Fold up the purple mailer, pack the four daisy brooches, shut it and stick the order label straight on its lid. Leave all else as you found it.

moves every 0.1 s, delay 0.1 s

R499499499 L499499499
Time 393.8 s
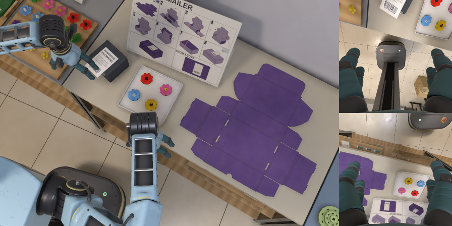C572 R481773313500600500404500529112t519434631i519566631m481566631r481434631e478703238 L420763376500600500596500471111t519566631i519434631m481434631r481566631e345719360

R499496499 L499496499
R499489499e501491501 L498489499e501491500
R498481499e501481501 L498481499e500482500
R498474499e501474501 L498474499e501475500
R498473499e501473501 L498473499e501474500
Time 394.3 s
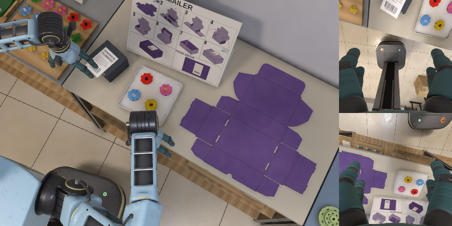C572 R481769313500600500404500529112t519434631i519566631m481566631r481434631e478701238 L420759376500600500596500471111t519566631i519434631m481434631r481566631e345716360

R499476499e501475502 L499476499e501476500
R499484500e501483502 L499485499e501484500
hold
hold
hold
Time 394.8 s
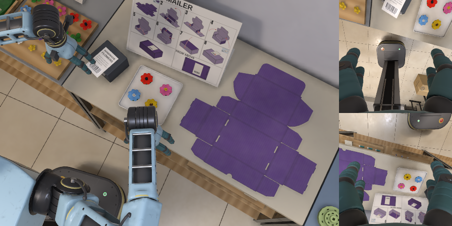C572 R481762314500600500404500529112t519434631i519566631m481566631r481434631e478692238 L420752376499600500596501471111t519566631i519434631m481434631r481566631e345707360

hold
hold
B500498500
B500493499
B500487498
B500480498
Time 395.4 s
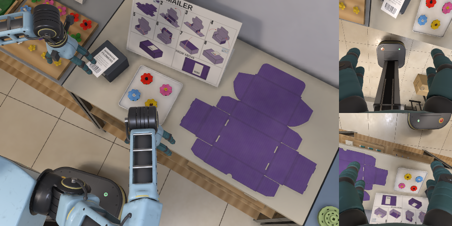C572 R483761313500600500404500529112t519434631i519566631m481566631r481434631e480692238 L421751376500600500596500471111t519566631i519434631m481434631r481566631e347707360

B500474498
B499468497
L500499499 B499463496
B500458495
B500454495
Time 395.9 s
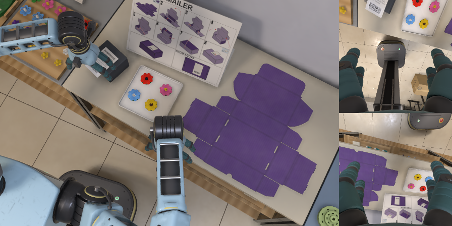C572 R500761306500600500405500530112t519434631i519566631m481566631r481434631e494692232 L439751370500600500595500470111t519566631i519434631m481434631r481566631e362707355

R500500499 B499450495
B499446494
B499443494
B499441494
B499439493
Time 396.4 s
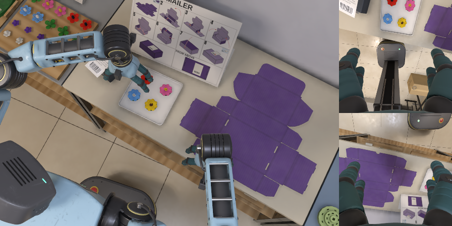C572 R528761295500600500405500532112t519434631i519566631m481566631r481434631e520692221 L469751360500600500595500468111t519566631i519434631m481434631r481566631e391707347

B500438493
B500437493
B499438493
B499439494
B499440494
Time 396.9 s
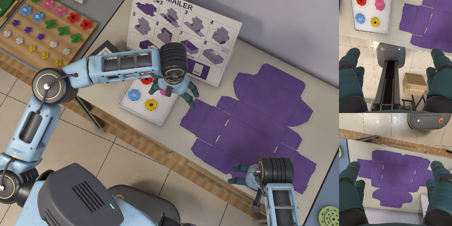C572 R562762280500600500406500535112t519434631i519566631m481566631r481434631e551692207 L504751347499600500594501465111t519566631i519434631m481434631r481566631e425707336

B499442494
B499446494
B499449494
B500453495
B500457495
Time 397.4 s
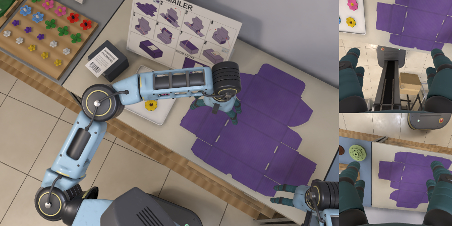C572 R590762266500600500407500537112t519434631i519566631m481566631r481434631e579692193 L534751334499600500593501463111t519566631i519434631m481434631r481566631e456707325

B500462496
B499468497
B499474497
B500479497
B500485498
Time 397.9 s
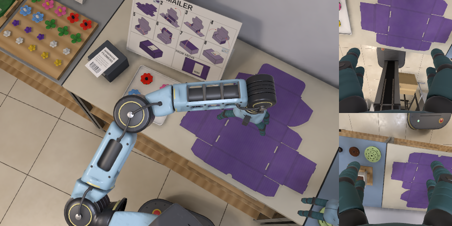C572 R608762258500600500408500538112t519434631i519566631m481566631r481434631e596692184 L552751326499600500592501462111t519566631i519434631m481434631r481566631e475707318

B500492500
hold
hold
hold
hold
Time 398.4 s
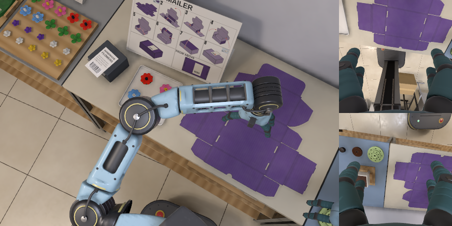C572 R610761257500600500408500538112t519434631i519566631m481566631r481434631e600692182 L555751326500600500592500462111t519566631i519434631m481434631r481566631e479707317

hold
hold
hold
hold
R503504511506502503500t500503500i500497500m500497500r500503500 L498508507496485496500t500497500i500504500m500504500r500496500
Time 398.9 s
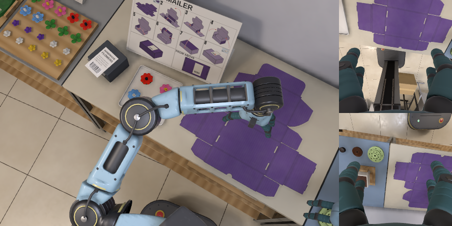C572 R610761257500600500408500538112t519434631i519566631m481566631r481434631e600692182 L555751325499600500592501462111t519566631i519434631m481434631r481566631e480707316

R508510523512504507500t500512500i500488500m500488500r500512500 L499518514493469492500t500488500i500512500m500512500r500488500
R512515532515505509500t500512500 L500525520490458489500t500488500i500512500m500512500r500488500
R513516535516505510500t500511500i500489500m500489500r500511500 L500527523488454489500t500489500i500511500m500511500r500489500
R513518535515505509500t500502500i500497500m500497500r500503500 L499527523487453490500t500498501i500504501m500504501r500496501
R512519534515505509500t500512501i500481501m500481501r500519501 L498527523485453491500t500487501i500520501m500520501r500480501
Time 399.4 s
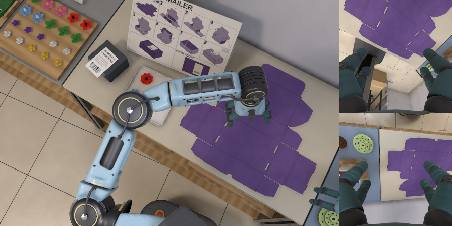C572 R615767268489598517411483542089t519448631i519553632m481553632r481447632e606697184 L556760332514599491598487512089t519552631i519447631m481447631r481553631e474712321

R512521534513505509500t500503500i500496500m500496500r500504500 L497527523484453492500t500497500i500504500m500504500r500496500
R511523535512505509500t500500499 L496528524483453493500t500487500i500520500m500520500r500480500
R510524536511505509500t500497499 L496529525482452494500t500503499i500496499m500496499r500504499
R508525536510505509500 L495530525481452495500i500493499m500493499r500507499
R506526536509504508500 L494530525480452496500
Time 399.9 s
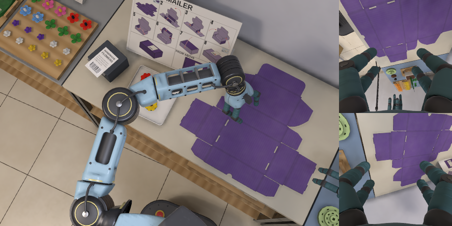C572 R620776284477591535418463543081t519451631i519548632m481548632r481452632e616710190 L556772343534593484564490576069t519545632i519459632m481459632r481541632e465721327

R504528537508503508500 L492531525479453496500
R504529537507503507500e512594523 L491531525479453497500i500498499m500498499e486516504
R503530536506504507500e503596528 L490532526478453497500e487515503
R500531537504503506500 L489533525477453498500
R495531539503501506500 L487533526476453498500
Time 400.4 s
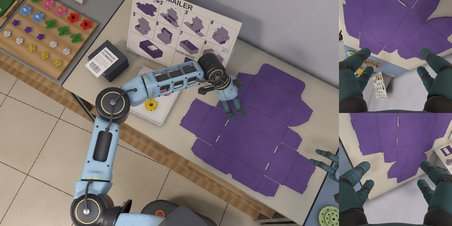C572 R623789300468583545425449542081t519451631i519548632m481548632r481452632e623741199 L554786354549586485497519598080t519548631i519452631m481452631r481549632e458729329

R492531540502500505500 L485534526476453498500
R491530540502500504500 L484535526476453498500
R489530540501499503500 L484535525476454498500
R488529538501498502500 L483534523476455498500
R489524532 L485528519480463498500
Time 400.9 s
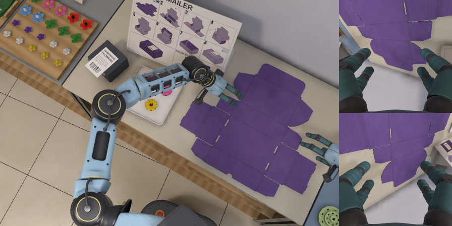C572 R620802318461579547430442540081t519451631i519548632m481548632r481452632e619763217 L548801366559580493439551561080t519548631i519452631m481452631r481549631e453736330

R491518523500499500500 L488522514486472498500
R494509513 L492512507492484499500
L496505502
R498500501
hold
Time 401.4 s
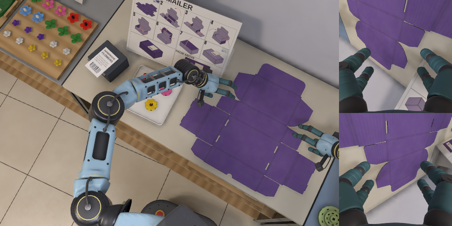C572 R618808326460579546429441539081t519451631i519548632m481548632r481452632e616767227 L545809371562579499425559529080t519548631i519452631m481452631r481549631e452740330

L499499499
hold
R499499499
hold
R499498498 L498498498
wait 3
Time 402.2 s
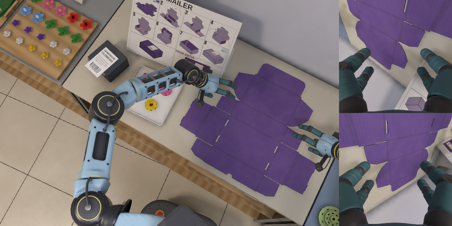C572 R618808325460579546429441539081t519451631i519548632m481548632r481452632e616767227 L545808371562579499425559529080t519548631i519452631m481452631r481549631e451740330

hold
R499511501 L501511500
R499523504501500500500 L504523501
R499532506 L507532502
R500534507 L507534503
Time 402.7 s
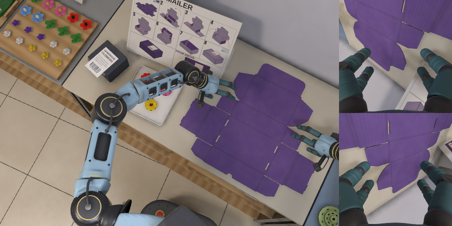C572 R617813326460579547429441539081t519451631i519548632m481548632r481452632e615768228 L546813371562579499425559529080t519548631i519452631m481452631r481549631e453742329

R499532505 L506532502
R498528503 L504528501
R498522502 L501523500501500500500
R497518501 L499518499
R493512498 L497512496
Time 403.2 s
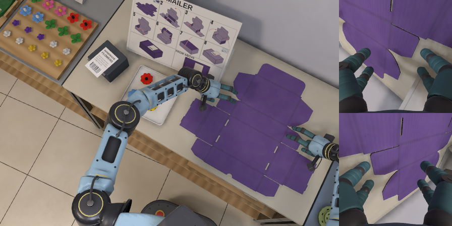C572 R617826328460579547430441539081t519451631i519548632m481548632r481452632e611772232 L548826372562579498425559529080t519548631i519452631m481452631r481549631e461752326

R488506496 L495506492
R483503489500500500500 L490503484500501500500
R480502483 L486502476500502500500
R477502476500499501500 L481502470500504500500t501504499
R475502472 L476501465499505500500
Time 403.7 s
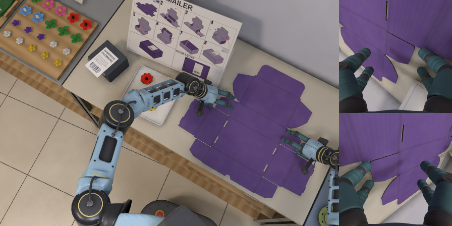C572 R612828325460579547429441539079t518453631i519548632m481548632r481452632e611774228 L545828367561579498425559531077t518545631i519452631m481452631r481549631e457752327

R471501470500498501500t501497500 L471501463499505500500t501506499
R467501471t501496500 L466501465499506499500t501506500
R464501474500498501500t501495500 L463501467499506499500t500507500
R463502476e500499477 L461501469499506500500
R463502478500498502500e499500480 L462502471499505500500t500507499
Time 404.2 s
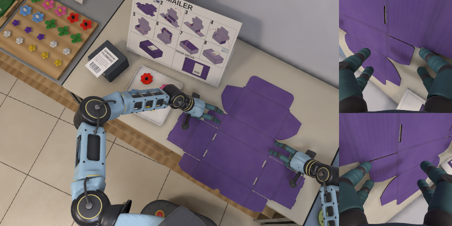C572 R600828314460579546428442537080t518453631i519548632m481548632r481452632e613772214 L532828353561579494428559537078t518546631i519452631m481452631r481549631e440746328

R464502479t501496499 L464502474499505500500t501507499
R469502482t501495499 L469502478498505500500t501507499
R474502486500499501500 L474502482498504500500
R482502490 L482502487t501507499
R488503494 L488502491t501507499
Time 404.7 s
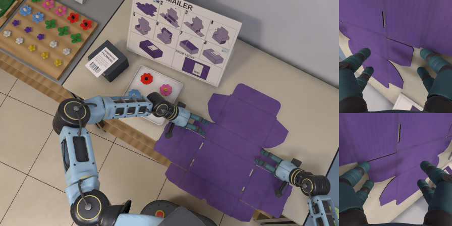C572 R587828307459579546427441536081t518451631i519548632m481548632r481452632e614771207 L519828344561579490430559541080t518548631i519452631m481452631r481549631e426743326

R493503496t501497500
Lt501507499
hold
R497503499500500502500 Lt501508499
Rt502497501
hold
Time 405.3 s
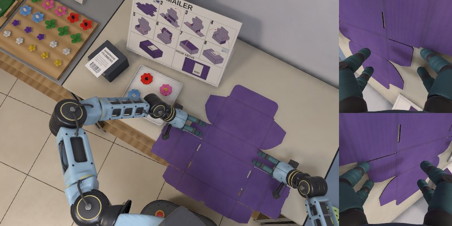C572 R585828306459579545427442536081t518451631i519548632m481548632r481452632e614771206 L517828343560579489430559541080t519548631i519452631m481452631r481549631e424743325

hold
R504490496t500503500i500496500m500496500r500504500 L501488500500501500500t500496500i500505500m500505500r500496499
R508479493500500502500 L502475498499502498500t500495500
R494477494498493503500 L495473481496503490500i500505500m500505500r500496500
R471485494495484505500t500504500i500497500m500497500r500503500 L484483458492504482500t500496500i500506500m500506500r500495500
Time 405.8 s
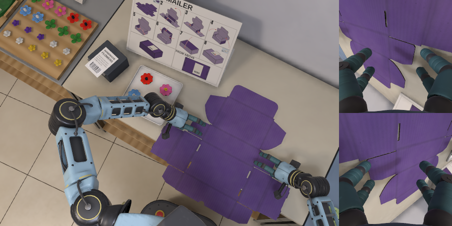C572 R587825305458579545428441536077t519453631i519546632m481546632r481454632e615769205 L517825343560579488431559542075t519546631i519455631m481455631r481546631e423741325

R449494497494476508500i500495500m500495500r500505500 L475493443490504476500t500490500i500516500m500516500r500485500
R438500499493472509500t500513499i500480498m500480498r500520498 L471497439489504473500t500499500i500500501m500500501r500499500
R436503502493472508500t500504500i500493500m500493500r500507500 L470498438489504472500i500496500m500496500
R438505503493475507500t500498500i500504500m500504500r500496500 L474499438490504472500
R449508507495483505500i500510500m500510500 L489500437495503477500
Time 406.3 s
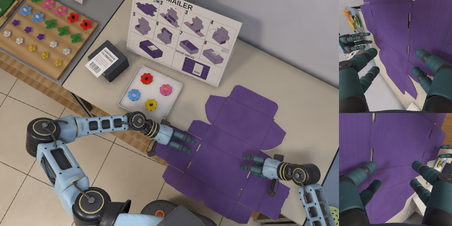C572 R567822304439576521426436518054t519463631i519533631m481533631r481467631e611775216 L509820321581553475456583535064t519541631i519461632m481461632r481540631e403750311

R461511510 L506501437500501482500
R477515508 L520502436504500486500
R490516504 L526503436506500489500
R498513500 L528504437507499490500
R500507500 L529504437507499491500
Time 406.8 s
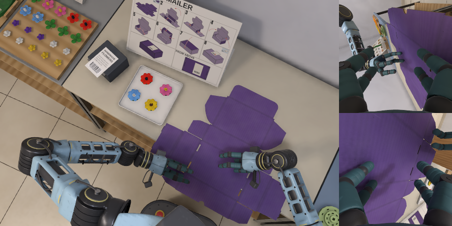C572 R551827307433574508427433509069t519457631i519543631m481542631r481458631e604782228 L511820294591530472481592535069t519542631i519457631m481457631r481543631e398760301

R500504499 L529505437508499491500
Rt500497500r500497500 L529505437508498490500
L525512439510496487500
Rt499496500r500496500 L520520442511494485500
Rt499495500r500495500 L513530453510492486500
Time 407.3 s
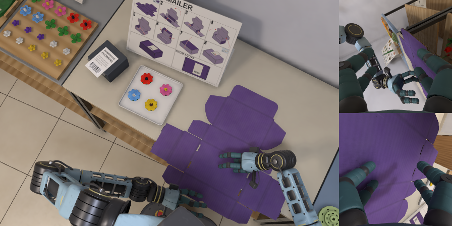C572 R551829307434575508426433509067t519460631i519543631m481543631r481460631e604782228 L523822267596517477495589546069t519542631i519457631m481457631r481543631e402779285

Rr500494499 L509537467508493488500
Rt500494500 L508533488505495493500
Rt500494500r500494499 L509524506
Rt500494500r500494500 L511506517501499501500
Rt500493500r500494500 L512490520500499504500
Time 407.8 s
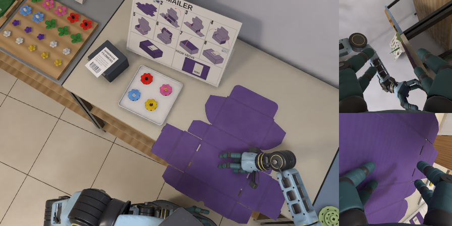C572 R551829307434574508426433509067t518459631i519543631m481543631r481459631e604782228 L528835255599503487505584555069t519542631i519457631m481457631r481543631e410791262

Rr500493500 L512473518499498508500
Rt500493500 L512462516499497512500
Rt500492500 L514458518499497515500
L517460523500497516500r500497500
Rt500490500 L521468531499499517500
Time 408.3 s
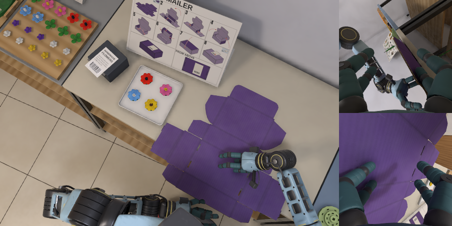C572 R551828307434575508426434509066t518460631i519543631m481543631r481457631e604782228 L533825263598516489492584554069t519542631i519457631m481457631r481545631e408789272

Rr500495500 L524478536497501519500
Rt500489500 L525488538494505522500r500497501e543471590
L524495537491509525500e552456590
Rt500491499 L519501531491510524500e551449577
Rr500496500 L513504525493509520500
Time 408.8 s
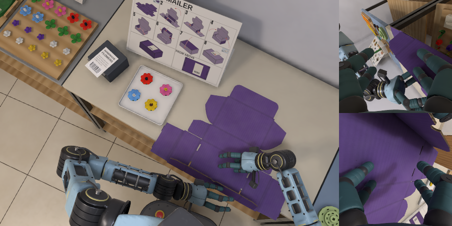C572 R551828307434575509426434509069t518457631i519543631m481543631r481456631e604782228 L543817276589543485469582548069t519542631i519457631m481457631r481540631e422780304

L506503514497505511500r500504500
Rr500496501 L500501503501501502500
L491498487505496489500r500507500
L484497475509492479500r500508500
L478501466510491474500
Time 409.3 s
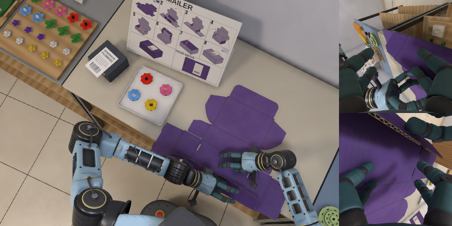C572 R551828307434575509426433510069t518457631i519543631m481543631r481457631e604782228 L546817280582553478461579547069t519542631i519457631m481457631r481538631e429772315

L474507463510492473500r500507499
L476512467507495479500
L480514473504498486500
L488510483502500492500r500499500
L494506492r500497500
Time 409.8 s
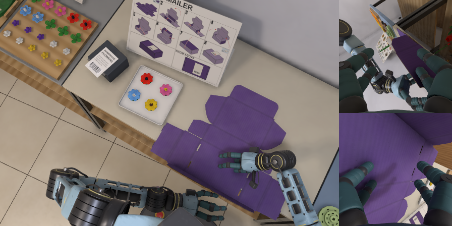C572 R551828307434575509426434509070t518457631i519543631m481543631r481457631e604782228 L537819267596525490484583554069t519543631i519457631m481457631r481546631e410787282

hold
hold
Rt501492500r500496500
Lr500499500
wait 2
L501501501
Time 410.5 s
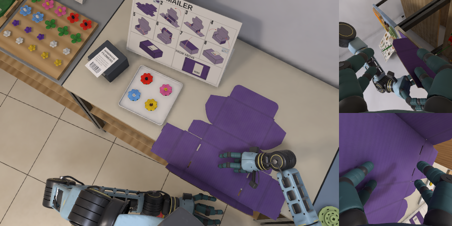C572 R551828307434575509426434509070t519457631i519543631m481543631r481457631e604782228 L535820265597521490487583554069t519543631i519457631m481457631r481544631e408787277

Rt500492500
hold
hold
L481502511492504506500
L462504523484508511500
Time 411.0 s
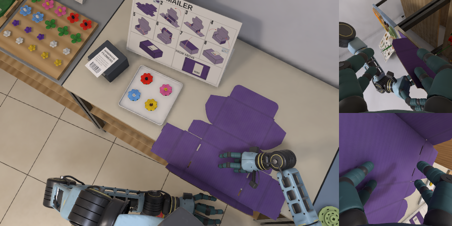C572 R551828307434575508426434509069t519457631i519543631m481543631r481457631e604782228 L535821265597522490487583554069t519542631i519457631m481457631r481543631e409787278

L447506533479510516500
L442507538477510517500
Rt500492499 L441508540476510518500e493424558
Rr500496499 L441507542477509518500
L443505543483508514500
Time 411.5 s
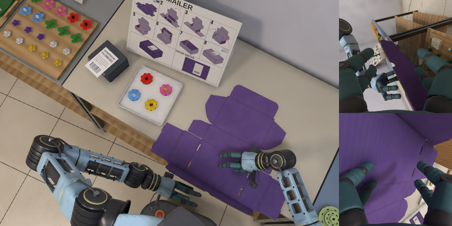C572 R551828307434575508426434510069t519457631i519543631m481543631r481457631e604782228 L513823279587536468473592529069t519543631i519457631m481457631r481543631e403763304

L446501545489505509500
R499504499 L448498546
Rr500496500 L453497547498502502500
R499504499501500501500 L473498547
Rt500492500 L496499543
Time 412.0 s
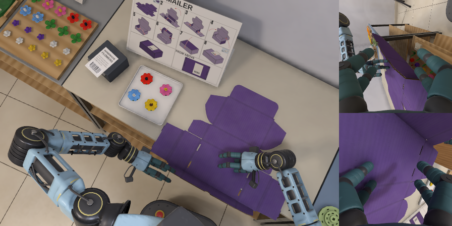C572 R551828307434575508426434510070t519457631i519543631m481543631r481457631e604782228 L490823299581541458464591519069t519543631i519457631m481457631r481543631e397745306

L518500524
L529501504
L533500499
L532496506
Rt500493500 L531490516
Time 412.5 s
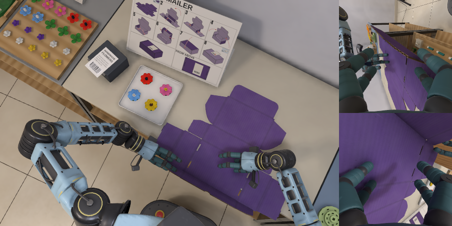C572 R551828307434575508426434509070t519457631i519543631m481543631r481457631e604782228 L499823307581540457464591519069t519543631i519457631m481457631r481543631e403747311

Rr500497501 L532485520
L536483514
Rr500498501 L539484505
L539489491
L536494480
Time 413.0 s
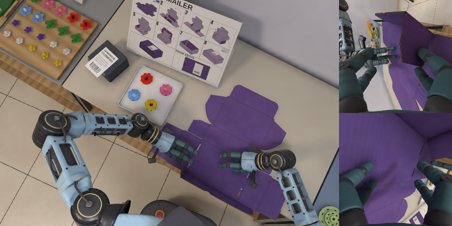C572 R551828307434575509426434509070t519457631i519543631m481543631r481457631e604782228 L514818312581541457464591519070t519544631i519457631m481457631r481543631e412747318

Rr500497500 L528501470
L520506465t499498501
L511506472
L504504486
L500502511
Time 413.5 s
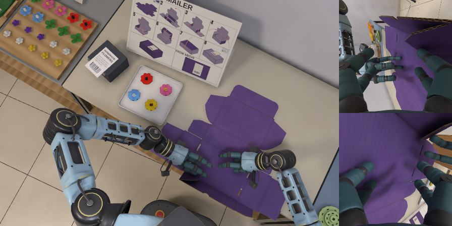C572 R551828307434575509426434509070t519457631i519543631m481543631r481457631e604782228 L524818300581541458464591520069t518542632i519457631m481457631r481543631e418750321

L495502531
Rt499493500 L478500539
Rr500497499 L460497537t501501499
L445497532
L441498527
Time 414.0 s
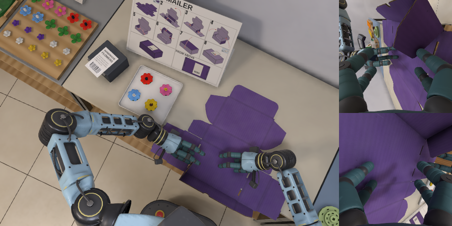C572 R551828307434575508426434509069t519457631i519543631m481543631r481457631e604782228 L516818313581541458464591519068t518542631i519457631m481457631r481543631e415749320

L450500520
L465500513
L481500507
Rt500493500
hold
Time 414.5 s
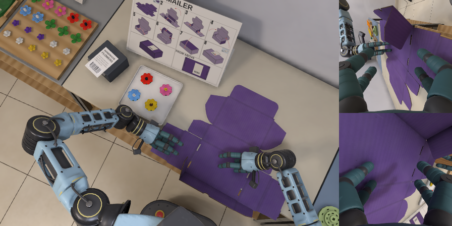C572 R551828307434575508426434509069t518457631i519543631m481543631r481457631e604782228 L499818320581541458464591519069t519543631i519457631m481457631r481543631e405745314

hold
Rr500498500
Rr500498501
R502497498t500510500i500488500m500488500r500512500 L496503493502501504500
R507483495t500511500 L489507483506502512500
R522476493504504504500t500511500i500488500m500488500r500512500 L484510474509502518500
R542480491508510507500t500512500i500489500m500489500r500512500 L482510471510502519500e486486489
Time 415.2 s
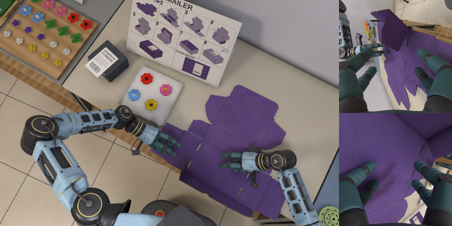C572 R552827307434575508426434509055t518464631i519535631m481535631r481464631e605781227 L497820318578546458460589522069t519543631i519457631m481457631r481543631e404744313

R558490490512515510500t500511498i500484497m500484497r500516497 L486507477508502515500e489493490
R567497491513517512500t500504500i500496500m500496500r500504500e510488453 L493504487
R570499492514518512500t500508498i500489497m500489497r500511497e505491457 L498501495502501504500
R570500492514518512500t500500501i500503501m500503501r500498501
R567500495515517512500i500503501m500503501 L499504499
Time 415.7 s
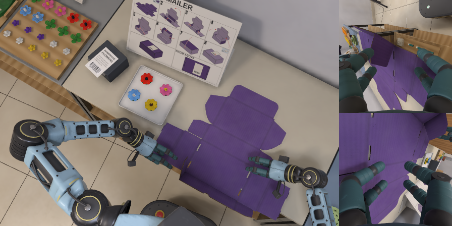C572 R575821304429562533438422511029t518477631i519521630m481521630r481478630e610776210 L492823310567564462444577532069t519543631i519457631m481457631r481543631e399740309

R563500499516514513500t500497501 L499512499
R552502511518508514500 L499516499
R538504527521499515500 L499516499
R522504534521493513500 L499513499
R509502530517492510500 L499511499
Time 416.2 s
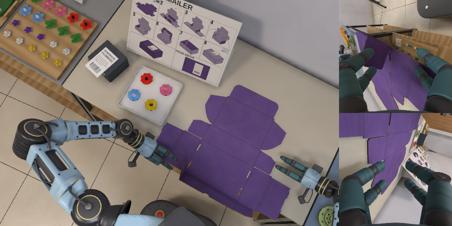C572 R600821306425536556456410499032t518476631i519524631m481524631r481476631e607780210 L492827310567564462444577532069t519543631i519457631m481457631r481543631e401742311

R502500519511495506500 L499509499
hold
R499499502502499500500 Lr500503501
Lr500504501
R500499499
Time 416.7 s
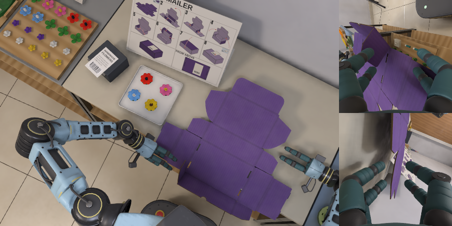C572 R602822314418519555466408481032t518476631i519524631m481524631r481476631e604782228 L491831310567564462444577532069t519543631i519457631m481457631r481540631e402743311

Lr500505500
Lr500505500
Lr500506500
R499501500499500502500
R497505503498498507500
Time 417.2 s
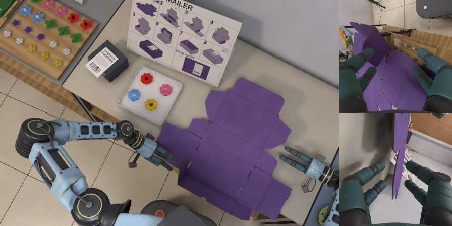C572 R602822314418519555465408481032t518476631i519524631m481524631r481476631e604782228 L491831310566564462444577532069t519543631i519457631m481457631r481541632e402744311

R488507509497498510500 Lr500506499
R473505517498498508500
R460502522
R456500522
R461499519
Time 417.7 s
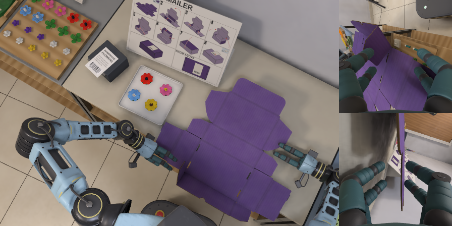C572 R595824319416512552475405483032t518476631i519524631m481524631r481476631e600783236 L491831310566564462444577532069t519543631i519457631m481457631r481543631e402744311

R471499514
R481499509 Lr500505500
R490499505
hold
hold
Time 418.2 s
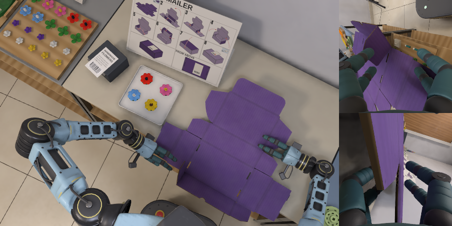C572 R583824326416512552475405483032t518476631i519524631m481524631r481476631e597786235 L491831310566564462444577532069t519543631i519457631m481457631r481543631e402744311

hold
R498494495503501499500t500505500i500495500m500495500r500504500 Lt500498500i500503500m500503500r500499500
R497490491506501497500 Lt500494500i500509500m500509500r500492500
R497490491t500505500i500495500m500495500r500504500 Lt500489500i500516499m500516499r500484499
Rt500505500i500495500m500495500r500504500 Lt500501500i500499500m500499500r500500499
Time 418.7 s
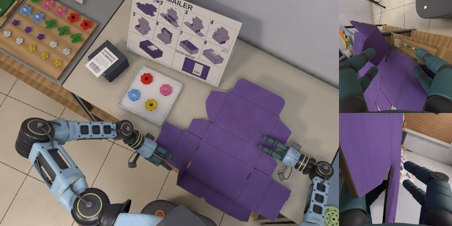C572 R582822325416512553473406479024t518480631i519520631m481520631r481479631e597787232 L491831310566564462444577532060t519539631i519462631m481462631r481539631e402744311

Rt500505500i500495500m500495500r500499500 Lr500505500
Rt500505500i500495500m500495500
Rt500500499i500495500m500495500
Rt500499500i500495500m500495500
Rt500498500i500495500m500495500
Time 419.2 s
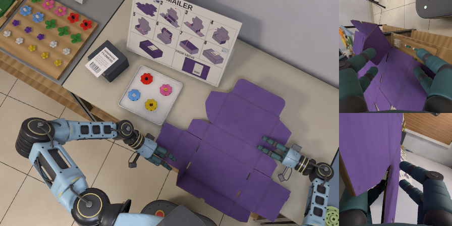C572 R582821324416512554472406478013t518484631i519513631m481513631r481479631e597787230 L491831310566564462444577532065t519541631i519460631m481460631r481541631e402744311

Ri500495500m500495500 L500498499
Ri500495500m500495500 L500488499
Ri500495500m500495500 L501477500500501500500
Rt500505498i500494497m500494497r500507498 L505471505501502501500
Rt500516493i500480488m500480488r500523491 L513471511502503502500
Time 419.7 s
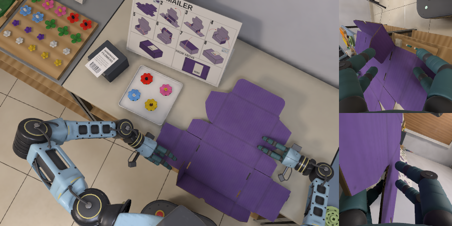C572 R582821324416512554472406478007t518483631i519506631m481506631r481478631e597787230 L492826310566564462444576532065t519541631i519459631m481459631r481541631e400742310

Rt500524487i500470477m500470477r500535481 L527475522503505505500
Rt500524487i500470476m500471476r500532480 L541479530504506507500
Rt500522488m500472478r500530481 L551485529505506508500
L556489520505505507500
L559496503
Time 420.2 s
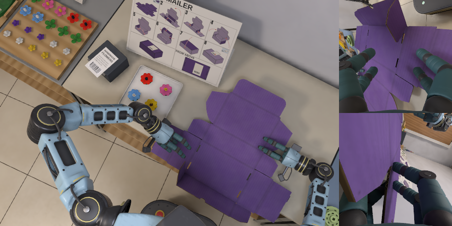C572 R582821324416512554472406478000t518488629i519501628m481500627r481487628e597787230 L506817321557572460441570541065t519541631i519459631m481459631r481541631e411737319

L560501487502501502500
L558506478502498503500
L553507475504497505500
L547508476506495507500
L542509477507493510500
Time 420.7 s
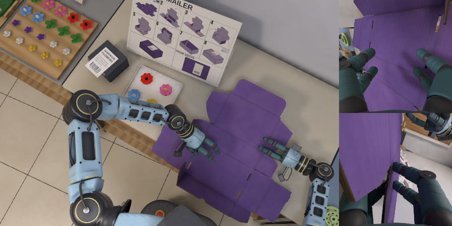C572 R582821324416512554472406478000t518488629i519501628m481500627r481487628e597787229 L531819315552577463436563543065t519541631i519459631m481459631r481541631e436734329

L538510479508492511500
L535509481508492512500
L525506486506494509500
L514503491504497505500
L505501496502499502500
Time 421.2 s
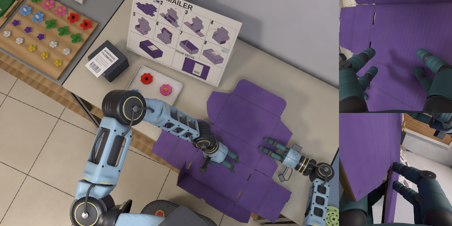C572 R583821324416512554473406478000t518488629i519501628m481500627r481487628e597787229 L546823307542588476423548542065t519541631i519459631m481459631r481541631e467721326

hold
hold
Rm500473479r500530481 L499499499
hold
hold
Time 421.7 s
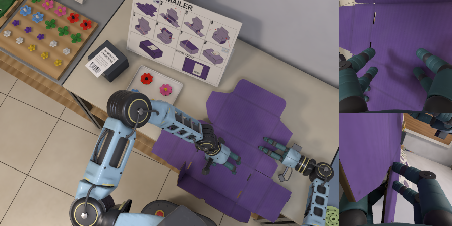C572 R582821324416512553473406478000t518488629i519501628m481500627r481487628e597787229 L547823307541588477422547542065t519541631i519459631m481459631r481541631e471720325

hold
hold
L498499499
hold
L498499499
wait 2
R498497498505501498500 L499503499
R497495497510501495500 L499507498
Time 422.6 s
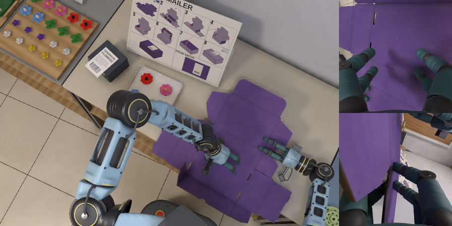C572 R582821324416512554472406478000t518488629i519501628m481500627r481487628e597787229 L547823306541588478422547542065t519541631i519459631m481459631r481541631e471719325

R496494495515501492500 L499509498
R495495493519500490500e494506489 L499509498
R494496491521500488500m500474480r500531480e492507487 L499510498
R492496490522500488500 L499512497
R491497490520500489500 L500512497
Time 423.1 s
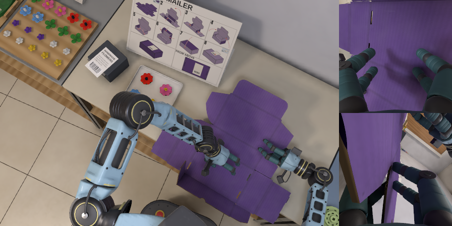C572 R581819321418510557460419456000t518488629i519501628m481500627r481487628e596789225 L547826306541588478422547542065t519541631i519459631m481459631r481539631e472721324

R492498490517500491500 L500512497r500504501
R493498492513500493500 L500512498
R494497493510499495500 L499511498r500505501
R493493492512498494500
R492490488517498492500 L499506497r500506501
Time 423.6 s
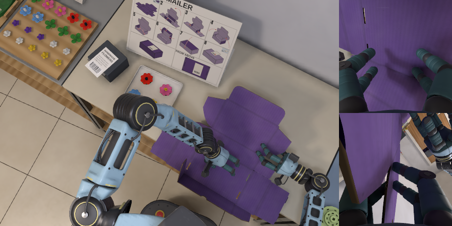C572 R579818318419507559451436440000t519488629i519501628m481500627r481487628e593791219 L547830306541589479422546543065t519541631i519459631m481459631r481538631e474723324

R489488484522498490500 Lr500507501
R488488481525497488500 Lt500501501r500508501
R487490479526496487500 Lr500509501
R486492479526496487500
R487494480523496488500 Lr500509501
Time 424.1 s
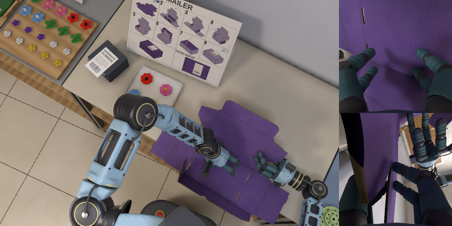C572 R575814310418502557445469422000t519488629i519501628m481500627r481488628e591793212 L547830306540589479422546543065t519541631i519459631m481459631r481538631e475723324

R489496483520497490500 Lr500510500
R491497487516497492500 Lt499501501
R493499490512498494500 Lr500511500
R495499494
R497500497 Lt500501500r500511499
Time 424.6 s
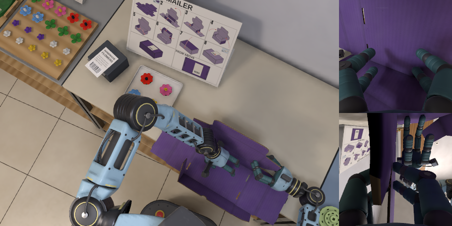C572 R571813304416500555445498416000t519488629i519501628m481500627r481488628e588793206 L547830306540589478422546543065t518541631i519459631m481459631r481539632e475724324

Lr500511499
Lr500512499
hold
hold
R497501498499500496500 Lt500503501i500498500m500498500r500514499
R496504497497501492500e501499493
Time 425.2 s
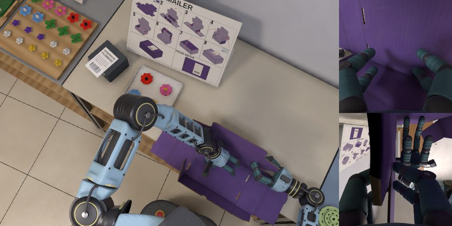C572 R571814304416500554446499416000t519488629i519501628m481500628r481488628e588794206 L547830306540589478422546543066t518541631i519459631m481459631r481540631e474724324

R495506495495501489500 Lr500514499
R495509495494501489500 L497502499499500498500t501503500
R496509496494501492500 L489486502498502498500t501503500r500513498
R497509498495500495500m500472477r500530481 L477470506497504496500
L463466516494506491500t500500499r500504500
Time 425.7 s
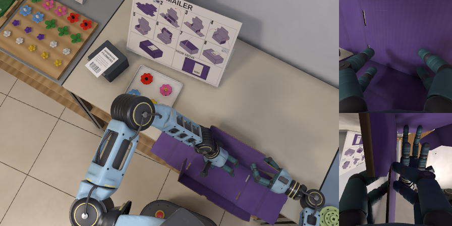C572 R570814302418511556444502417000t518488629i519501628m481500627r481488628e589792202 L545828306541588477423547544070t519544632i519458631m481458631r481551630e473724325

L451475525492508487500t500499500r500493501
R498509499497500497500 L443485531491509482500r500490501
L440492533492509479500t500499500
L441499532497506474500r500495500
R498509498497500497500 L443506530502502470500
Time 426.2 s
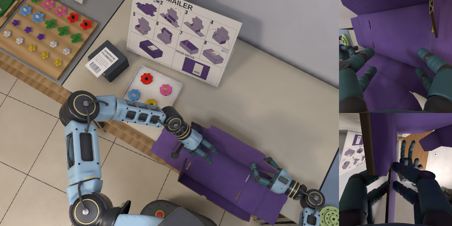C572 R570814302418512556444502417000t518488629i519501628m481500626r481488627e589792202 L525818317556574463442567546069t519543631i519458631m481458631r481545631e435734329

R496510494502500494500 L444511529506499468500
R493510490508500491500 L445512529507498467500
R490511485515500489500 L450511526508498470500
R489511483520499489500 L459509522507498474500
R488513481524499488500 L474506515505498483500
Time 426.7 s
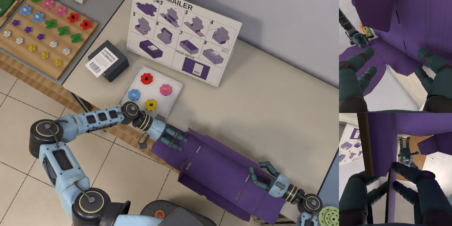C572 R568814299419510557445519419000t518488629i519500628m481500626r481488627e587793199 L503822329583544467477583551069t519543631i519458631m481457631r481543631e407752313

R487514481525499488500
R487515481525499487500 L496501503
R489515484523499487500 L499500501500500499500
R492512488516499490500
hold
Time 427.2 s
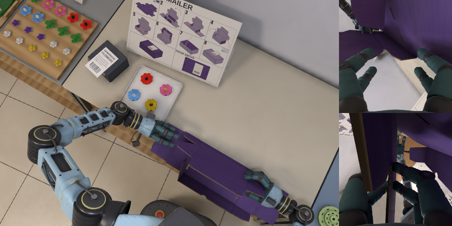C572 R563819291419502558453556432000t518488629i519500628m481500627r481488628e578794193 L498822332588536469485583553069t519543631i519458631m481457631r481543631e404756310

R500501501497500500500 L500500499
R504496507488500505500
R508493513480500510500e511499509
R510492516475501512500
R512494519473501512500
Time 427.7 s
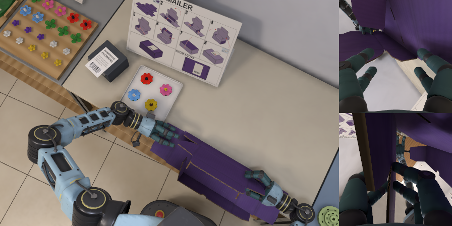C572 R564817293418503558450547427000t518488629i519500628m481500627r481488628e579794194 L498822332588535469485583553069t519543631i519458631m481457631r481543631e404756310

R512497519472501511500
R512500519472501510500
R511503517474501508500
R508505513481501505500
R505507507487501502500
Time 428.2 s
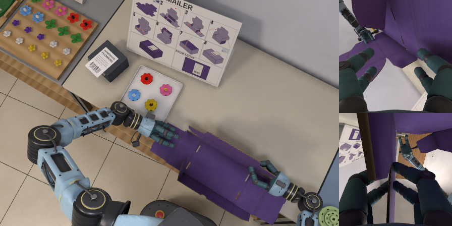C572 R569814301417510555445508417000t518488629i519501628m481500627r481488628e587793200 L498822331588535469485583553069t519543631i519458631m481457631r481543631e404756310

hold
hold
hold
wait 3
R500508499497500498500 L502501501
hold
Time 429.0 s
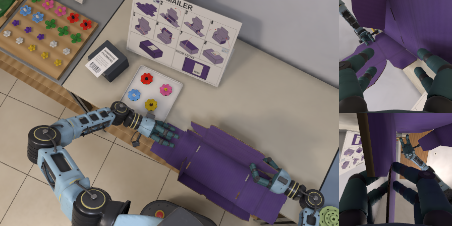C572 R569814302418511556444502417000t518488629i519501628m481500627r481488627e589792202 L498822332588535469486583553069t519543631i519458631m481457631r481543631e404756310

hold
L501500500
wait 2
R501508500 L515500509
R501508501 L528501516
R502508502 L538502514
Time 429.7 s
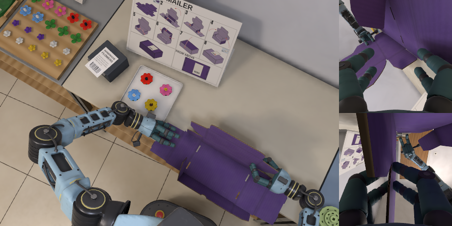C572 R569814302418511556444502417000t518488629i519501628m481500627r481488627e589792202 L500823332588535469486583553069t519543631i519458631m481457631r481543631e406756310

R502508502 L538502504
L533502491
L526501481
L511500471500500500500
L499499465
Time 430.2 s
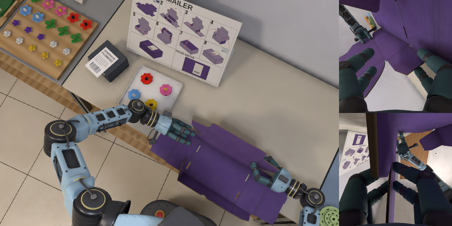C572 R570814303418511556444502417000t518488629i519501628m481500627r481488628e589792203 L514824333588535468486583553069t519543631i519458631m481457631r481543631e414760315

L496498462
L503498460
L514498463
L524498468
L532498477r500498501
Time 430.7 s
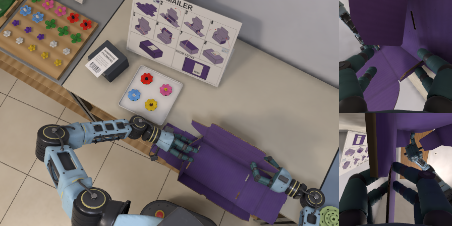C572 R570814303418511556444502417000t518488629i519501628m481500627r481488628e589792203 L516823317588535469486583554069t519543631i519458631m481457631r481544631e409760311

L537498487
L536498497r500497501
L530499504r500497500
L515500505r500497500
L497500501
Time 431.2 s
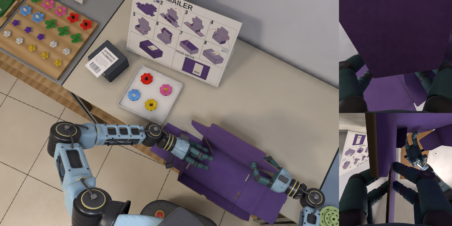C572 R570814303418511556444502417000t518488629i519501628m481500627r481488628e589792203 L530822311588535468486583553069t519543631i519458631m481457631r481543632e418763315

L473500501e481490494
L455500504e469485488
L444499512
L440499519r500501500
L443498524r500502500
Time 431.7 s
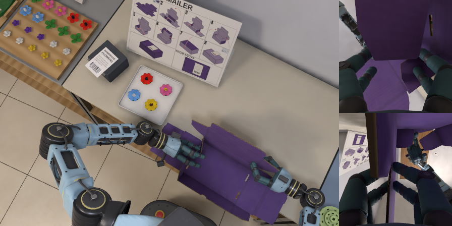C572 R570814303418511556444502417000t518488629i519501628m481500627r481488628e589792203 L519822314588535469485583553069t519543631i519458631m481457631r481541631e410760312

L451498524
L468499517
L484500508
hold
hold
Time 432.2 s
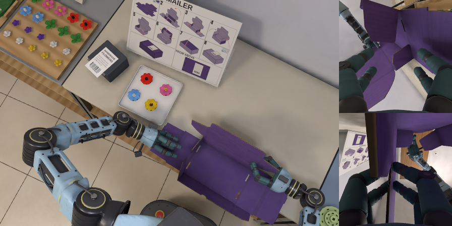C572 R570814303418511556444502417000t518488629i519501628m481500627r481488628e589792203 L500822322588535468486583553069t519543631i519458631m481457631r481543631e402754308

hold
Lt500493500i500491500m500507500r500493500
Li500494501
Li500488499
Li500483496
Li500483496
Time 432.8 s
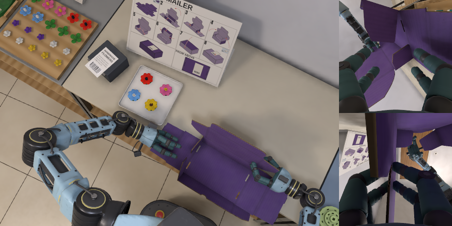C572 R570814303418511556444502417000t518488629i519501628m481500627r481488628e589792203 L500822322588535468486583553070t519537631i519450632m481463631r481537632e401754308

Li500487496
Li500491498
Li500493498
Li500494498
Li500494498
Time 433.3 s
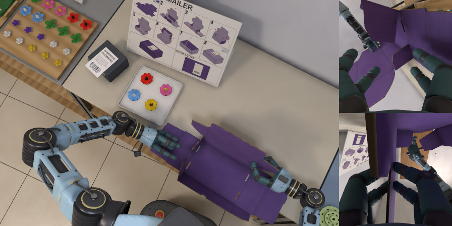C572 R570814303418511556444502417000t518488629i519501628m481500627r481488628e589792203 L500822322588535468486583553089t519536631i519431627m481464631r481536632e402754308

Li500494498
hold
Li500495498
Li500495498
L491502494494498500500i500495498
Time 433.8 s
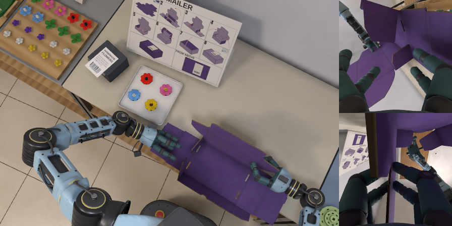C572 R570814303418511556444502417000t518488629i519501628m481500627r481488628e589792203 L500822322588535468486583553096t519536631i519423624m481464631r481536632e402754308

L473505482484494500500i500495498
L457508471475490500500i500495498
L448509465470488499500i500495497
L451515467471488498500i500495497
L461526474476489495500
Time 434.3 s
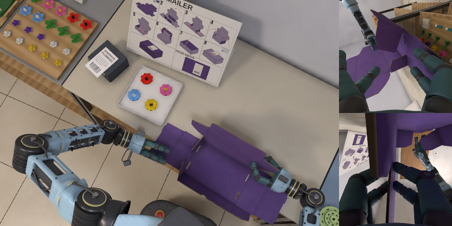C572 R570814303418511556444502417000t518488629i519501628m481500627r481488628e589792203 L488824314591528469481594530104t519536631i519415621m481464631r481536632e395752301

L475541483482490492500
L488556491489492488500
L498562498494493487500
L504562504497493488500
L510549513498494491500
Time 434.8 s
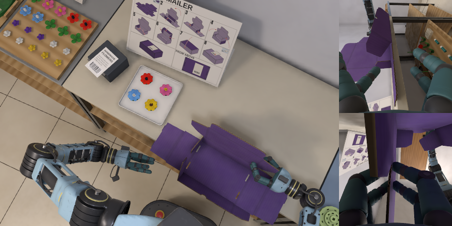C572 R570814303418511556444502417000t518488629i519501628m481500627r481488628e589792203 L476841307597508477492600502108t519536631i519412619m481464631r481536632e401767299

L517529525
L519506529
L516485525501499503500e497486514
L510469515501500505500
L507458506501500507500
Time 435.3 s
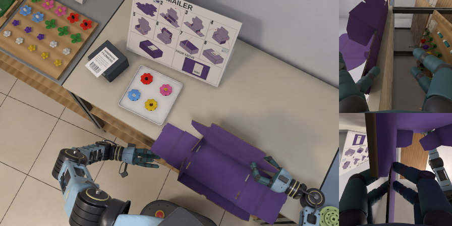C572 R570814303418511556444502417000t518488629i519501628m481500627r481488628e589792203 L482851316598500482500600500108t519536631i519412619m481464631r481536632e416781299

L508453499501501508500
L512449494502502509500
L517451488502502508500m500499500
L523456482502501507500m500497500
L528466474501498503500m500495500
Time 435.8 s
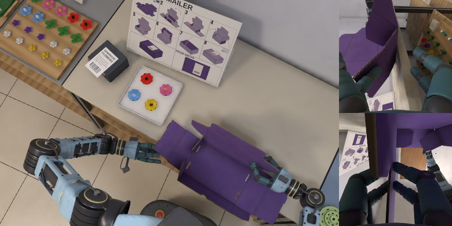C572 R570814303418511556444502417000t518488629i519501628m481500627r481488628e589792203 L486833316597512481488599502108t519536631i519412619m481467631r481536632e400761302

L531477466500493500500m500493500
L533488464500492498500m500493500
L535497468
L533499479500498501500m500498501
R499508498 L527496492500500505500m500503501
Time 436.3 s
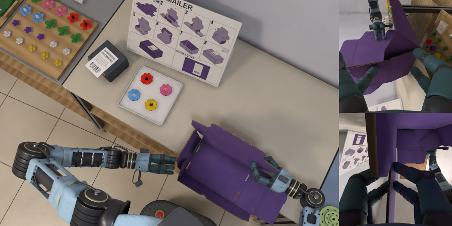C572 R570814303418511556444502417000t518488629i519501628m481500627r481488628e589792203 L500823303598514489486599502108t519536631i519412619m481460631r481536632e396758298

R499508497 L522491502501500510500m500509501
R498508497 L518487508501501515500m500513500
R498508497 L517487508502501519500t499498501m500514499
L515488506502500522500t499495501m500511498
R499508498 L514490503502500524500t499492500m500505498
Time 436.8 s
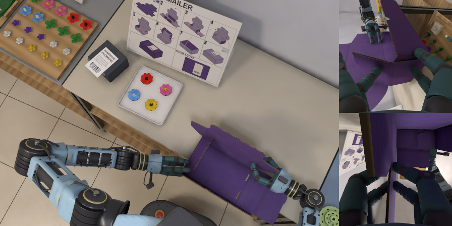C572 R570814303418511556444502417000t518488629i519501628m481500627r481488627e589792202 L508820302595530489471596503110t519539631i519412619m481469631r481536632e397756301

L513492503503499525500t499490499m500496499
L512495503503500528500t499490498m500486501
L511498503504500530500t499493498m500484501e554446550
Re502499499 L509502503504500534500t500505500m500493502e565445545
L508506502504500536500t501511501m500497502r500496499e574450537
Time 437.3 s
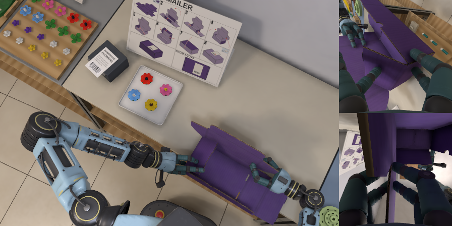C572 R570814303418511556444502417000t518488629i519501628m481500627r481488628e589792202 L513817302578563491438578506102t518530630i519412619m481464630r481538632e409740318

L508509502504500537500t502515501m500502503r500494499e579457529
L507512501504500537500t502513500m500506502r500498499e580471519
L508514501504500536500t501506500m500510500r500501500e575485512
L506513499504503533500t500498500m500511499e564499506
L504512498503509527500m500507498e548505503
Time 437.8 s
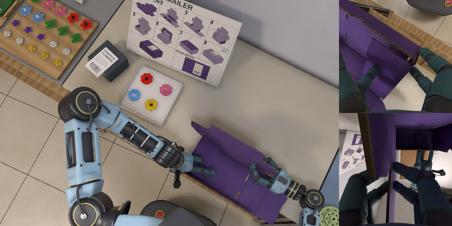C572 R569814302418511556444502417000t518488629i519501628m481500627r481488628e589792202 L516822303536593497407536510111t520547631i519412619m481463633r481534631e440724329

L500509496502516519500m500503498
L496506494502523511500m500499498
L495504496503526505500m500496498
L498503500505524501500m500494499
L502503507507519498500m500494500e501504500
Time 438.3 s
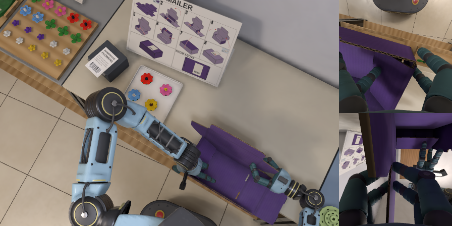C572 R570814302418511556444502417000t518488629i519501628m481500627r481488628e589792202 L515825302509600497407509535111t520543631i519412619m481466630r481535631e455725329

L506503513510514497500m500495502e498508501
L505504515510509497500m500500503e498508501
L499505514508504499500m500506503e496508501
L492506511m500508502e491508501
L489507509503499502500m500513501e488510502
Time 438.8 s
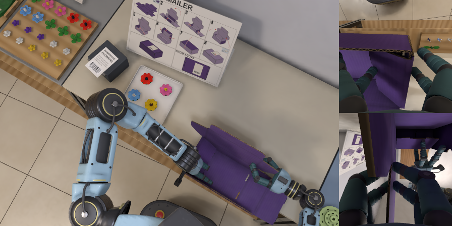C572 R569814302418511556444502417000t518488629i519501628m481500627r481488628e589792202 L517827306512599507416506554111t520543631i519412619m481459632r481535631e454727329

L490505507m500515499e490508501
L493503504m500512499
Lm500507498
Lm500502498
Lm500497498
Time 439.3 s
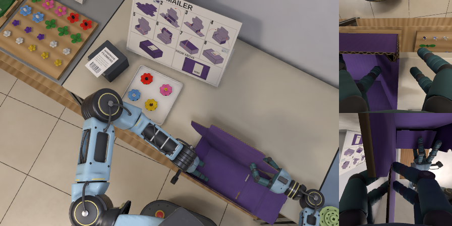C572 R570814302418511556444502417000t518488629i519501628m481500627r481488628e589792202 L513829309511599510416504554111t520543631i519412619m481466633r481535631e451730330

Lm500496497
Lm500497497
Lm500501498
Lm500506500
Lm500509502
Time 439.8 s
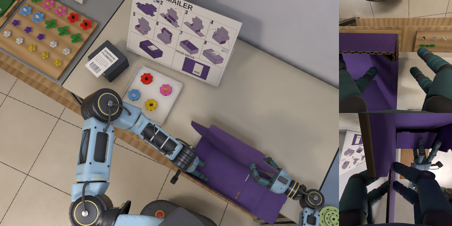C572 R570814302418511556444502417000t518488629i519501628m481500627r481488628e589792202 L513829309511599510416504554111t520543631i519412619m481460629r481535631e451730330

Lt499500500i500503502m500505503r500493500
Lt499479500i500510507m500500502r500492502
Lt499480501i500512508m500498500r500484497
Lt499477498i500513508m500505500r500484497
Lt500478496i500516508m500513500r500484496
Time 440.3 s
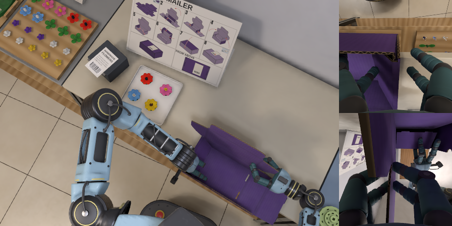C572 R570814302418511556444502417000t518488629i519501628m481500627r481488628e589792202 L513829309511599510416504554092t519528632i519419624m481461631r481527631e451730330

Lt500479495i500516508r500485495
Lt500481494i500517506r500485494
Lt500480492i500517505r500486493
Lt500479490i500517505r500486493
Lt500479487i500517503r500487492
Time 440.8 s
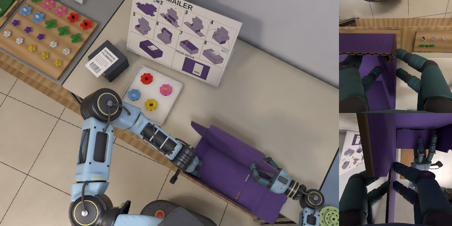C572 R570814302418511556444502417000t518488629i519501628m481500627r481488628e589792202 L512829309510599510416503554046t519505628i519442635m481467632r481506625e451730330

Lt499479485i500518502r500487491
L505499500t499479483i500518501r500487491
Lt498479483i500518500r500488491
Lt500498499i500518499r500492496
Lt500497499r500490496
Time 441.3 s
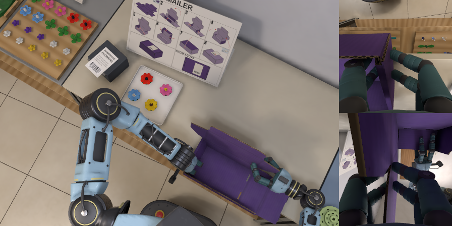C572 R570814303418511556444502417000t518488629i519500628m481500626r481488628e590792202 L512829309510599510416503554019t519496624i519461638m481466632r481499621e450730330

L505498500498500497500t500503503i500490498m500515497r500505506
L504498501494501490500t499491496i500506499m500529491r500490496e473508500
L502499502491502484500t499481486i500529494m500540482r500476482e455516497
L500499503488503480500t499479484m500535484r500473479e444523492
L500498503489503482500t500481486i500522496m500534485r500475481e450521490
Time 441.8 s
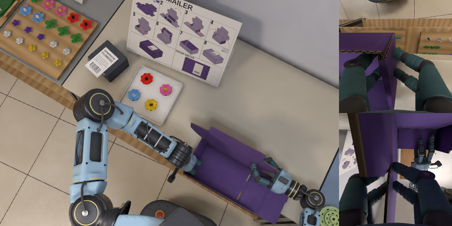C572 R570814302418511556444502417000t518488629i519500628m481500626r481488628e589792202 L512829309519598504417514555016t519501628i519469637m481473631r481502625e443732330

L502498502493502487500t500482489i500517495m500529487r500476483
L503498500499500496500t500479489i500519488m500534484r500471480
L505498498505498507500i500520488r500471480
L507498498510497515500m500537482
L509499497513496520500t499483489m500543476r500475482
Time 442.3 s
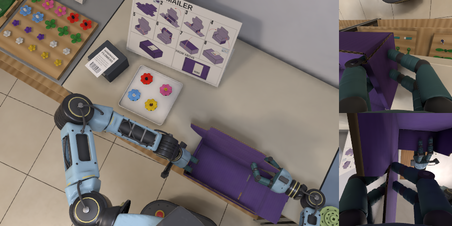C572 R570814303418511556444502417000t518487629i519500628m481499626r481487628e590792202 L511829309531595496421528555001t519493625i519476634m481477631r481494624e431738328

L510500497514496522500
L510501498514495523500t499482487i500522491r500474479
L509501499511496520500
L508501500507497513500t499480485r500471476
hold
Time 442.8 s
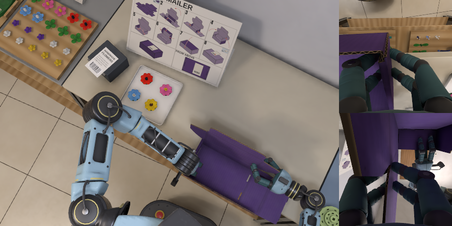C572 R570814302418511556444502417000t518487629i519500628m481500626r481487628e590792202 L512829308501599517416492553003t519496628i519476633m481479631r481497627e453737330

hold
hold
R498506500499498502500t501519490i500477482m500478484r500525486 L505502503495498494500
R498505500501497505500t500508497i500490494m500491495r500510496 L504502503492498489500e474500502
R498503499502497508500t500499500i500501500m500501500r500499500 L503502503491498487500e470501501
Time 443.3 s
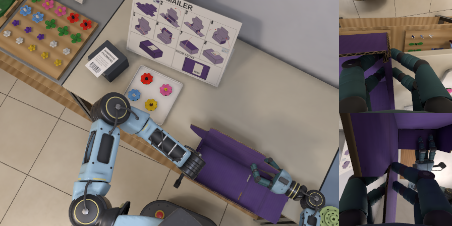C572 R570814302418510556444502417000t518487629i519500628m481500626r481487628e589792202 L512829308498598519415488552003t519496629i519476632m481479630r481498628e455737330

R501500497503497508500t500499500i500502500m500501500r500498500 L503502502492498489500
R517498488502497506500
R535496478 L502501500497498497500t500479484r500472477
R550495469e516489493 Lm500543475r500474478
R552495467497501501500r500502499 L499500499
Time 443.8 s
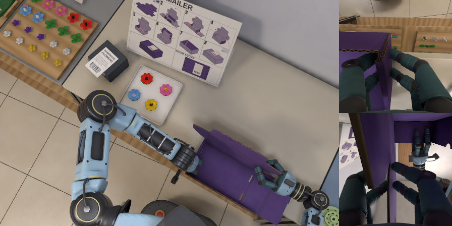C572 R576813299415500552448501415002t518484630i519501628m481502627r481484628e590792204 L513829309512599510415505552003t519495628i519476632m481477631r481495626e446737330

R535494470486506506500t500503499
R513494476473512512500t500503499
R493493480462516517500t500502500i500505501m500505501r500501500 Lt500482486i500523491r500475479
R482492483456519520500t500499501i500512502m500510503r500500502
R474493489454518521500i500512503m500512504r500500503e500471454
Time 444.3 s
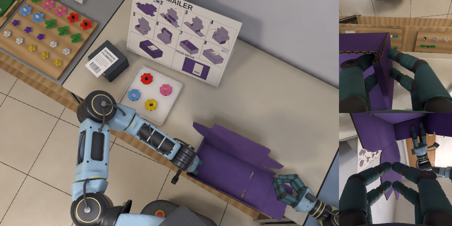C572 R589811287421506561440473425000t518487629i519503628m481502627r481486627e593786191 L514829309512599510414506551003t519494627i519475632m481477631r481495626e445737330

R467493498455515522500t500498501i500509502m500509503r500499503
R457494512459509522500t500498501i500505501m500506502
R448494524462505523500m500504501
R443495531464502523500i500502500
R442495533466501522500e527500542 Lt499483488i500524491m500543474r500475480
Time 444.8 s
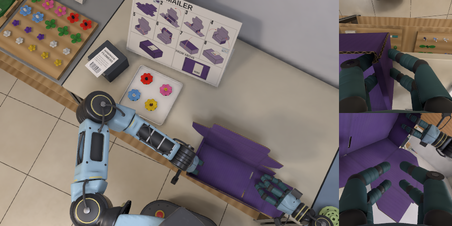C572 R573809289429524566448419474015t518484631i519515631m481515631r481484631e599774180 L513829309512599510414506551003t519494627i519475632m481477631r481495626e445737330

R442496533469500520500e518509547
R442497535473500517500e508517550
R442498536482500511500e498522550
R443499538491500505500e490525549
R444501538
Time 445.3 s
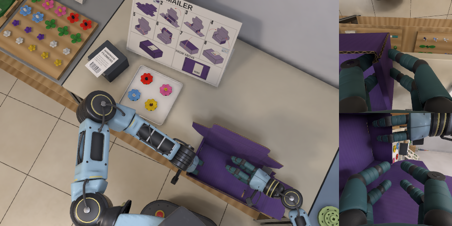C572 R548808304422528555475404514016t518484631i519516631m481516631r481484631e606779200 L513829309512599510414506551003t519494628i519475632m481477631r481495627e445737330

R444502537
R446504534
R450506529
R465511519
R482514509
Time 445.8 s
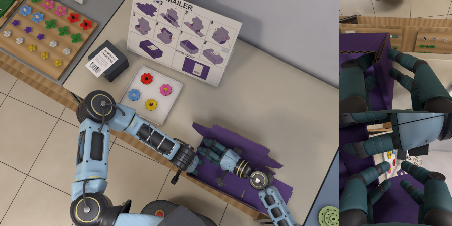C572 R525809320421528555477404516016t518484631i519516631m481516631r481484631e597789219 L513829309512599510414506551003t519494628i519475632m481477631r481495627e445737330

R494514503
R499511500
R499509500
R499508501t501495501r500499500 Lt500483488m500544473r500476481
R499507501t501493502r500497501
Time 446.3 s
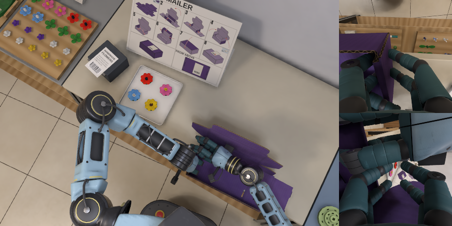C572 R521813322421528555477404516011t518489629i519516631m481516631r481487630e594791222 L513829309512599510414505551003t519494628i519475632m481477631r481495627e445737330

Rt500490503r500495501
Rt500489504r500494502
Rt500487504r500493502
Rt500485504r500492502
Rt500484504r500492503
Rt499483504r500491503
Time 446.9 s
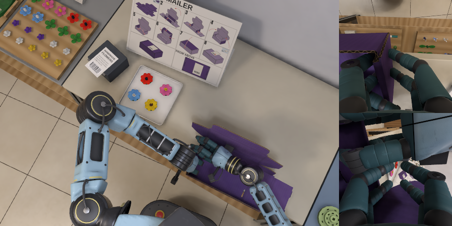C572 R521813322421529555477404517010t519490629i519516631m481516631r481487630e594791222 L513829309512599510414505551003t519494628i519475632m481477631r481495627e445737330

Rt499482504r500491503
Rt499481504
Rr500491502 L499500499
Rt500480504r500491502
Rt500480504r500491502
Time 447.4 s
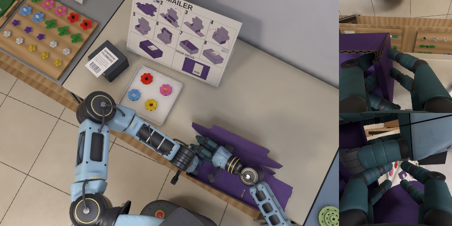C572 R521813322422529555477404517012t519488630i519516631m481516631r481485631e594791222 L513829309512599511414505551003t519494628i519475632m481477631r481495627e445737330

Rt500479504r500491502
Rr500491502 Lt500484488m500544472r500477482
Rt499479503
Rt499478503 Lt500488493i500514496m500538479r500483489
Lt500493496i500505498m500532485r500489494
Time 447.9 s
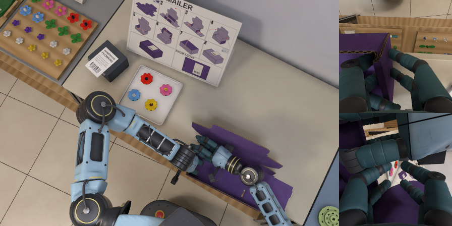C572 R521813322421529555477404517014t519486631i519516631m481516631r481484631e594790222 L513829309512599511414505551003t519494628i519475632m481477631r481495627e445737330

Rt499478503 Lt500495498i500500499m500528488r500493497
Rt499478503 Lt500497499i500498500m500524490r500496499
Lt500498499i500496500m500522492r500498500
Rt499478503 Lt500499499i500494500m500520493r500499500
Rr500494501 L498500500i500490501m500518494
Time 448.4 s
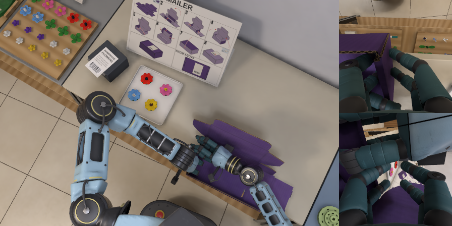C572 R521813322422529555477404517015t518485631i519516631m481516631r481483631e594790222 L513829309512599510414505551008t519496629i519471632m481477631r481497628e446737330

Rt500477503 Li500491501m500517494
Lm500516495
Rr500495502 Lt500499500i500496500m500515495r500498499
Li500497500
Rr500496501 Lm500515495
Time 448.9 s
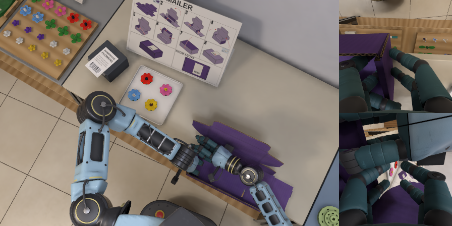C572 R521813322421529555477404517016t519484631i519516631m481516631r481482632e594791223 L513829309511599509414505551018t519496629i519461633m481477631r481498629e446737330

Rr500497501 Lr500499499
R499503500t499465499i500512500m500512500r500484500 Lt500499500m500508498r500499500
R500493499t499450494i500524500m500524500r500469498 Lt500500499i500501500m500499500r500499500
R507486496501499498500t499450493i500524500m500525500r500464496 L499500500t500502500i500498500m500498500r500502500
R518487490500498497500t500458493i500517500r500469495 Lt500505500i500496500m500497499r500505500
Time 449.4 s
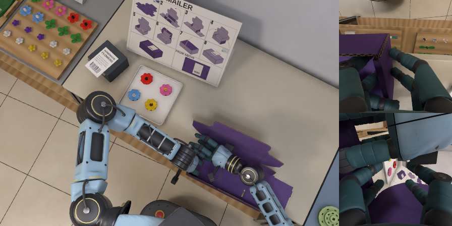C572 R521810322422529555477404517049t518466631i519531631m481530632r481466632e595790223 L513829309511599509414505550020t519496629i519460633m481474632r481498629e446737330

R533492483499498495500r500477495 L502500499t500516501i500489500m500492499r500518501
R549498477497497493500r500484496 Lt500522501i500489499m500491499r500523502
R557498473496497492500t500501500r500503501 L504499498t500521501i500494498
R560500471495497491500t500520505r500513504 L503499497i500501498m500501500r500512501
R560500470495497491500t500522505r500515504 L502500497i500506499m500506500
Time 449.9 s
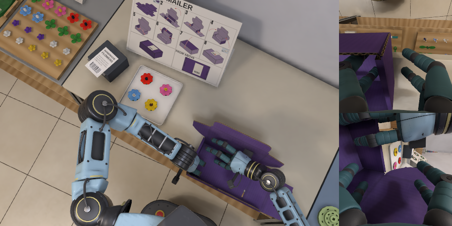C572 R538807314423538551469407521089t518438627i519543631m481543631r481444628e605782215 L514829309511599509414505550054t519520631i519450632m481464631r481520631e446737330

R560501469496497492500t500515503e522467471 L502500498i500508499m500510500
R558503466497497494500r500506501 L502500499i500509500m500509500
R554506460499497498500r500503500 L503500499i500510500
R551507455501496501500 L503500499i500510500
R549508452502496503500 L502500498i500510500r500501500
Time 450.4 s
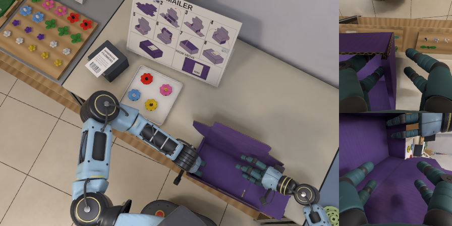C572 R563809298425546547461411525070t518457631i519543631m481543631r481457631e615767201 L515829308511599509414505550045t519524631i519462631m481475631r481524631e447738330

R549508452502496503500e504467472 L502500498i500510500
R548508452503497504500 Li500509500
R541506459503497503500 L501500499
R528504471 Li500504500
R515501484501498501500
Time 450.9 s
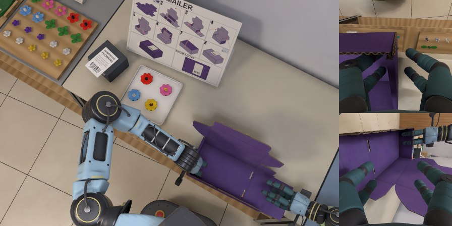C572 R583812279421541545464409520070t518457631i519543631m481543631r481457631e617752188 L516829307511599509414505550033t519524631i519474631m481476631r481524631e449738330

R506500492
hold
hold
hold
R491510487 L498481498
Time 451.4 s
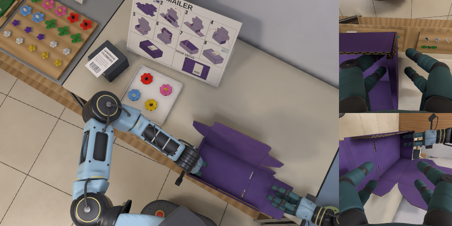C572 R586812276420540544465409519070t518457631i519543631m481543631r481457631e617751187 L516829308511599509414505550032t519524631i519476631m481476631r481524631e449738330

R484521474 L499463498500500499500
R478528465 L508455498497499496500e490475500
R479527465500501500500 L520461499493499493500
R485519476 L538474502487498488500
L552487505482498483500
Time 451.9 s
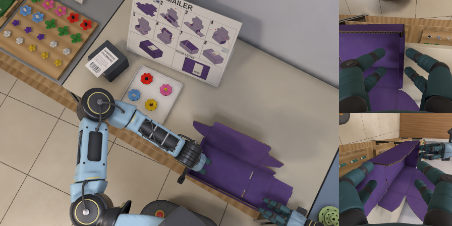C572 R579822265420540545465408519070t518457631i519543631m481543631r481457631e613753181 L521815307517598505414512549032t519524631i519476631m481476631r481524631e446731330

R497503497 L558497507480497481500
L554507507482497481500
R497500500 L536525504488498486500
R493500501 L517542501494499492500e511531496
R482500507 L504546500e509525496
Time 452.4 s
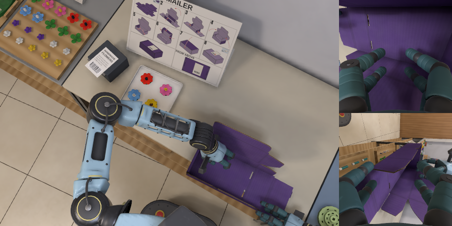C572 R578823264420540545465408520070t518457631i519543631m481543631r481457631e611753179 L543818308538591482418542539032t519524631i519476631m481476631r481524631e450741330

R474501514 L500541499
R480500525 L498532500
R491498533 L498524500
R499495539 L498514499
R500493541 L499507499
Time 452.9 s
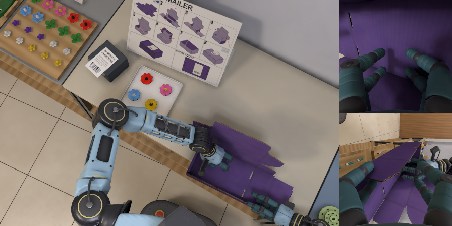C572 R571823273420540545465408520070t518457631i519543631m481543631r481457631e612758184 L543833309540590481419544539031t519523630i519476631m481476631r481523630e453750328

R491492540 Lt500502501r500502501
R481492537t500502500 Lt500503502r500503502
R470493528 Lt499504502r500504502
R463494518t500501500i500498500m500499500r500502500 Lt499505502r500505502
R459495504t500501500i500500499m500500499r500499500e494509502 Lt499506502
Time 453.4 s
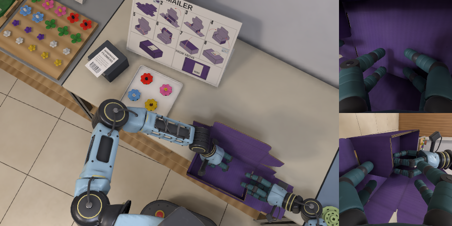C572 R565821288420540545465409520071t518456631i519543631m481543631r481457631e612767193 L543833309539590482419543539029t519521630i519476631m481476631r481521630e453750328

R461497494t500502500i500501500m500500499r500499500 Lr500506502
R473498492i500501500m500501500r500499500 Lt500507502r500506502
R490499495 Lr500507502
R516498496m500500501 Lt500507502
R538496494 Lt500508502r500508502
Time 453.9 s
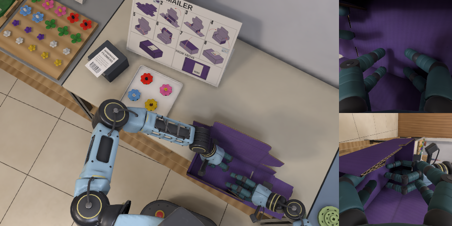C572 R553820287420540545465409520070t518457631i519543631m481543631r481457631e611769193 L543833309539590482419543539030t519522631i519476631m481476631r481522631e453750328

R552495484
R557496475 Lt500509502
R557498469501500500500e508470485 Lr500509502
R554500470504499498500t500499500e503478485
R545504484512499494500e496495487 Lt499509501
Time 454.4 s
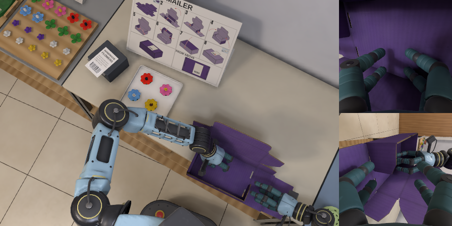C572 R576818278421540546465409519069t518458631i519543631m481543631r481457631e614759188 L543832308539590482419543539031t519523631i519476631m481476631r481523631e453750328

R535508499522499489500 Lr500509501
R529511510528500486500
R525511516529500486500 Lt500509502
R517509527520501490500 Lr500509502
R507505537
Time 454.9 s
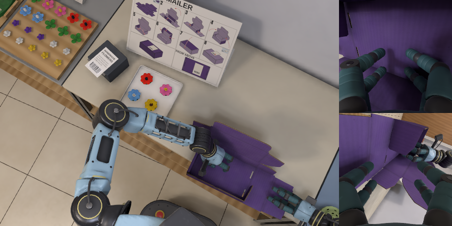C572 R591822279427536558450414489070t518457631i519543631m481543632r481457631e610763185 L544832308539590482419544539032t519524631i519476631m481476631r481524631e453750328

R495503540
R485501536
R475501526
R469501515500500499500
R467500499
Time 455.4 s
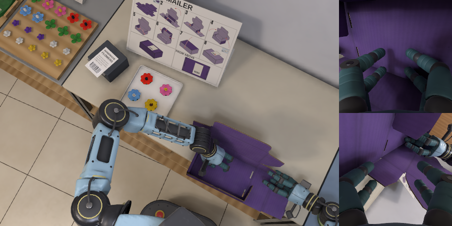C572 R587823294428535560447416485070t518457631i519543631m481543632r481457631e609772194 L544832308539590481419544539032t519524631i519476631m481476631r481524631e453750328

R467498486
R465497483 Lt500509502r500509502
R460497490
R458497501r500502500
R458497510r500505501 Lr500509502
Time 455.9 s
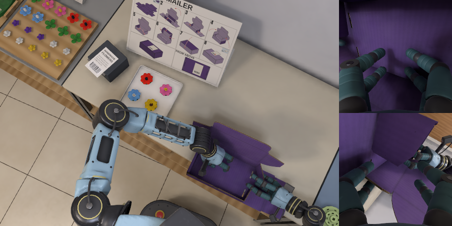C572 R572823290429536560446417485069t519458631i519543631m481543632r481452630e608770189 L544832308539590482419543539032t519525631i519476631m481476631r481525631e453750328

R462498521r500509501e494517515
R466500526t499496499r500513502
R477501524r500517503 Lr500505501
R491499513r500512502
R511499495t500500501 Lt499507501
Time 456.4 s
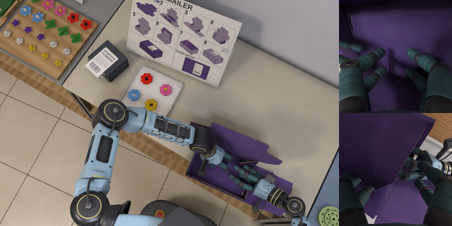C572 R559822299428536560446417485070t518456631i519543631m481543632r481459631e606776194 L543832309539590482419543539033t519525631i519476631m481476631r481526631e453749328

R528500480t500501500r500503500 Lt499507501r500506502
R544500472t500501500 Lt499506501r500505502
R554499471r500498500
R559499472r500495500
R557498473r500494499e503485487 Lr500505502
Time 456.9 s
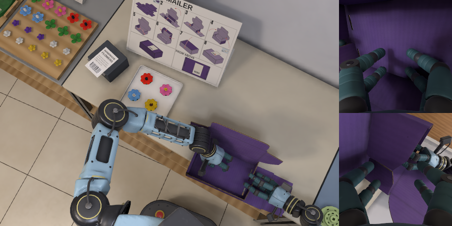C572 R574822290428536560447417485070t518457631i519543631m481543632r481463632e608770189 L543832309539590482419543539033t518525631i519476631m481476631r481525631e453749328

R540499481r500495499
Lr500504502
R506500497r500498500 Lt500505502
hold
L500507499t500505501
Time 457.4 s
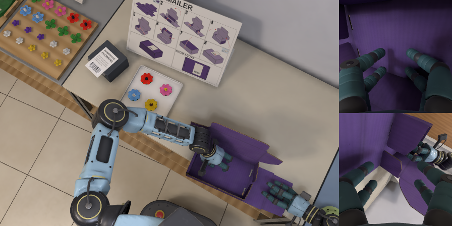C572 R586821283428535560447417485070t518457631i519543631m481543632r481458631e608766186 L543832309539590482418543539033t519525631i519476631m481476631r481525631e453749328

Lr500504501
hold
hold
R500501501
R501502501
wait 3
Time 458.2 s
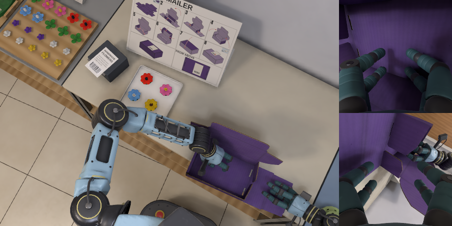C572 R587822283428535560447417485070t518457631i519543631m481543632r481457631e608767186 L543832309539590482418543539032t519525631i519476631m481476631r481525631e453749328

R498502478495504508500t500505500i500495500m500496500r500505500
R496505454489507516500
R494507437486509523500t500505500i500495500r500505500 Lt500505501
R494508433485509524500t500504500i500495500m500496500r500505500
R495514439487508524500t500501500i500499500m500500499r500501500
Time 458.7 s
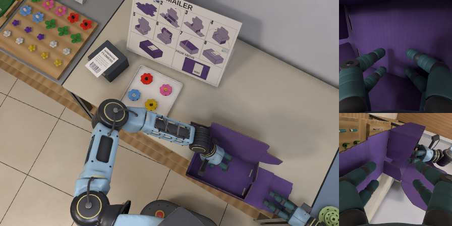C572 R586823271427530561459409497061t518462631i519539631m481540632r481461631e606763178 L543832309539590482419543539032t519525631i519476631m481476631r481524631e453749328

R496523448491508522500t500506499i500490499m500491499r500510499
R498540466498508519500t500501500i500498500m500497500r500501500 Lr500504501
R499556483504507515500t500506500i500491499m500491499r500509499e471556518
R499566496508507512500t500498500i500503500m500501500r500497500
R498566504509506510500t500498500
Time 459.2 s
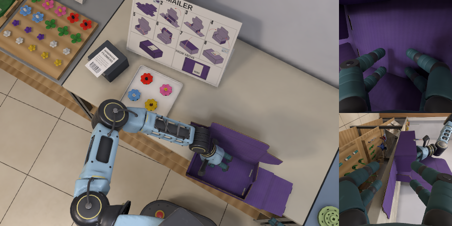C572 R585836251428513569490401508049t518467631i519532631m481533631r481468631e597770174 L543832309539590482419543539032t519525631i519476631m481476631r481525631e453749328

R502546517506504507500
R508521527 Lr500503502
R511493525499500499500
R508474516497500497500 Lt499504502
R502459508495500495500
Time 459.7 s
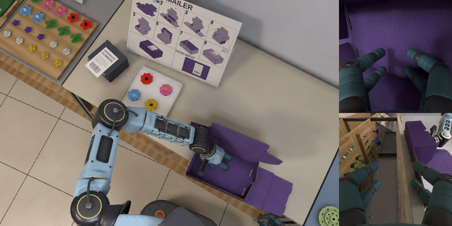C572 R587851258432500573500400500054t518465631i519535631m481535631r481465631e590788192 L543832309539590482419543539032t519524631i519476631m481476631r481524631e453750328

R495452505494499494500
R487449506494498494500 Lr500505501
R482450508494497494500e516455469
R479456509495492495500m500502500 Lt500506501r500506501
R479464510497485497500m500504500
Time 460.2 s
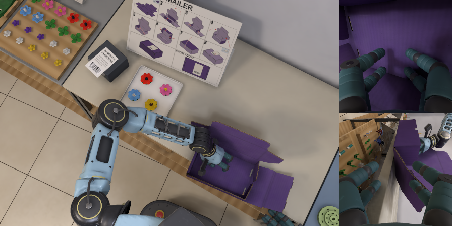C572 R585833261431513571491401509054t518465631i519535631m481533631r481465631e598771176 L543832309539590482419543539031t518524631i519476631m481476631r481523631e453750328

R481475511499477499500
R485483512500472499500 Lr500506501
R487489517499473498500m500504501 Lr500506501
R487493523498478496500m500504501
R484496532498487495500 Lr500507501
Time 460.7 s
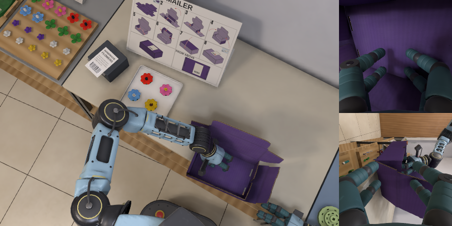C572 R577822266413517546484402508054t518465631i519535631m481535631r481465631e608765183 L543832309539590482419543539032t518524631i519476631m481476631r481523631e453750328

R482497538497494492500
R481496538494501486500
R481493534491506479500
R482492524489507473500m500499500
R484493515488505470500 Lt501506502r500507501
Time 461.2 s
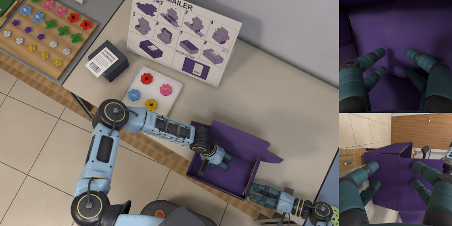C572 R570821281413534535469406514054t518465631i519535631m481538631r481465631e612768193 L543832309539590481419543539032t518524631i519476631m481476631r481524631e453750328

R485496508488503469500m500498500
R486498504489501468500 Lr500507501
R487500502490501467500m500499500
R489503501491502466500
R490506502492503466500i500500501
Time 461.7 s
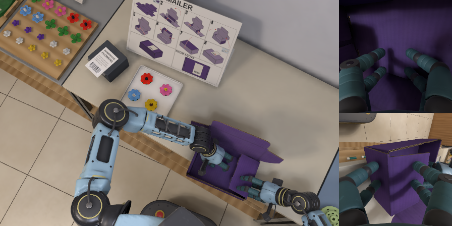C572 R564820285440575528432433530054t518465631i519535631m481536631r481465631e619758199 L543832309539590481419543539032t519524631i519476631m481476631r481524631e453750328

R491508502493503466500
R492510502494504467500 Lt500506502r500507501
R494512501494504468500
R496513501494503474500
R500513500494503480500
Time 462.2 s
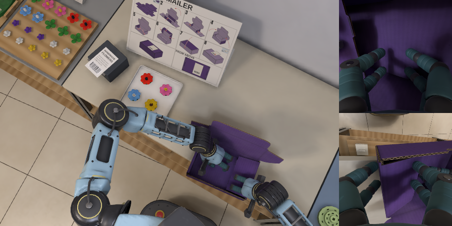C572 R561824285483596520411476538054t518465631i519535631m481535631r481465631e614771211 L543832309539590481419543539032t519524631i519476631m481476631r481524631e453750328

R505511497495502488500
R509508495497501493500
R511506494
R510504495499500498500 Lt500507502
R507503496i500497500
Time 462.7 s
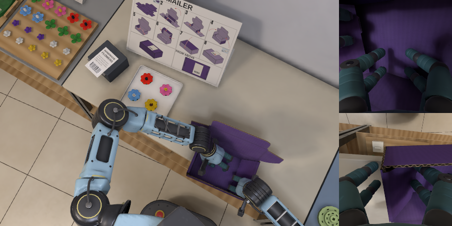C572 R564828284502599515409495542057t518465631i519538632m481535631r481464631e610776217 L543832309539590481419543539031t519524631i519476631m481476631r481524631e453750328

R504501498i500495500 Lr500507502
hold
R501500499i500493499 Lt500508501
hold
Ri500492499m500498500
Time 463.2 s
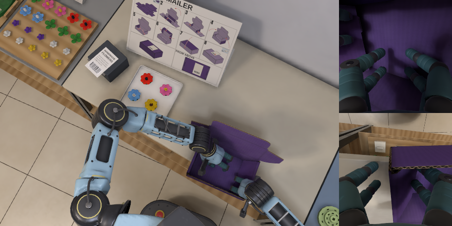C572 R565828283503599514409496542058t518465631i519539632m481536631r481464631e611776216 L543832309539590481419543539032t519524631i519476631m481476631r481524631e453750328

Rm500499500
Ri500492499
Rt500505500i500501500m500494500r500506500
Rt500516501m500490501r500509501
Rt500519499m500494499r500516497
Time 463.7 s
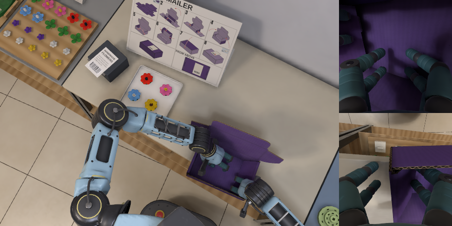C572 R565829283503599514409497542056t518466631i519538631m481535631r481465631e611776216 L543832309540590482419543539032t519524631i519476631m481476631r481524631e453750328

Rt500520497i500487500m500488499r500516496
Rt500520495i500489501m500488499r500516496
Rt500518495i500484498m500489500r500515495
Rt500519494i500484497m500491500r500514495 Lt500508501
Rt500520492i500484497m500492500r500513495
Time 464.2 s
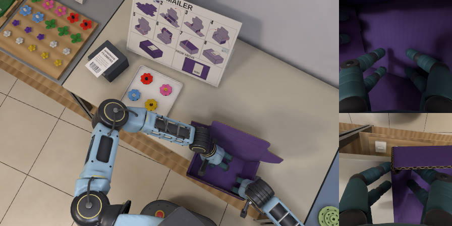C572 R566829283503599514409497542024t518490630i519530632m481528632r481487627e611775215 L543832309539590482419543539032t519524631i519476631m481476631r481525631e453750328

Rt500522489i500484496m500492499r500513494
Rt500523486r500514492
Rm500491498
Lt500504501i500501500m500501500r500503501
Lt500497500i500506499m500506499r500495499
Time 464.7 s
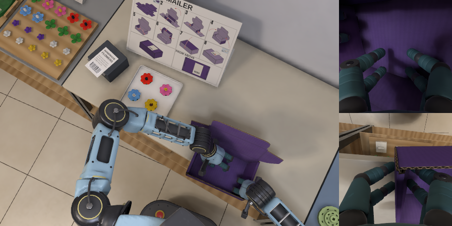C572 R566829283503599514409497541018t519494629i519528631m481527633r481493625e611775215 L543832309539590482419543539034t519526631i519476631m481476631r481526631e453750328

Lt500493498i500511497m500511497r500489497
Lt500492499i500511497m500511497r500488497
R497499501501500503500t500503499i500484496m500481494r500500502 Lt500498500i500503499m500503499r500495499
R499499499504499510500t500511494i500467488m500464485r500512496 Lt500507502i500491502m500491502r500507502
R501499498507498517500t500521487i500455477m500453473r500525485 Lt500510503
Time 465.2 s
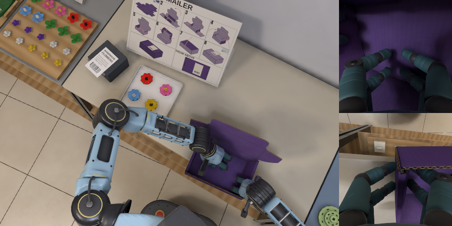C572 R566829283500599515409494541017t519494629i519527631m481525632r481493626e612775215 L543834309539590481419544539015t519517629i519485629m481485629r481515629e453750328

R502499498508498518500t500523485i500460479m500458476r500528481 Lt500511503r500508502
R499500499500500500500t500522486i500470484m500467481r500527482 L499500499t500511503r500508502
R499499500 L499501500t500511503r500508502
Rr500525482 Lt500511502r500508502
Ri500470483r500526481 Lt500511502r500507502
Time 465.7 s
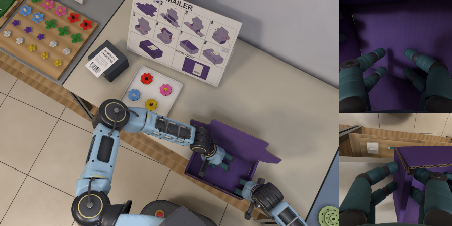C572 R566829283492598518409485539003t519498628i519517629m481516630r481497626e614772210 L544833308540590481419544539029t519522631i519476631m481476631r481522630e453750328

Lr500507502
Lt500510502r500507501
R500499498502499506500 L497505500r500507501
R501498497506498515500 L495508500r500507501
R502497497508497517500r500526479 L495509500t500510501
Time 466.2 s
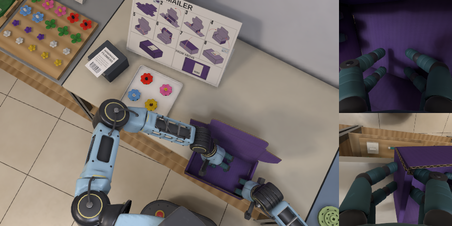C572 R566829283489597520410482539003t519498628i519517629m481516630r481497626e614772210 L544832308540590481419544539031t519523631i519476631m481476631r481523631e453750328

R502497498506498513500 Lt500511502
R500497499501500502500 Lr500509502
R498497500496502490500i500467481m500465479r500525481 Lt500514502r500511502
R497497501492503481500
R497497501490503477500 Lt500515503r500512503
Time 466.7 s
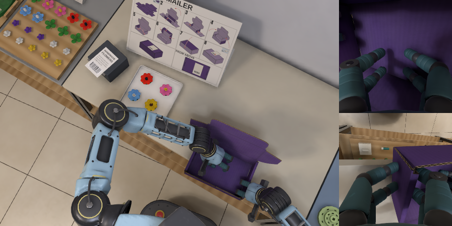C572 R566829283483596522411476538003t519499627i519518630m481517631r481499625e616767205 L543833308540590481419544539029t519521630i519476631m481476631r481521630e453750328

R497498502489504475500 Lt500515503r500512503
R497500502489504475500r500526479 Lt500516503r500513503
R497500501491503480500
Ri500469483m500467480r500528477 Lt500516502r500513502
R500501500497501494500 Lt500517502r500514502
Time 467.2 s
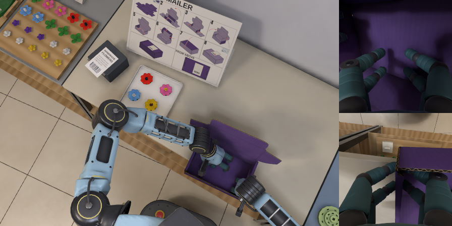C572 R565829283515598508410511543003t519498629i519517629m481516630r481497627e607780220 L543833308540590481419544539030t519522631i519476631m481476631r481522631e453750328

L497508500500500501500
Ri500470484m500468482r500529475 Lt500518502r500515502
hold
R501501500500500501500 Lt500503502i500505500m500505500r500502502
R501501500503500506500i500471484r500530474 Lt500498501r500498501
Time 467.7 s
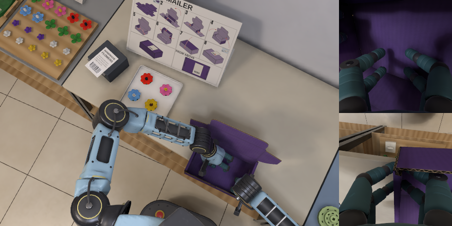C572 R565829283518598507411513543003t519498629i519517629m481516630r481496627e606781223 L544833308540590482419544539031t519523631i519476631m481476631r481523631e453750328

R502501499505500512500 L496506500t500497501i500505500m500505500r500497501
R502501499506499513500 L496496501t500497501i500505500m500505500r500497501
R502501499505499511500e513485482 L495485502499499497500t500496499i500510497m500510497r500492498
R501500499503500507500 L495469504495497489500t500485493i500525489m500525489r500476489
L495459504491496478500t500479489i500532482m500532482r500469482
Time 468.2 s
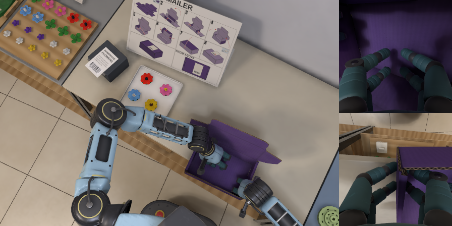C572 R566829283503599514410497543003t519498628i519517629m481516630r481497626e610777216 L542831309541589481419545538011t519514630i519486630m481486630r481513630e451750328

L498454503485496464500t500505502i500493503m500493503r500508503
L504456502482496456500
R499500500i500471485r500529474 L519466499484496458500t500508504
L535477493488496465500
L550486484491497473500
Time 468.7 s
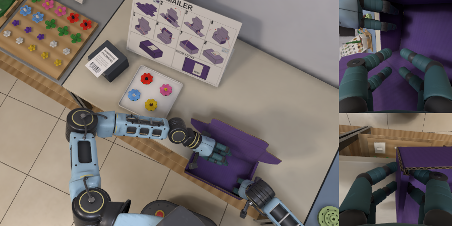C572 R565829283502599514410495543003t519498628i519517629m481516630r481498626e611775214 L546812309579552468451585519014t519516631i519486631m481485631r481515631e430758323

L557492479493498479500e536547480
L557498476495499487500e545533486
L551504476498499493500e545521491
Rm500468483r500529473 L536509482e535514492
L521512488e522511492
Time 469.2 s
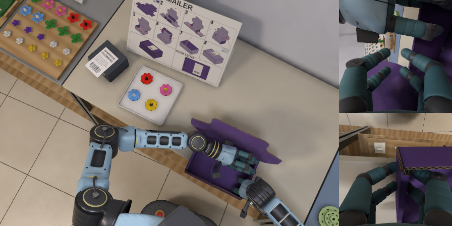C572 R566829283501599514410495543003t519498628i519517629m481516630r481498625e611776214 L569810300589530465472595511016t519516631i519484631m481484631r481516631e444775316

L508513494e511509492
L502511498
L500509499
L500508499t500504501
Rr500530472 Lt500507502r500505502
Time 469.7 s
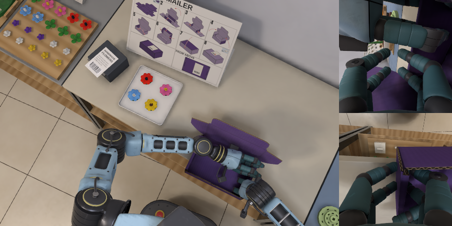C572 R566829283502599514410495543003t519498628i519517630m481517631r481498625e611775214 L573814299589529466473596511009t519510629i519484631m481484631r481511629e450779313

Lt500510503r500507502
Lt500512504r500509503
Lt500513504r500510503
Lt500514504r500511503
L501505498t500516504r500512503
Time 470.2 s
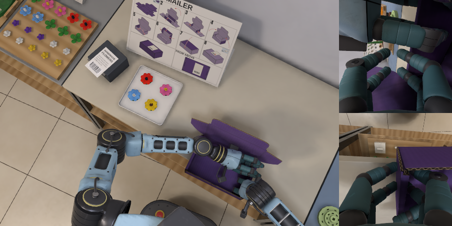C572 R566829283502599514410495544003t519498628i519517630m481517631r481498625e611775214 L573815299589530466472596511009t519509629i519484631m481484631r481511629e450779313

Lt500517505r500513504
Rt500515491i500478491m500476490r500524480 Lt500518505r500514504
Rt500512493i500484494m500482493r500518486 Lt500519505r500514504
Rt500509495i500489496m500485495r500514491 Lt500519504r500515503
Rt500507497i500491498m500488496r500510494 Lt500520504r500515503
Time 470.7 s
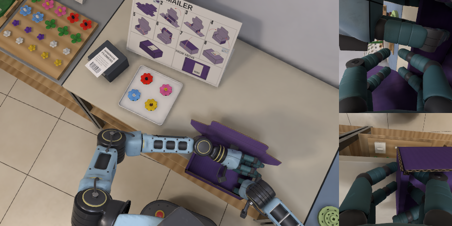C572 R566829283502599514410495544004t519498628i519518630m481517631r481498625e611775214 L573814299589530466472595511011t519512630i519484631m481484631r481513630e450779313

Rt500506497i500493498m500489496r500507496 Lt500520504r500515503
Rt500505498i500495498m500490496r500505497 Lt500520504r500515503
Rt500504498m500492497r500504498 Lt500520504r500515503
Rt500503499i500496499r500503499 Lt500521504r500515503
Ri500497499m500493498r500503499 Lr500515503
Rm500494498r500502499 Lt499521504r500515503
Lt499521503r500515503
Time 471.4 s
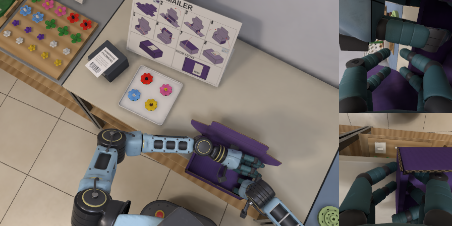C572 R566829283502599514410496543006t519497629i519519631m481518631r481496626e611775214 L573814298589530466472596510014t518515631i519484631m481484631r481516631e450778313

Ri500498499r500502499 L500508499t500522503
Rt500506497i500493498m500490496r500507496 L500507499t500522503
Rt500514491i500480492m500477490r500519488 L500501499r500515502
Rt500521485i500468483m500465480r500528478 L499495499
L499490499
Ri500468483 L492485501
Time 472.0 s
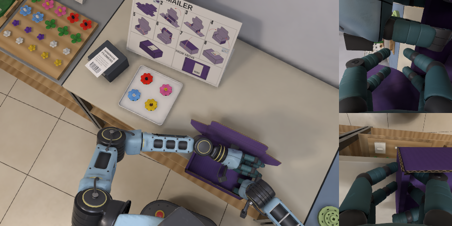C572 R566829283501599514410495543003t519499627i519518630m481517631r481498625e611776214 L573812299589530466472595510022t519522633i519484631m481484631r481523632e450777314

Rt500519487i500468482m500465479 L469480509t500511501r500504501
R499499502 L444476516t500504500r500492499e446482506
R501499515500501499500 L427474521501500501500t500489499r500488498
R504499528500503499500 L421475521501499504500t500484498r500489498
R507499538500504500500 L419478519502497509500t500485497
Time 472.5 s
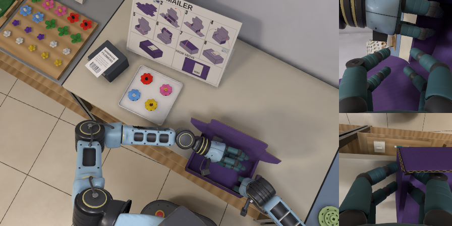C572 R566829286501599515410495544003t519499627i519518630m481517631r481498625e611776215 L554804305589531467471595511028t518528633i519484631m481484631r481521632e434770317

R509500541500504500500 L419480517503496513500e431450488
R509500541500504500500 L418481516504495515500t500496499e434448479
R508499537500504499500 L418482515504494516500e438449469
R505499526m500465480r500526478 L418482515504494516500r500499500
R503499513 L421483515504494515500
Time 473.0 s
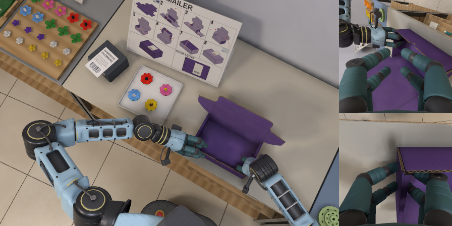C572 R570829303502599514413495549003t519499627i519518630m481517631r481498625e606780228 L519796314584550477452587513016t518516631i519484631m481484631r481517631e403750311

L430485512503495514500
L444488509502496511500
L466493505501498507500
hold
L496499501
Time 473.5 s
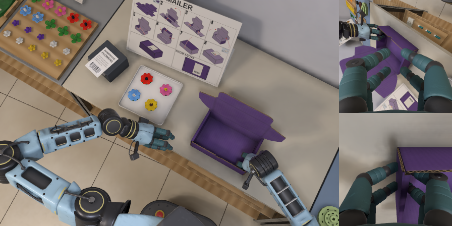C572 R570829305503599514413495549003t519499627i519518630m481517631r481499625e605780230 L494791319576564485438577513016t518516631i519484631m481484631r481516631e387736293

hold
Rt500519488r500527477
hold
hold
hold
R500499499
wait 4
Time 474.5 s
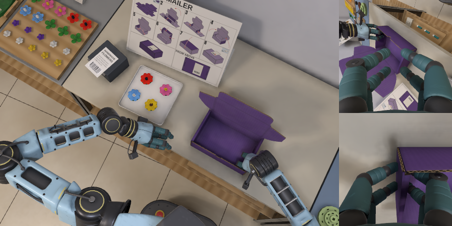C572 R570829305503599514413495549003t519499627i519518630m481517631r481499625e605780230 L493791319575564485437577513016t518516631i519484631m481484631r481516631e387735293

L500500502501499501500
L499500510503495501500
L499499521505490501500
Ri500468483m500466480r500527476 L497497533508484501500
L496493544511479499500
L495485554514476496500
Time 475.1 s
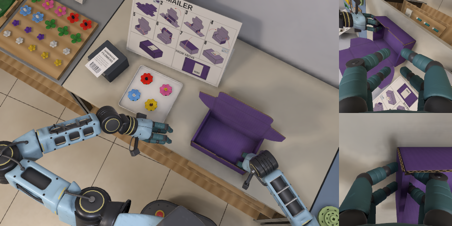C572 R570829305503599514413495549003t519499627i519518630m481517631r481499625e605780230 L493791326575566496435575510016t518516631i519484631m481484631r481516631e387735293

L495474560516473492500
L495461562518473486500
L496448558520476480500
L498436548520483475500
L501428532520491471500
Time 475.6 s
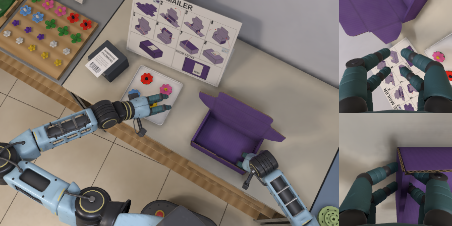C572 R570829305502599514413495549003t519499627i519518630m481517631r481499625e605780230 L492779353577551538444583505016t518516631i519484631m481484631r481516631e386734291

Rt500518488r500528475 L504425514518501471500
Re501499500 L507431494514510473500e497492494
L508443477509520479500e498493494
L509462461504528488500e498497494
L508482453499532499500e499495496
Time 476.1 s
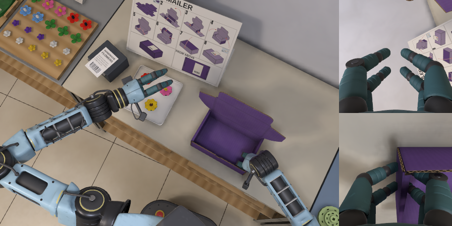C572 R570829305502599514413495549003t519499627i519518630m481517631r481499625e606780230 L494748358590507543481595525016t518516631i519484631m481484631r481516631e385731288

L502503451494531509500e499494497
L494520454490528518500e499495497
L486533462488522526500e499495497
L478540471487516531500e500495498
L473542481487509533500e500496499
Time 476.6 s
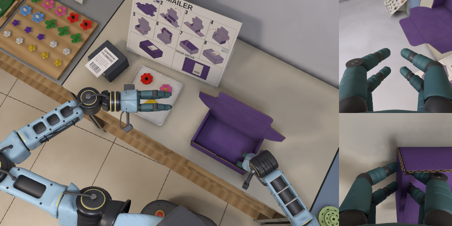C572 R570829305502599514413495549003t519499627i519518630m481517631r481499625e606780230 L494749338598521502480595523016t518516631i519484631m481484631r481516631e384728286

L470539489489503532500e500497499
L470533495491499529500
Rt500518489m500466481r500528474 L472526499493497524500
L479518500495497518500
L487511500497498512500
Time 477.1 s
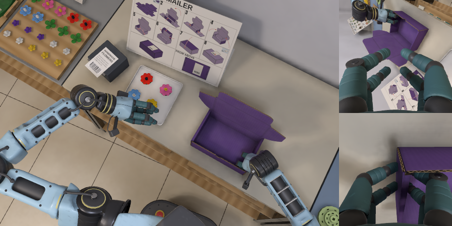C572 R570829305503599514413495549003t519499627i519518630m481517631r481499625e606780230 L481766334580559490442581511016t518516631i519484631m481484631r481516631e384726285

hold
L498501499
hold
hold
hold
hold
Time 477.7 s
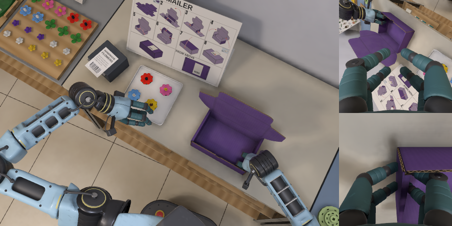C572 R570829305502599514413495549003t519499628i519518630m481517631r481499624e606780230 L478769334574567490434574508016t518516631i519484631m481484631r481516631e384726285

hold
Rr500528473 L501499498
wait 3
Rt500512493i500478490m500477490r500521484
Rt500503499i500495499m500494499r500505497
Rt500498500i500501500m500501500r500499500
Rt500496500i500503500m500503500r500497500
Rt500491500i500506499m500506499r500493501
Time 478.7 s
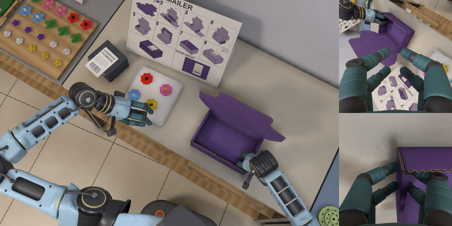C572 R570829305503599514413495549006t519498628i519520631m481519632r481497625e606780230 L478769334574567490434574508016t518516631i519484631m481484631r481516631e384726285

Rt500473502i500520500m500518499r500474504
Rt500476503i500516500m500515499r500474505
Ri500508501m500506500r500481504
Rt500494501i500498500m500499500
Ri500495500
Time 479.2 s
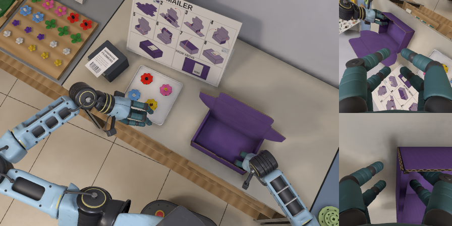C572 R570829305503599514413496549048t519472631i519536631m481534631r481473630e606780230 L478769334574567490434574508016t518516631i519484631m481484631r481516631e384726285

R500494499
R500477499t500499500r500499500
R502458498501500502500
R507445494503501506500
R515440488505501512500
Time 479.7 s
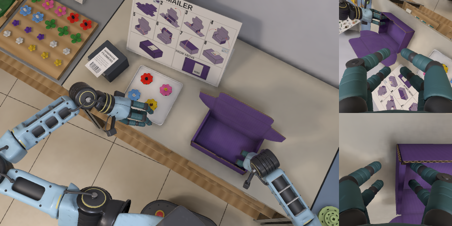C572 R570822305502599515413495549046t519469631i519532631m481532631r481470631e607778231 L478769334574567490434574508016t518516631i519484631m481484631r481516631e384726285

R524438481508502520500
R532436475511502527500
R536434471512503531500
R537433471513503532500e518452427
R535432472514502531500e501475439
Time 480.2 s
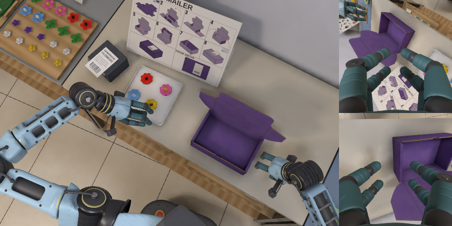C572 R580795297474593528421463550046t519469631i519531631m481531631r481469631e618765212 L478769334574567490434574508016t518516631i519484631m481484631r481516631e384726285

R532436475513502529500
R527450479511502523500
R519466485507501517500
R510482491
R504492496501500504500
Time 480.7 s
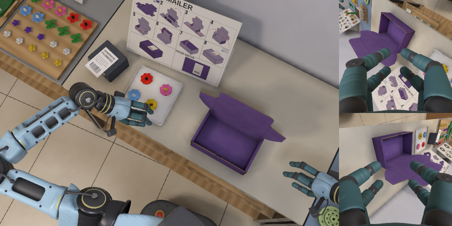C572 R592770288444570544444428542046t519469631i519531631m481531631r481469631e615764195 L478769334574567490434574508016t518516631i519484631m481484631r481516631e384726285

R501498498
hold
hold
R500500499 L500500499
R500505499e500505500 L500505499e500506500
R499513499e500513500 L500513499e500514500
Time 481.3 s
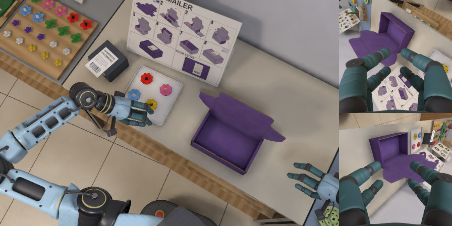C572 R593769287441567545447426541046t519469631i519531631m481531631r481469631e614765194 L478769334574567490434574508016t518516631i519484631m481484631r481516631e384726285

R499522499e500521500 L499521499e500521500
R499528499e499526499 L499528499e500526500
R500529499e499527499 L499530499e500526500
R500529499e499527499 L500529499e500526501
R500526499e500526500 L500526499e500526500
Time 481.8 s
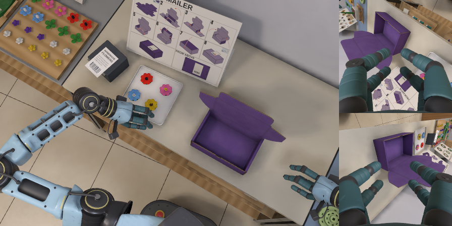C572 R593779287441567545447426541046t519469631i519531631m481531631r481469631e614773194 L478780334574567490434574508016t518516631i519484631m481484631r481516631e384734285

R500525499e500526500 L500525499e500526500
R500524499e500525501 L500524499e500526500
R500523499e501524500 L499523499e500525500
R499523499e501524501 L499523499e500526500
R499520499e502523501 L499520499e500525500
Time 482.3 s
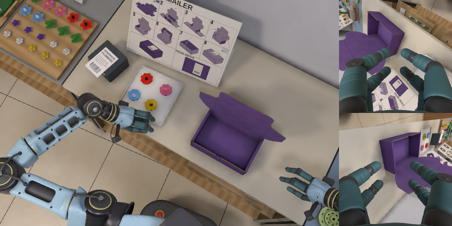C572 R593790287441567545447426541046t519469631i519531631m481531631r481469631e613784194 L478791334574567490434574508016t518516631i519484631m481484631r481516631e384745285

R499513499e502517502 L500513499e500519500
Re502508501
R500501499
hold
hold
L500511514504505510500t500507500i500493500m500493500r500507500
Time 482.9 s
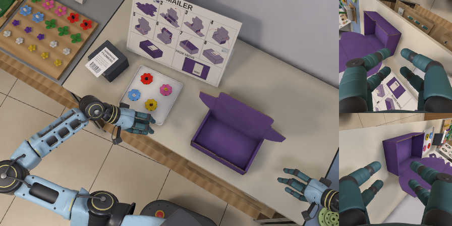C572 R593795287441567545447426541046t519469631i519531631m481531631r481469631e614791194 L478795334574567490434574508016t518516631i519484631m481484631r481516631e384752285

L500521529507510520500t500519500i500481500m500481500r500519500
L500529541509513527500
L500532544510513530500m500488500
L500532544511513531500e544536553
L500531543512513531500e547527547
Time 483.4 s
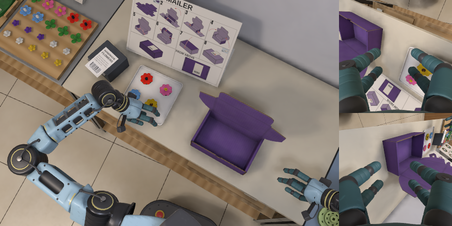C572 R593795287441568545447426541046t519469631i519531631m481531631r481469631e614791194 L477804346552584488419553525050t518534631i519467631m481467631r481533631e392766301

L500531542512513531500e549519542
L501531541511513530500
L501526534509511526500
L500519525508509520500
L499510514
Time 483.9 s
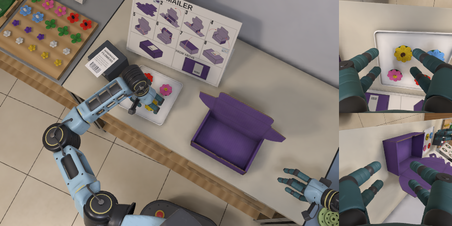C572 R593795287441568545447426541046t519469631i519531631m481531631r481469631e614791194 L477818364510599496412511547053t518535631i519465631m481465631r481535631e412775318

hold
hold
L499500499501500501500
L500500499
hold
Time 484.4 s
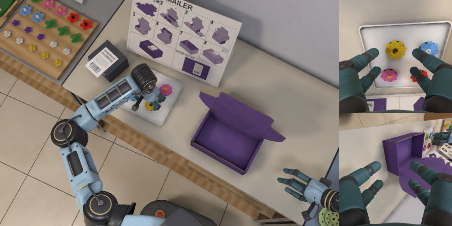C572 R593795287441567545447426541046t519469631i519531631m481531631r481469631e614791194 L477821368500600500414500551053t518535631i519465631m481465631r481535631e417775321

L500508500
L500522501500501500500
L500531502
L500532501
L500526500
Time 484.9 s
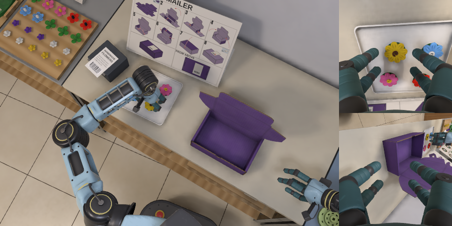C572 R593795287441567545447426541046t519469631i519531631m481531631r481469631e614791194 L477827368500600500414500552053t518535631i519465631m481465631r481535631e417777320

L500519499
L499512499
hold
hold
hold
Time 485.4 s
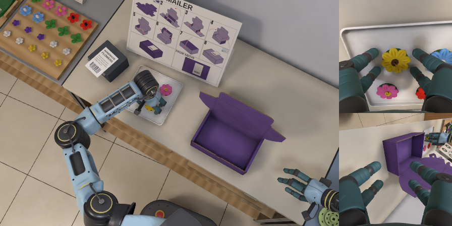C572 R593795287441567545447426541046t519469631i519531631m481531631r481469631e614791194 L477835368500600500415500552053t518535631i519465631m481465631r481535631e418780320

Lt500488500i500512500m500512500r500488500
hold
Lt500488500i500512500m500512500r500488500
Lt500500499i500501499m500502499r500498499
Lt500497499i500506498m500507498r500493498
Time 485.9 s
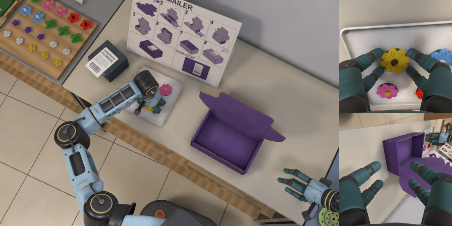C572 R593795287441567545447426541046t519469631i519531631m481531631r481469631e614791194 L477835368500600500415500552039t519527631i519472631m481471632r481528631e418780320

Li500507498m500509498
Lt500496499
Lm500508498
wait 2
L500484499
L503466498
L513450492
L526446485
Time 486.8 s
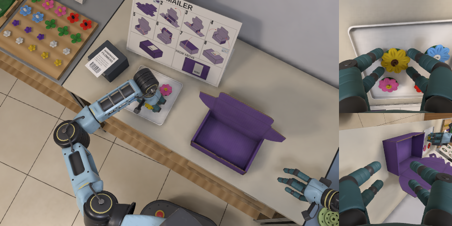C572 R593795287441567545447426541046t519469631i519531631m481531631r481469631e614791194 L478828368500600501414500552037t519527631i519473631m481472631r481528631e417778320

L545459476
L559476471
L569490467
L572494466e551497514
L572495465e553492512
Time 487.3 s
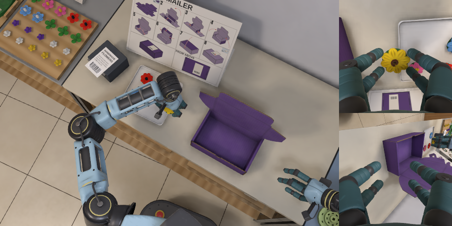C572 R593795287441567545447426541046t519469631i519531631m481531631r481469631e614791194 L500815357500600500415499552037t519527631i519473631m481472631r481528631e429776325

L571495465e555492508
L571496465
L572496465
L572495466
L571497466
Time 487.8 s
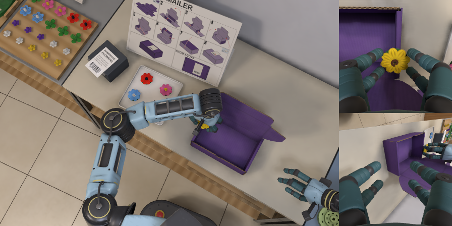C572 R593795287441567545447426541046t519469631i519531631m481531631r481469631e614791194 L532813342499600500415499552037t519527631i519473631m481472631r481528631e455773328

L568505468502500498500
L562517471503500497500
L546533479504500496500
L529545487504500496500
L514546493
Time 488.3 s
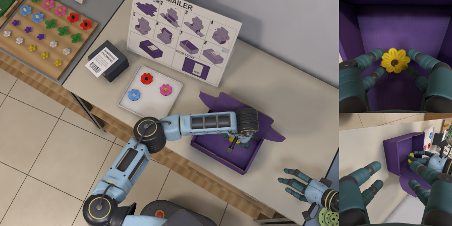C572 R594795287441567545447426541046t519469631i519531631m481531631r481469631e614791194 L558820329500600503414499552037t519527631i519473631m481472631r481528631e481772320

L505540497e503521492
L501528499e501517494
L499518500
L499509500
hold
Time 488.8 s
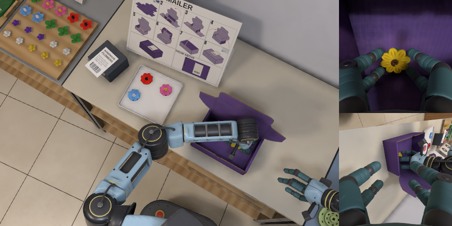C572 R593795287441567545447426541046t519469631i519531631m481531631r481469631e614791194 L561834328502600505414500552037t519527631i519473631m481472631r481528631e483780317

hold
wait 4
L497499500
hold
hold
hold
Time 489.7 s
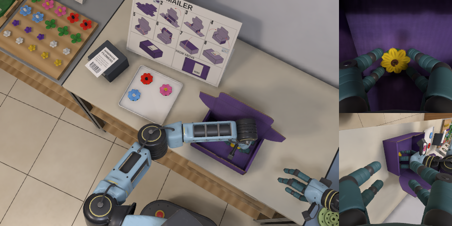C572 R593795287441567545447426541046t519469631i519531631m481531631r481469631e614791194 L560834328503600505414500552037t519527631i519473631m481472631r481528631e482780317

hold
Lt500498499i500503499m500504499r500496499
Lt500501500i500501500m500501500r500501500
Lt500502500i500498500m500498500r500502500
Lt500504500i500496500m500496500r500504500
Lt500507500i500493500m500493500r500506500
hold
Lm500497500
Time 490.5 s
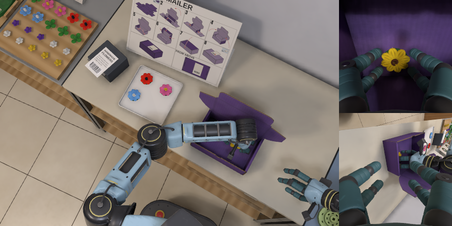C572 R593795287441567545447426541046t519469631i519531631m481531631r481469631e614791194 L560834328503600505414500552046t519531631i519469631m481468631r481532631e482780317

Lr500501500
L499487499
L499465499
L492446501499500501500
L480437505496500502500
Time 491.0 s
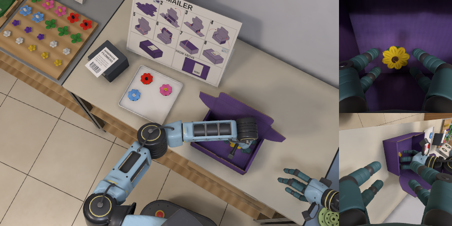C572 R593795287441567545447426541046t519469631i519531631m481531631r481469631e614791194 L560830328503600505414500552053t519535631i519465631m481465631r481535631e482779318

L462447512495500503500
L445468521
L432487528e441494522
L426497531
L424500532
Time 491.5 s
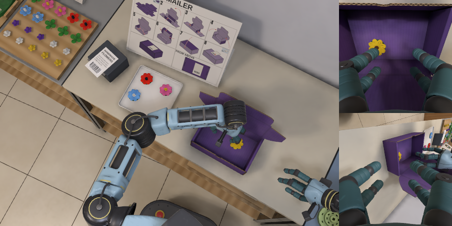C572 R593795287441567545447426541046t519469631i519531631m481531631r481469631e614791194 L544811335501600501414500552053t519535631i519465631m481465631r481535631e469772326

L424501532
L428502536
L433502542
L439504550
L446505558
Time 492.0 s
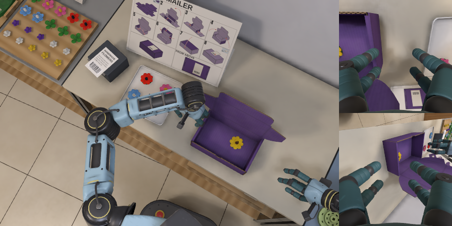C572 R593795287441567545447426541046t519469631i519531631m481531631r481469631e614791194 L513812351501600500415501552053t519535631i519465631m481465631r481535631e441772329

L453509563
L460515565
L467520556
L476520538
L485515520
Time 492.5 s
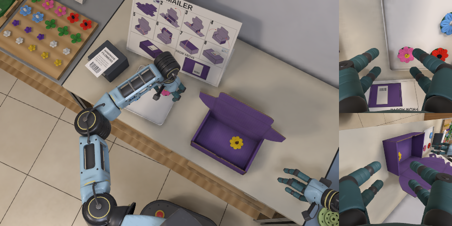C572 R593795287441567545447426541046t519469631i519531631m481531631r481469631e614791194 L494817377500600499414501552053t519535631i519465631m481465631r481535631e436771328

L492509508
hold
hold
hold
hold
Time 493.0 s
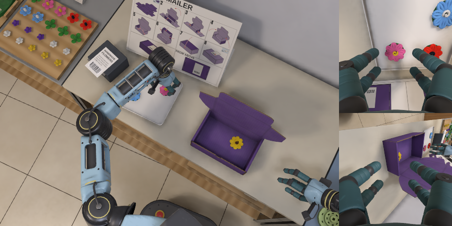C572 R593795287441567545447426541046t519469631i519531631m481531631r481469631e614791194 L491821383500600500414500552053t519535631i519465631m481465631r481535631e437771328

hold
L480499512
L461499525
L448499534
L448500533
L464499523
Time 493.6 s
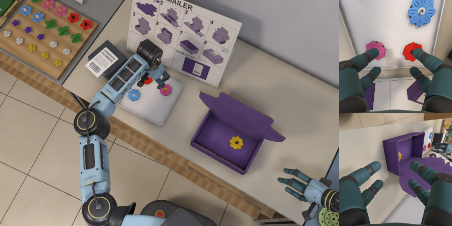C572 R593795287441567545447426541046t519469631i519531631m481531631r481469631e614791194 L479821391500600499414500552053t519535631i519465631m481465631r481535631e435770328

L481499511
hold
hold
hold
L500514502501496500500
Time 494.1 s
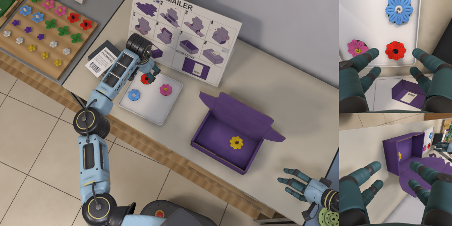C572 R593795287441567545447426541046t519469631i519531631m481531631r481469631e614791194 L472821396500600500414500552053t519535631i519465631m481465631r481535631e435769328

L500528503500492500500
L501534503500492500500
L500530501
L500522500501498500500
L499515499
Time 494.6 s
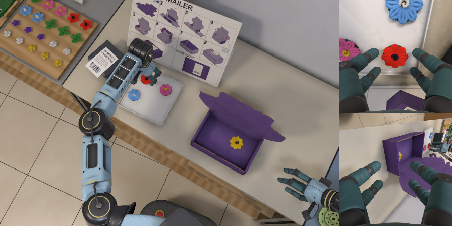C572 R593795287441567545447426541046t519469631i519531631m481531631r481469631e614791194 L472832397500600500411500545053t519535631i519465631m481465631r481535631e438772328

L499508499
hold
hold
L500500499
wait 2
Lt500488500i500512500m500512500r500488500
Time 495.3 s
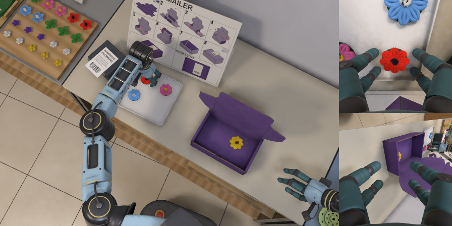C572 R593795287441567545447426541046t519469631i519531631m481531631r481469631e614791194 L472835397500600500410500544053t519535631i519465631m481465631r481535631e439774328

hold
Lt500488500i500512500m500512500r500488500
Lt500499499i500502499m500502499r500498499
Lt500497499i500507498m500507498r500494498
Lt500496499i500508498m500508498
hold
Li500507499
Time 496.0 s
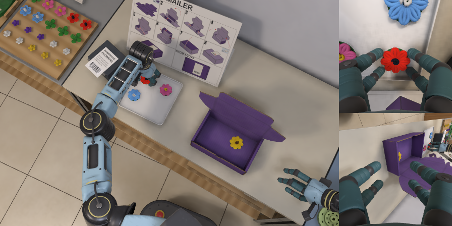C572 R593795287441567545447426541046t519469631i519531631m481531631r481469631e614791194 L472835397500600500410500544037t519527631i519473631m481473631r481527631e439774328

Lt500496499
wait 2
L499483499
L501466497
L509449488
L519446475
L532458460500501500500
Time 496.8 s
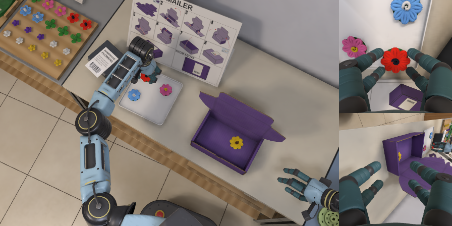C572 R593795287441567545447426541046t519469631i519531631m481531631r481469631e614791194 L474823395500600501410500544037t519527631i519473631m481473631r481527631e436771328

L543475449499502500500
L550487442499503500500
L553492440498503500500
L553494438498504500500
L552494437498504499500
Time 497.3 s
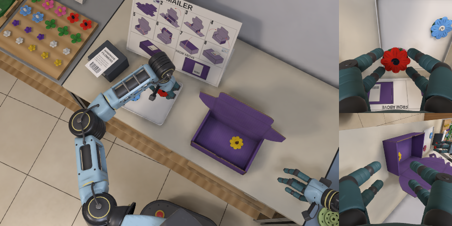C572 R593795287441567545447426541046t519469631i519531631m481531631r481469631e614791194 L493813373499600501412499547037t519527631i519473631m481473631r481527631e432770327

L551495437499504499500
L552496438499504499500
L555498441
L559499445
L562499448
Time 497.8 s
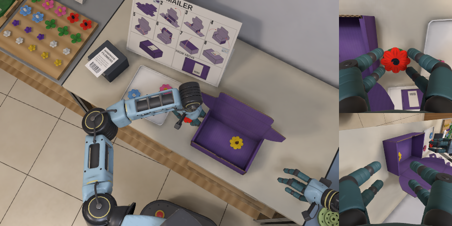C572 R593795287441567545447426541046t519469631i519531631m481531631r481469631e614791194 L516812346500600501414499552037t519527631i519473631m481473631r481527631e441772328

L563500449
L563500449
L561502450
L553517455
L542534462
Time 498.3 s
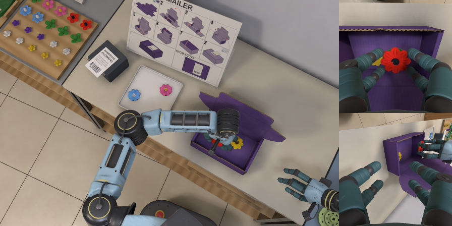C572 R593795287441567545447426541046t519469631i519531631m481531631r481469631e614791194 L543812324499600501414499552037t519527631i519473631m481473631r481527631e466773326

L526547474
L513550486
L504542495500500499500
L501532498
L499519499
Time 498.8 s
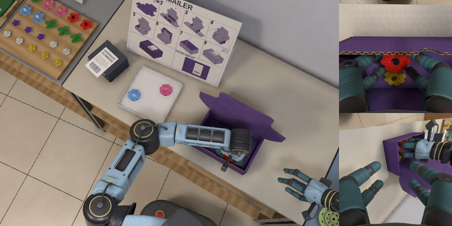C572 R593795287441567545447426541046t519469631i519531631m481531631r481469631e614791194 L552831316499600500414499552037t519527631i519473631m481473631r481527631e476780321

hold
L499503500
hold
hold
hold
Lt500497499i500505499m500505499r500495499
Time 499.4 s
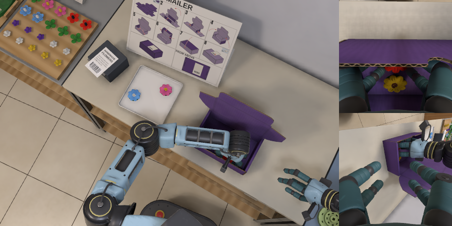C572 R593795287441567545447426541046t519469631i519531631m481531631r481469631e614791194 L553835316500600500414500552037t519527631i519473631m481473631r481527631e476782320

Lt500499500i500502500m500502500r500498500
Lt500501500i500499500m500499500r500501500
Lt500503500i500497500m500497500r500503500
Lt500505500i500495500m500495500r500505500
Lt500507500i500493500m500492500r500507500
Li500495500m500495500r500505500
Lt500503500
L499495500
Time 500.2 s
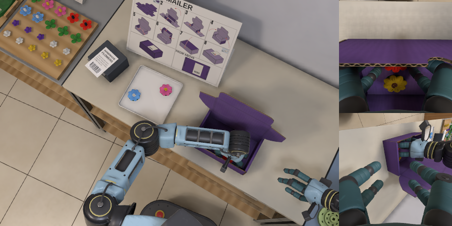C572 R593795287441567545447426541046t519469631i519531631m481531631r481469631e614791194 L553835316500600500414500552051t519534631i519466631m481466631r481534631e476782320

L499476499
L497454501
L491440510
L481439521
L464457533
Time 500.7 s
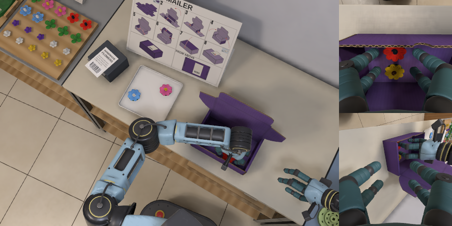C572 R593795287441567545447426541046t519469631i519531631m481531631r481469631e614791194 L552822317500600501414500552053t519535631i519466631m481466631r481534631e475777322

L448478541
L438493546
L434499548
L434500548
L434501548
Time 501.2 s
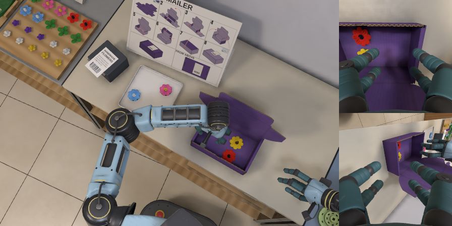C572 R593795287441567545447426541046t519469631i519531631m481531631r481469631e614791194 L532811335501600500414500552053t519535631i519466631m481466631r481534631e456773328

L437501550
L440502554
L446504559
L451506562
L458512565
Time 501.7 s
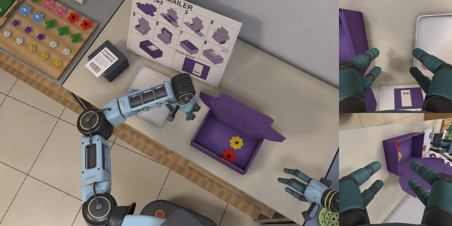C572 R593795287441567545447426541046t519469631i519531631m481531631r481469631e614791194 L506812358501600500415501552053t519535631i519466631m481466631r481534631e436771328

L465517564
L474520549
L482518530
L490512514
L495506505
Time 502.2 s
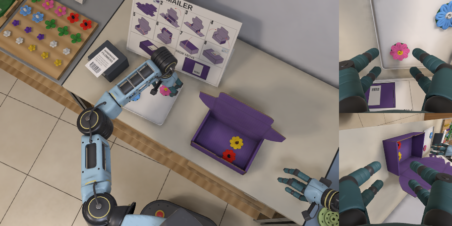C572 R593795287441567545447426541046t519469631i519531631m481531631r481469631e614791194 L492819382500600499414501552053t519535631i519466631m481466631r481534631e438771328

hold
hold
hold
hold
hold
L500514501
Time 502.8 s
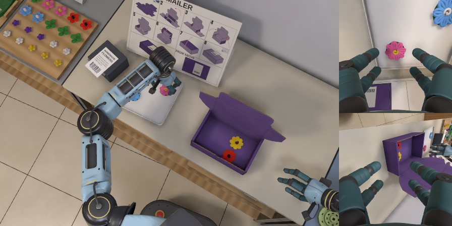C572 R593795287441567545447426541046t519469631i519531631m481531631r481469631e614791194 L491821383500600500414500552053t519535631i519466631m481466631r481534631e438771328

L501527503
L501533503
L500529502
L500522500
L500516499
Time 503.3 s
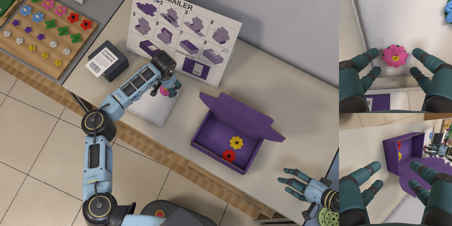C572 R593795287441567545447426541046t519469631i519531631m481531631r481469631e614791194 L492831384500600500414500552053t519535631i519466631m481466631r481534631e440775328

L500509499
hold
L499501500
hold
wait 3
Lt500488500i500512500m500512500r500488500
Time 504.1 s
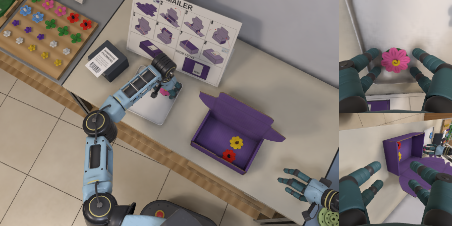C572 R593795287441567545447426541046t519469631i519531631m481531631r481469631e614791194 L492835384500600500414500552053t519535631i519465631m481465631r481534631e440776328

hold
Lt500488500i500512500m500512500r500488500
Lt499499499i500503499m500503499r500498499
Lt499497499i500508498m500508498r500493498
Lm500509497
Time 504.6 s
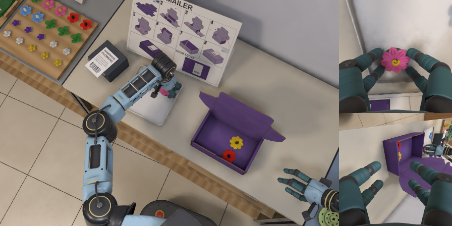C572 R593795287441567545447426541046t519469631i519531631m481531631r481469631e614791194 L492834384500600500414500552039t519527631i519472632m481472632r481527632e440776328

Lm500508498
Lt500495499
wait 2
L499484499
L500466496
L505449485
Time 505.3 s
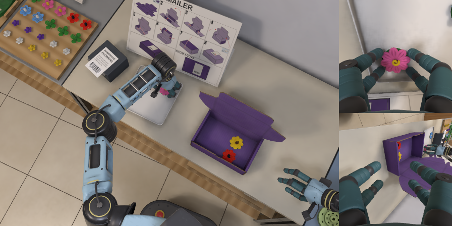C572 R593795287441567545447426541046t519469631i519531631m481531631r481469631e614791194 L492832384500600500414500552038t519527631i519473631m481473631r481527631e440776328

L512444471
L519454453
L525469440
L534483434
L543491435
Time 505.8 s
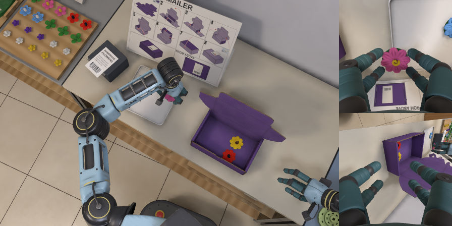C572 R593795287441567545447426541046t519469631i519531631m481531631r481469631e614791194 L499813368500600502414499552038t519527631i519473631m481473631r481527631e435771328

L553495442
L562497452
L568498461
L571502468
L568513473502500498500
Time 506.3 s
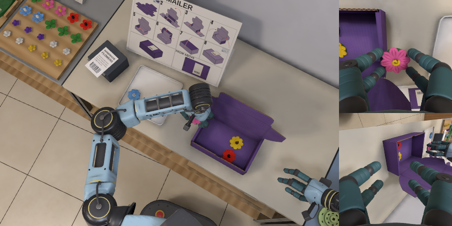C572 R593795287441567545447426541046t519469631i519531631m481531631r481469631e614791194 L524812346499600501414499552038t519527631i519473631m481473631r481527631e448772329

L561526477504500496500
L542541483504500496500
L523548490
L509545495
L502535498
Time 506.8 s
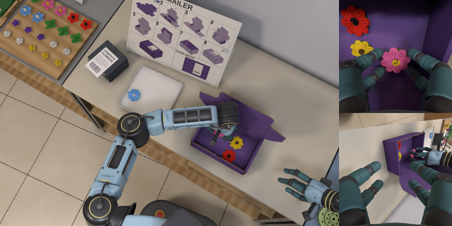C572 R593795287441567545447426541046t519469631i519531631m481531631r481469631e614791194 L544826338502600504414499552038t519527631i519473631m481473631r481527631e467776325

L500523499
L499513499501500499500
hold
hold
L499500500
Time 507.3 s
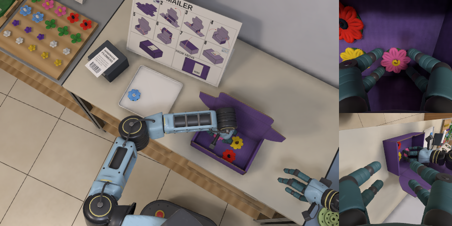C572 R593795287441567545447426541046t519469631i519531631m481531631r481469631e614791194 L545834338503600505414500552038t519527631i519473631m481473631r481527631e467780324

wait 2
Lt500498499i500503499m500503499r500497499
Lt500499500i500499500m500499500r500499500
Lt500502500i500498500m500498500r500502500
Lt500504500i500496500m500496500r500504500
Lt500507500i500494500m500494500r500508500
Lt500506500
Lr500504500
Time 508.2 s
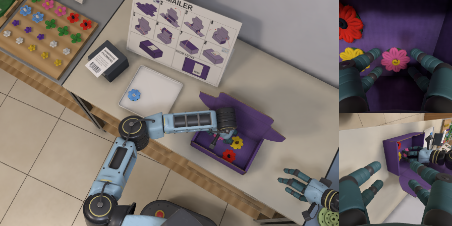C572 R593795287441567545447426541046t519469631i519531631m481531631r481469631e614791194 L545834338503600505414500552049t519533631i519467631m481467631r481533631e467780324

Lt500501500
L499487499
L499465499
L492446501499501501500
L480437504496501502500
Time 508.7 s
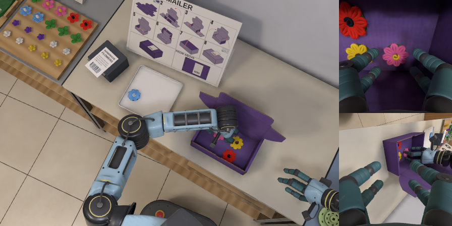C572 R593795287441567545447426541046t519469631i519531631m481531631r481469631e614791194 L545828338503600505414500552053t519535631i519465631m481465631r481535631e467779324

L464447511495507503500
L449469520496518503500
L440490527498528502500
L435500530499533501500
L434503530500534501500
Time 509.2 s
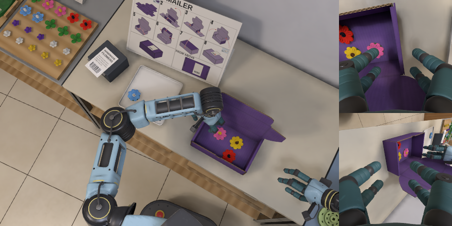C572 R593795287441567545447426541046t519469631i519531631m481531631r481469631e614791194 L527812345501600501428500569053t519535631i519465631m481465631r481535631e455771329

L434504530500535501500
L434504530500535501500
L434504531500535501500
L434503530500534501500
L434503530500534501500
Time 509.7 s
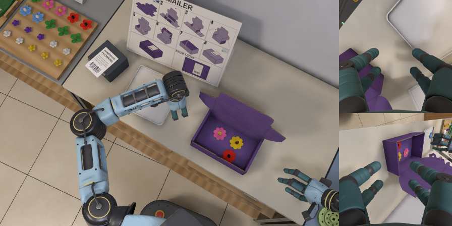C572 R593795287441567545447426541046t519469631i519531631m481531631r481469631e614791194 L499814359501600500473500596053t519535631i519465631m481465631r481535631e432771327

L434503530501534501500
L435504530501535500500
L436507529501532500500
L437513527500528501500
L447516521501520501500
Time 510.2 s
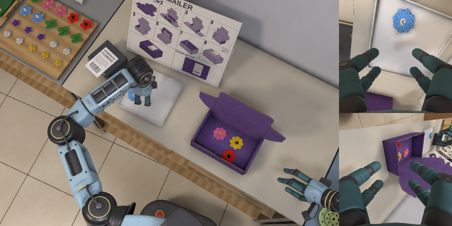C572 R593795287441567545447426541046t519469631i519531631m481531631r481469631e614791194 L471816373501600500523500597053t519535631i519465631m481465631r481535631e416769322

L464514512501512501500
L482509505
hold
hold
L499500499
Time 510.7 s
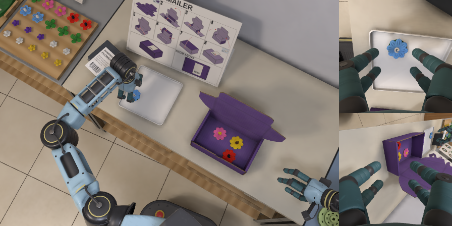C572 R593795287441567545447426541046t519469631i519531631m481531631r481469631e614791194 L459821378500600500537500593053t519535631i519465631m481465631r481535631e411769318

hold
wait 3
L501499499
hold
hold
L500500499
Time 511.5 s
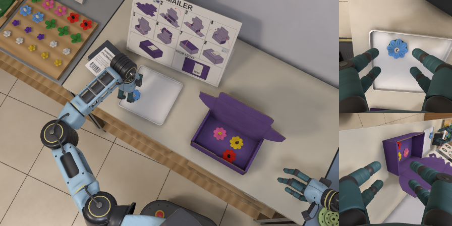C572 R593795287441567545447426541046t519469631i519531631m481531631r481469631e614791194 L459821378500600501536500593053t519535631i519465631m481465631r481535631e411769318

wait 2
L500514501
L501527503
L501533504
L501529503
L500522501
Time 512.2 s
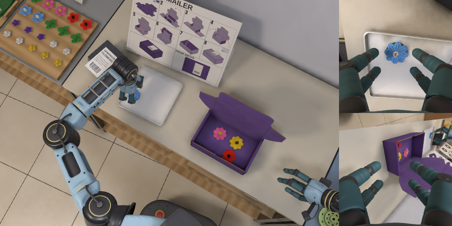C572 R593795287441567545447426541046t519469631i519531631m481531631r481469631e614791194 L460828379500600500536500593053t519535631i519465631m481465631r481535631e412771319

L500516499
hold
L500504499
hold
hold
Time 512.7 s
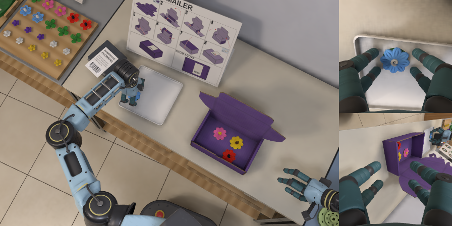C572 R593795287441567545447426541046t519469631i519531631m481531631r481469631e614791194 L460835379500600500536500593053t519535631i519465631m481465631r481535631e413774319

Lt500488500i500512500m500512500r500488500
hold
Lt500488500i500512500m500512500r500488500
Lt500500499i500502499m500502499r500499499
Lt500497499i500507498m500507498r500495498
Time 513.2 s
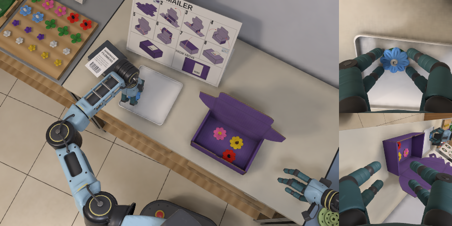C572 R593795287441567545447426541046t519469631i519531631m481531631r481469631e614791194 L460835379500600500536500593039t519527631i519471631m481471631r481527631e413774319

Li500508498m500508498r500494498
Lt500496499
Li500507499m500507499
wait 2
L500484499
L502466498
L512450492500498500500
L524446483500494500500
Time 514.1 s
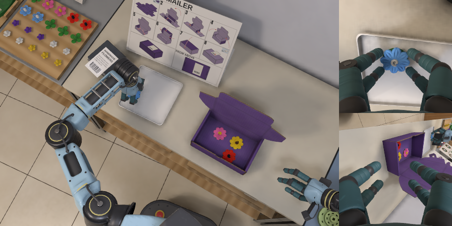C572 R593795287441567545447426541046t519469631i519531631m481531631r481469631e614791194 L460830379500600501536500593038t519526631i519472631m481472631r481527631e412772319

L538459474500485500500
L549477467499475500500e514495509
L556490462499469500500
L559495460499466499500
L559496459499465499500
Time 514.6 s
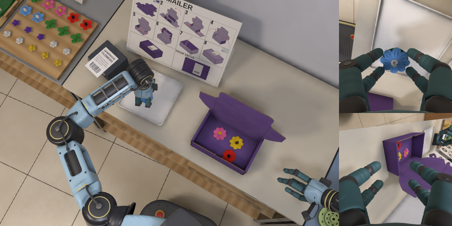C572 R593795287441567545447426541046t519469631i519531631m481531631r481469631e614791194 L476815368500600501512499599038t519526631i519472631m481472631r481527631e416769322

L559496459499465499500
L559496460499465499500
L559496460499465499500
L559496460499466499500
L558496460499466499500
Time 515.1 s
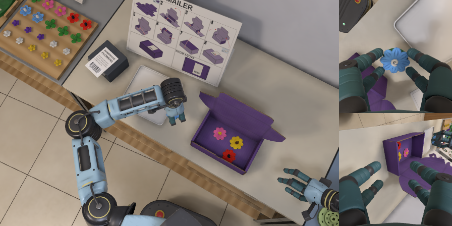C572 R593795287441567545447426541046t519469631i519531631m481531631r481469631e614791194 L502814351500600501460499592038t519526631i519472631m481472631r481527631e430771327

L558496460500466500500
L557498460500466499500
L554508460500471499500
L547520462500478499500
L534536471500487499500
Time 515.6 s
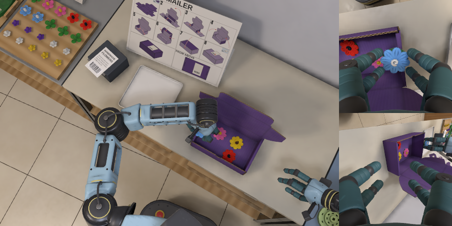C572 R593795287441567545447426541046t519469631i519531631m481531631r481469631e614791194 L527813333499600501421499561038t519526631i519472631m481472631r481527631e453773329

L521546481
L509545491
L503538496
L500527499
L499516499
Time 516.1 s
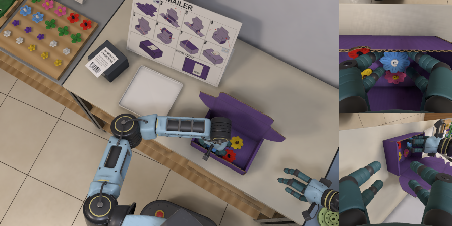C572 R593795287441567545447426541046t519469631i519531631m481531631r481469631e614791194 L537830325499600500415499552038t519526631i519472631m481472631r481527631e461781325

L498508500
L498503500
hold
hold
hold
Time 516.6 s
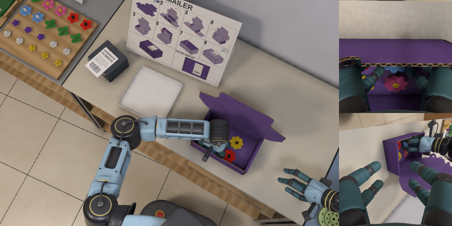C572 R593795287441567545447426541046t519469631i519531631m481531631r481469631e614791194 L537834325500600501415500552038t519526631i519472631m481472631r481527631e461783325

hold
hold
hold
L498499500
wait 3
Lt500497499i500505499m500505499r500496499
Lt500499500i500502500m500502500r500499500
Lt500501500i500499500m500499500r500501500
Lt500502500i500497500m500497500r500502500
Lt500502500i500498500m500498500
hold
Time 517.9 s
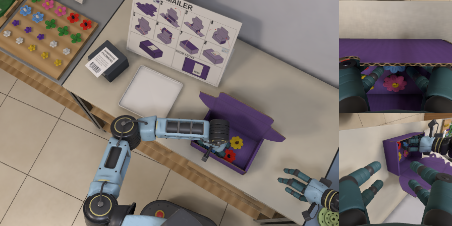C572 R593795287441567545447426541046t519469631i519531631m481531631r481469631e614791194 L537834325500600501415500552041t519528631i519470631m481470631r481529631e460783325

L499496499r500501500
L499477499t500501500
L498454501
L491439510
L481437520
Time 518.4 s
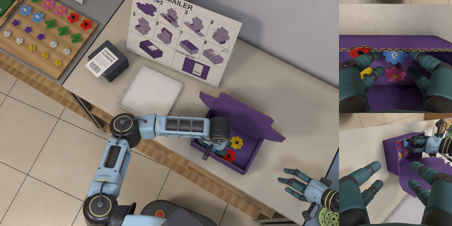C572 R593795287441567545447426541046t519469631i519531631m481531631r481469631e614791194 L537825326500600501415500552043t519530631i519470631m481470631r481530631e460780326

L462446527e470467510
L446456529e453463509
L434465527498498498500e436469503
L429471524497497494500e428480495
L427479517494493486500
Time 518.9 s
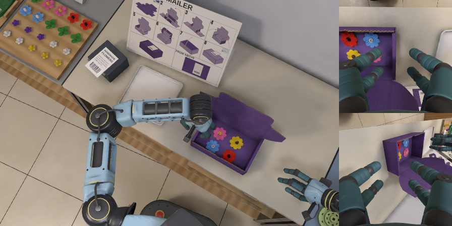C572 R593795287441567545447426541046t519469631i519531631m481531631r481469631e614791194 L518804337502600500414502551043t519530631i519470631m481470631r481530631e445766330

L424486510492489479500
L422490506490486474500
L421492504490486472500
L421493503490486471500
L422493503489486471500
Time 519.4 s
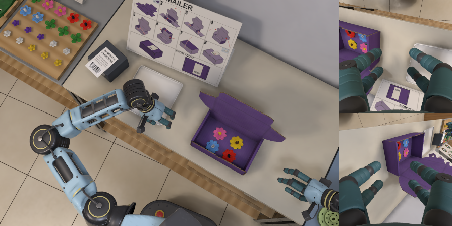C572 R593795287441567545447426541046t519469631i519531631m481531631r481469631e614791194 L487799342537593491414538534044t519530631i519470631m481470631r481530631e405765314

L422493503489485471500
L426492505490485472500
L443493504494488478500
L464496503497492486500
L483498501
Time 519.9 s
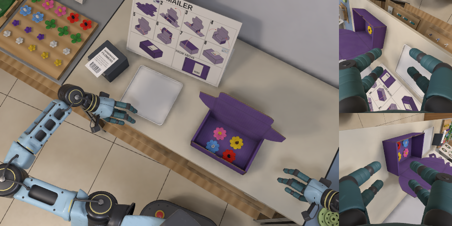C572 R593795287441567545447426541046t519469631i519531631m481531631r481469631e614791194 L458795344571569490432572511044t519530631i519470631m481470631r481530631e383754283

hold
L498500499499500500500
hold
hold
hold
hold
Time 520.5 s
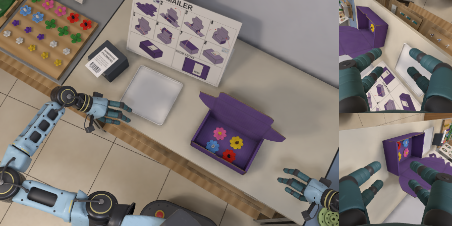C572 R593795287441567545447426541046t519469631i519531631m481531631r481469631e614791194 L455795344574567490434574509044t519530631i519470631m481470631r481530631e382752280

hold
L501500499
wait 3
B500500499
B501500491
B503500475
B504501458
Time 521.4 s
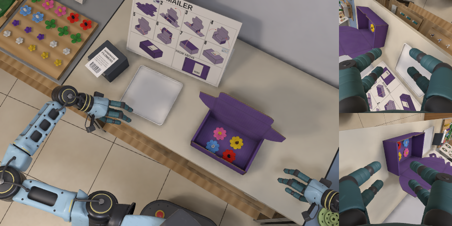C572 R594795286442567545447426542046t519469631i519531631m481531631r481469631e614791193 L457795344574567490434574509044t519530631i519470631m481470631r481530631e383752281

B505501445
B506501438
B506500436
B506500440
L500499498 B505500449
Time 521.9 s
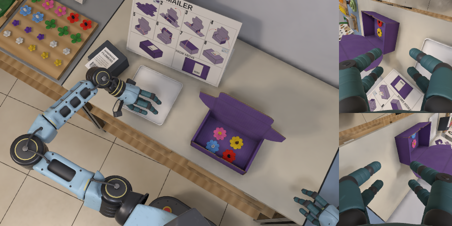C572 R605795268452567556457426552046t519469631i519531631m481531631r481469631e606791172 L483796353570567475437574523044t519530631i519470631m481470631r481530631e398752306

B503501463
B502501481
hold
hold
hold
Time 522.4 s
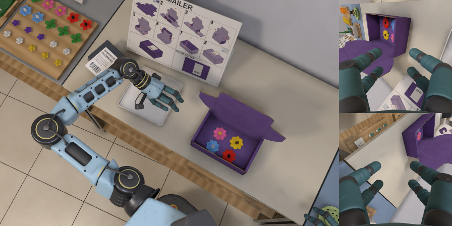C572 R610795256459567561463426556046t519469631i519531631m481531631r481469631e600791162 L499795355567567467440574530044t519530631i519470631m481470631r481530631e409752318

hold
R497492518511491498500t500505500i500495500m500495500r500504500 L509499496505511497500t500495500i500505500m500505500r500495500
R494484537522482495500 L517499493510522493500
R492479551530476493500t500505500i500495500m500495500r500505500e520507537 L524499492514529491500i500505500m500505500
R491477556533474491500t500501500i500499500m500499500r500501500e518516551 L525498491515529489500t500494499i500511498m500511498r500490498
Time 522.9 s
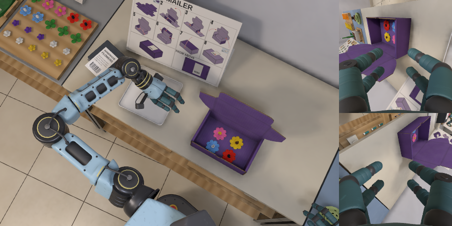C572 R609792262454562564456422544040t519472631i519528631m481528631r481471631e603790165 L501795353565566463446574540037t519526631i519473631m481473631r481527631e410754321

R487474558533472489500t500507498i500490498m500490498r500509498e516521564 L522497492514525486500t499500500i500502500m500501500r500499500
R482472560532471486500t500502500i500498500m500498500r500502500e514517574 L517496493512520483500t500500501m500499500
R478470561531471482500t500506498i500491498m500490497r500509498e512509580 L513497496510516480500r500503501
R475469561529471479500t500498501i500502501m500502501r500499501e508499582 L509497498509512479500
R473468560528472477500r500498501 L504499502508506480500
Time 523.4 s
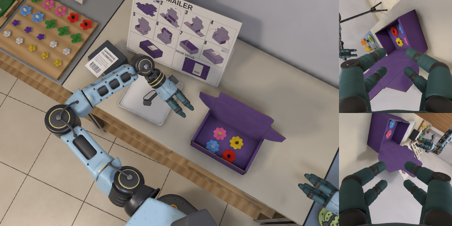C572 R604781287435541564436425484028t519478630i519522630m481522630r481478630e611797192 L510794350564561453482571568031t519524631i519477631m481476631r481524631e416759328

R472468559527472474500 L498500506507500480500i500499500
R473468557525473470500 L492502509507494481500
R474467554524475466500m500501500 L486504512507490483500
R475467551522476464500 L479508515507485487500
R474470549520478463500 L474511516507481490500
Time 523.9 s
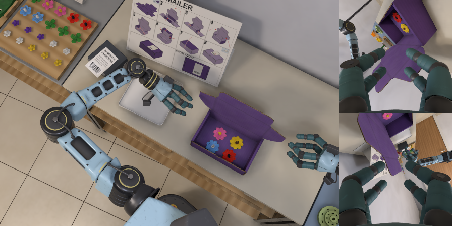C572 R593768313428547550433468433032t519476631i519524631m481524631r481476631e612786226 L510795354579545459503565576032t519524632i519476631m481476631r481524631e412756323

R464484544510484467500 L478512518508483490500
R454501538499492471500 L487510519510489487500
R448515533492498476500 L502508521514499483500
R449522530490501478500 L516505523518507480500
R453528526490501481500 L525504524520511478500
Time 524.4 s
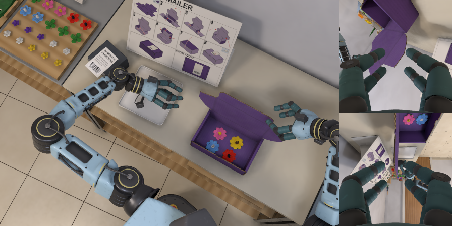C572 R577764332445573540445504416032t519476631i519524631m481524631r481476631e604767247 L503799362593531480500555584032t519524632i519476631m481476631r481524631e408754317

R460533522492501483500 L528503524521513478500
R470532516494501488500e475501519 L529502523522513477500e524517525
R479528510497501493500 L529502522522514477500e547528537
R489517504 L528501521521513479500e550528534
L525502519517512481500
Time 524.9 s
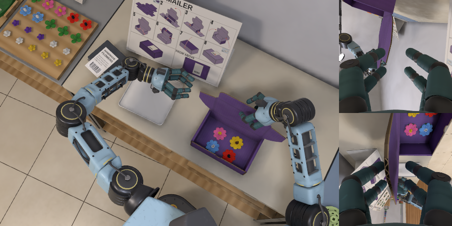C572 R562778342462588530446506416032t519476631i519524631m481524631r481476631e593764257 L514800373594507468530522593032t519524632i519476631m481476631r481524631e422765333

R499502499 L516501511511507487500
L508500504
hold
L500499498501500500500
hold
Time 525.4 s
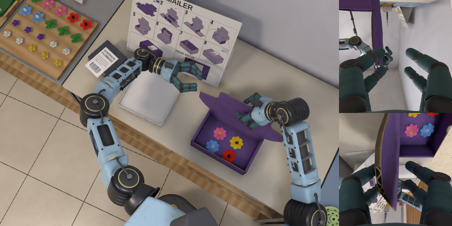C572 R561780342463588530445506417032t519476631i519524631m481524631r481476631e593765257 L521800378590496458542501591032t519524632i519476631m481476631r481524631e435772340

hold
hold
hold
R501499497 L501498498
hold
hold
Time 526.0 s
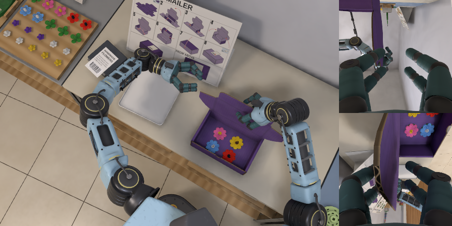C572 R561780342463588530445506417032t519476631i519524631m481524631r481476631e593765257 L521800378590497458543501591032t519524632i519476631m481476631r481524631e435772340

R500499498
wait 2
Rt500505500i500495500m500495500r500505500
hold
Rt500506500i500495500m500495500r500505500
Rt500506500i500495500m500495500r500505500
Rt500505500i500495500m500495500r500505500
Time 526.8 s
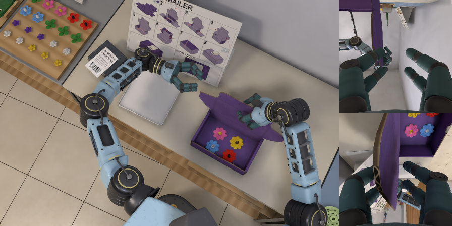C572 R561780342463588530445506417023t519481631i519520631m481520631r481480631e593765257 L521800378590497458543501591032t519524632i519476631m481476631r481524631e436772340

Rt500506500i500495500m500495500r500505500
Rt500506500i500495500m500495500r500505500
Rt500506500i500495500m500495500r500505500
Rt500506500i500495500m500495500r500505500
Rt500506500i500495500m500495500r500505500
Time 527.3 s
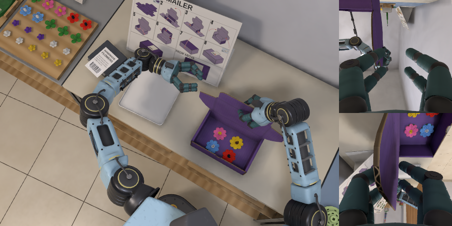C572 R561780342463588530445506417007t519490631i519512631m481513631r481488631e593765257 L521800378590497458542501591032t519524632i519476631m481476631r481524631e435772340

Ri500495500m500495500r500505500
Rt500501499i500499500m500499500r500505500
Rt500507497i500492497m500492497r500506498
Rt500517491i500477487m500477487r500520488
Rt500525484i500465475m500465475r500532476
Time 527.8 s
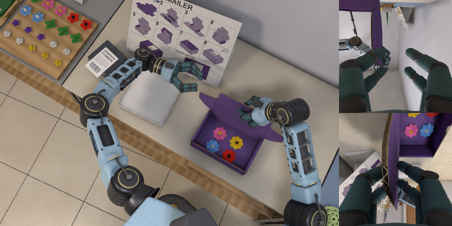C572 R561780342463588530445506417000t519493632i519509632m481510632r481493631e593765257 L521800378590497458542501591032t519524632i519476631m481476631r481524631e436772340

Rt500527481i500462470m500462470r500535472
Rt500526482m500463471r500534473
Rt500526483
hold
hold
R500502499499500498500 L509499492
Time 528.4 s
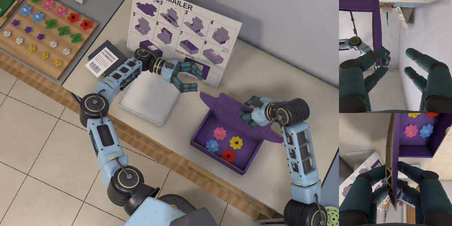C572 R561780342463588530445506416000t519495630i519508631m481507631r481495630e593765257 L521800378590497458542501591032t519524632i519476631m481476631r481524631e435772340

R501505500498500496500 L517499486
R501506500498500496500 L524499482
R501508500498500497500 L523499480
L513500475
L502500470
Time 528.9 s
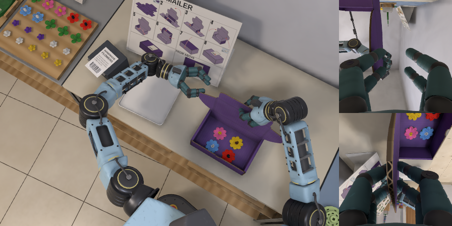C572 R561780342466590529446506416000t518495630i519508631m481507630r481495630e592763258 L529800372590497458543501591031t519524632i519476631m481476631r481524631e435772340

R501508499499500498500 L499500467
L504499467
L514499471
R501508500 L523499475i500497501
L531500478
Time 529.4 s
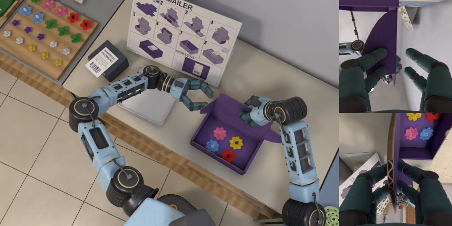C572 R561780342466590529446507416000t518495630i519508631m481507630r481495630e592763258 L530800359591497458542500591030t519524632i519478630m481476631r481524631e428770336

L535500480i500496501
L534500482
L530499484i500497501
L520499489
hold
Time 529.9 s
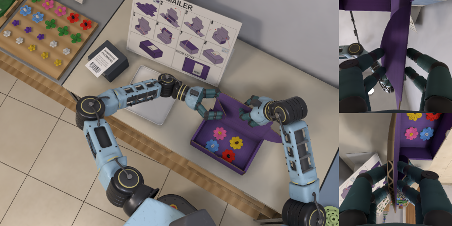C572 R561780342466590529446507416000t518495630i519508631m481507630r481495630e592763258 L544800351590496457543501590034t519524632i519474632m481475631r481524631e433773339

hold
Li500501500
Li500502500
hold
Lt500494499i500502499r500495500
Lm500499500
Lt500494500r500495500
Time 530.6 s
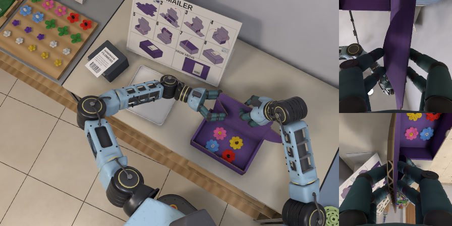C572 R561780342466590529446507416000t518495630i519508631m481507630r481495630e592763258 L545800350590496457543501590030t519521631i519474632m481475631r481522631e434773339

Lt500495500r500495500
Lt500495500i500501500r500495500
Lt500495500r500495500
Lt500495500r500495500
Lt500501500i500501500r500495500
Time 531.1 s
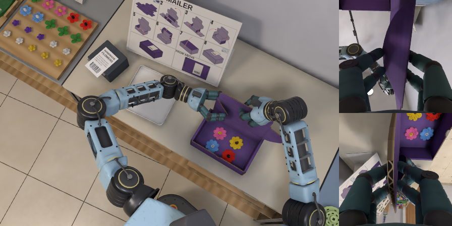C572 R561780342466590529446507416000t518495630i519508631m481507630r481495630e592763258 L545800350590497458542501591024t519514631i519474631m481474631r481515631e434773339

Lt500501500r500495500
L501500499t500493498i500509498m500508499r500492497
Lt500482493i500526491m500524492r500477488
Lt500474486i500538481m500537482r500465476
Lt500475484i500534481m500533481r500464473
Li500526485m500524486
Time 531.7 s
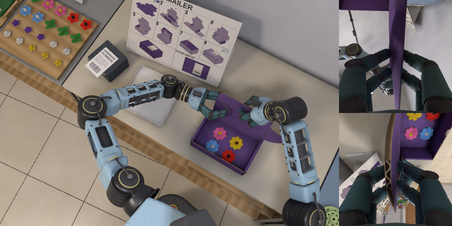C572 R561780342466590529446507416000t518496630i519508631m481507630r481495630e592763258 L546800350591497458542501591003t519507629i519487628m481488627r481507629e434773339

Lr500467475
hold
Lt499479487
hold
Rt500520488i500470480m500471481r500527481
R501506500t500507497i500489495m500489495r500510495 L499502499501500502500
R501504500499500499500t500499500i500501500m500501500r500499500 L499503499502500504500
R501501500500500500500t500497500i500503500m500503500r500497500 L499505500503500506500
R504498498501500502500t500495500i500504500m500505500r500495500 L499506500504500506500
R519490488506500510500t500481500i500516500m500517500r500482501 L499507500503500505500
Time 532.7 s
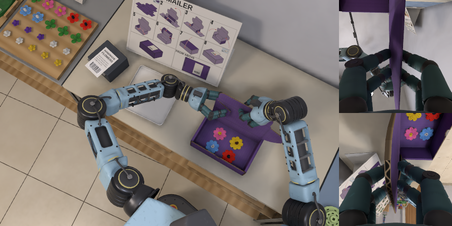C572 R561780342466590528446506416001t518494631i519511631m481510631r481493630e591763258 L546800350591500457543500591003t518506629i519487628m481488627r481506629e434773339

R537482477511501520500t500483500i500518499m500518500r500484501
R550480469515501527500t500489500i500511499m500510500 Lt501480487i500529482m500527484r500469477
R555482467517500530500i500503500 L500507501
R555486467517500530500i500499500m500499500
R554493469517500530500i500498500e515542460
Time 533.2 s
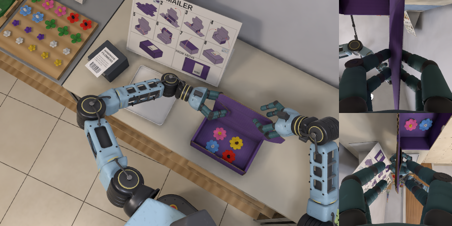C572 R575774333444572542444505417034t518476631i519526631m481525631r481476631e604774245 L546800350590503457543500590003t518506629i519487628m481487627r481506629e433772339

R550510475516500528500
R546530482515501527500
R543546489515501525500
R541555492514502524500
R540559493514502523500
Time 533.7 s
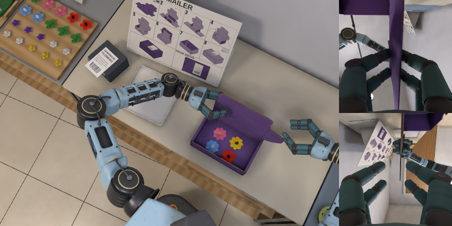C572 R595779323423531556442502419032t518476631i519525631m481525631r481476631e607792230 L546800350590503457543500590003t519506629i519487628m481487627r481506629e434772339

R536557496513502522500
R517544507510502517500
R496529520506501510500
R475514526503501504500
R465505522
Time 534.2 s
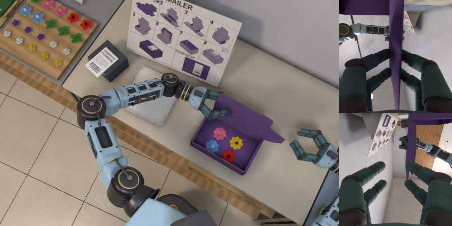C572 R606799324420498560440500420032t518476631i519524631m481525631r481476631e601798233 L546800351590503457543500590003t519506629i519487628m481487627r481506629e433772339

R465501505
R469500489
R471500483e488528474
R469500487e486524480
R467500498
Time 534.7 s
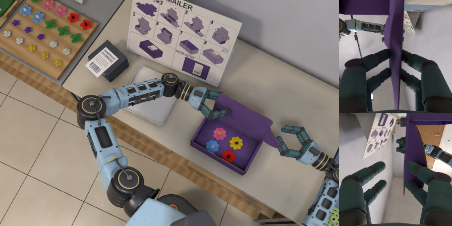C572 R593800326421497561439500421031t518476631i519523631m481524631r481476631e596807228 L546800350590503457543500590003t519506629i519487628m481487627r481506629e434772339

R467500508i500502501m500501501
R466500516
R466500521
R467500521500500501500i500504501
R472500519i500503501
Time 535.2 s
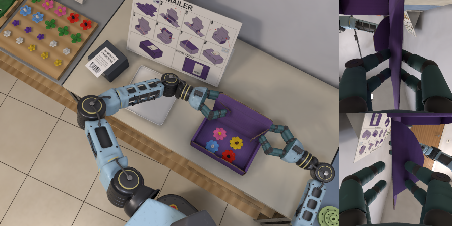C572 R579800329420497560440500420031t518476631i519523631m481525631r481476631e590812228 L546800350590503457543500590003t519506629i519487628m481487627r481506629e434772339

R481500513
Rm500499499
hold
hold
Ri500499500
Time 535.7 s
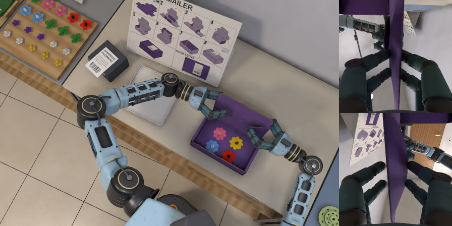C572 R571800334420496560440500420034t518476631i519526632m481525631r481476631e587812231 L546800351590503457543500590003t519506629i519487628m481487627r481506629e434772339

hold
Ri500498500m500499500
hold
R500501502
Ri500498499
R500501502
Ri500498499
Ri500498499
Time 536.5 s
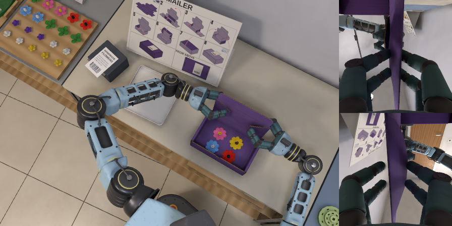C572 R571800335420496560440500420033t518476631i519525631m481525631r481476631e587812231 L546800351590503457543500590003t519506629i519487628m481487627r481506629e434772339

hold
Ri500497500m500499501
Rt500505500i500499500m500500501r500504500
Ri500501500m500501500
Rt500505500r500504500
Rt500505500r500504500
Rt500505500r500504500
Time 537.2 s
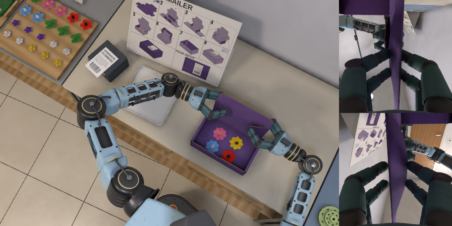C572 R571800335420496560439500420029t518481631i519526631m481525631r481479631e587812231 L546800351590503457543500590003t519506629i519487628m481487627r481506629e434772339

Rt500505500r500504500
Rt500505500r500504500
Rt500505500r500504500
Rt500505500r500504500
Rt500505500r500504500
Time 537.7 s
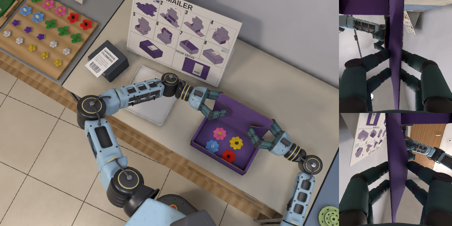C572 R571800335420496560439500420022t518489631i519526631m481526631r481485631e587812231 L546800351590503457543500590003t519506629i519487628m481487627r481506629e434772339

Rt500505500r500504500
Rt501500500r500504500
Rt500499499r500504500
Rr500504500
Rr500504500
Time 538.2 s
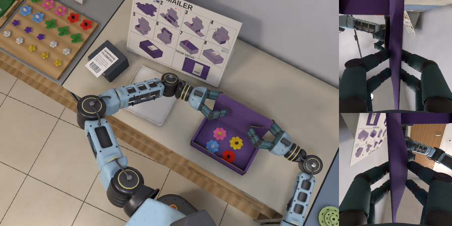C572 R571800335420496560439500420019t519491631i519527631m481526631r481490631e587812231 L546800350590503457543500590003t519506629i519487628m481487627r481506629e434772339

Rt500503499i500494499m500494499r500505498
Rt500514494i500478493m500477493r500520489
Rt500522487i500464483m500464483r500532477
Rt500524484i500465481m500465480r500535472
Ri500472485m500471483r500533474
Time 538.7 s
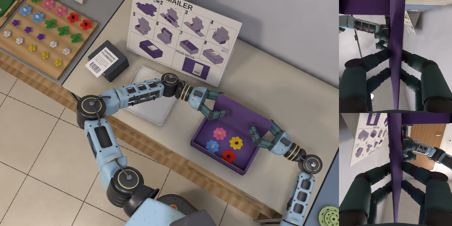C572 R571800335420496560439500420003t518496629i519515628m481516629r481496629e587812231 L546800350590503457543500590003t519506629i519487628m481487627r481505628e434772339

hold
Rt500521486r500532474
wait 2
Rt500512493i500484493m500483493r500520488
Rt500501499i500498499m500498499r500502499
Rt500498500i500502500m500502500r500498500
Rt500497500i500504500m500504500r500497500
Rt500489501i500508501m500508501r500488500
Rt500486501i500511502m500511501r500486500
Ri500512502m500511502r500488501
Rt500495501i500511502r500494501
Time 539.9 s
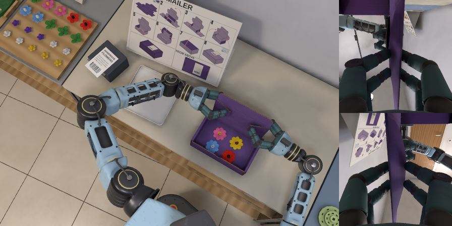C572 R571800335420496561439500420023t518484630i519524629m481524630r481485630e587812231 L546800350590503457543500590003t519506629i519487628m481487627r481506628e434772339

R508500495m500502501
R523500485i500502501
R537501476501500499500i500495500
R545501470502500499500i500491500
R544492472496502501500i500490500m500498500
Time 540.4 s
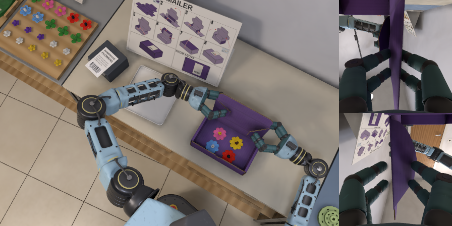C572 R578800330421496561439500421037t518479631i519532631m481531631r481479631e590811228 L546800351590503457543500590003t519506629i519487628m481487627r481506628e434772339

R536472479483506507500i500491500m500496500e520494480 L500506500
R528453486469510512500m500494500e525487481 L500505500e500496501
R521440492461512516500m500492500
R510436497457514517500i500499500 L500504501
R491438503454514515500
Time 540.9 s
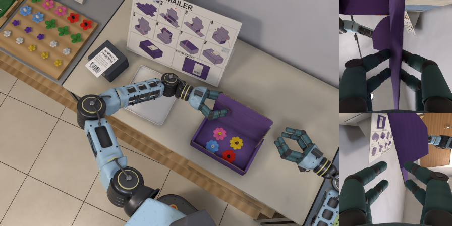C572 R593788322427507568433471431026t518479631i519521631m481524631r481479631e600807220 L546800351590503457543500590003t519506629i519487628m481487627r481506628e434771339

R474440509452514512500
R465442512451513510500
R460450517453512508500
R455466525456509504500e492436558
R450482532459505502500
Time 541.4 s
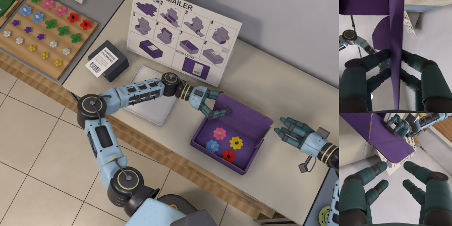C572 R584763326436543564434426483026t518479631i519521631m481521631r481479631e612783229 L546800351590503457543500590003t519506629i519487628m481487627r481506628e434771339

R446493538462502500500
R447503536467502499500
R453512530475501497500
R461520520484501497500
R469525511492501496500
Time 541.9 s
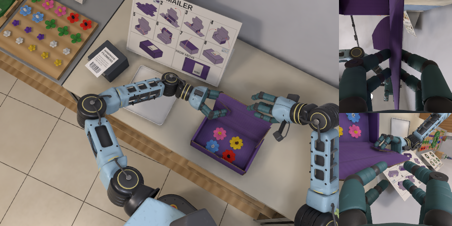C572 R562760340438570535435429527026t518479631i519521631m481521631r481479631e597759254 L546800351590503457543500590003t519506629i519487628m481487627r481506628e434771339

R475525500499501496500
R479520486504500496500
R482516476508500495500
R483516471510500495500
R483520472510499494500
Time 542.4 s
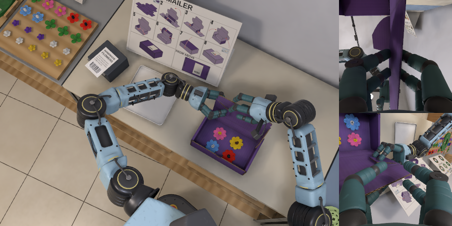C572 R551769340443575534431434530026t518479631i519521631m481521631r481480631e596764255 L546800351590503457543500590003t519506629i519487628m481486627r481505628e434771339

R485527476510499494500r500497501e515529480 Li500528483r500473479
R488532481509499495500r500495502
R492536488506499497500r500494502
R496532493503499498500r500493503
R498521497501499499500r500491503
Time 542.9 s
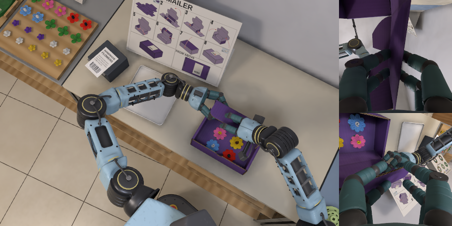C572 R545780331450573546425437520026t519479631i519521631m481521631r481484629e603776246 L546800350590503457543499590003t518506629i519487628m481485627r481503628e434771339

R496506501503500499500r500490503
R488491506508503497500r500490503 Lm500530483
R484482509511505496500r500490502
R488479508
R495482506504502498500
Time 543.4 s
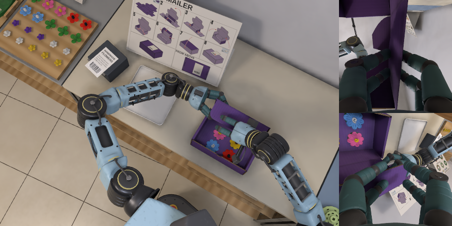C572 R542781332455571554423438516026t519479631i519521631m481521631r481478632e603777245 L546800351590503457543500590003t519506629i519487628m481486627r481505628e434771339

hold
Rr500498501
Rr500499501
Rr500500501
Rr500501500
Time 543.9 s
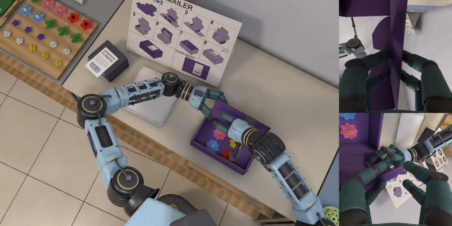C572 R541777333457570557422439516026t519479631i519521631m481521631r481475632e603775247 L546800351590503457543500590003t519506629i519487628m481486627r481505628e434771339

hold
Rr500501499
Rr500501499
Rr500502499
hold
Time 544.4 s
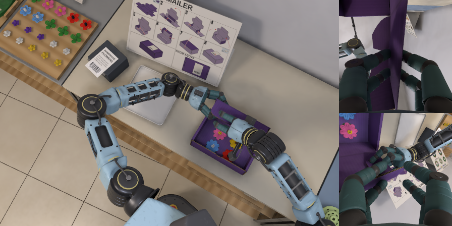C572 R541777333457570557422439516026t519479631i519521631m481521631r481477631e603775247 L546800351590503457543500590003t519506629i519487628m481486627r481505628e434771339

hold
hold
R505489494504501499500 L499503499t500483489i500524486m500524488r500477484
R511478489507503497500 L499502499t500493497i500510496m500509497r500490495
R515470485510504496500 L499500499t500501500i500499500m500499500r500501500
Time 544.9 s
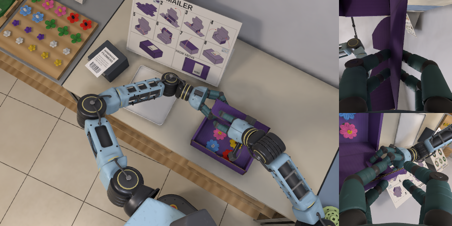C572 R541776333457570558422439515026t519479631i519521631m481521631r481479631e603775246 L546800351590503457543500590003t519506629i519487628m481486627r481505628e434771339

R517470488510504496500 L496499500t500503500i500497500m500497500r500503500
R525475505507502497500 L483499509t500505500i500496500m500495501r500504500
R533483523 L468499519t500521501i500483501m500481503r500521501
R536492534 L456499527t500532501i500466501m500463502r500538500
R532502535 L454500529499500501500t500531501i500460499m500465502r500539500
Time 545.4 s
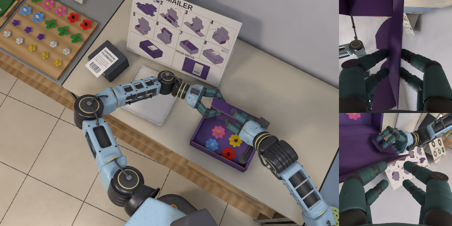C572 R551765333463564567419442512026t519479631i519521631m481521631r481479631e607771243 L541800354590505458542500591020t518515630i519479629m481478628r481513629e431770338

R527512531 L462501525495501504500i500478500m500480501r500523500
R520519525 L474501520489502507500i500496500m500496500r500508500
R512520515 L488502514482502512500t500503500i500506501m500505500r500501501
R505518505 L499503510476503516500
R501514499 L505505507473503518500
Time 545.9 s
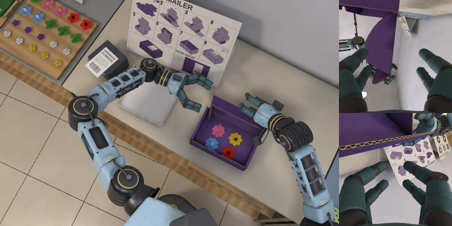C572 R562769346463565567419442512026t519479631i519521631m481521631r481479631e604771246 L526801365589507456543513589080t518546631i519450631m481449631r481547631e428768337

R499510497 L508504506472503518500
L508505505472503519500
L508505506472503519500
L508505506472503519500e527501512
L509504506472503519500
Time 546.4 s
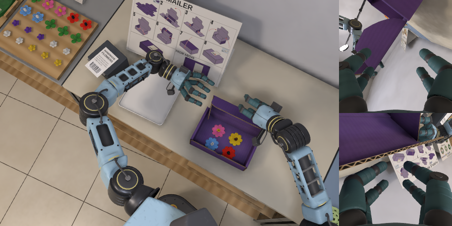C572 R562774346463564567419442512026t519479631i519521631m481521631r481479631e605773245 L529803368584512447536559572077t518547631i519453631m481453631r481547631e437770341

L509504506472503519500
L509505506472503519500
L508505505471503519500
L508505506471503519500
L508505505472503519500
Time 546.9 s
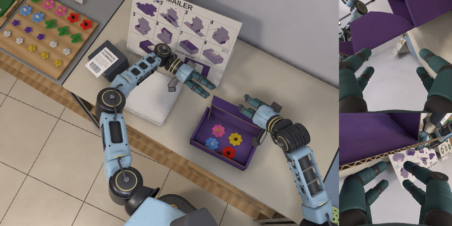C572 R562774346464564567419442512026t519479631i519521631m481521631r481479631e605773245 L532806371578511438516591537077t518547631i519453631m481453631r481547631e450772345

L511506503473503518500
L521507491480502513500
L533510478488501508500
L540510469
L540510468
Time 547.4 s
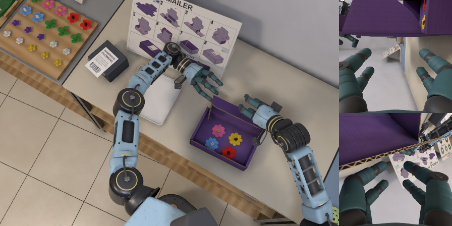C572 R562774346464564567419442512026t519479631i519521631m481521631r481479631e605773245 L540809370573507432494600503077t518547631i519453631m481453631r481547631e463776346

L528506476
L514503487
hold
hold
hold
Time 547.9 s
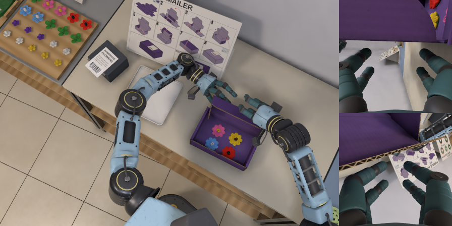C572 R562774346463564567419442512026t519479631i519521631m481521631r481479631e605773245 L550812362573506432493600502077t518547631i519453631m481453631r481547631e464777346

hold
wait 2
R500499497
hold
R501499497
hold
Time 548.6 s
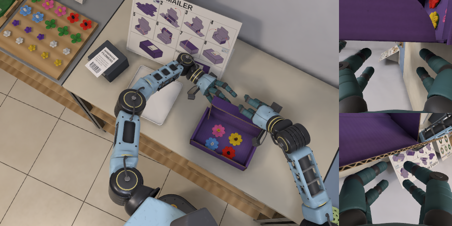C572 R562774346463564567419442512026t519479631i519521631m481521631r481479631e605773245 L550812362573506432493600502077t518547631i519453631m481453631r481547631e464777346

hold
hold
R497500505500497500500 L498499499500499500500
R494501511500494500500 L497500501500497500500
R493503509500494500500 L495500502500496500500
R493506502501496500500 L495500502500496500500
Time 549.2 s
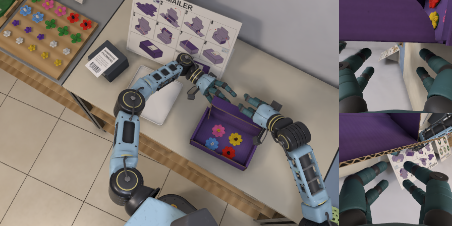C572 R561774347461565566419442509026t519479631i519521631m481521631r481479631e604773246 L550812362574506433493600502077t518547631i519453631m481453631r481547631e463777346

R492507491501498500500 L495500502500496500500
R490507482 L495500500501497499500
R487507475 L495499497506497497500
R485508470 L495497493512499494500e486493499
R483510466 L495497491516499492500e485492500
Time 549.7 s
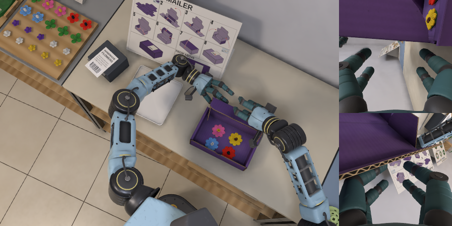C572 R557777344459564565419442506025t518480631i519521631m481521631r481479631e604776245 L548812363578506438494600503077t518547631i519453631m481453631r481547631e458776345

R482513465 L495496490517500491500
R483517466 L494497489517500491500
R484520469t501498500 L494497489518500491500
R486522472 L494498488519500491500
R488522476t501497501 L495498488519501491500
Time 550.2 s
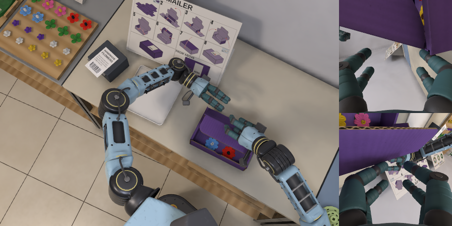C572 R550782330460564565419442506024t518481631i519521631m481521631r481479631e608781237 L545811359580511441507596528077t518547631i519453631m481453631r481547631e450773345

R490521479 L495499488518501491500
R491519482t500497501 L495500489517501491500
R494513488t500497501 L495501489517500491500
R496506492t500497501 L495501490516500492500
R491494490 L496500492512500494500
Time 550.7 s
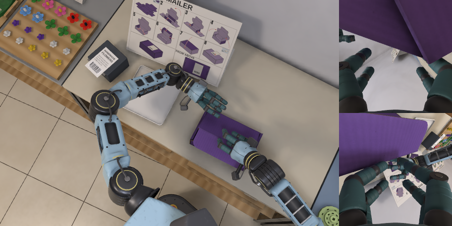C572 R545791322459564565419442506025t519480631i519521631m481521631r481479631e609787231 L543812355581515444520583552077t518547631i519453631m481453631r481547631e443772343

R483487484 L497500494508500496500
R471488478t500498500
R463497474 L499499498502500499500
R460508474t500500499
R462517477t500502500
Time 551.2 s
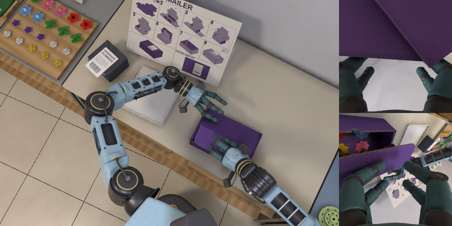C572 R536788316459564565419442506028t519477632i519521631m481521631r481479631e608787233 L542812353582517446525575561077t518547631i519453631m481453631r481547631e439772342

R469523485t500502500e485519505
R478526494e483525501 L500500498
R486526502e485523499
R493525508
R499522512
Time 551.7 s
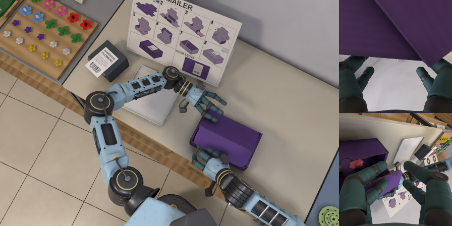C572 R524798311459564565419442506025t519479631i519521631m481521631r481480631e602795235 L542812353582517446525575562077t518547631i519453631m481453631r481547631e439772342

R503520513r500499501
R505518513 L500499498501500499500
R506517512r500497501 L500500497503500499500
R505515509 L499500496505500498500
R504513506r500495502 L498501496507500497500
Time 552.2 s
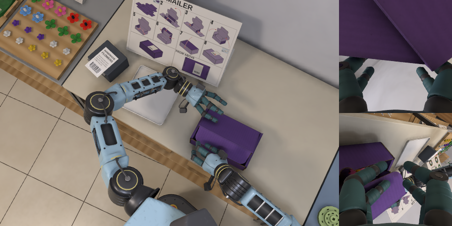C572 R524807316459564565419442506025t519479631i519521631m481521631r481482630e600799233 L542812353583517446526574563078t518547631i519453631m481453631r481547631e439772342

R502512503r500494502 L498501495508500495500
R501511500500500500500r500493502 L498502494510500495500
R500510498r500493502 L498502494510501495500
R500509497r500493502 L498502494511500495500
R499508497r500493501 L498503494511500494500
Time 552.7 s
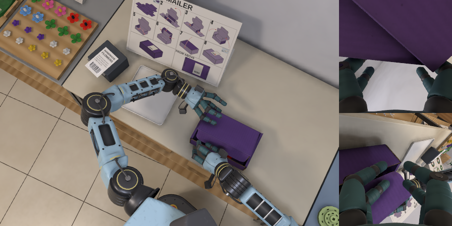C572 R525812318459564565419442506025t519479631i519521631m481521631r481481631e600801232 L541813351584518448530564571077t518547631i519453631m481453631r481547631e437772341

R499506496 L497503494511500494500
R498499493 L497504494512501494500
R498491489500500501500 L498504494512500494500i500499500
R502480487495500504500r500498500e507491501 L498504494513500494500
R508473488490500508500r500501500e510486503 L498504495513500493500i500498500
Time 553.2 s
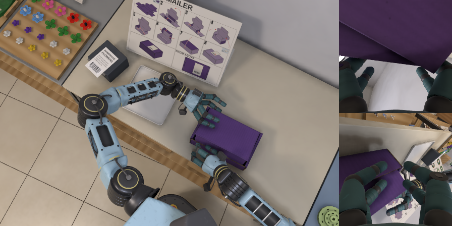C572 R524814316459564565419442506025t519479631i519521631m481521631r481476632e600802230 L540814350585518451536548580077t518547631i519454631m481453631r481547631e434772339

R515467491483500514500r500504500e511482505 L498504496514500493500
R520464494478500518500r500504499 L499505497513500494500
R523462496475500521500 L499505497511500495500
R523463496475500521500 L499506498508500496500
R516473497482500515500 L499506498505500497500
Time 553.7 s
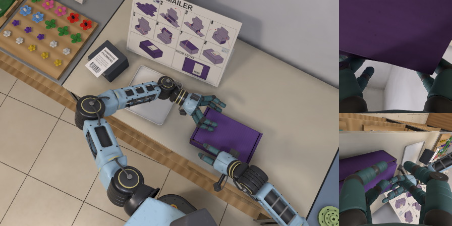C572 R530801312446569548432430523025t519479631i519521631m481521631r481478631e604796232 L540816349587519455539529587078t518547631i519452631m481453631r481547631e432772338

R508485498 L500504498i500501500
L501497499
R501498498500500501500 L501490501
L501486502
L502484502
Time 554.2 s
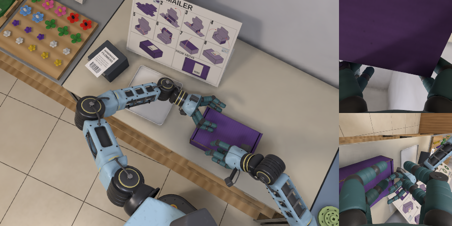C572 R534794311436567538442426534025t519479631i519521631m481521631r481479631e604793233 L540816349588518455540525588078t518547631i519452631m481453631r481547631e432772338

hold
L501493500
L500497499
hold
hold
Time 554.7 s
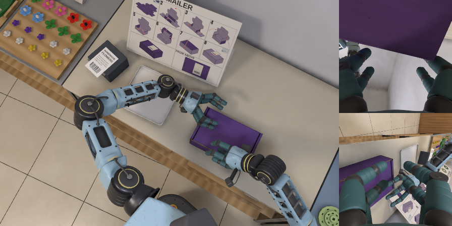C572 R534794311436567538442426534025t519479631i519521631m481521631r481479631e605793233 L540812349588518455540525588078t518547631i519453631m481453631r481547631e431771338

R519500486500503500500t500495500i500505500m500505500r500496500 L485486510t500494500i500506500m500507500r500494500
R538500472500506500500 L470473521t500488500i500512500m500513500r500488500
R552501462500509500500r500496500 L460465526499499502500t500488500i500512500m500513500r500488500
R555500459500510500500 L459466523496498504500t500488500i500512500m500512500r500488500
R556501459499510500500 L464475514490494510500t500489500i500512500m500512500r500488500
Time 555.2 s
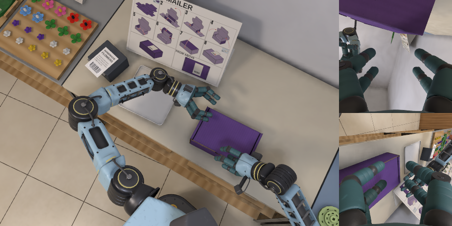C572 R544794304439567542445426537034t519475631i519525631m481525631r481475631e610794221 L532805355588519456539525589059t518537631i519462631m481463631r481538631e427768336

R556501460499510500500 L470485505484490516500t500497500i500505500m500505500r500495500
R556501460499510500500 L474491497481487521500t500488497i500519495m500519495r500481495
R556501459500510500500 L476494494479486522500t500497499i500505499m500505499r500494499
R557501459500509500500 L476494494479486522500t500487497i500519495m500518495r500481495
R557502459499509500500 L476495495479486522500t500503502i500496502m500495502r500505502
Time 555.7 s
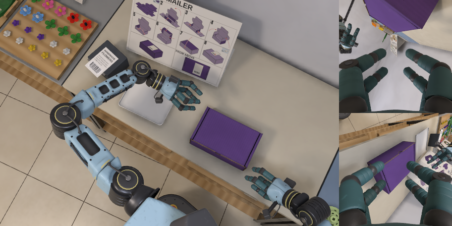C572 R569794287446566551452425546035t519474631i519526631m481526631r481474631e615789191 L519799359588531464517551584027t518523629i519479629m481480629r481521629e416761328

R555501461499510500500 L477495495479486522500i500494502
R553501462499509500500 L478495495480486522500t500506502
R546501466499508499500 L480495496482488520500e491495489
R541500470499507499500 L482496496484489517500e494498492
R538499474500507498500 L483497497485490516500
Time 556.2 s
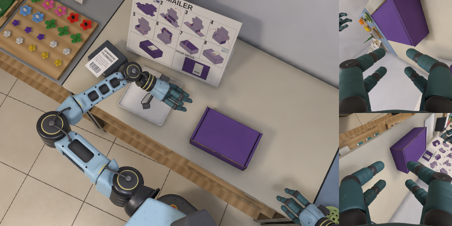C572 R592795270453566558459425552035t519474631i519526631m481526631r481474631e610763162 L509797357581550470480573565033t518525631i519476631m481476631r481525631e410756321

R534499478500507499500 L482497497483489517500
R526500482500505500500 L480495496481488520500
R515500488500503500500 L481495495482488519500
L484496496484490517500
L489498497490493511500
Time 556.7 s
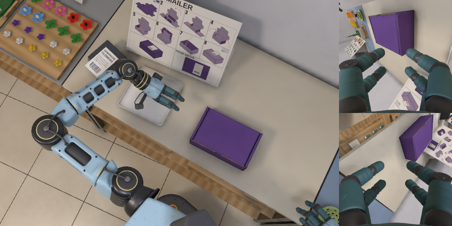C572 R605795261458567562463425555035t519474631i519526631m481526631r481474631e603742157 L500796356571563469449577540034t518525631i519475631m481475631r481525631e408755318

R500500499 L494499499
L498499499498499502500
L499499499
hold
hold
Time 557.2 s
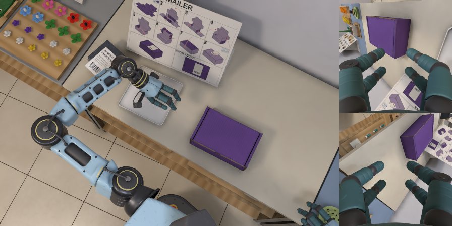C572 R606795261459567562463426556035t519474631i519526631m481526631r481474631e602741157 L498795356566567467439574529034t518525631i519475631m481475631r481525631e408754318

hold
hold
R498500500 L499500499
hold
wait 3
B499500505
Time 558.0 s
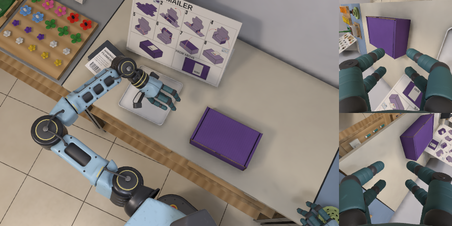C572 R605795261459567562463426556035t519474631i519526631m481526631r481474631e603741157 L497795355566567467440574529034t518525631i519475631m481475631r481525631e408754318

B498500517
B497500532
B495500545
B493500556
B492499564
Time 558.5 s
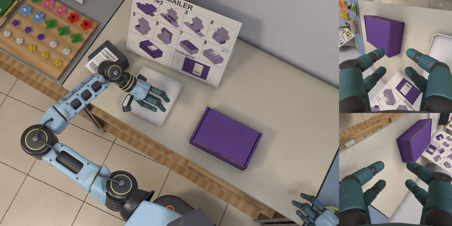C572 R601795269453567558458426552035t519474631i519526631m481526631r481474631e607741165 L485795354569567473437574524034t518525631i519475631m481475631r481525631e400754309

B492499570
B492499573
B492500572
B492500568
B493500562
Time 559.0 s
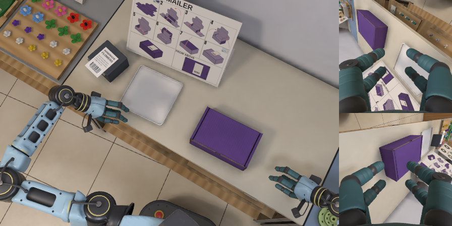C572 R584795291440567544446426540035t519474631i519526631m481526631r481474631e617741193 L450795343574567492433574506034t518525631i519475631m481475631r481525631e379754277

B494499553
B495500542
B497500528
B498500514
hold
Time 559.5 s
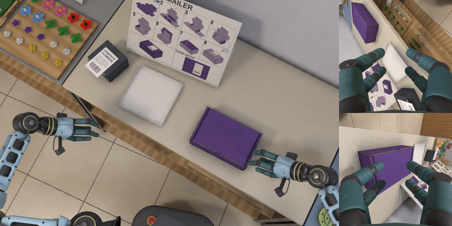C572 R569795303433567532440426529035t519474631i519526631m481526631r481474631e620741213 L428795330574567506433574494034t518525631i519475631m481475631r481525631e370754252

hold
hold
hold
hold
L496500521504496492500
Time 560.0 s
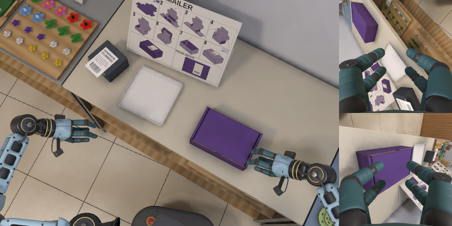C572 R568795304433567532439426529035t519474631i519526631m481526631r481474631e620741213 L427795329574567506433574494034t518525631i519475631m481475631r481525631e370754251

L493500543507492483500
L489502560510489477500
L487504565511487476500
L484507565511483477500
L482509564510480478500
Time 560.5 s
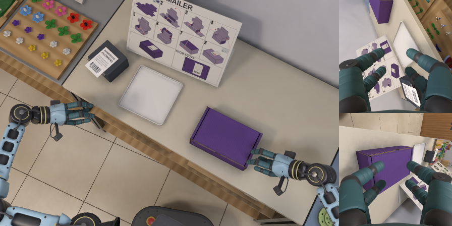C572 R568795304433567532439426529035t519474631i519526631m481526631r481474631e620741213 L424796350587544521456590496034t518525631i519475631m481475631r481526631e371759261

L479513563509477480500
L477516561508475481500
L474520559506472483500
L472524554504472485500
L476529543503476488500
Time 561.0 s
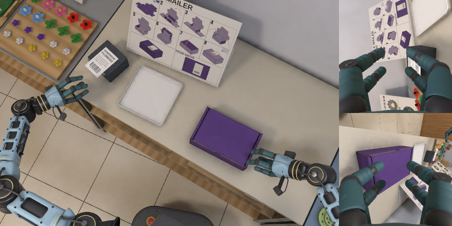C572 R568795304433567532439426529035t519474631i519526631m481526631r481474631e620741213 L415801378583514554486599496034t518525631i519475631m481475631r481526631e376768275

L482533530502481492500
L490536517
L495535507
L498525501
hold
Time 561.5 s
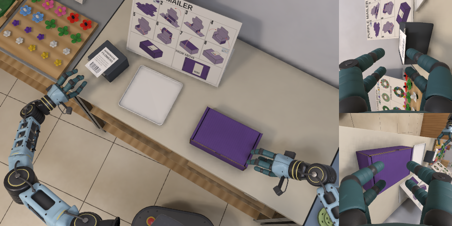C572 R568795304433567532439426529035t519474631i519526631m481526631r481474631e620741213 L409816389572506570496600496034t518525631i519475631m481475631r481526631e383778282

L500503499500499500500
hold
hold
hold
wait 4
L507505506502500498500t500497499i500504499m500504499r500495499
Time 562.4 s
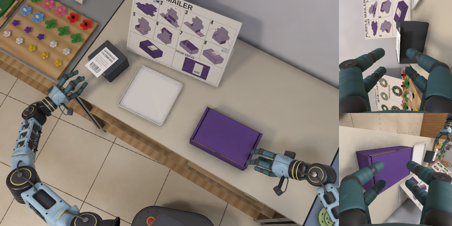C572 R568795304433567532439426529035t519474631i519526631m481526631r481474631e620741213 L409817389571505570496600496034t518525631i519475631m481475631r481526631e384779283

L514510513504500496500t500488496i500518495m500517495r500482494
L519510517t500495499i500506499m500506499r500493499
L519505517502499498500t500487496i500519493m500519493r500481493
L518500516501499499500t500504503i500494503m500494503r500506503
L516499514t500505502r500508503
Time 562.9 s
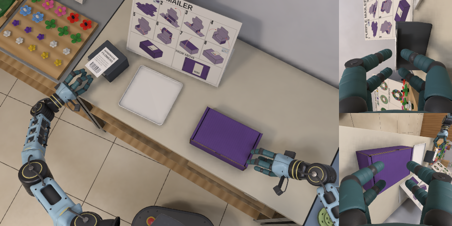C572 R568795304433567532439426529035t519474631i519526631m481526631r481474631e620741213 L415820395571500570500600500007t518513628i519490627m481490627r481510627e390785289

L512499511i500489504
L508500508
hold
hold
hold
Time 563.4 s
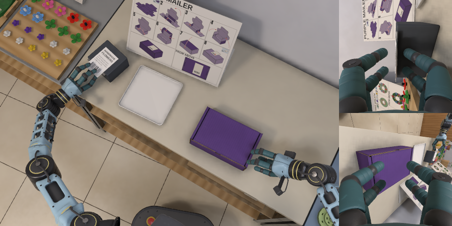C572 R568795304433567532439426529035t519474631i519526631m481526631r481474631e620741213 L419820399571500571500600500025t518521631i519479631m481479631r481520631e395786293

hold
Lt500496500i500505500m500505500r500495500
hold
Lt500496500i500505500m500506500r500495500
Lt500496500i500505500m500506500r500495500
Lt500496500i500505500m500506500r500495500
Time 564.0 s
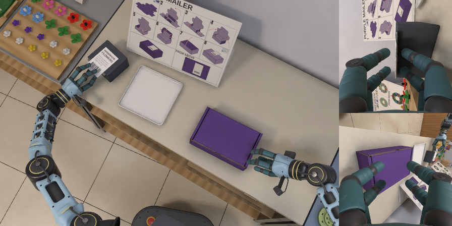C572 R568795304433567532440426529035t519474631i519526631m481526631r481474631e620741213 L419820399571500571500600500016t518516631i519484631m481485631r481516631e395786293

Lt500496500i500505500m500506500r500495500
Lt500496500i500505500m500506500r500495500
Lt500496500i500505500m500506500r500495500
Lt500496500i500505500m500505500r500495500
Lt500496500i500505500r500495500
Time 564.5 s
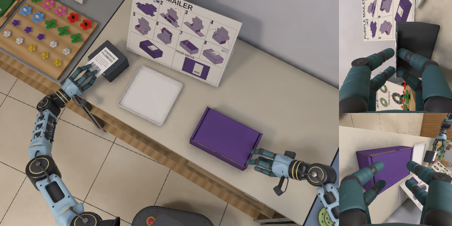C572 R568795304433567532440426529035t519474631i519526631m481526631r481474631e620741213 L419820399571500571500600500002t518510631i519491631m481493632r481508631e395786293

Lt500496500m500501499
Lt500499500i500502499m500503499r500498499
Lt500496498i500509496m500511496r500491496
Lt500491495i500516491m500518491r500484491
Lt500488494i500520489m500521488r500480489
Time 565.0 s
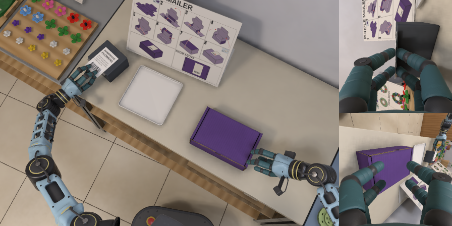C572 R568795304433567532439426529035t519474631i519526631m481526631r481474631e620741213 L419820399571500571500600500000t518507631i519494631m481494632r481507632e395786293

Li500519490
L500498499i500518490m500520489
L500494498
L499489498
L498482497499500501500t500490495
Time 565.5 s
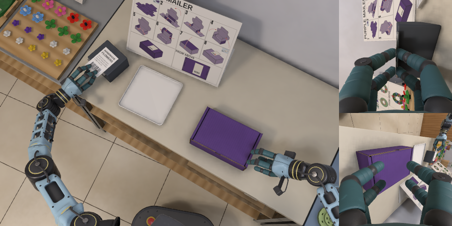C572 R568795304433567532440426529035t519474631i519526631m481526631r481474631e620741213 L420820399571500571500600500000t518506630i519495631m481495631r481506631e394786292

L497476495498500502500e482480491
L496470494497500504500
L495465493495500506500
L493459492492501508500
L492455491490501509500
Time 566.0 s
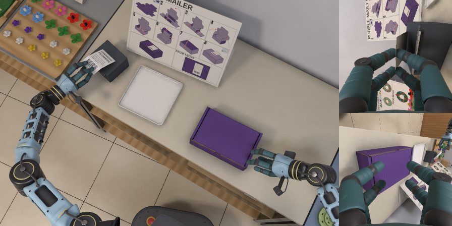C572 R568795304433567532440426529035t519474631i519526631m481526631r481474631e620741213 L418808397570507571495600495000t518506630i519495631m481495631r481506631e386777288

L492463491491500508500
L494476493494500506500
L497489496
hold
hold
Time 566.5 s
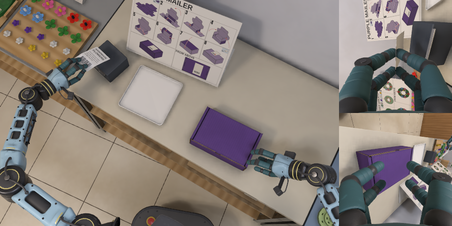C572 R568795304433567532440426529035t519474631i519526631m481526631r481474631e620741213 L415797395569521569485598485000t518506630i519495631m481495631r481506631e380767282

hold
hold
R513507514500496500500t500503499i500495499m500496499r500504499 L520499488500499500500
R527514529501493500500t500512497i500482495m500482495r500517495 L539499478499498501500
R537519538501492500500t500503499i500495499m500495499r500504499e509604538 L556499470499497501500
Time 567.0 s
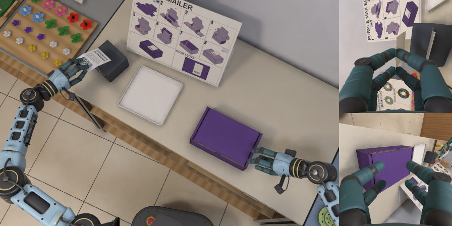C572 R570796306432567529438426527031t519476631i519523631m481524631r481476630e620743214 L418797393569521570485598485000t518506630i519495631m481495631r481506631e380767281

R538520536500494500500t500512496i500482493m500482493r500518494e498599540 L565499466499496501500
R527516527500496500500t500498501i500505502m500505502r500495502e491570536 L569499462498496501500
R512509515499497499500t500497502r500494503e493533523 L570499460498496501500
Re497511511 L570499460498497501500
L570499460499497501500
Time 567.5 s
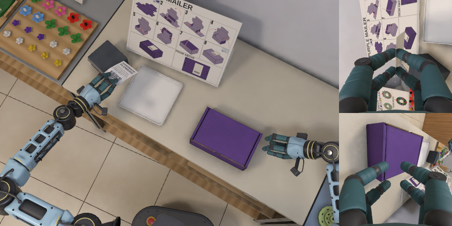C572 R583803318429566523437425521021t519481630i519517630m481518630r481482630e621776229 L447797378563524574484597481000t518506630i519495631m481495631r481506631e375764273

L571500460499497501500
L571500460498497501500
Ri500501500 L571500461498496501500
L570500461498496501500e526508542
L570500461498496501500
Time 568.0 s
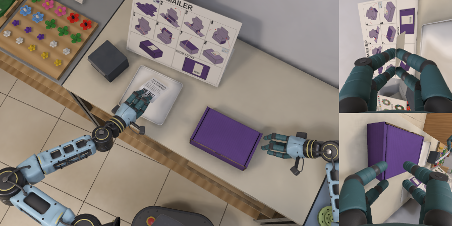C572 R582803318430567523436426522025t519480631i519520631m481520631r481479631e621777230 L478797361558527577484596478000t518506630i519495631m481495631r481506631e379766280

L570499461498496501500
L570500461498496501500e557515554
L570500461498496501500e568515552
L570499461499496502500e578515547
L570499461499496502500e586516538
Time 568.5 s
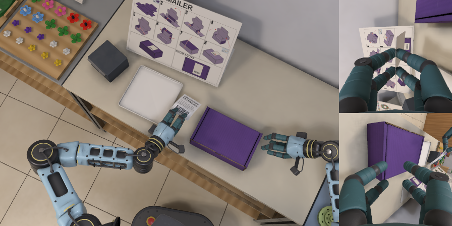C572 R583803318430567523436426522025t519480631i519521631m481520631r481479631e621777230 L508797344553530579484595475000t518506630i519495631m481495631r481506631e400771302

L570499460498496501500i500517491e591517527
L570499460498496501500e592515516
L569499460498496501500e592512505
L567499462498496501500e587510495
L553499469e568507490
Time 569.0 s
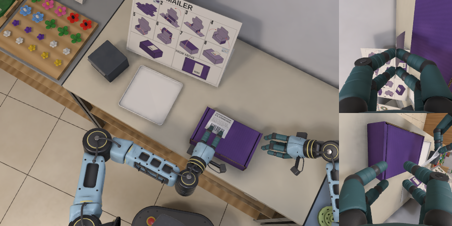C572 R583803318430567523436426522025t519480631i519521631m481520631r481479631e621777229 L539798327547534582483594471000t518506630i519495631m481495631r481506631e439778313

L530499481
L511499491500500500500
hold
hold
L499500500
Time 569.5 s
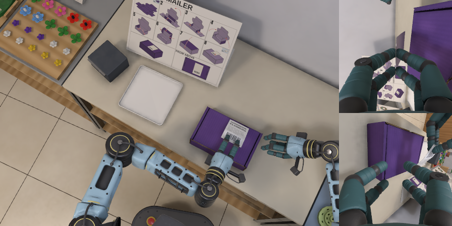C572 R582803318430567523436426521025t519480631i519521631m481520631r481479631e621777230 L549797321545534582483594470000t518506630i519495631m481495631r481506631e456780310

hold
hold
L498500500
R498499499 L497500500
L498500500
Li500516491m500520488
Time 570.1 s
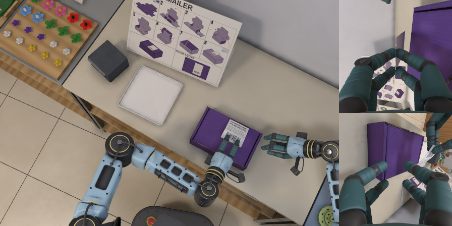C572 R583803318430567523437426521025t519480631i519521631m481520631r481479631e621777229 L549798321545534582483594470000t518506630i519495631m481495631r481506631e456780310

hold
hold
L499509501499500500500
L499518501497500501500
L498521501497501502500
R497500500 L498518498496501502500
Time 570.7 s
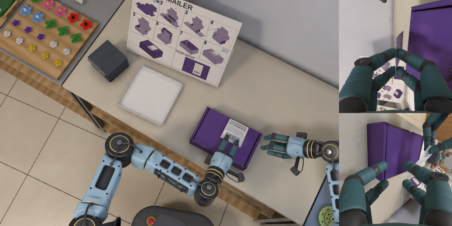C572 R582803318430567523437426521025t519480631i519521631m481520631r481479631e621777229 L549801321545536582483593469000t518506630i519495631m481495631r481506631e456781310

R489502505 L497515497495500503500
R477505512 L497514495492500504500
R463509520500501500500 L497513495489500505500e501501499
R452511527 L497512495486500507500
R448511529501501500500 L497511495484500508500
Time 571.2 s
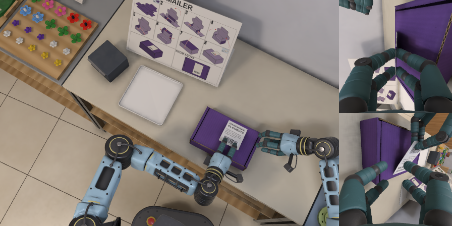C572 R576805322430567523437426522025t519480631i519521631m481520631r481479631e620781234 L549808320543546578478589460000t518506630i519495631m481495631r481506631e455784309

R450511527 L497511495484500509500
R457510522 L497507496488500506500
R465510517
R478513510
R489516504
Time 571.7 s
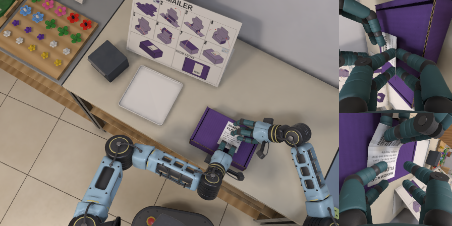C572 R557810334430567524437426522025t519480631i519521631m481520631r481479631e613789248 L548813319537564567469577444000t518506630i519495631m481495631r481506631e456784309

R497515500
R499512499
Rt500497501
Rt500494502
Rt500492502r500495501
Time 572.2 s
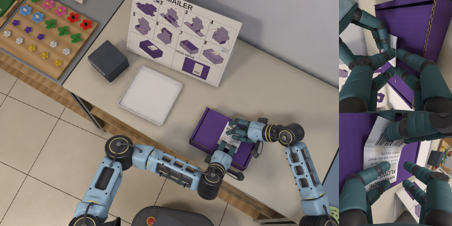C572 R555815335430567524437426522020t519485629i519521631m481520631r481483630e611791248 L548813319537564567469577444000t518506630i519495631m481495631r481506631e456784309

Rt499491503r500493502
Rt499489503
Rt499488503r500492502
R498505500t500487503r500491502 L499498499499501500500t500495498i500508496m500511495r500490495
R498507500t500487503r500490502 L500498499497501501500t500500499i500501500m500499500r500499500
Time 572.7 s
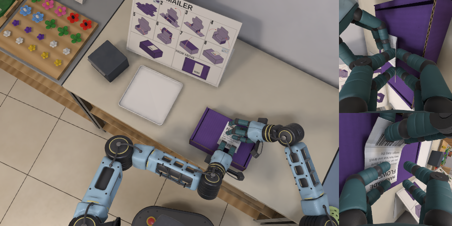C572 R555815335430567524437426522020t519484630i519521631m481520631r481483630e611791248 L548813319537564567469577444000t518506630i519495631m481495631r481506631e456784308

R498508500t500486503 L500498499496500502500t500502500i500498500m500498500r500502500
Rt499485503r500489503 L500498500495500503500t500504500i500496500m500496500r500504500
Rt499484503r500487503 L499498500494500503500t500509500i500489500m500488500r500510500
Rt499483504r500486504 L500497501493500504500t500510500m500489500r500510499
Rt499482504r500486504 L500498501491500505500t500509500r500509499
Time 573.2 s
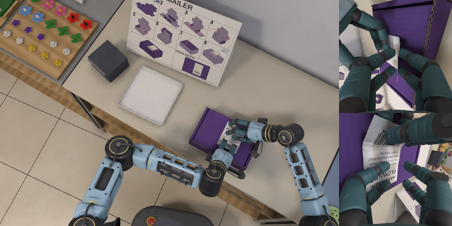C572 R555815335430567525437426522021t519484630i519521631m481520631r481483629e611791249 L548813319535569563466572439006t518513631i519490631m481490631r481512632e456784308

Rt499482504r500485504 L500498501490500505500t500506500i500496500m500497500r500506498
Rt499481503r500484503 L499499500490500505500
Rt499481503r500484503 L499498499490500505500t500501499i500502499m500503499r500499498
Rt499480503r500483504 L498498497490500505500t500493498i500510497m500510496r500489497
Rt499479503 L498498496491500505500t500488496i500517493m500517493r500482494
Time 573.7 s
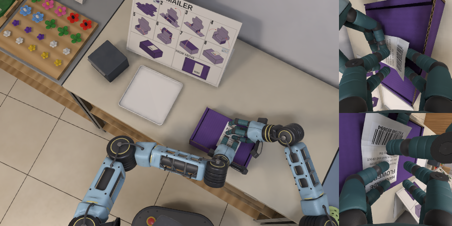C572 R555814335430567525437426522022t519483630i519521631m481520631r481483630e611791249 L548813320529580553462561430022t518522631i519483631m481483631r481521630e459783308

Rr500482504 L497498495491500505500t500487496i500518492m500518492r500481493
Rt499478503r500481503 L497498495492501505500i500512495m500512495
L497497494493501503500t500498500i500503500m500504500r500493498
Rt499478503r500481503 L496497493496500502500t500501501i500499502m500500501r500497500e502496501
Rt499477503r500480503 L496497492498500501500t500502501i500498502m500499501r500500501
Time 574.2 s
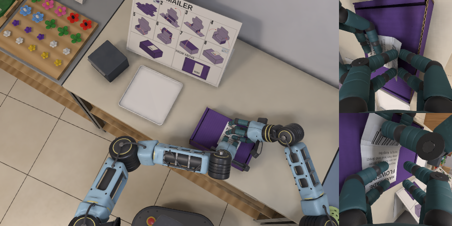C572 R554814335430567525437426522023t519482630i519521631m481520631r481482630e611791248 L547814319524587543457549424000t518511628i519497627m481495627r481509628e461783307

L496496492t500503501i500497501m500498501r500502500
Rt499477503r500479503 L496496492t500504501i500497501m500497501r500503500
Rt499477503r500480503 L495496492i500496502m500496502
Rr500480503 L496497492i500496501r500503500
L497497494t500503501i500490502m500491502r500508501
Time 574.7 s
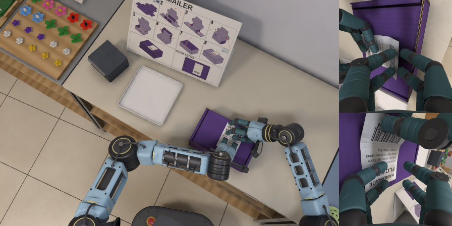C572 R554814335430567525437426522025t518479631i519521631m481520631r481480631e611791249 L546813317523588541457547423006t518515630i519493629m481492629r481510630e460782308

Rr500480503 L497497495r500509501
Rt500478502
L499500500r500502500
hold
hold
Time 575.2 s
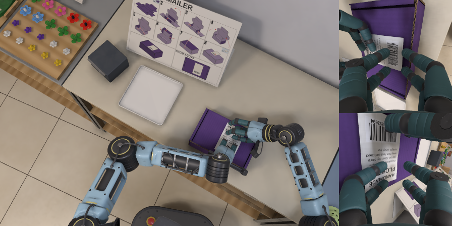C572 R554814335430567525437426522026t518479631i519521631m481520631r481479631e611791249 L545813315523588541457547423018t518518631i519483631m481483631r481519631e460782308

Lr500499500
hold
L501501502
hold
hold
Rt501478502
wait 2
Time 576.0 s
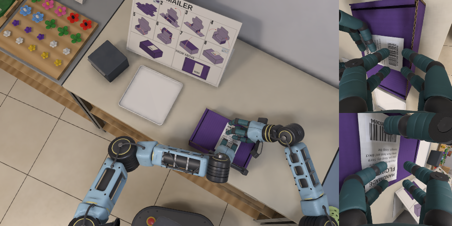C572 R554814335430567525437425522026t518479631i519521631m481520631r481479631e611791249 L546813315523588541457547423018t518518631i519483631m481483631r481517631e460782308

R499510500 L488491506
L476483510
R499509500 L462479512500503499500
R499508499 L454481511501508498500
R499508499 L444485509503514496500
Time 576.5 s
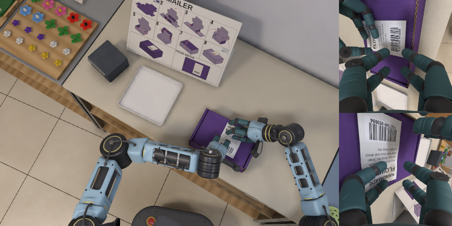C572 R554814335430567525437425522026t519479631i519521631m481520631r481479631e611791249 L537807318525588541456548424018t518518631i519483631m481483631r481517631e454782310

R498507498 L436488507504518495500e416503498
R496507493t500480502 L432491504504521494500e405501488
R493508487r500482502 L430492503504522494500
R490509481t501482502 L430492502504523494500
R488509478r500487501 L430492502505523494500
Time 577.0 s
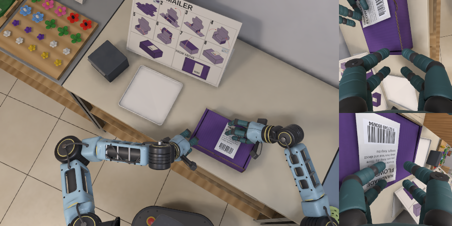C572 R554813333430567526437425521028t518476632i519521631m481520631r481476632e612791247 L510802321544583536441556442018t518518631i519483631m481483631r481517631e418783308

R487509478t501483501r500488501 L430492502505523493500
R488509479t501484501r500489501 L430492503505523493500
R489509480t501499500i500496499m500497499r500502499 L430492503505523493500
R489508480t500508498i500490497m500490497r500512497 L431491503505523493500
R489507480t500513496i500483494m500483494r500519493 L431490504505522493500
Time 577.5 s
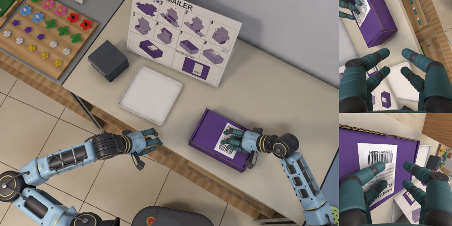C572 R549814325430567525436426521025t518478631i519519630m481519630r481479631e615790242 L480799322562575522432566469018t518518631i519483631m481483631r481517631e380772280

R490503483t500512496i500483493m500483493r500519493 L433489506505521493500
R494501488t500496502i500509503m500509503r500493502 L441490505505519493500
L452491504504516494500
L470494502503510496500
Rt500496501
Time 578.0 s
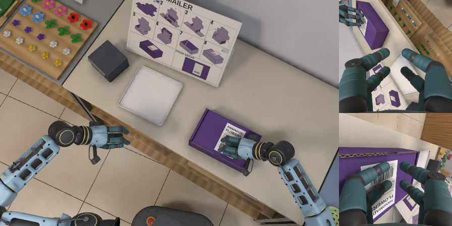C572 R546815320430567525437426522018t518483630i519517630m481517630r481484630e616789238 L455795324573568508433574492018t518518631i519483631m481483631r481517631e371752257

Rt500495501r500495501
Rr500494502
Rt500495501r500494502
Rt501494501r500493502
Rr500492502
Rt501494502r500492502
Rt500494502r500491502 L501500498
Rt500493502
Rr500491502
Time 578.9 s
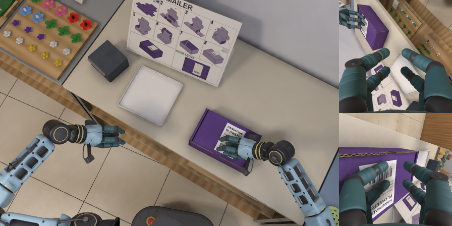C572 R546815320430567525437426522024t519481631i519521631m481521631r481482630e616789238 L453795324574567507433574495018t518518631i519483631m481483631r481517631e371751256

Rr500490502
hold
Rt500493501r500489502
hold
R501496498t500480501i500511500m500511500r500476501
R501484498t500464498i500523500m500523500r500460498
R513476494499501500500t499457496i500526500m500526500r500453495
R533477486499502500500t499462493r500457492e513477477
R551480478500503500500t500474493r500468491
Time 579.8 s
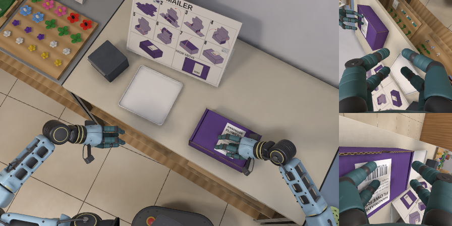C572 R546810320430567525437426522068t519455631i519539632m481539632r481457631e617787238 L452795324574567506433574495018t518518631i519483631m481483631r481517631e371751256

R559483473500503500500r500480493
R559482471500503500500t500512504i500493500m500493500r500514504
R558482472500503500500t500531507i500476499m500476499r500540507e501389463
R558480474500503499500t500541504i500460493m500460493r500557502
R563479474500505500500t500507502i500505500m500505500r500508502
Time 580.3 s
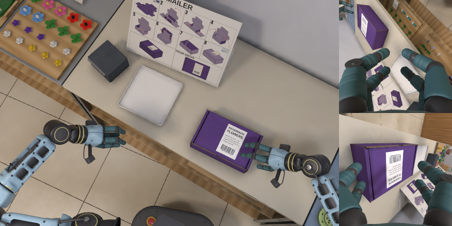C572 R570802308431567528438426525079t518445630i519540632m481540632r481445630e623755219 L453795324574567506433574495018t518518631i519483631m481483631r481517631e371751256

R563480474500505500500t500492500i500522501m500522501r500488500
R548485479i500526501m500527501r500480500
R529491486
Ri500505499
R504499498500500500500
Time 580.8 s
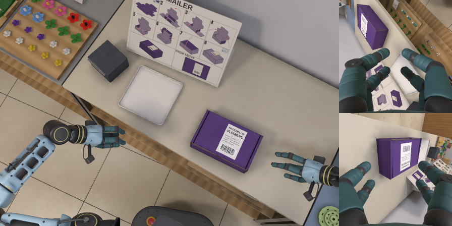C572 R592795299433567532440426528078t518452631i519546631m481547631r481453632e617736209 L453795324574567506433574495018t518518631i519483631m481483631r481517631e371751256

hold
hold
R500499498
hold
Lt500507500i500493500m500493500r500507500
Lt500519500i500481500m500481500r500519500
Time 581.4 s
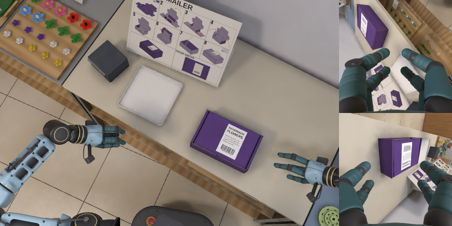C572 R593795299433567532440426528080t518452631i519548631m481549631r481452631e617736209 L453795324574567506433574495019t518518631i519483631m481483631r481518631e371751256

Lt500521500i500479500m500479500r500521500
Li500484500
hold
hold
hold
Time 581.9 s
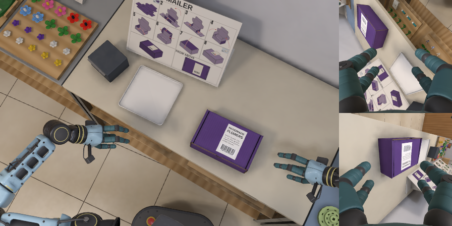C572 R593795299433567532440426528080t518452631i519548631m481549631r481452631e617736209 L453795324574567506433574495063t518540631i519461631m481461631r481539631e371751256

hold
hold
hold
L499500499
hold
L499499499
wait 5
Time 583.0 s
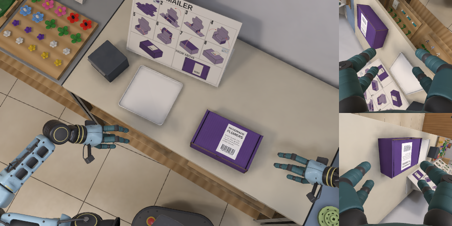C572 R593795299433567532440426528080t518452631i519548631m481549631r481452631e617736209 L453795324574567506433574495063t518540631i519460631m481461631r481539631e371751256

hold
hold
hold
hold
hold
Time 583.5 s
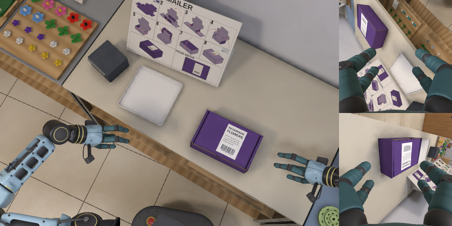C572 R593795299433567532440426528080t518452631i519548631m481549631r481452631e617736209 L453795324574567506433574495063t518540631i519460631m481461631r481539631e371751256

done
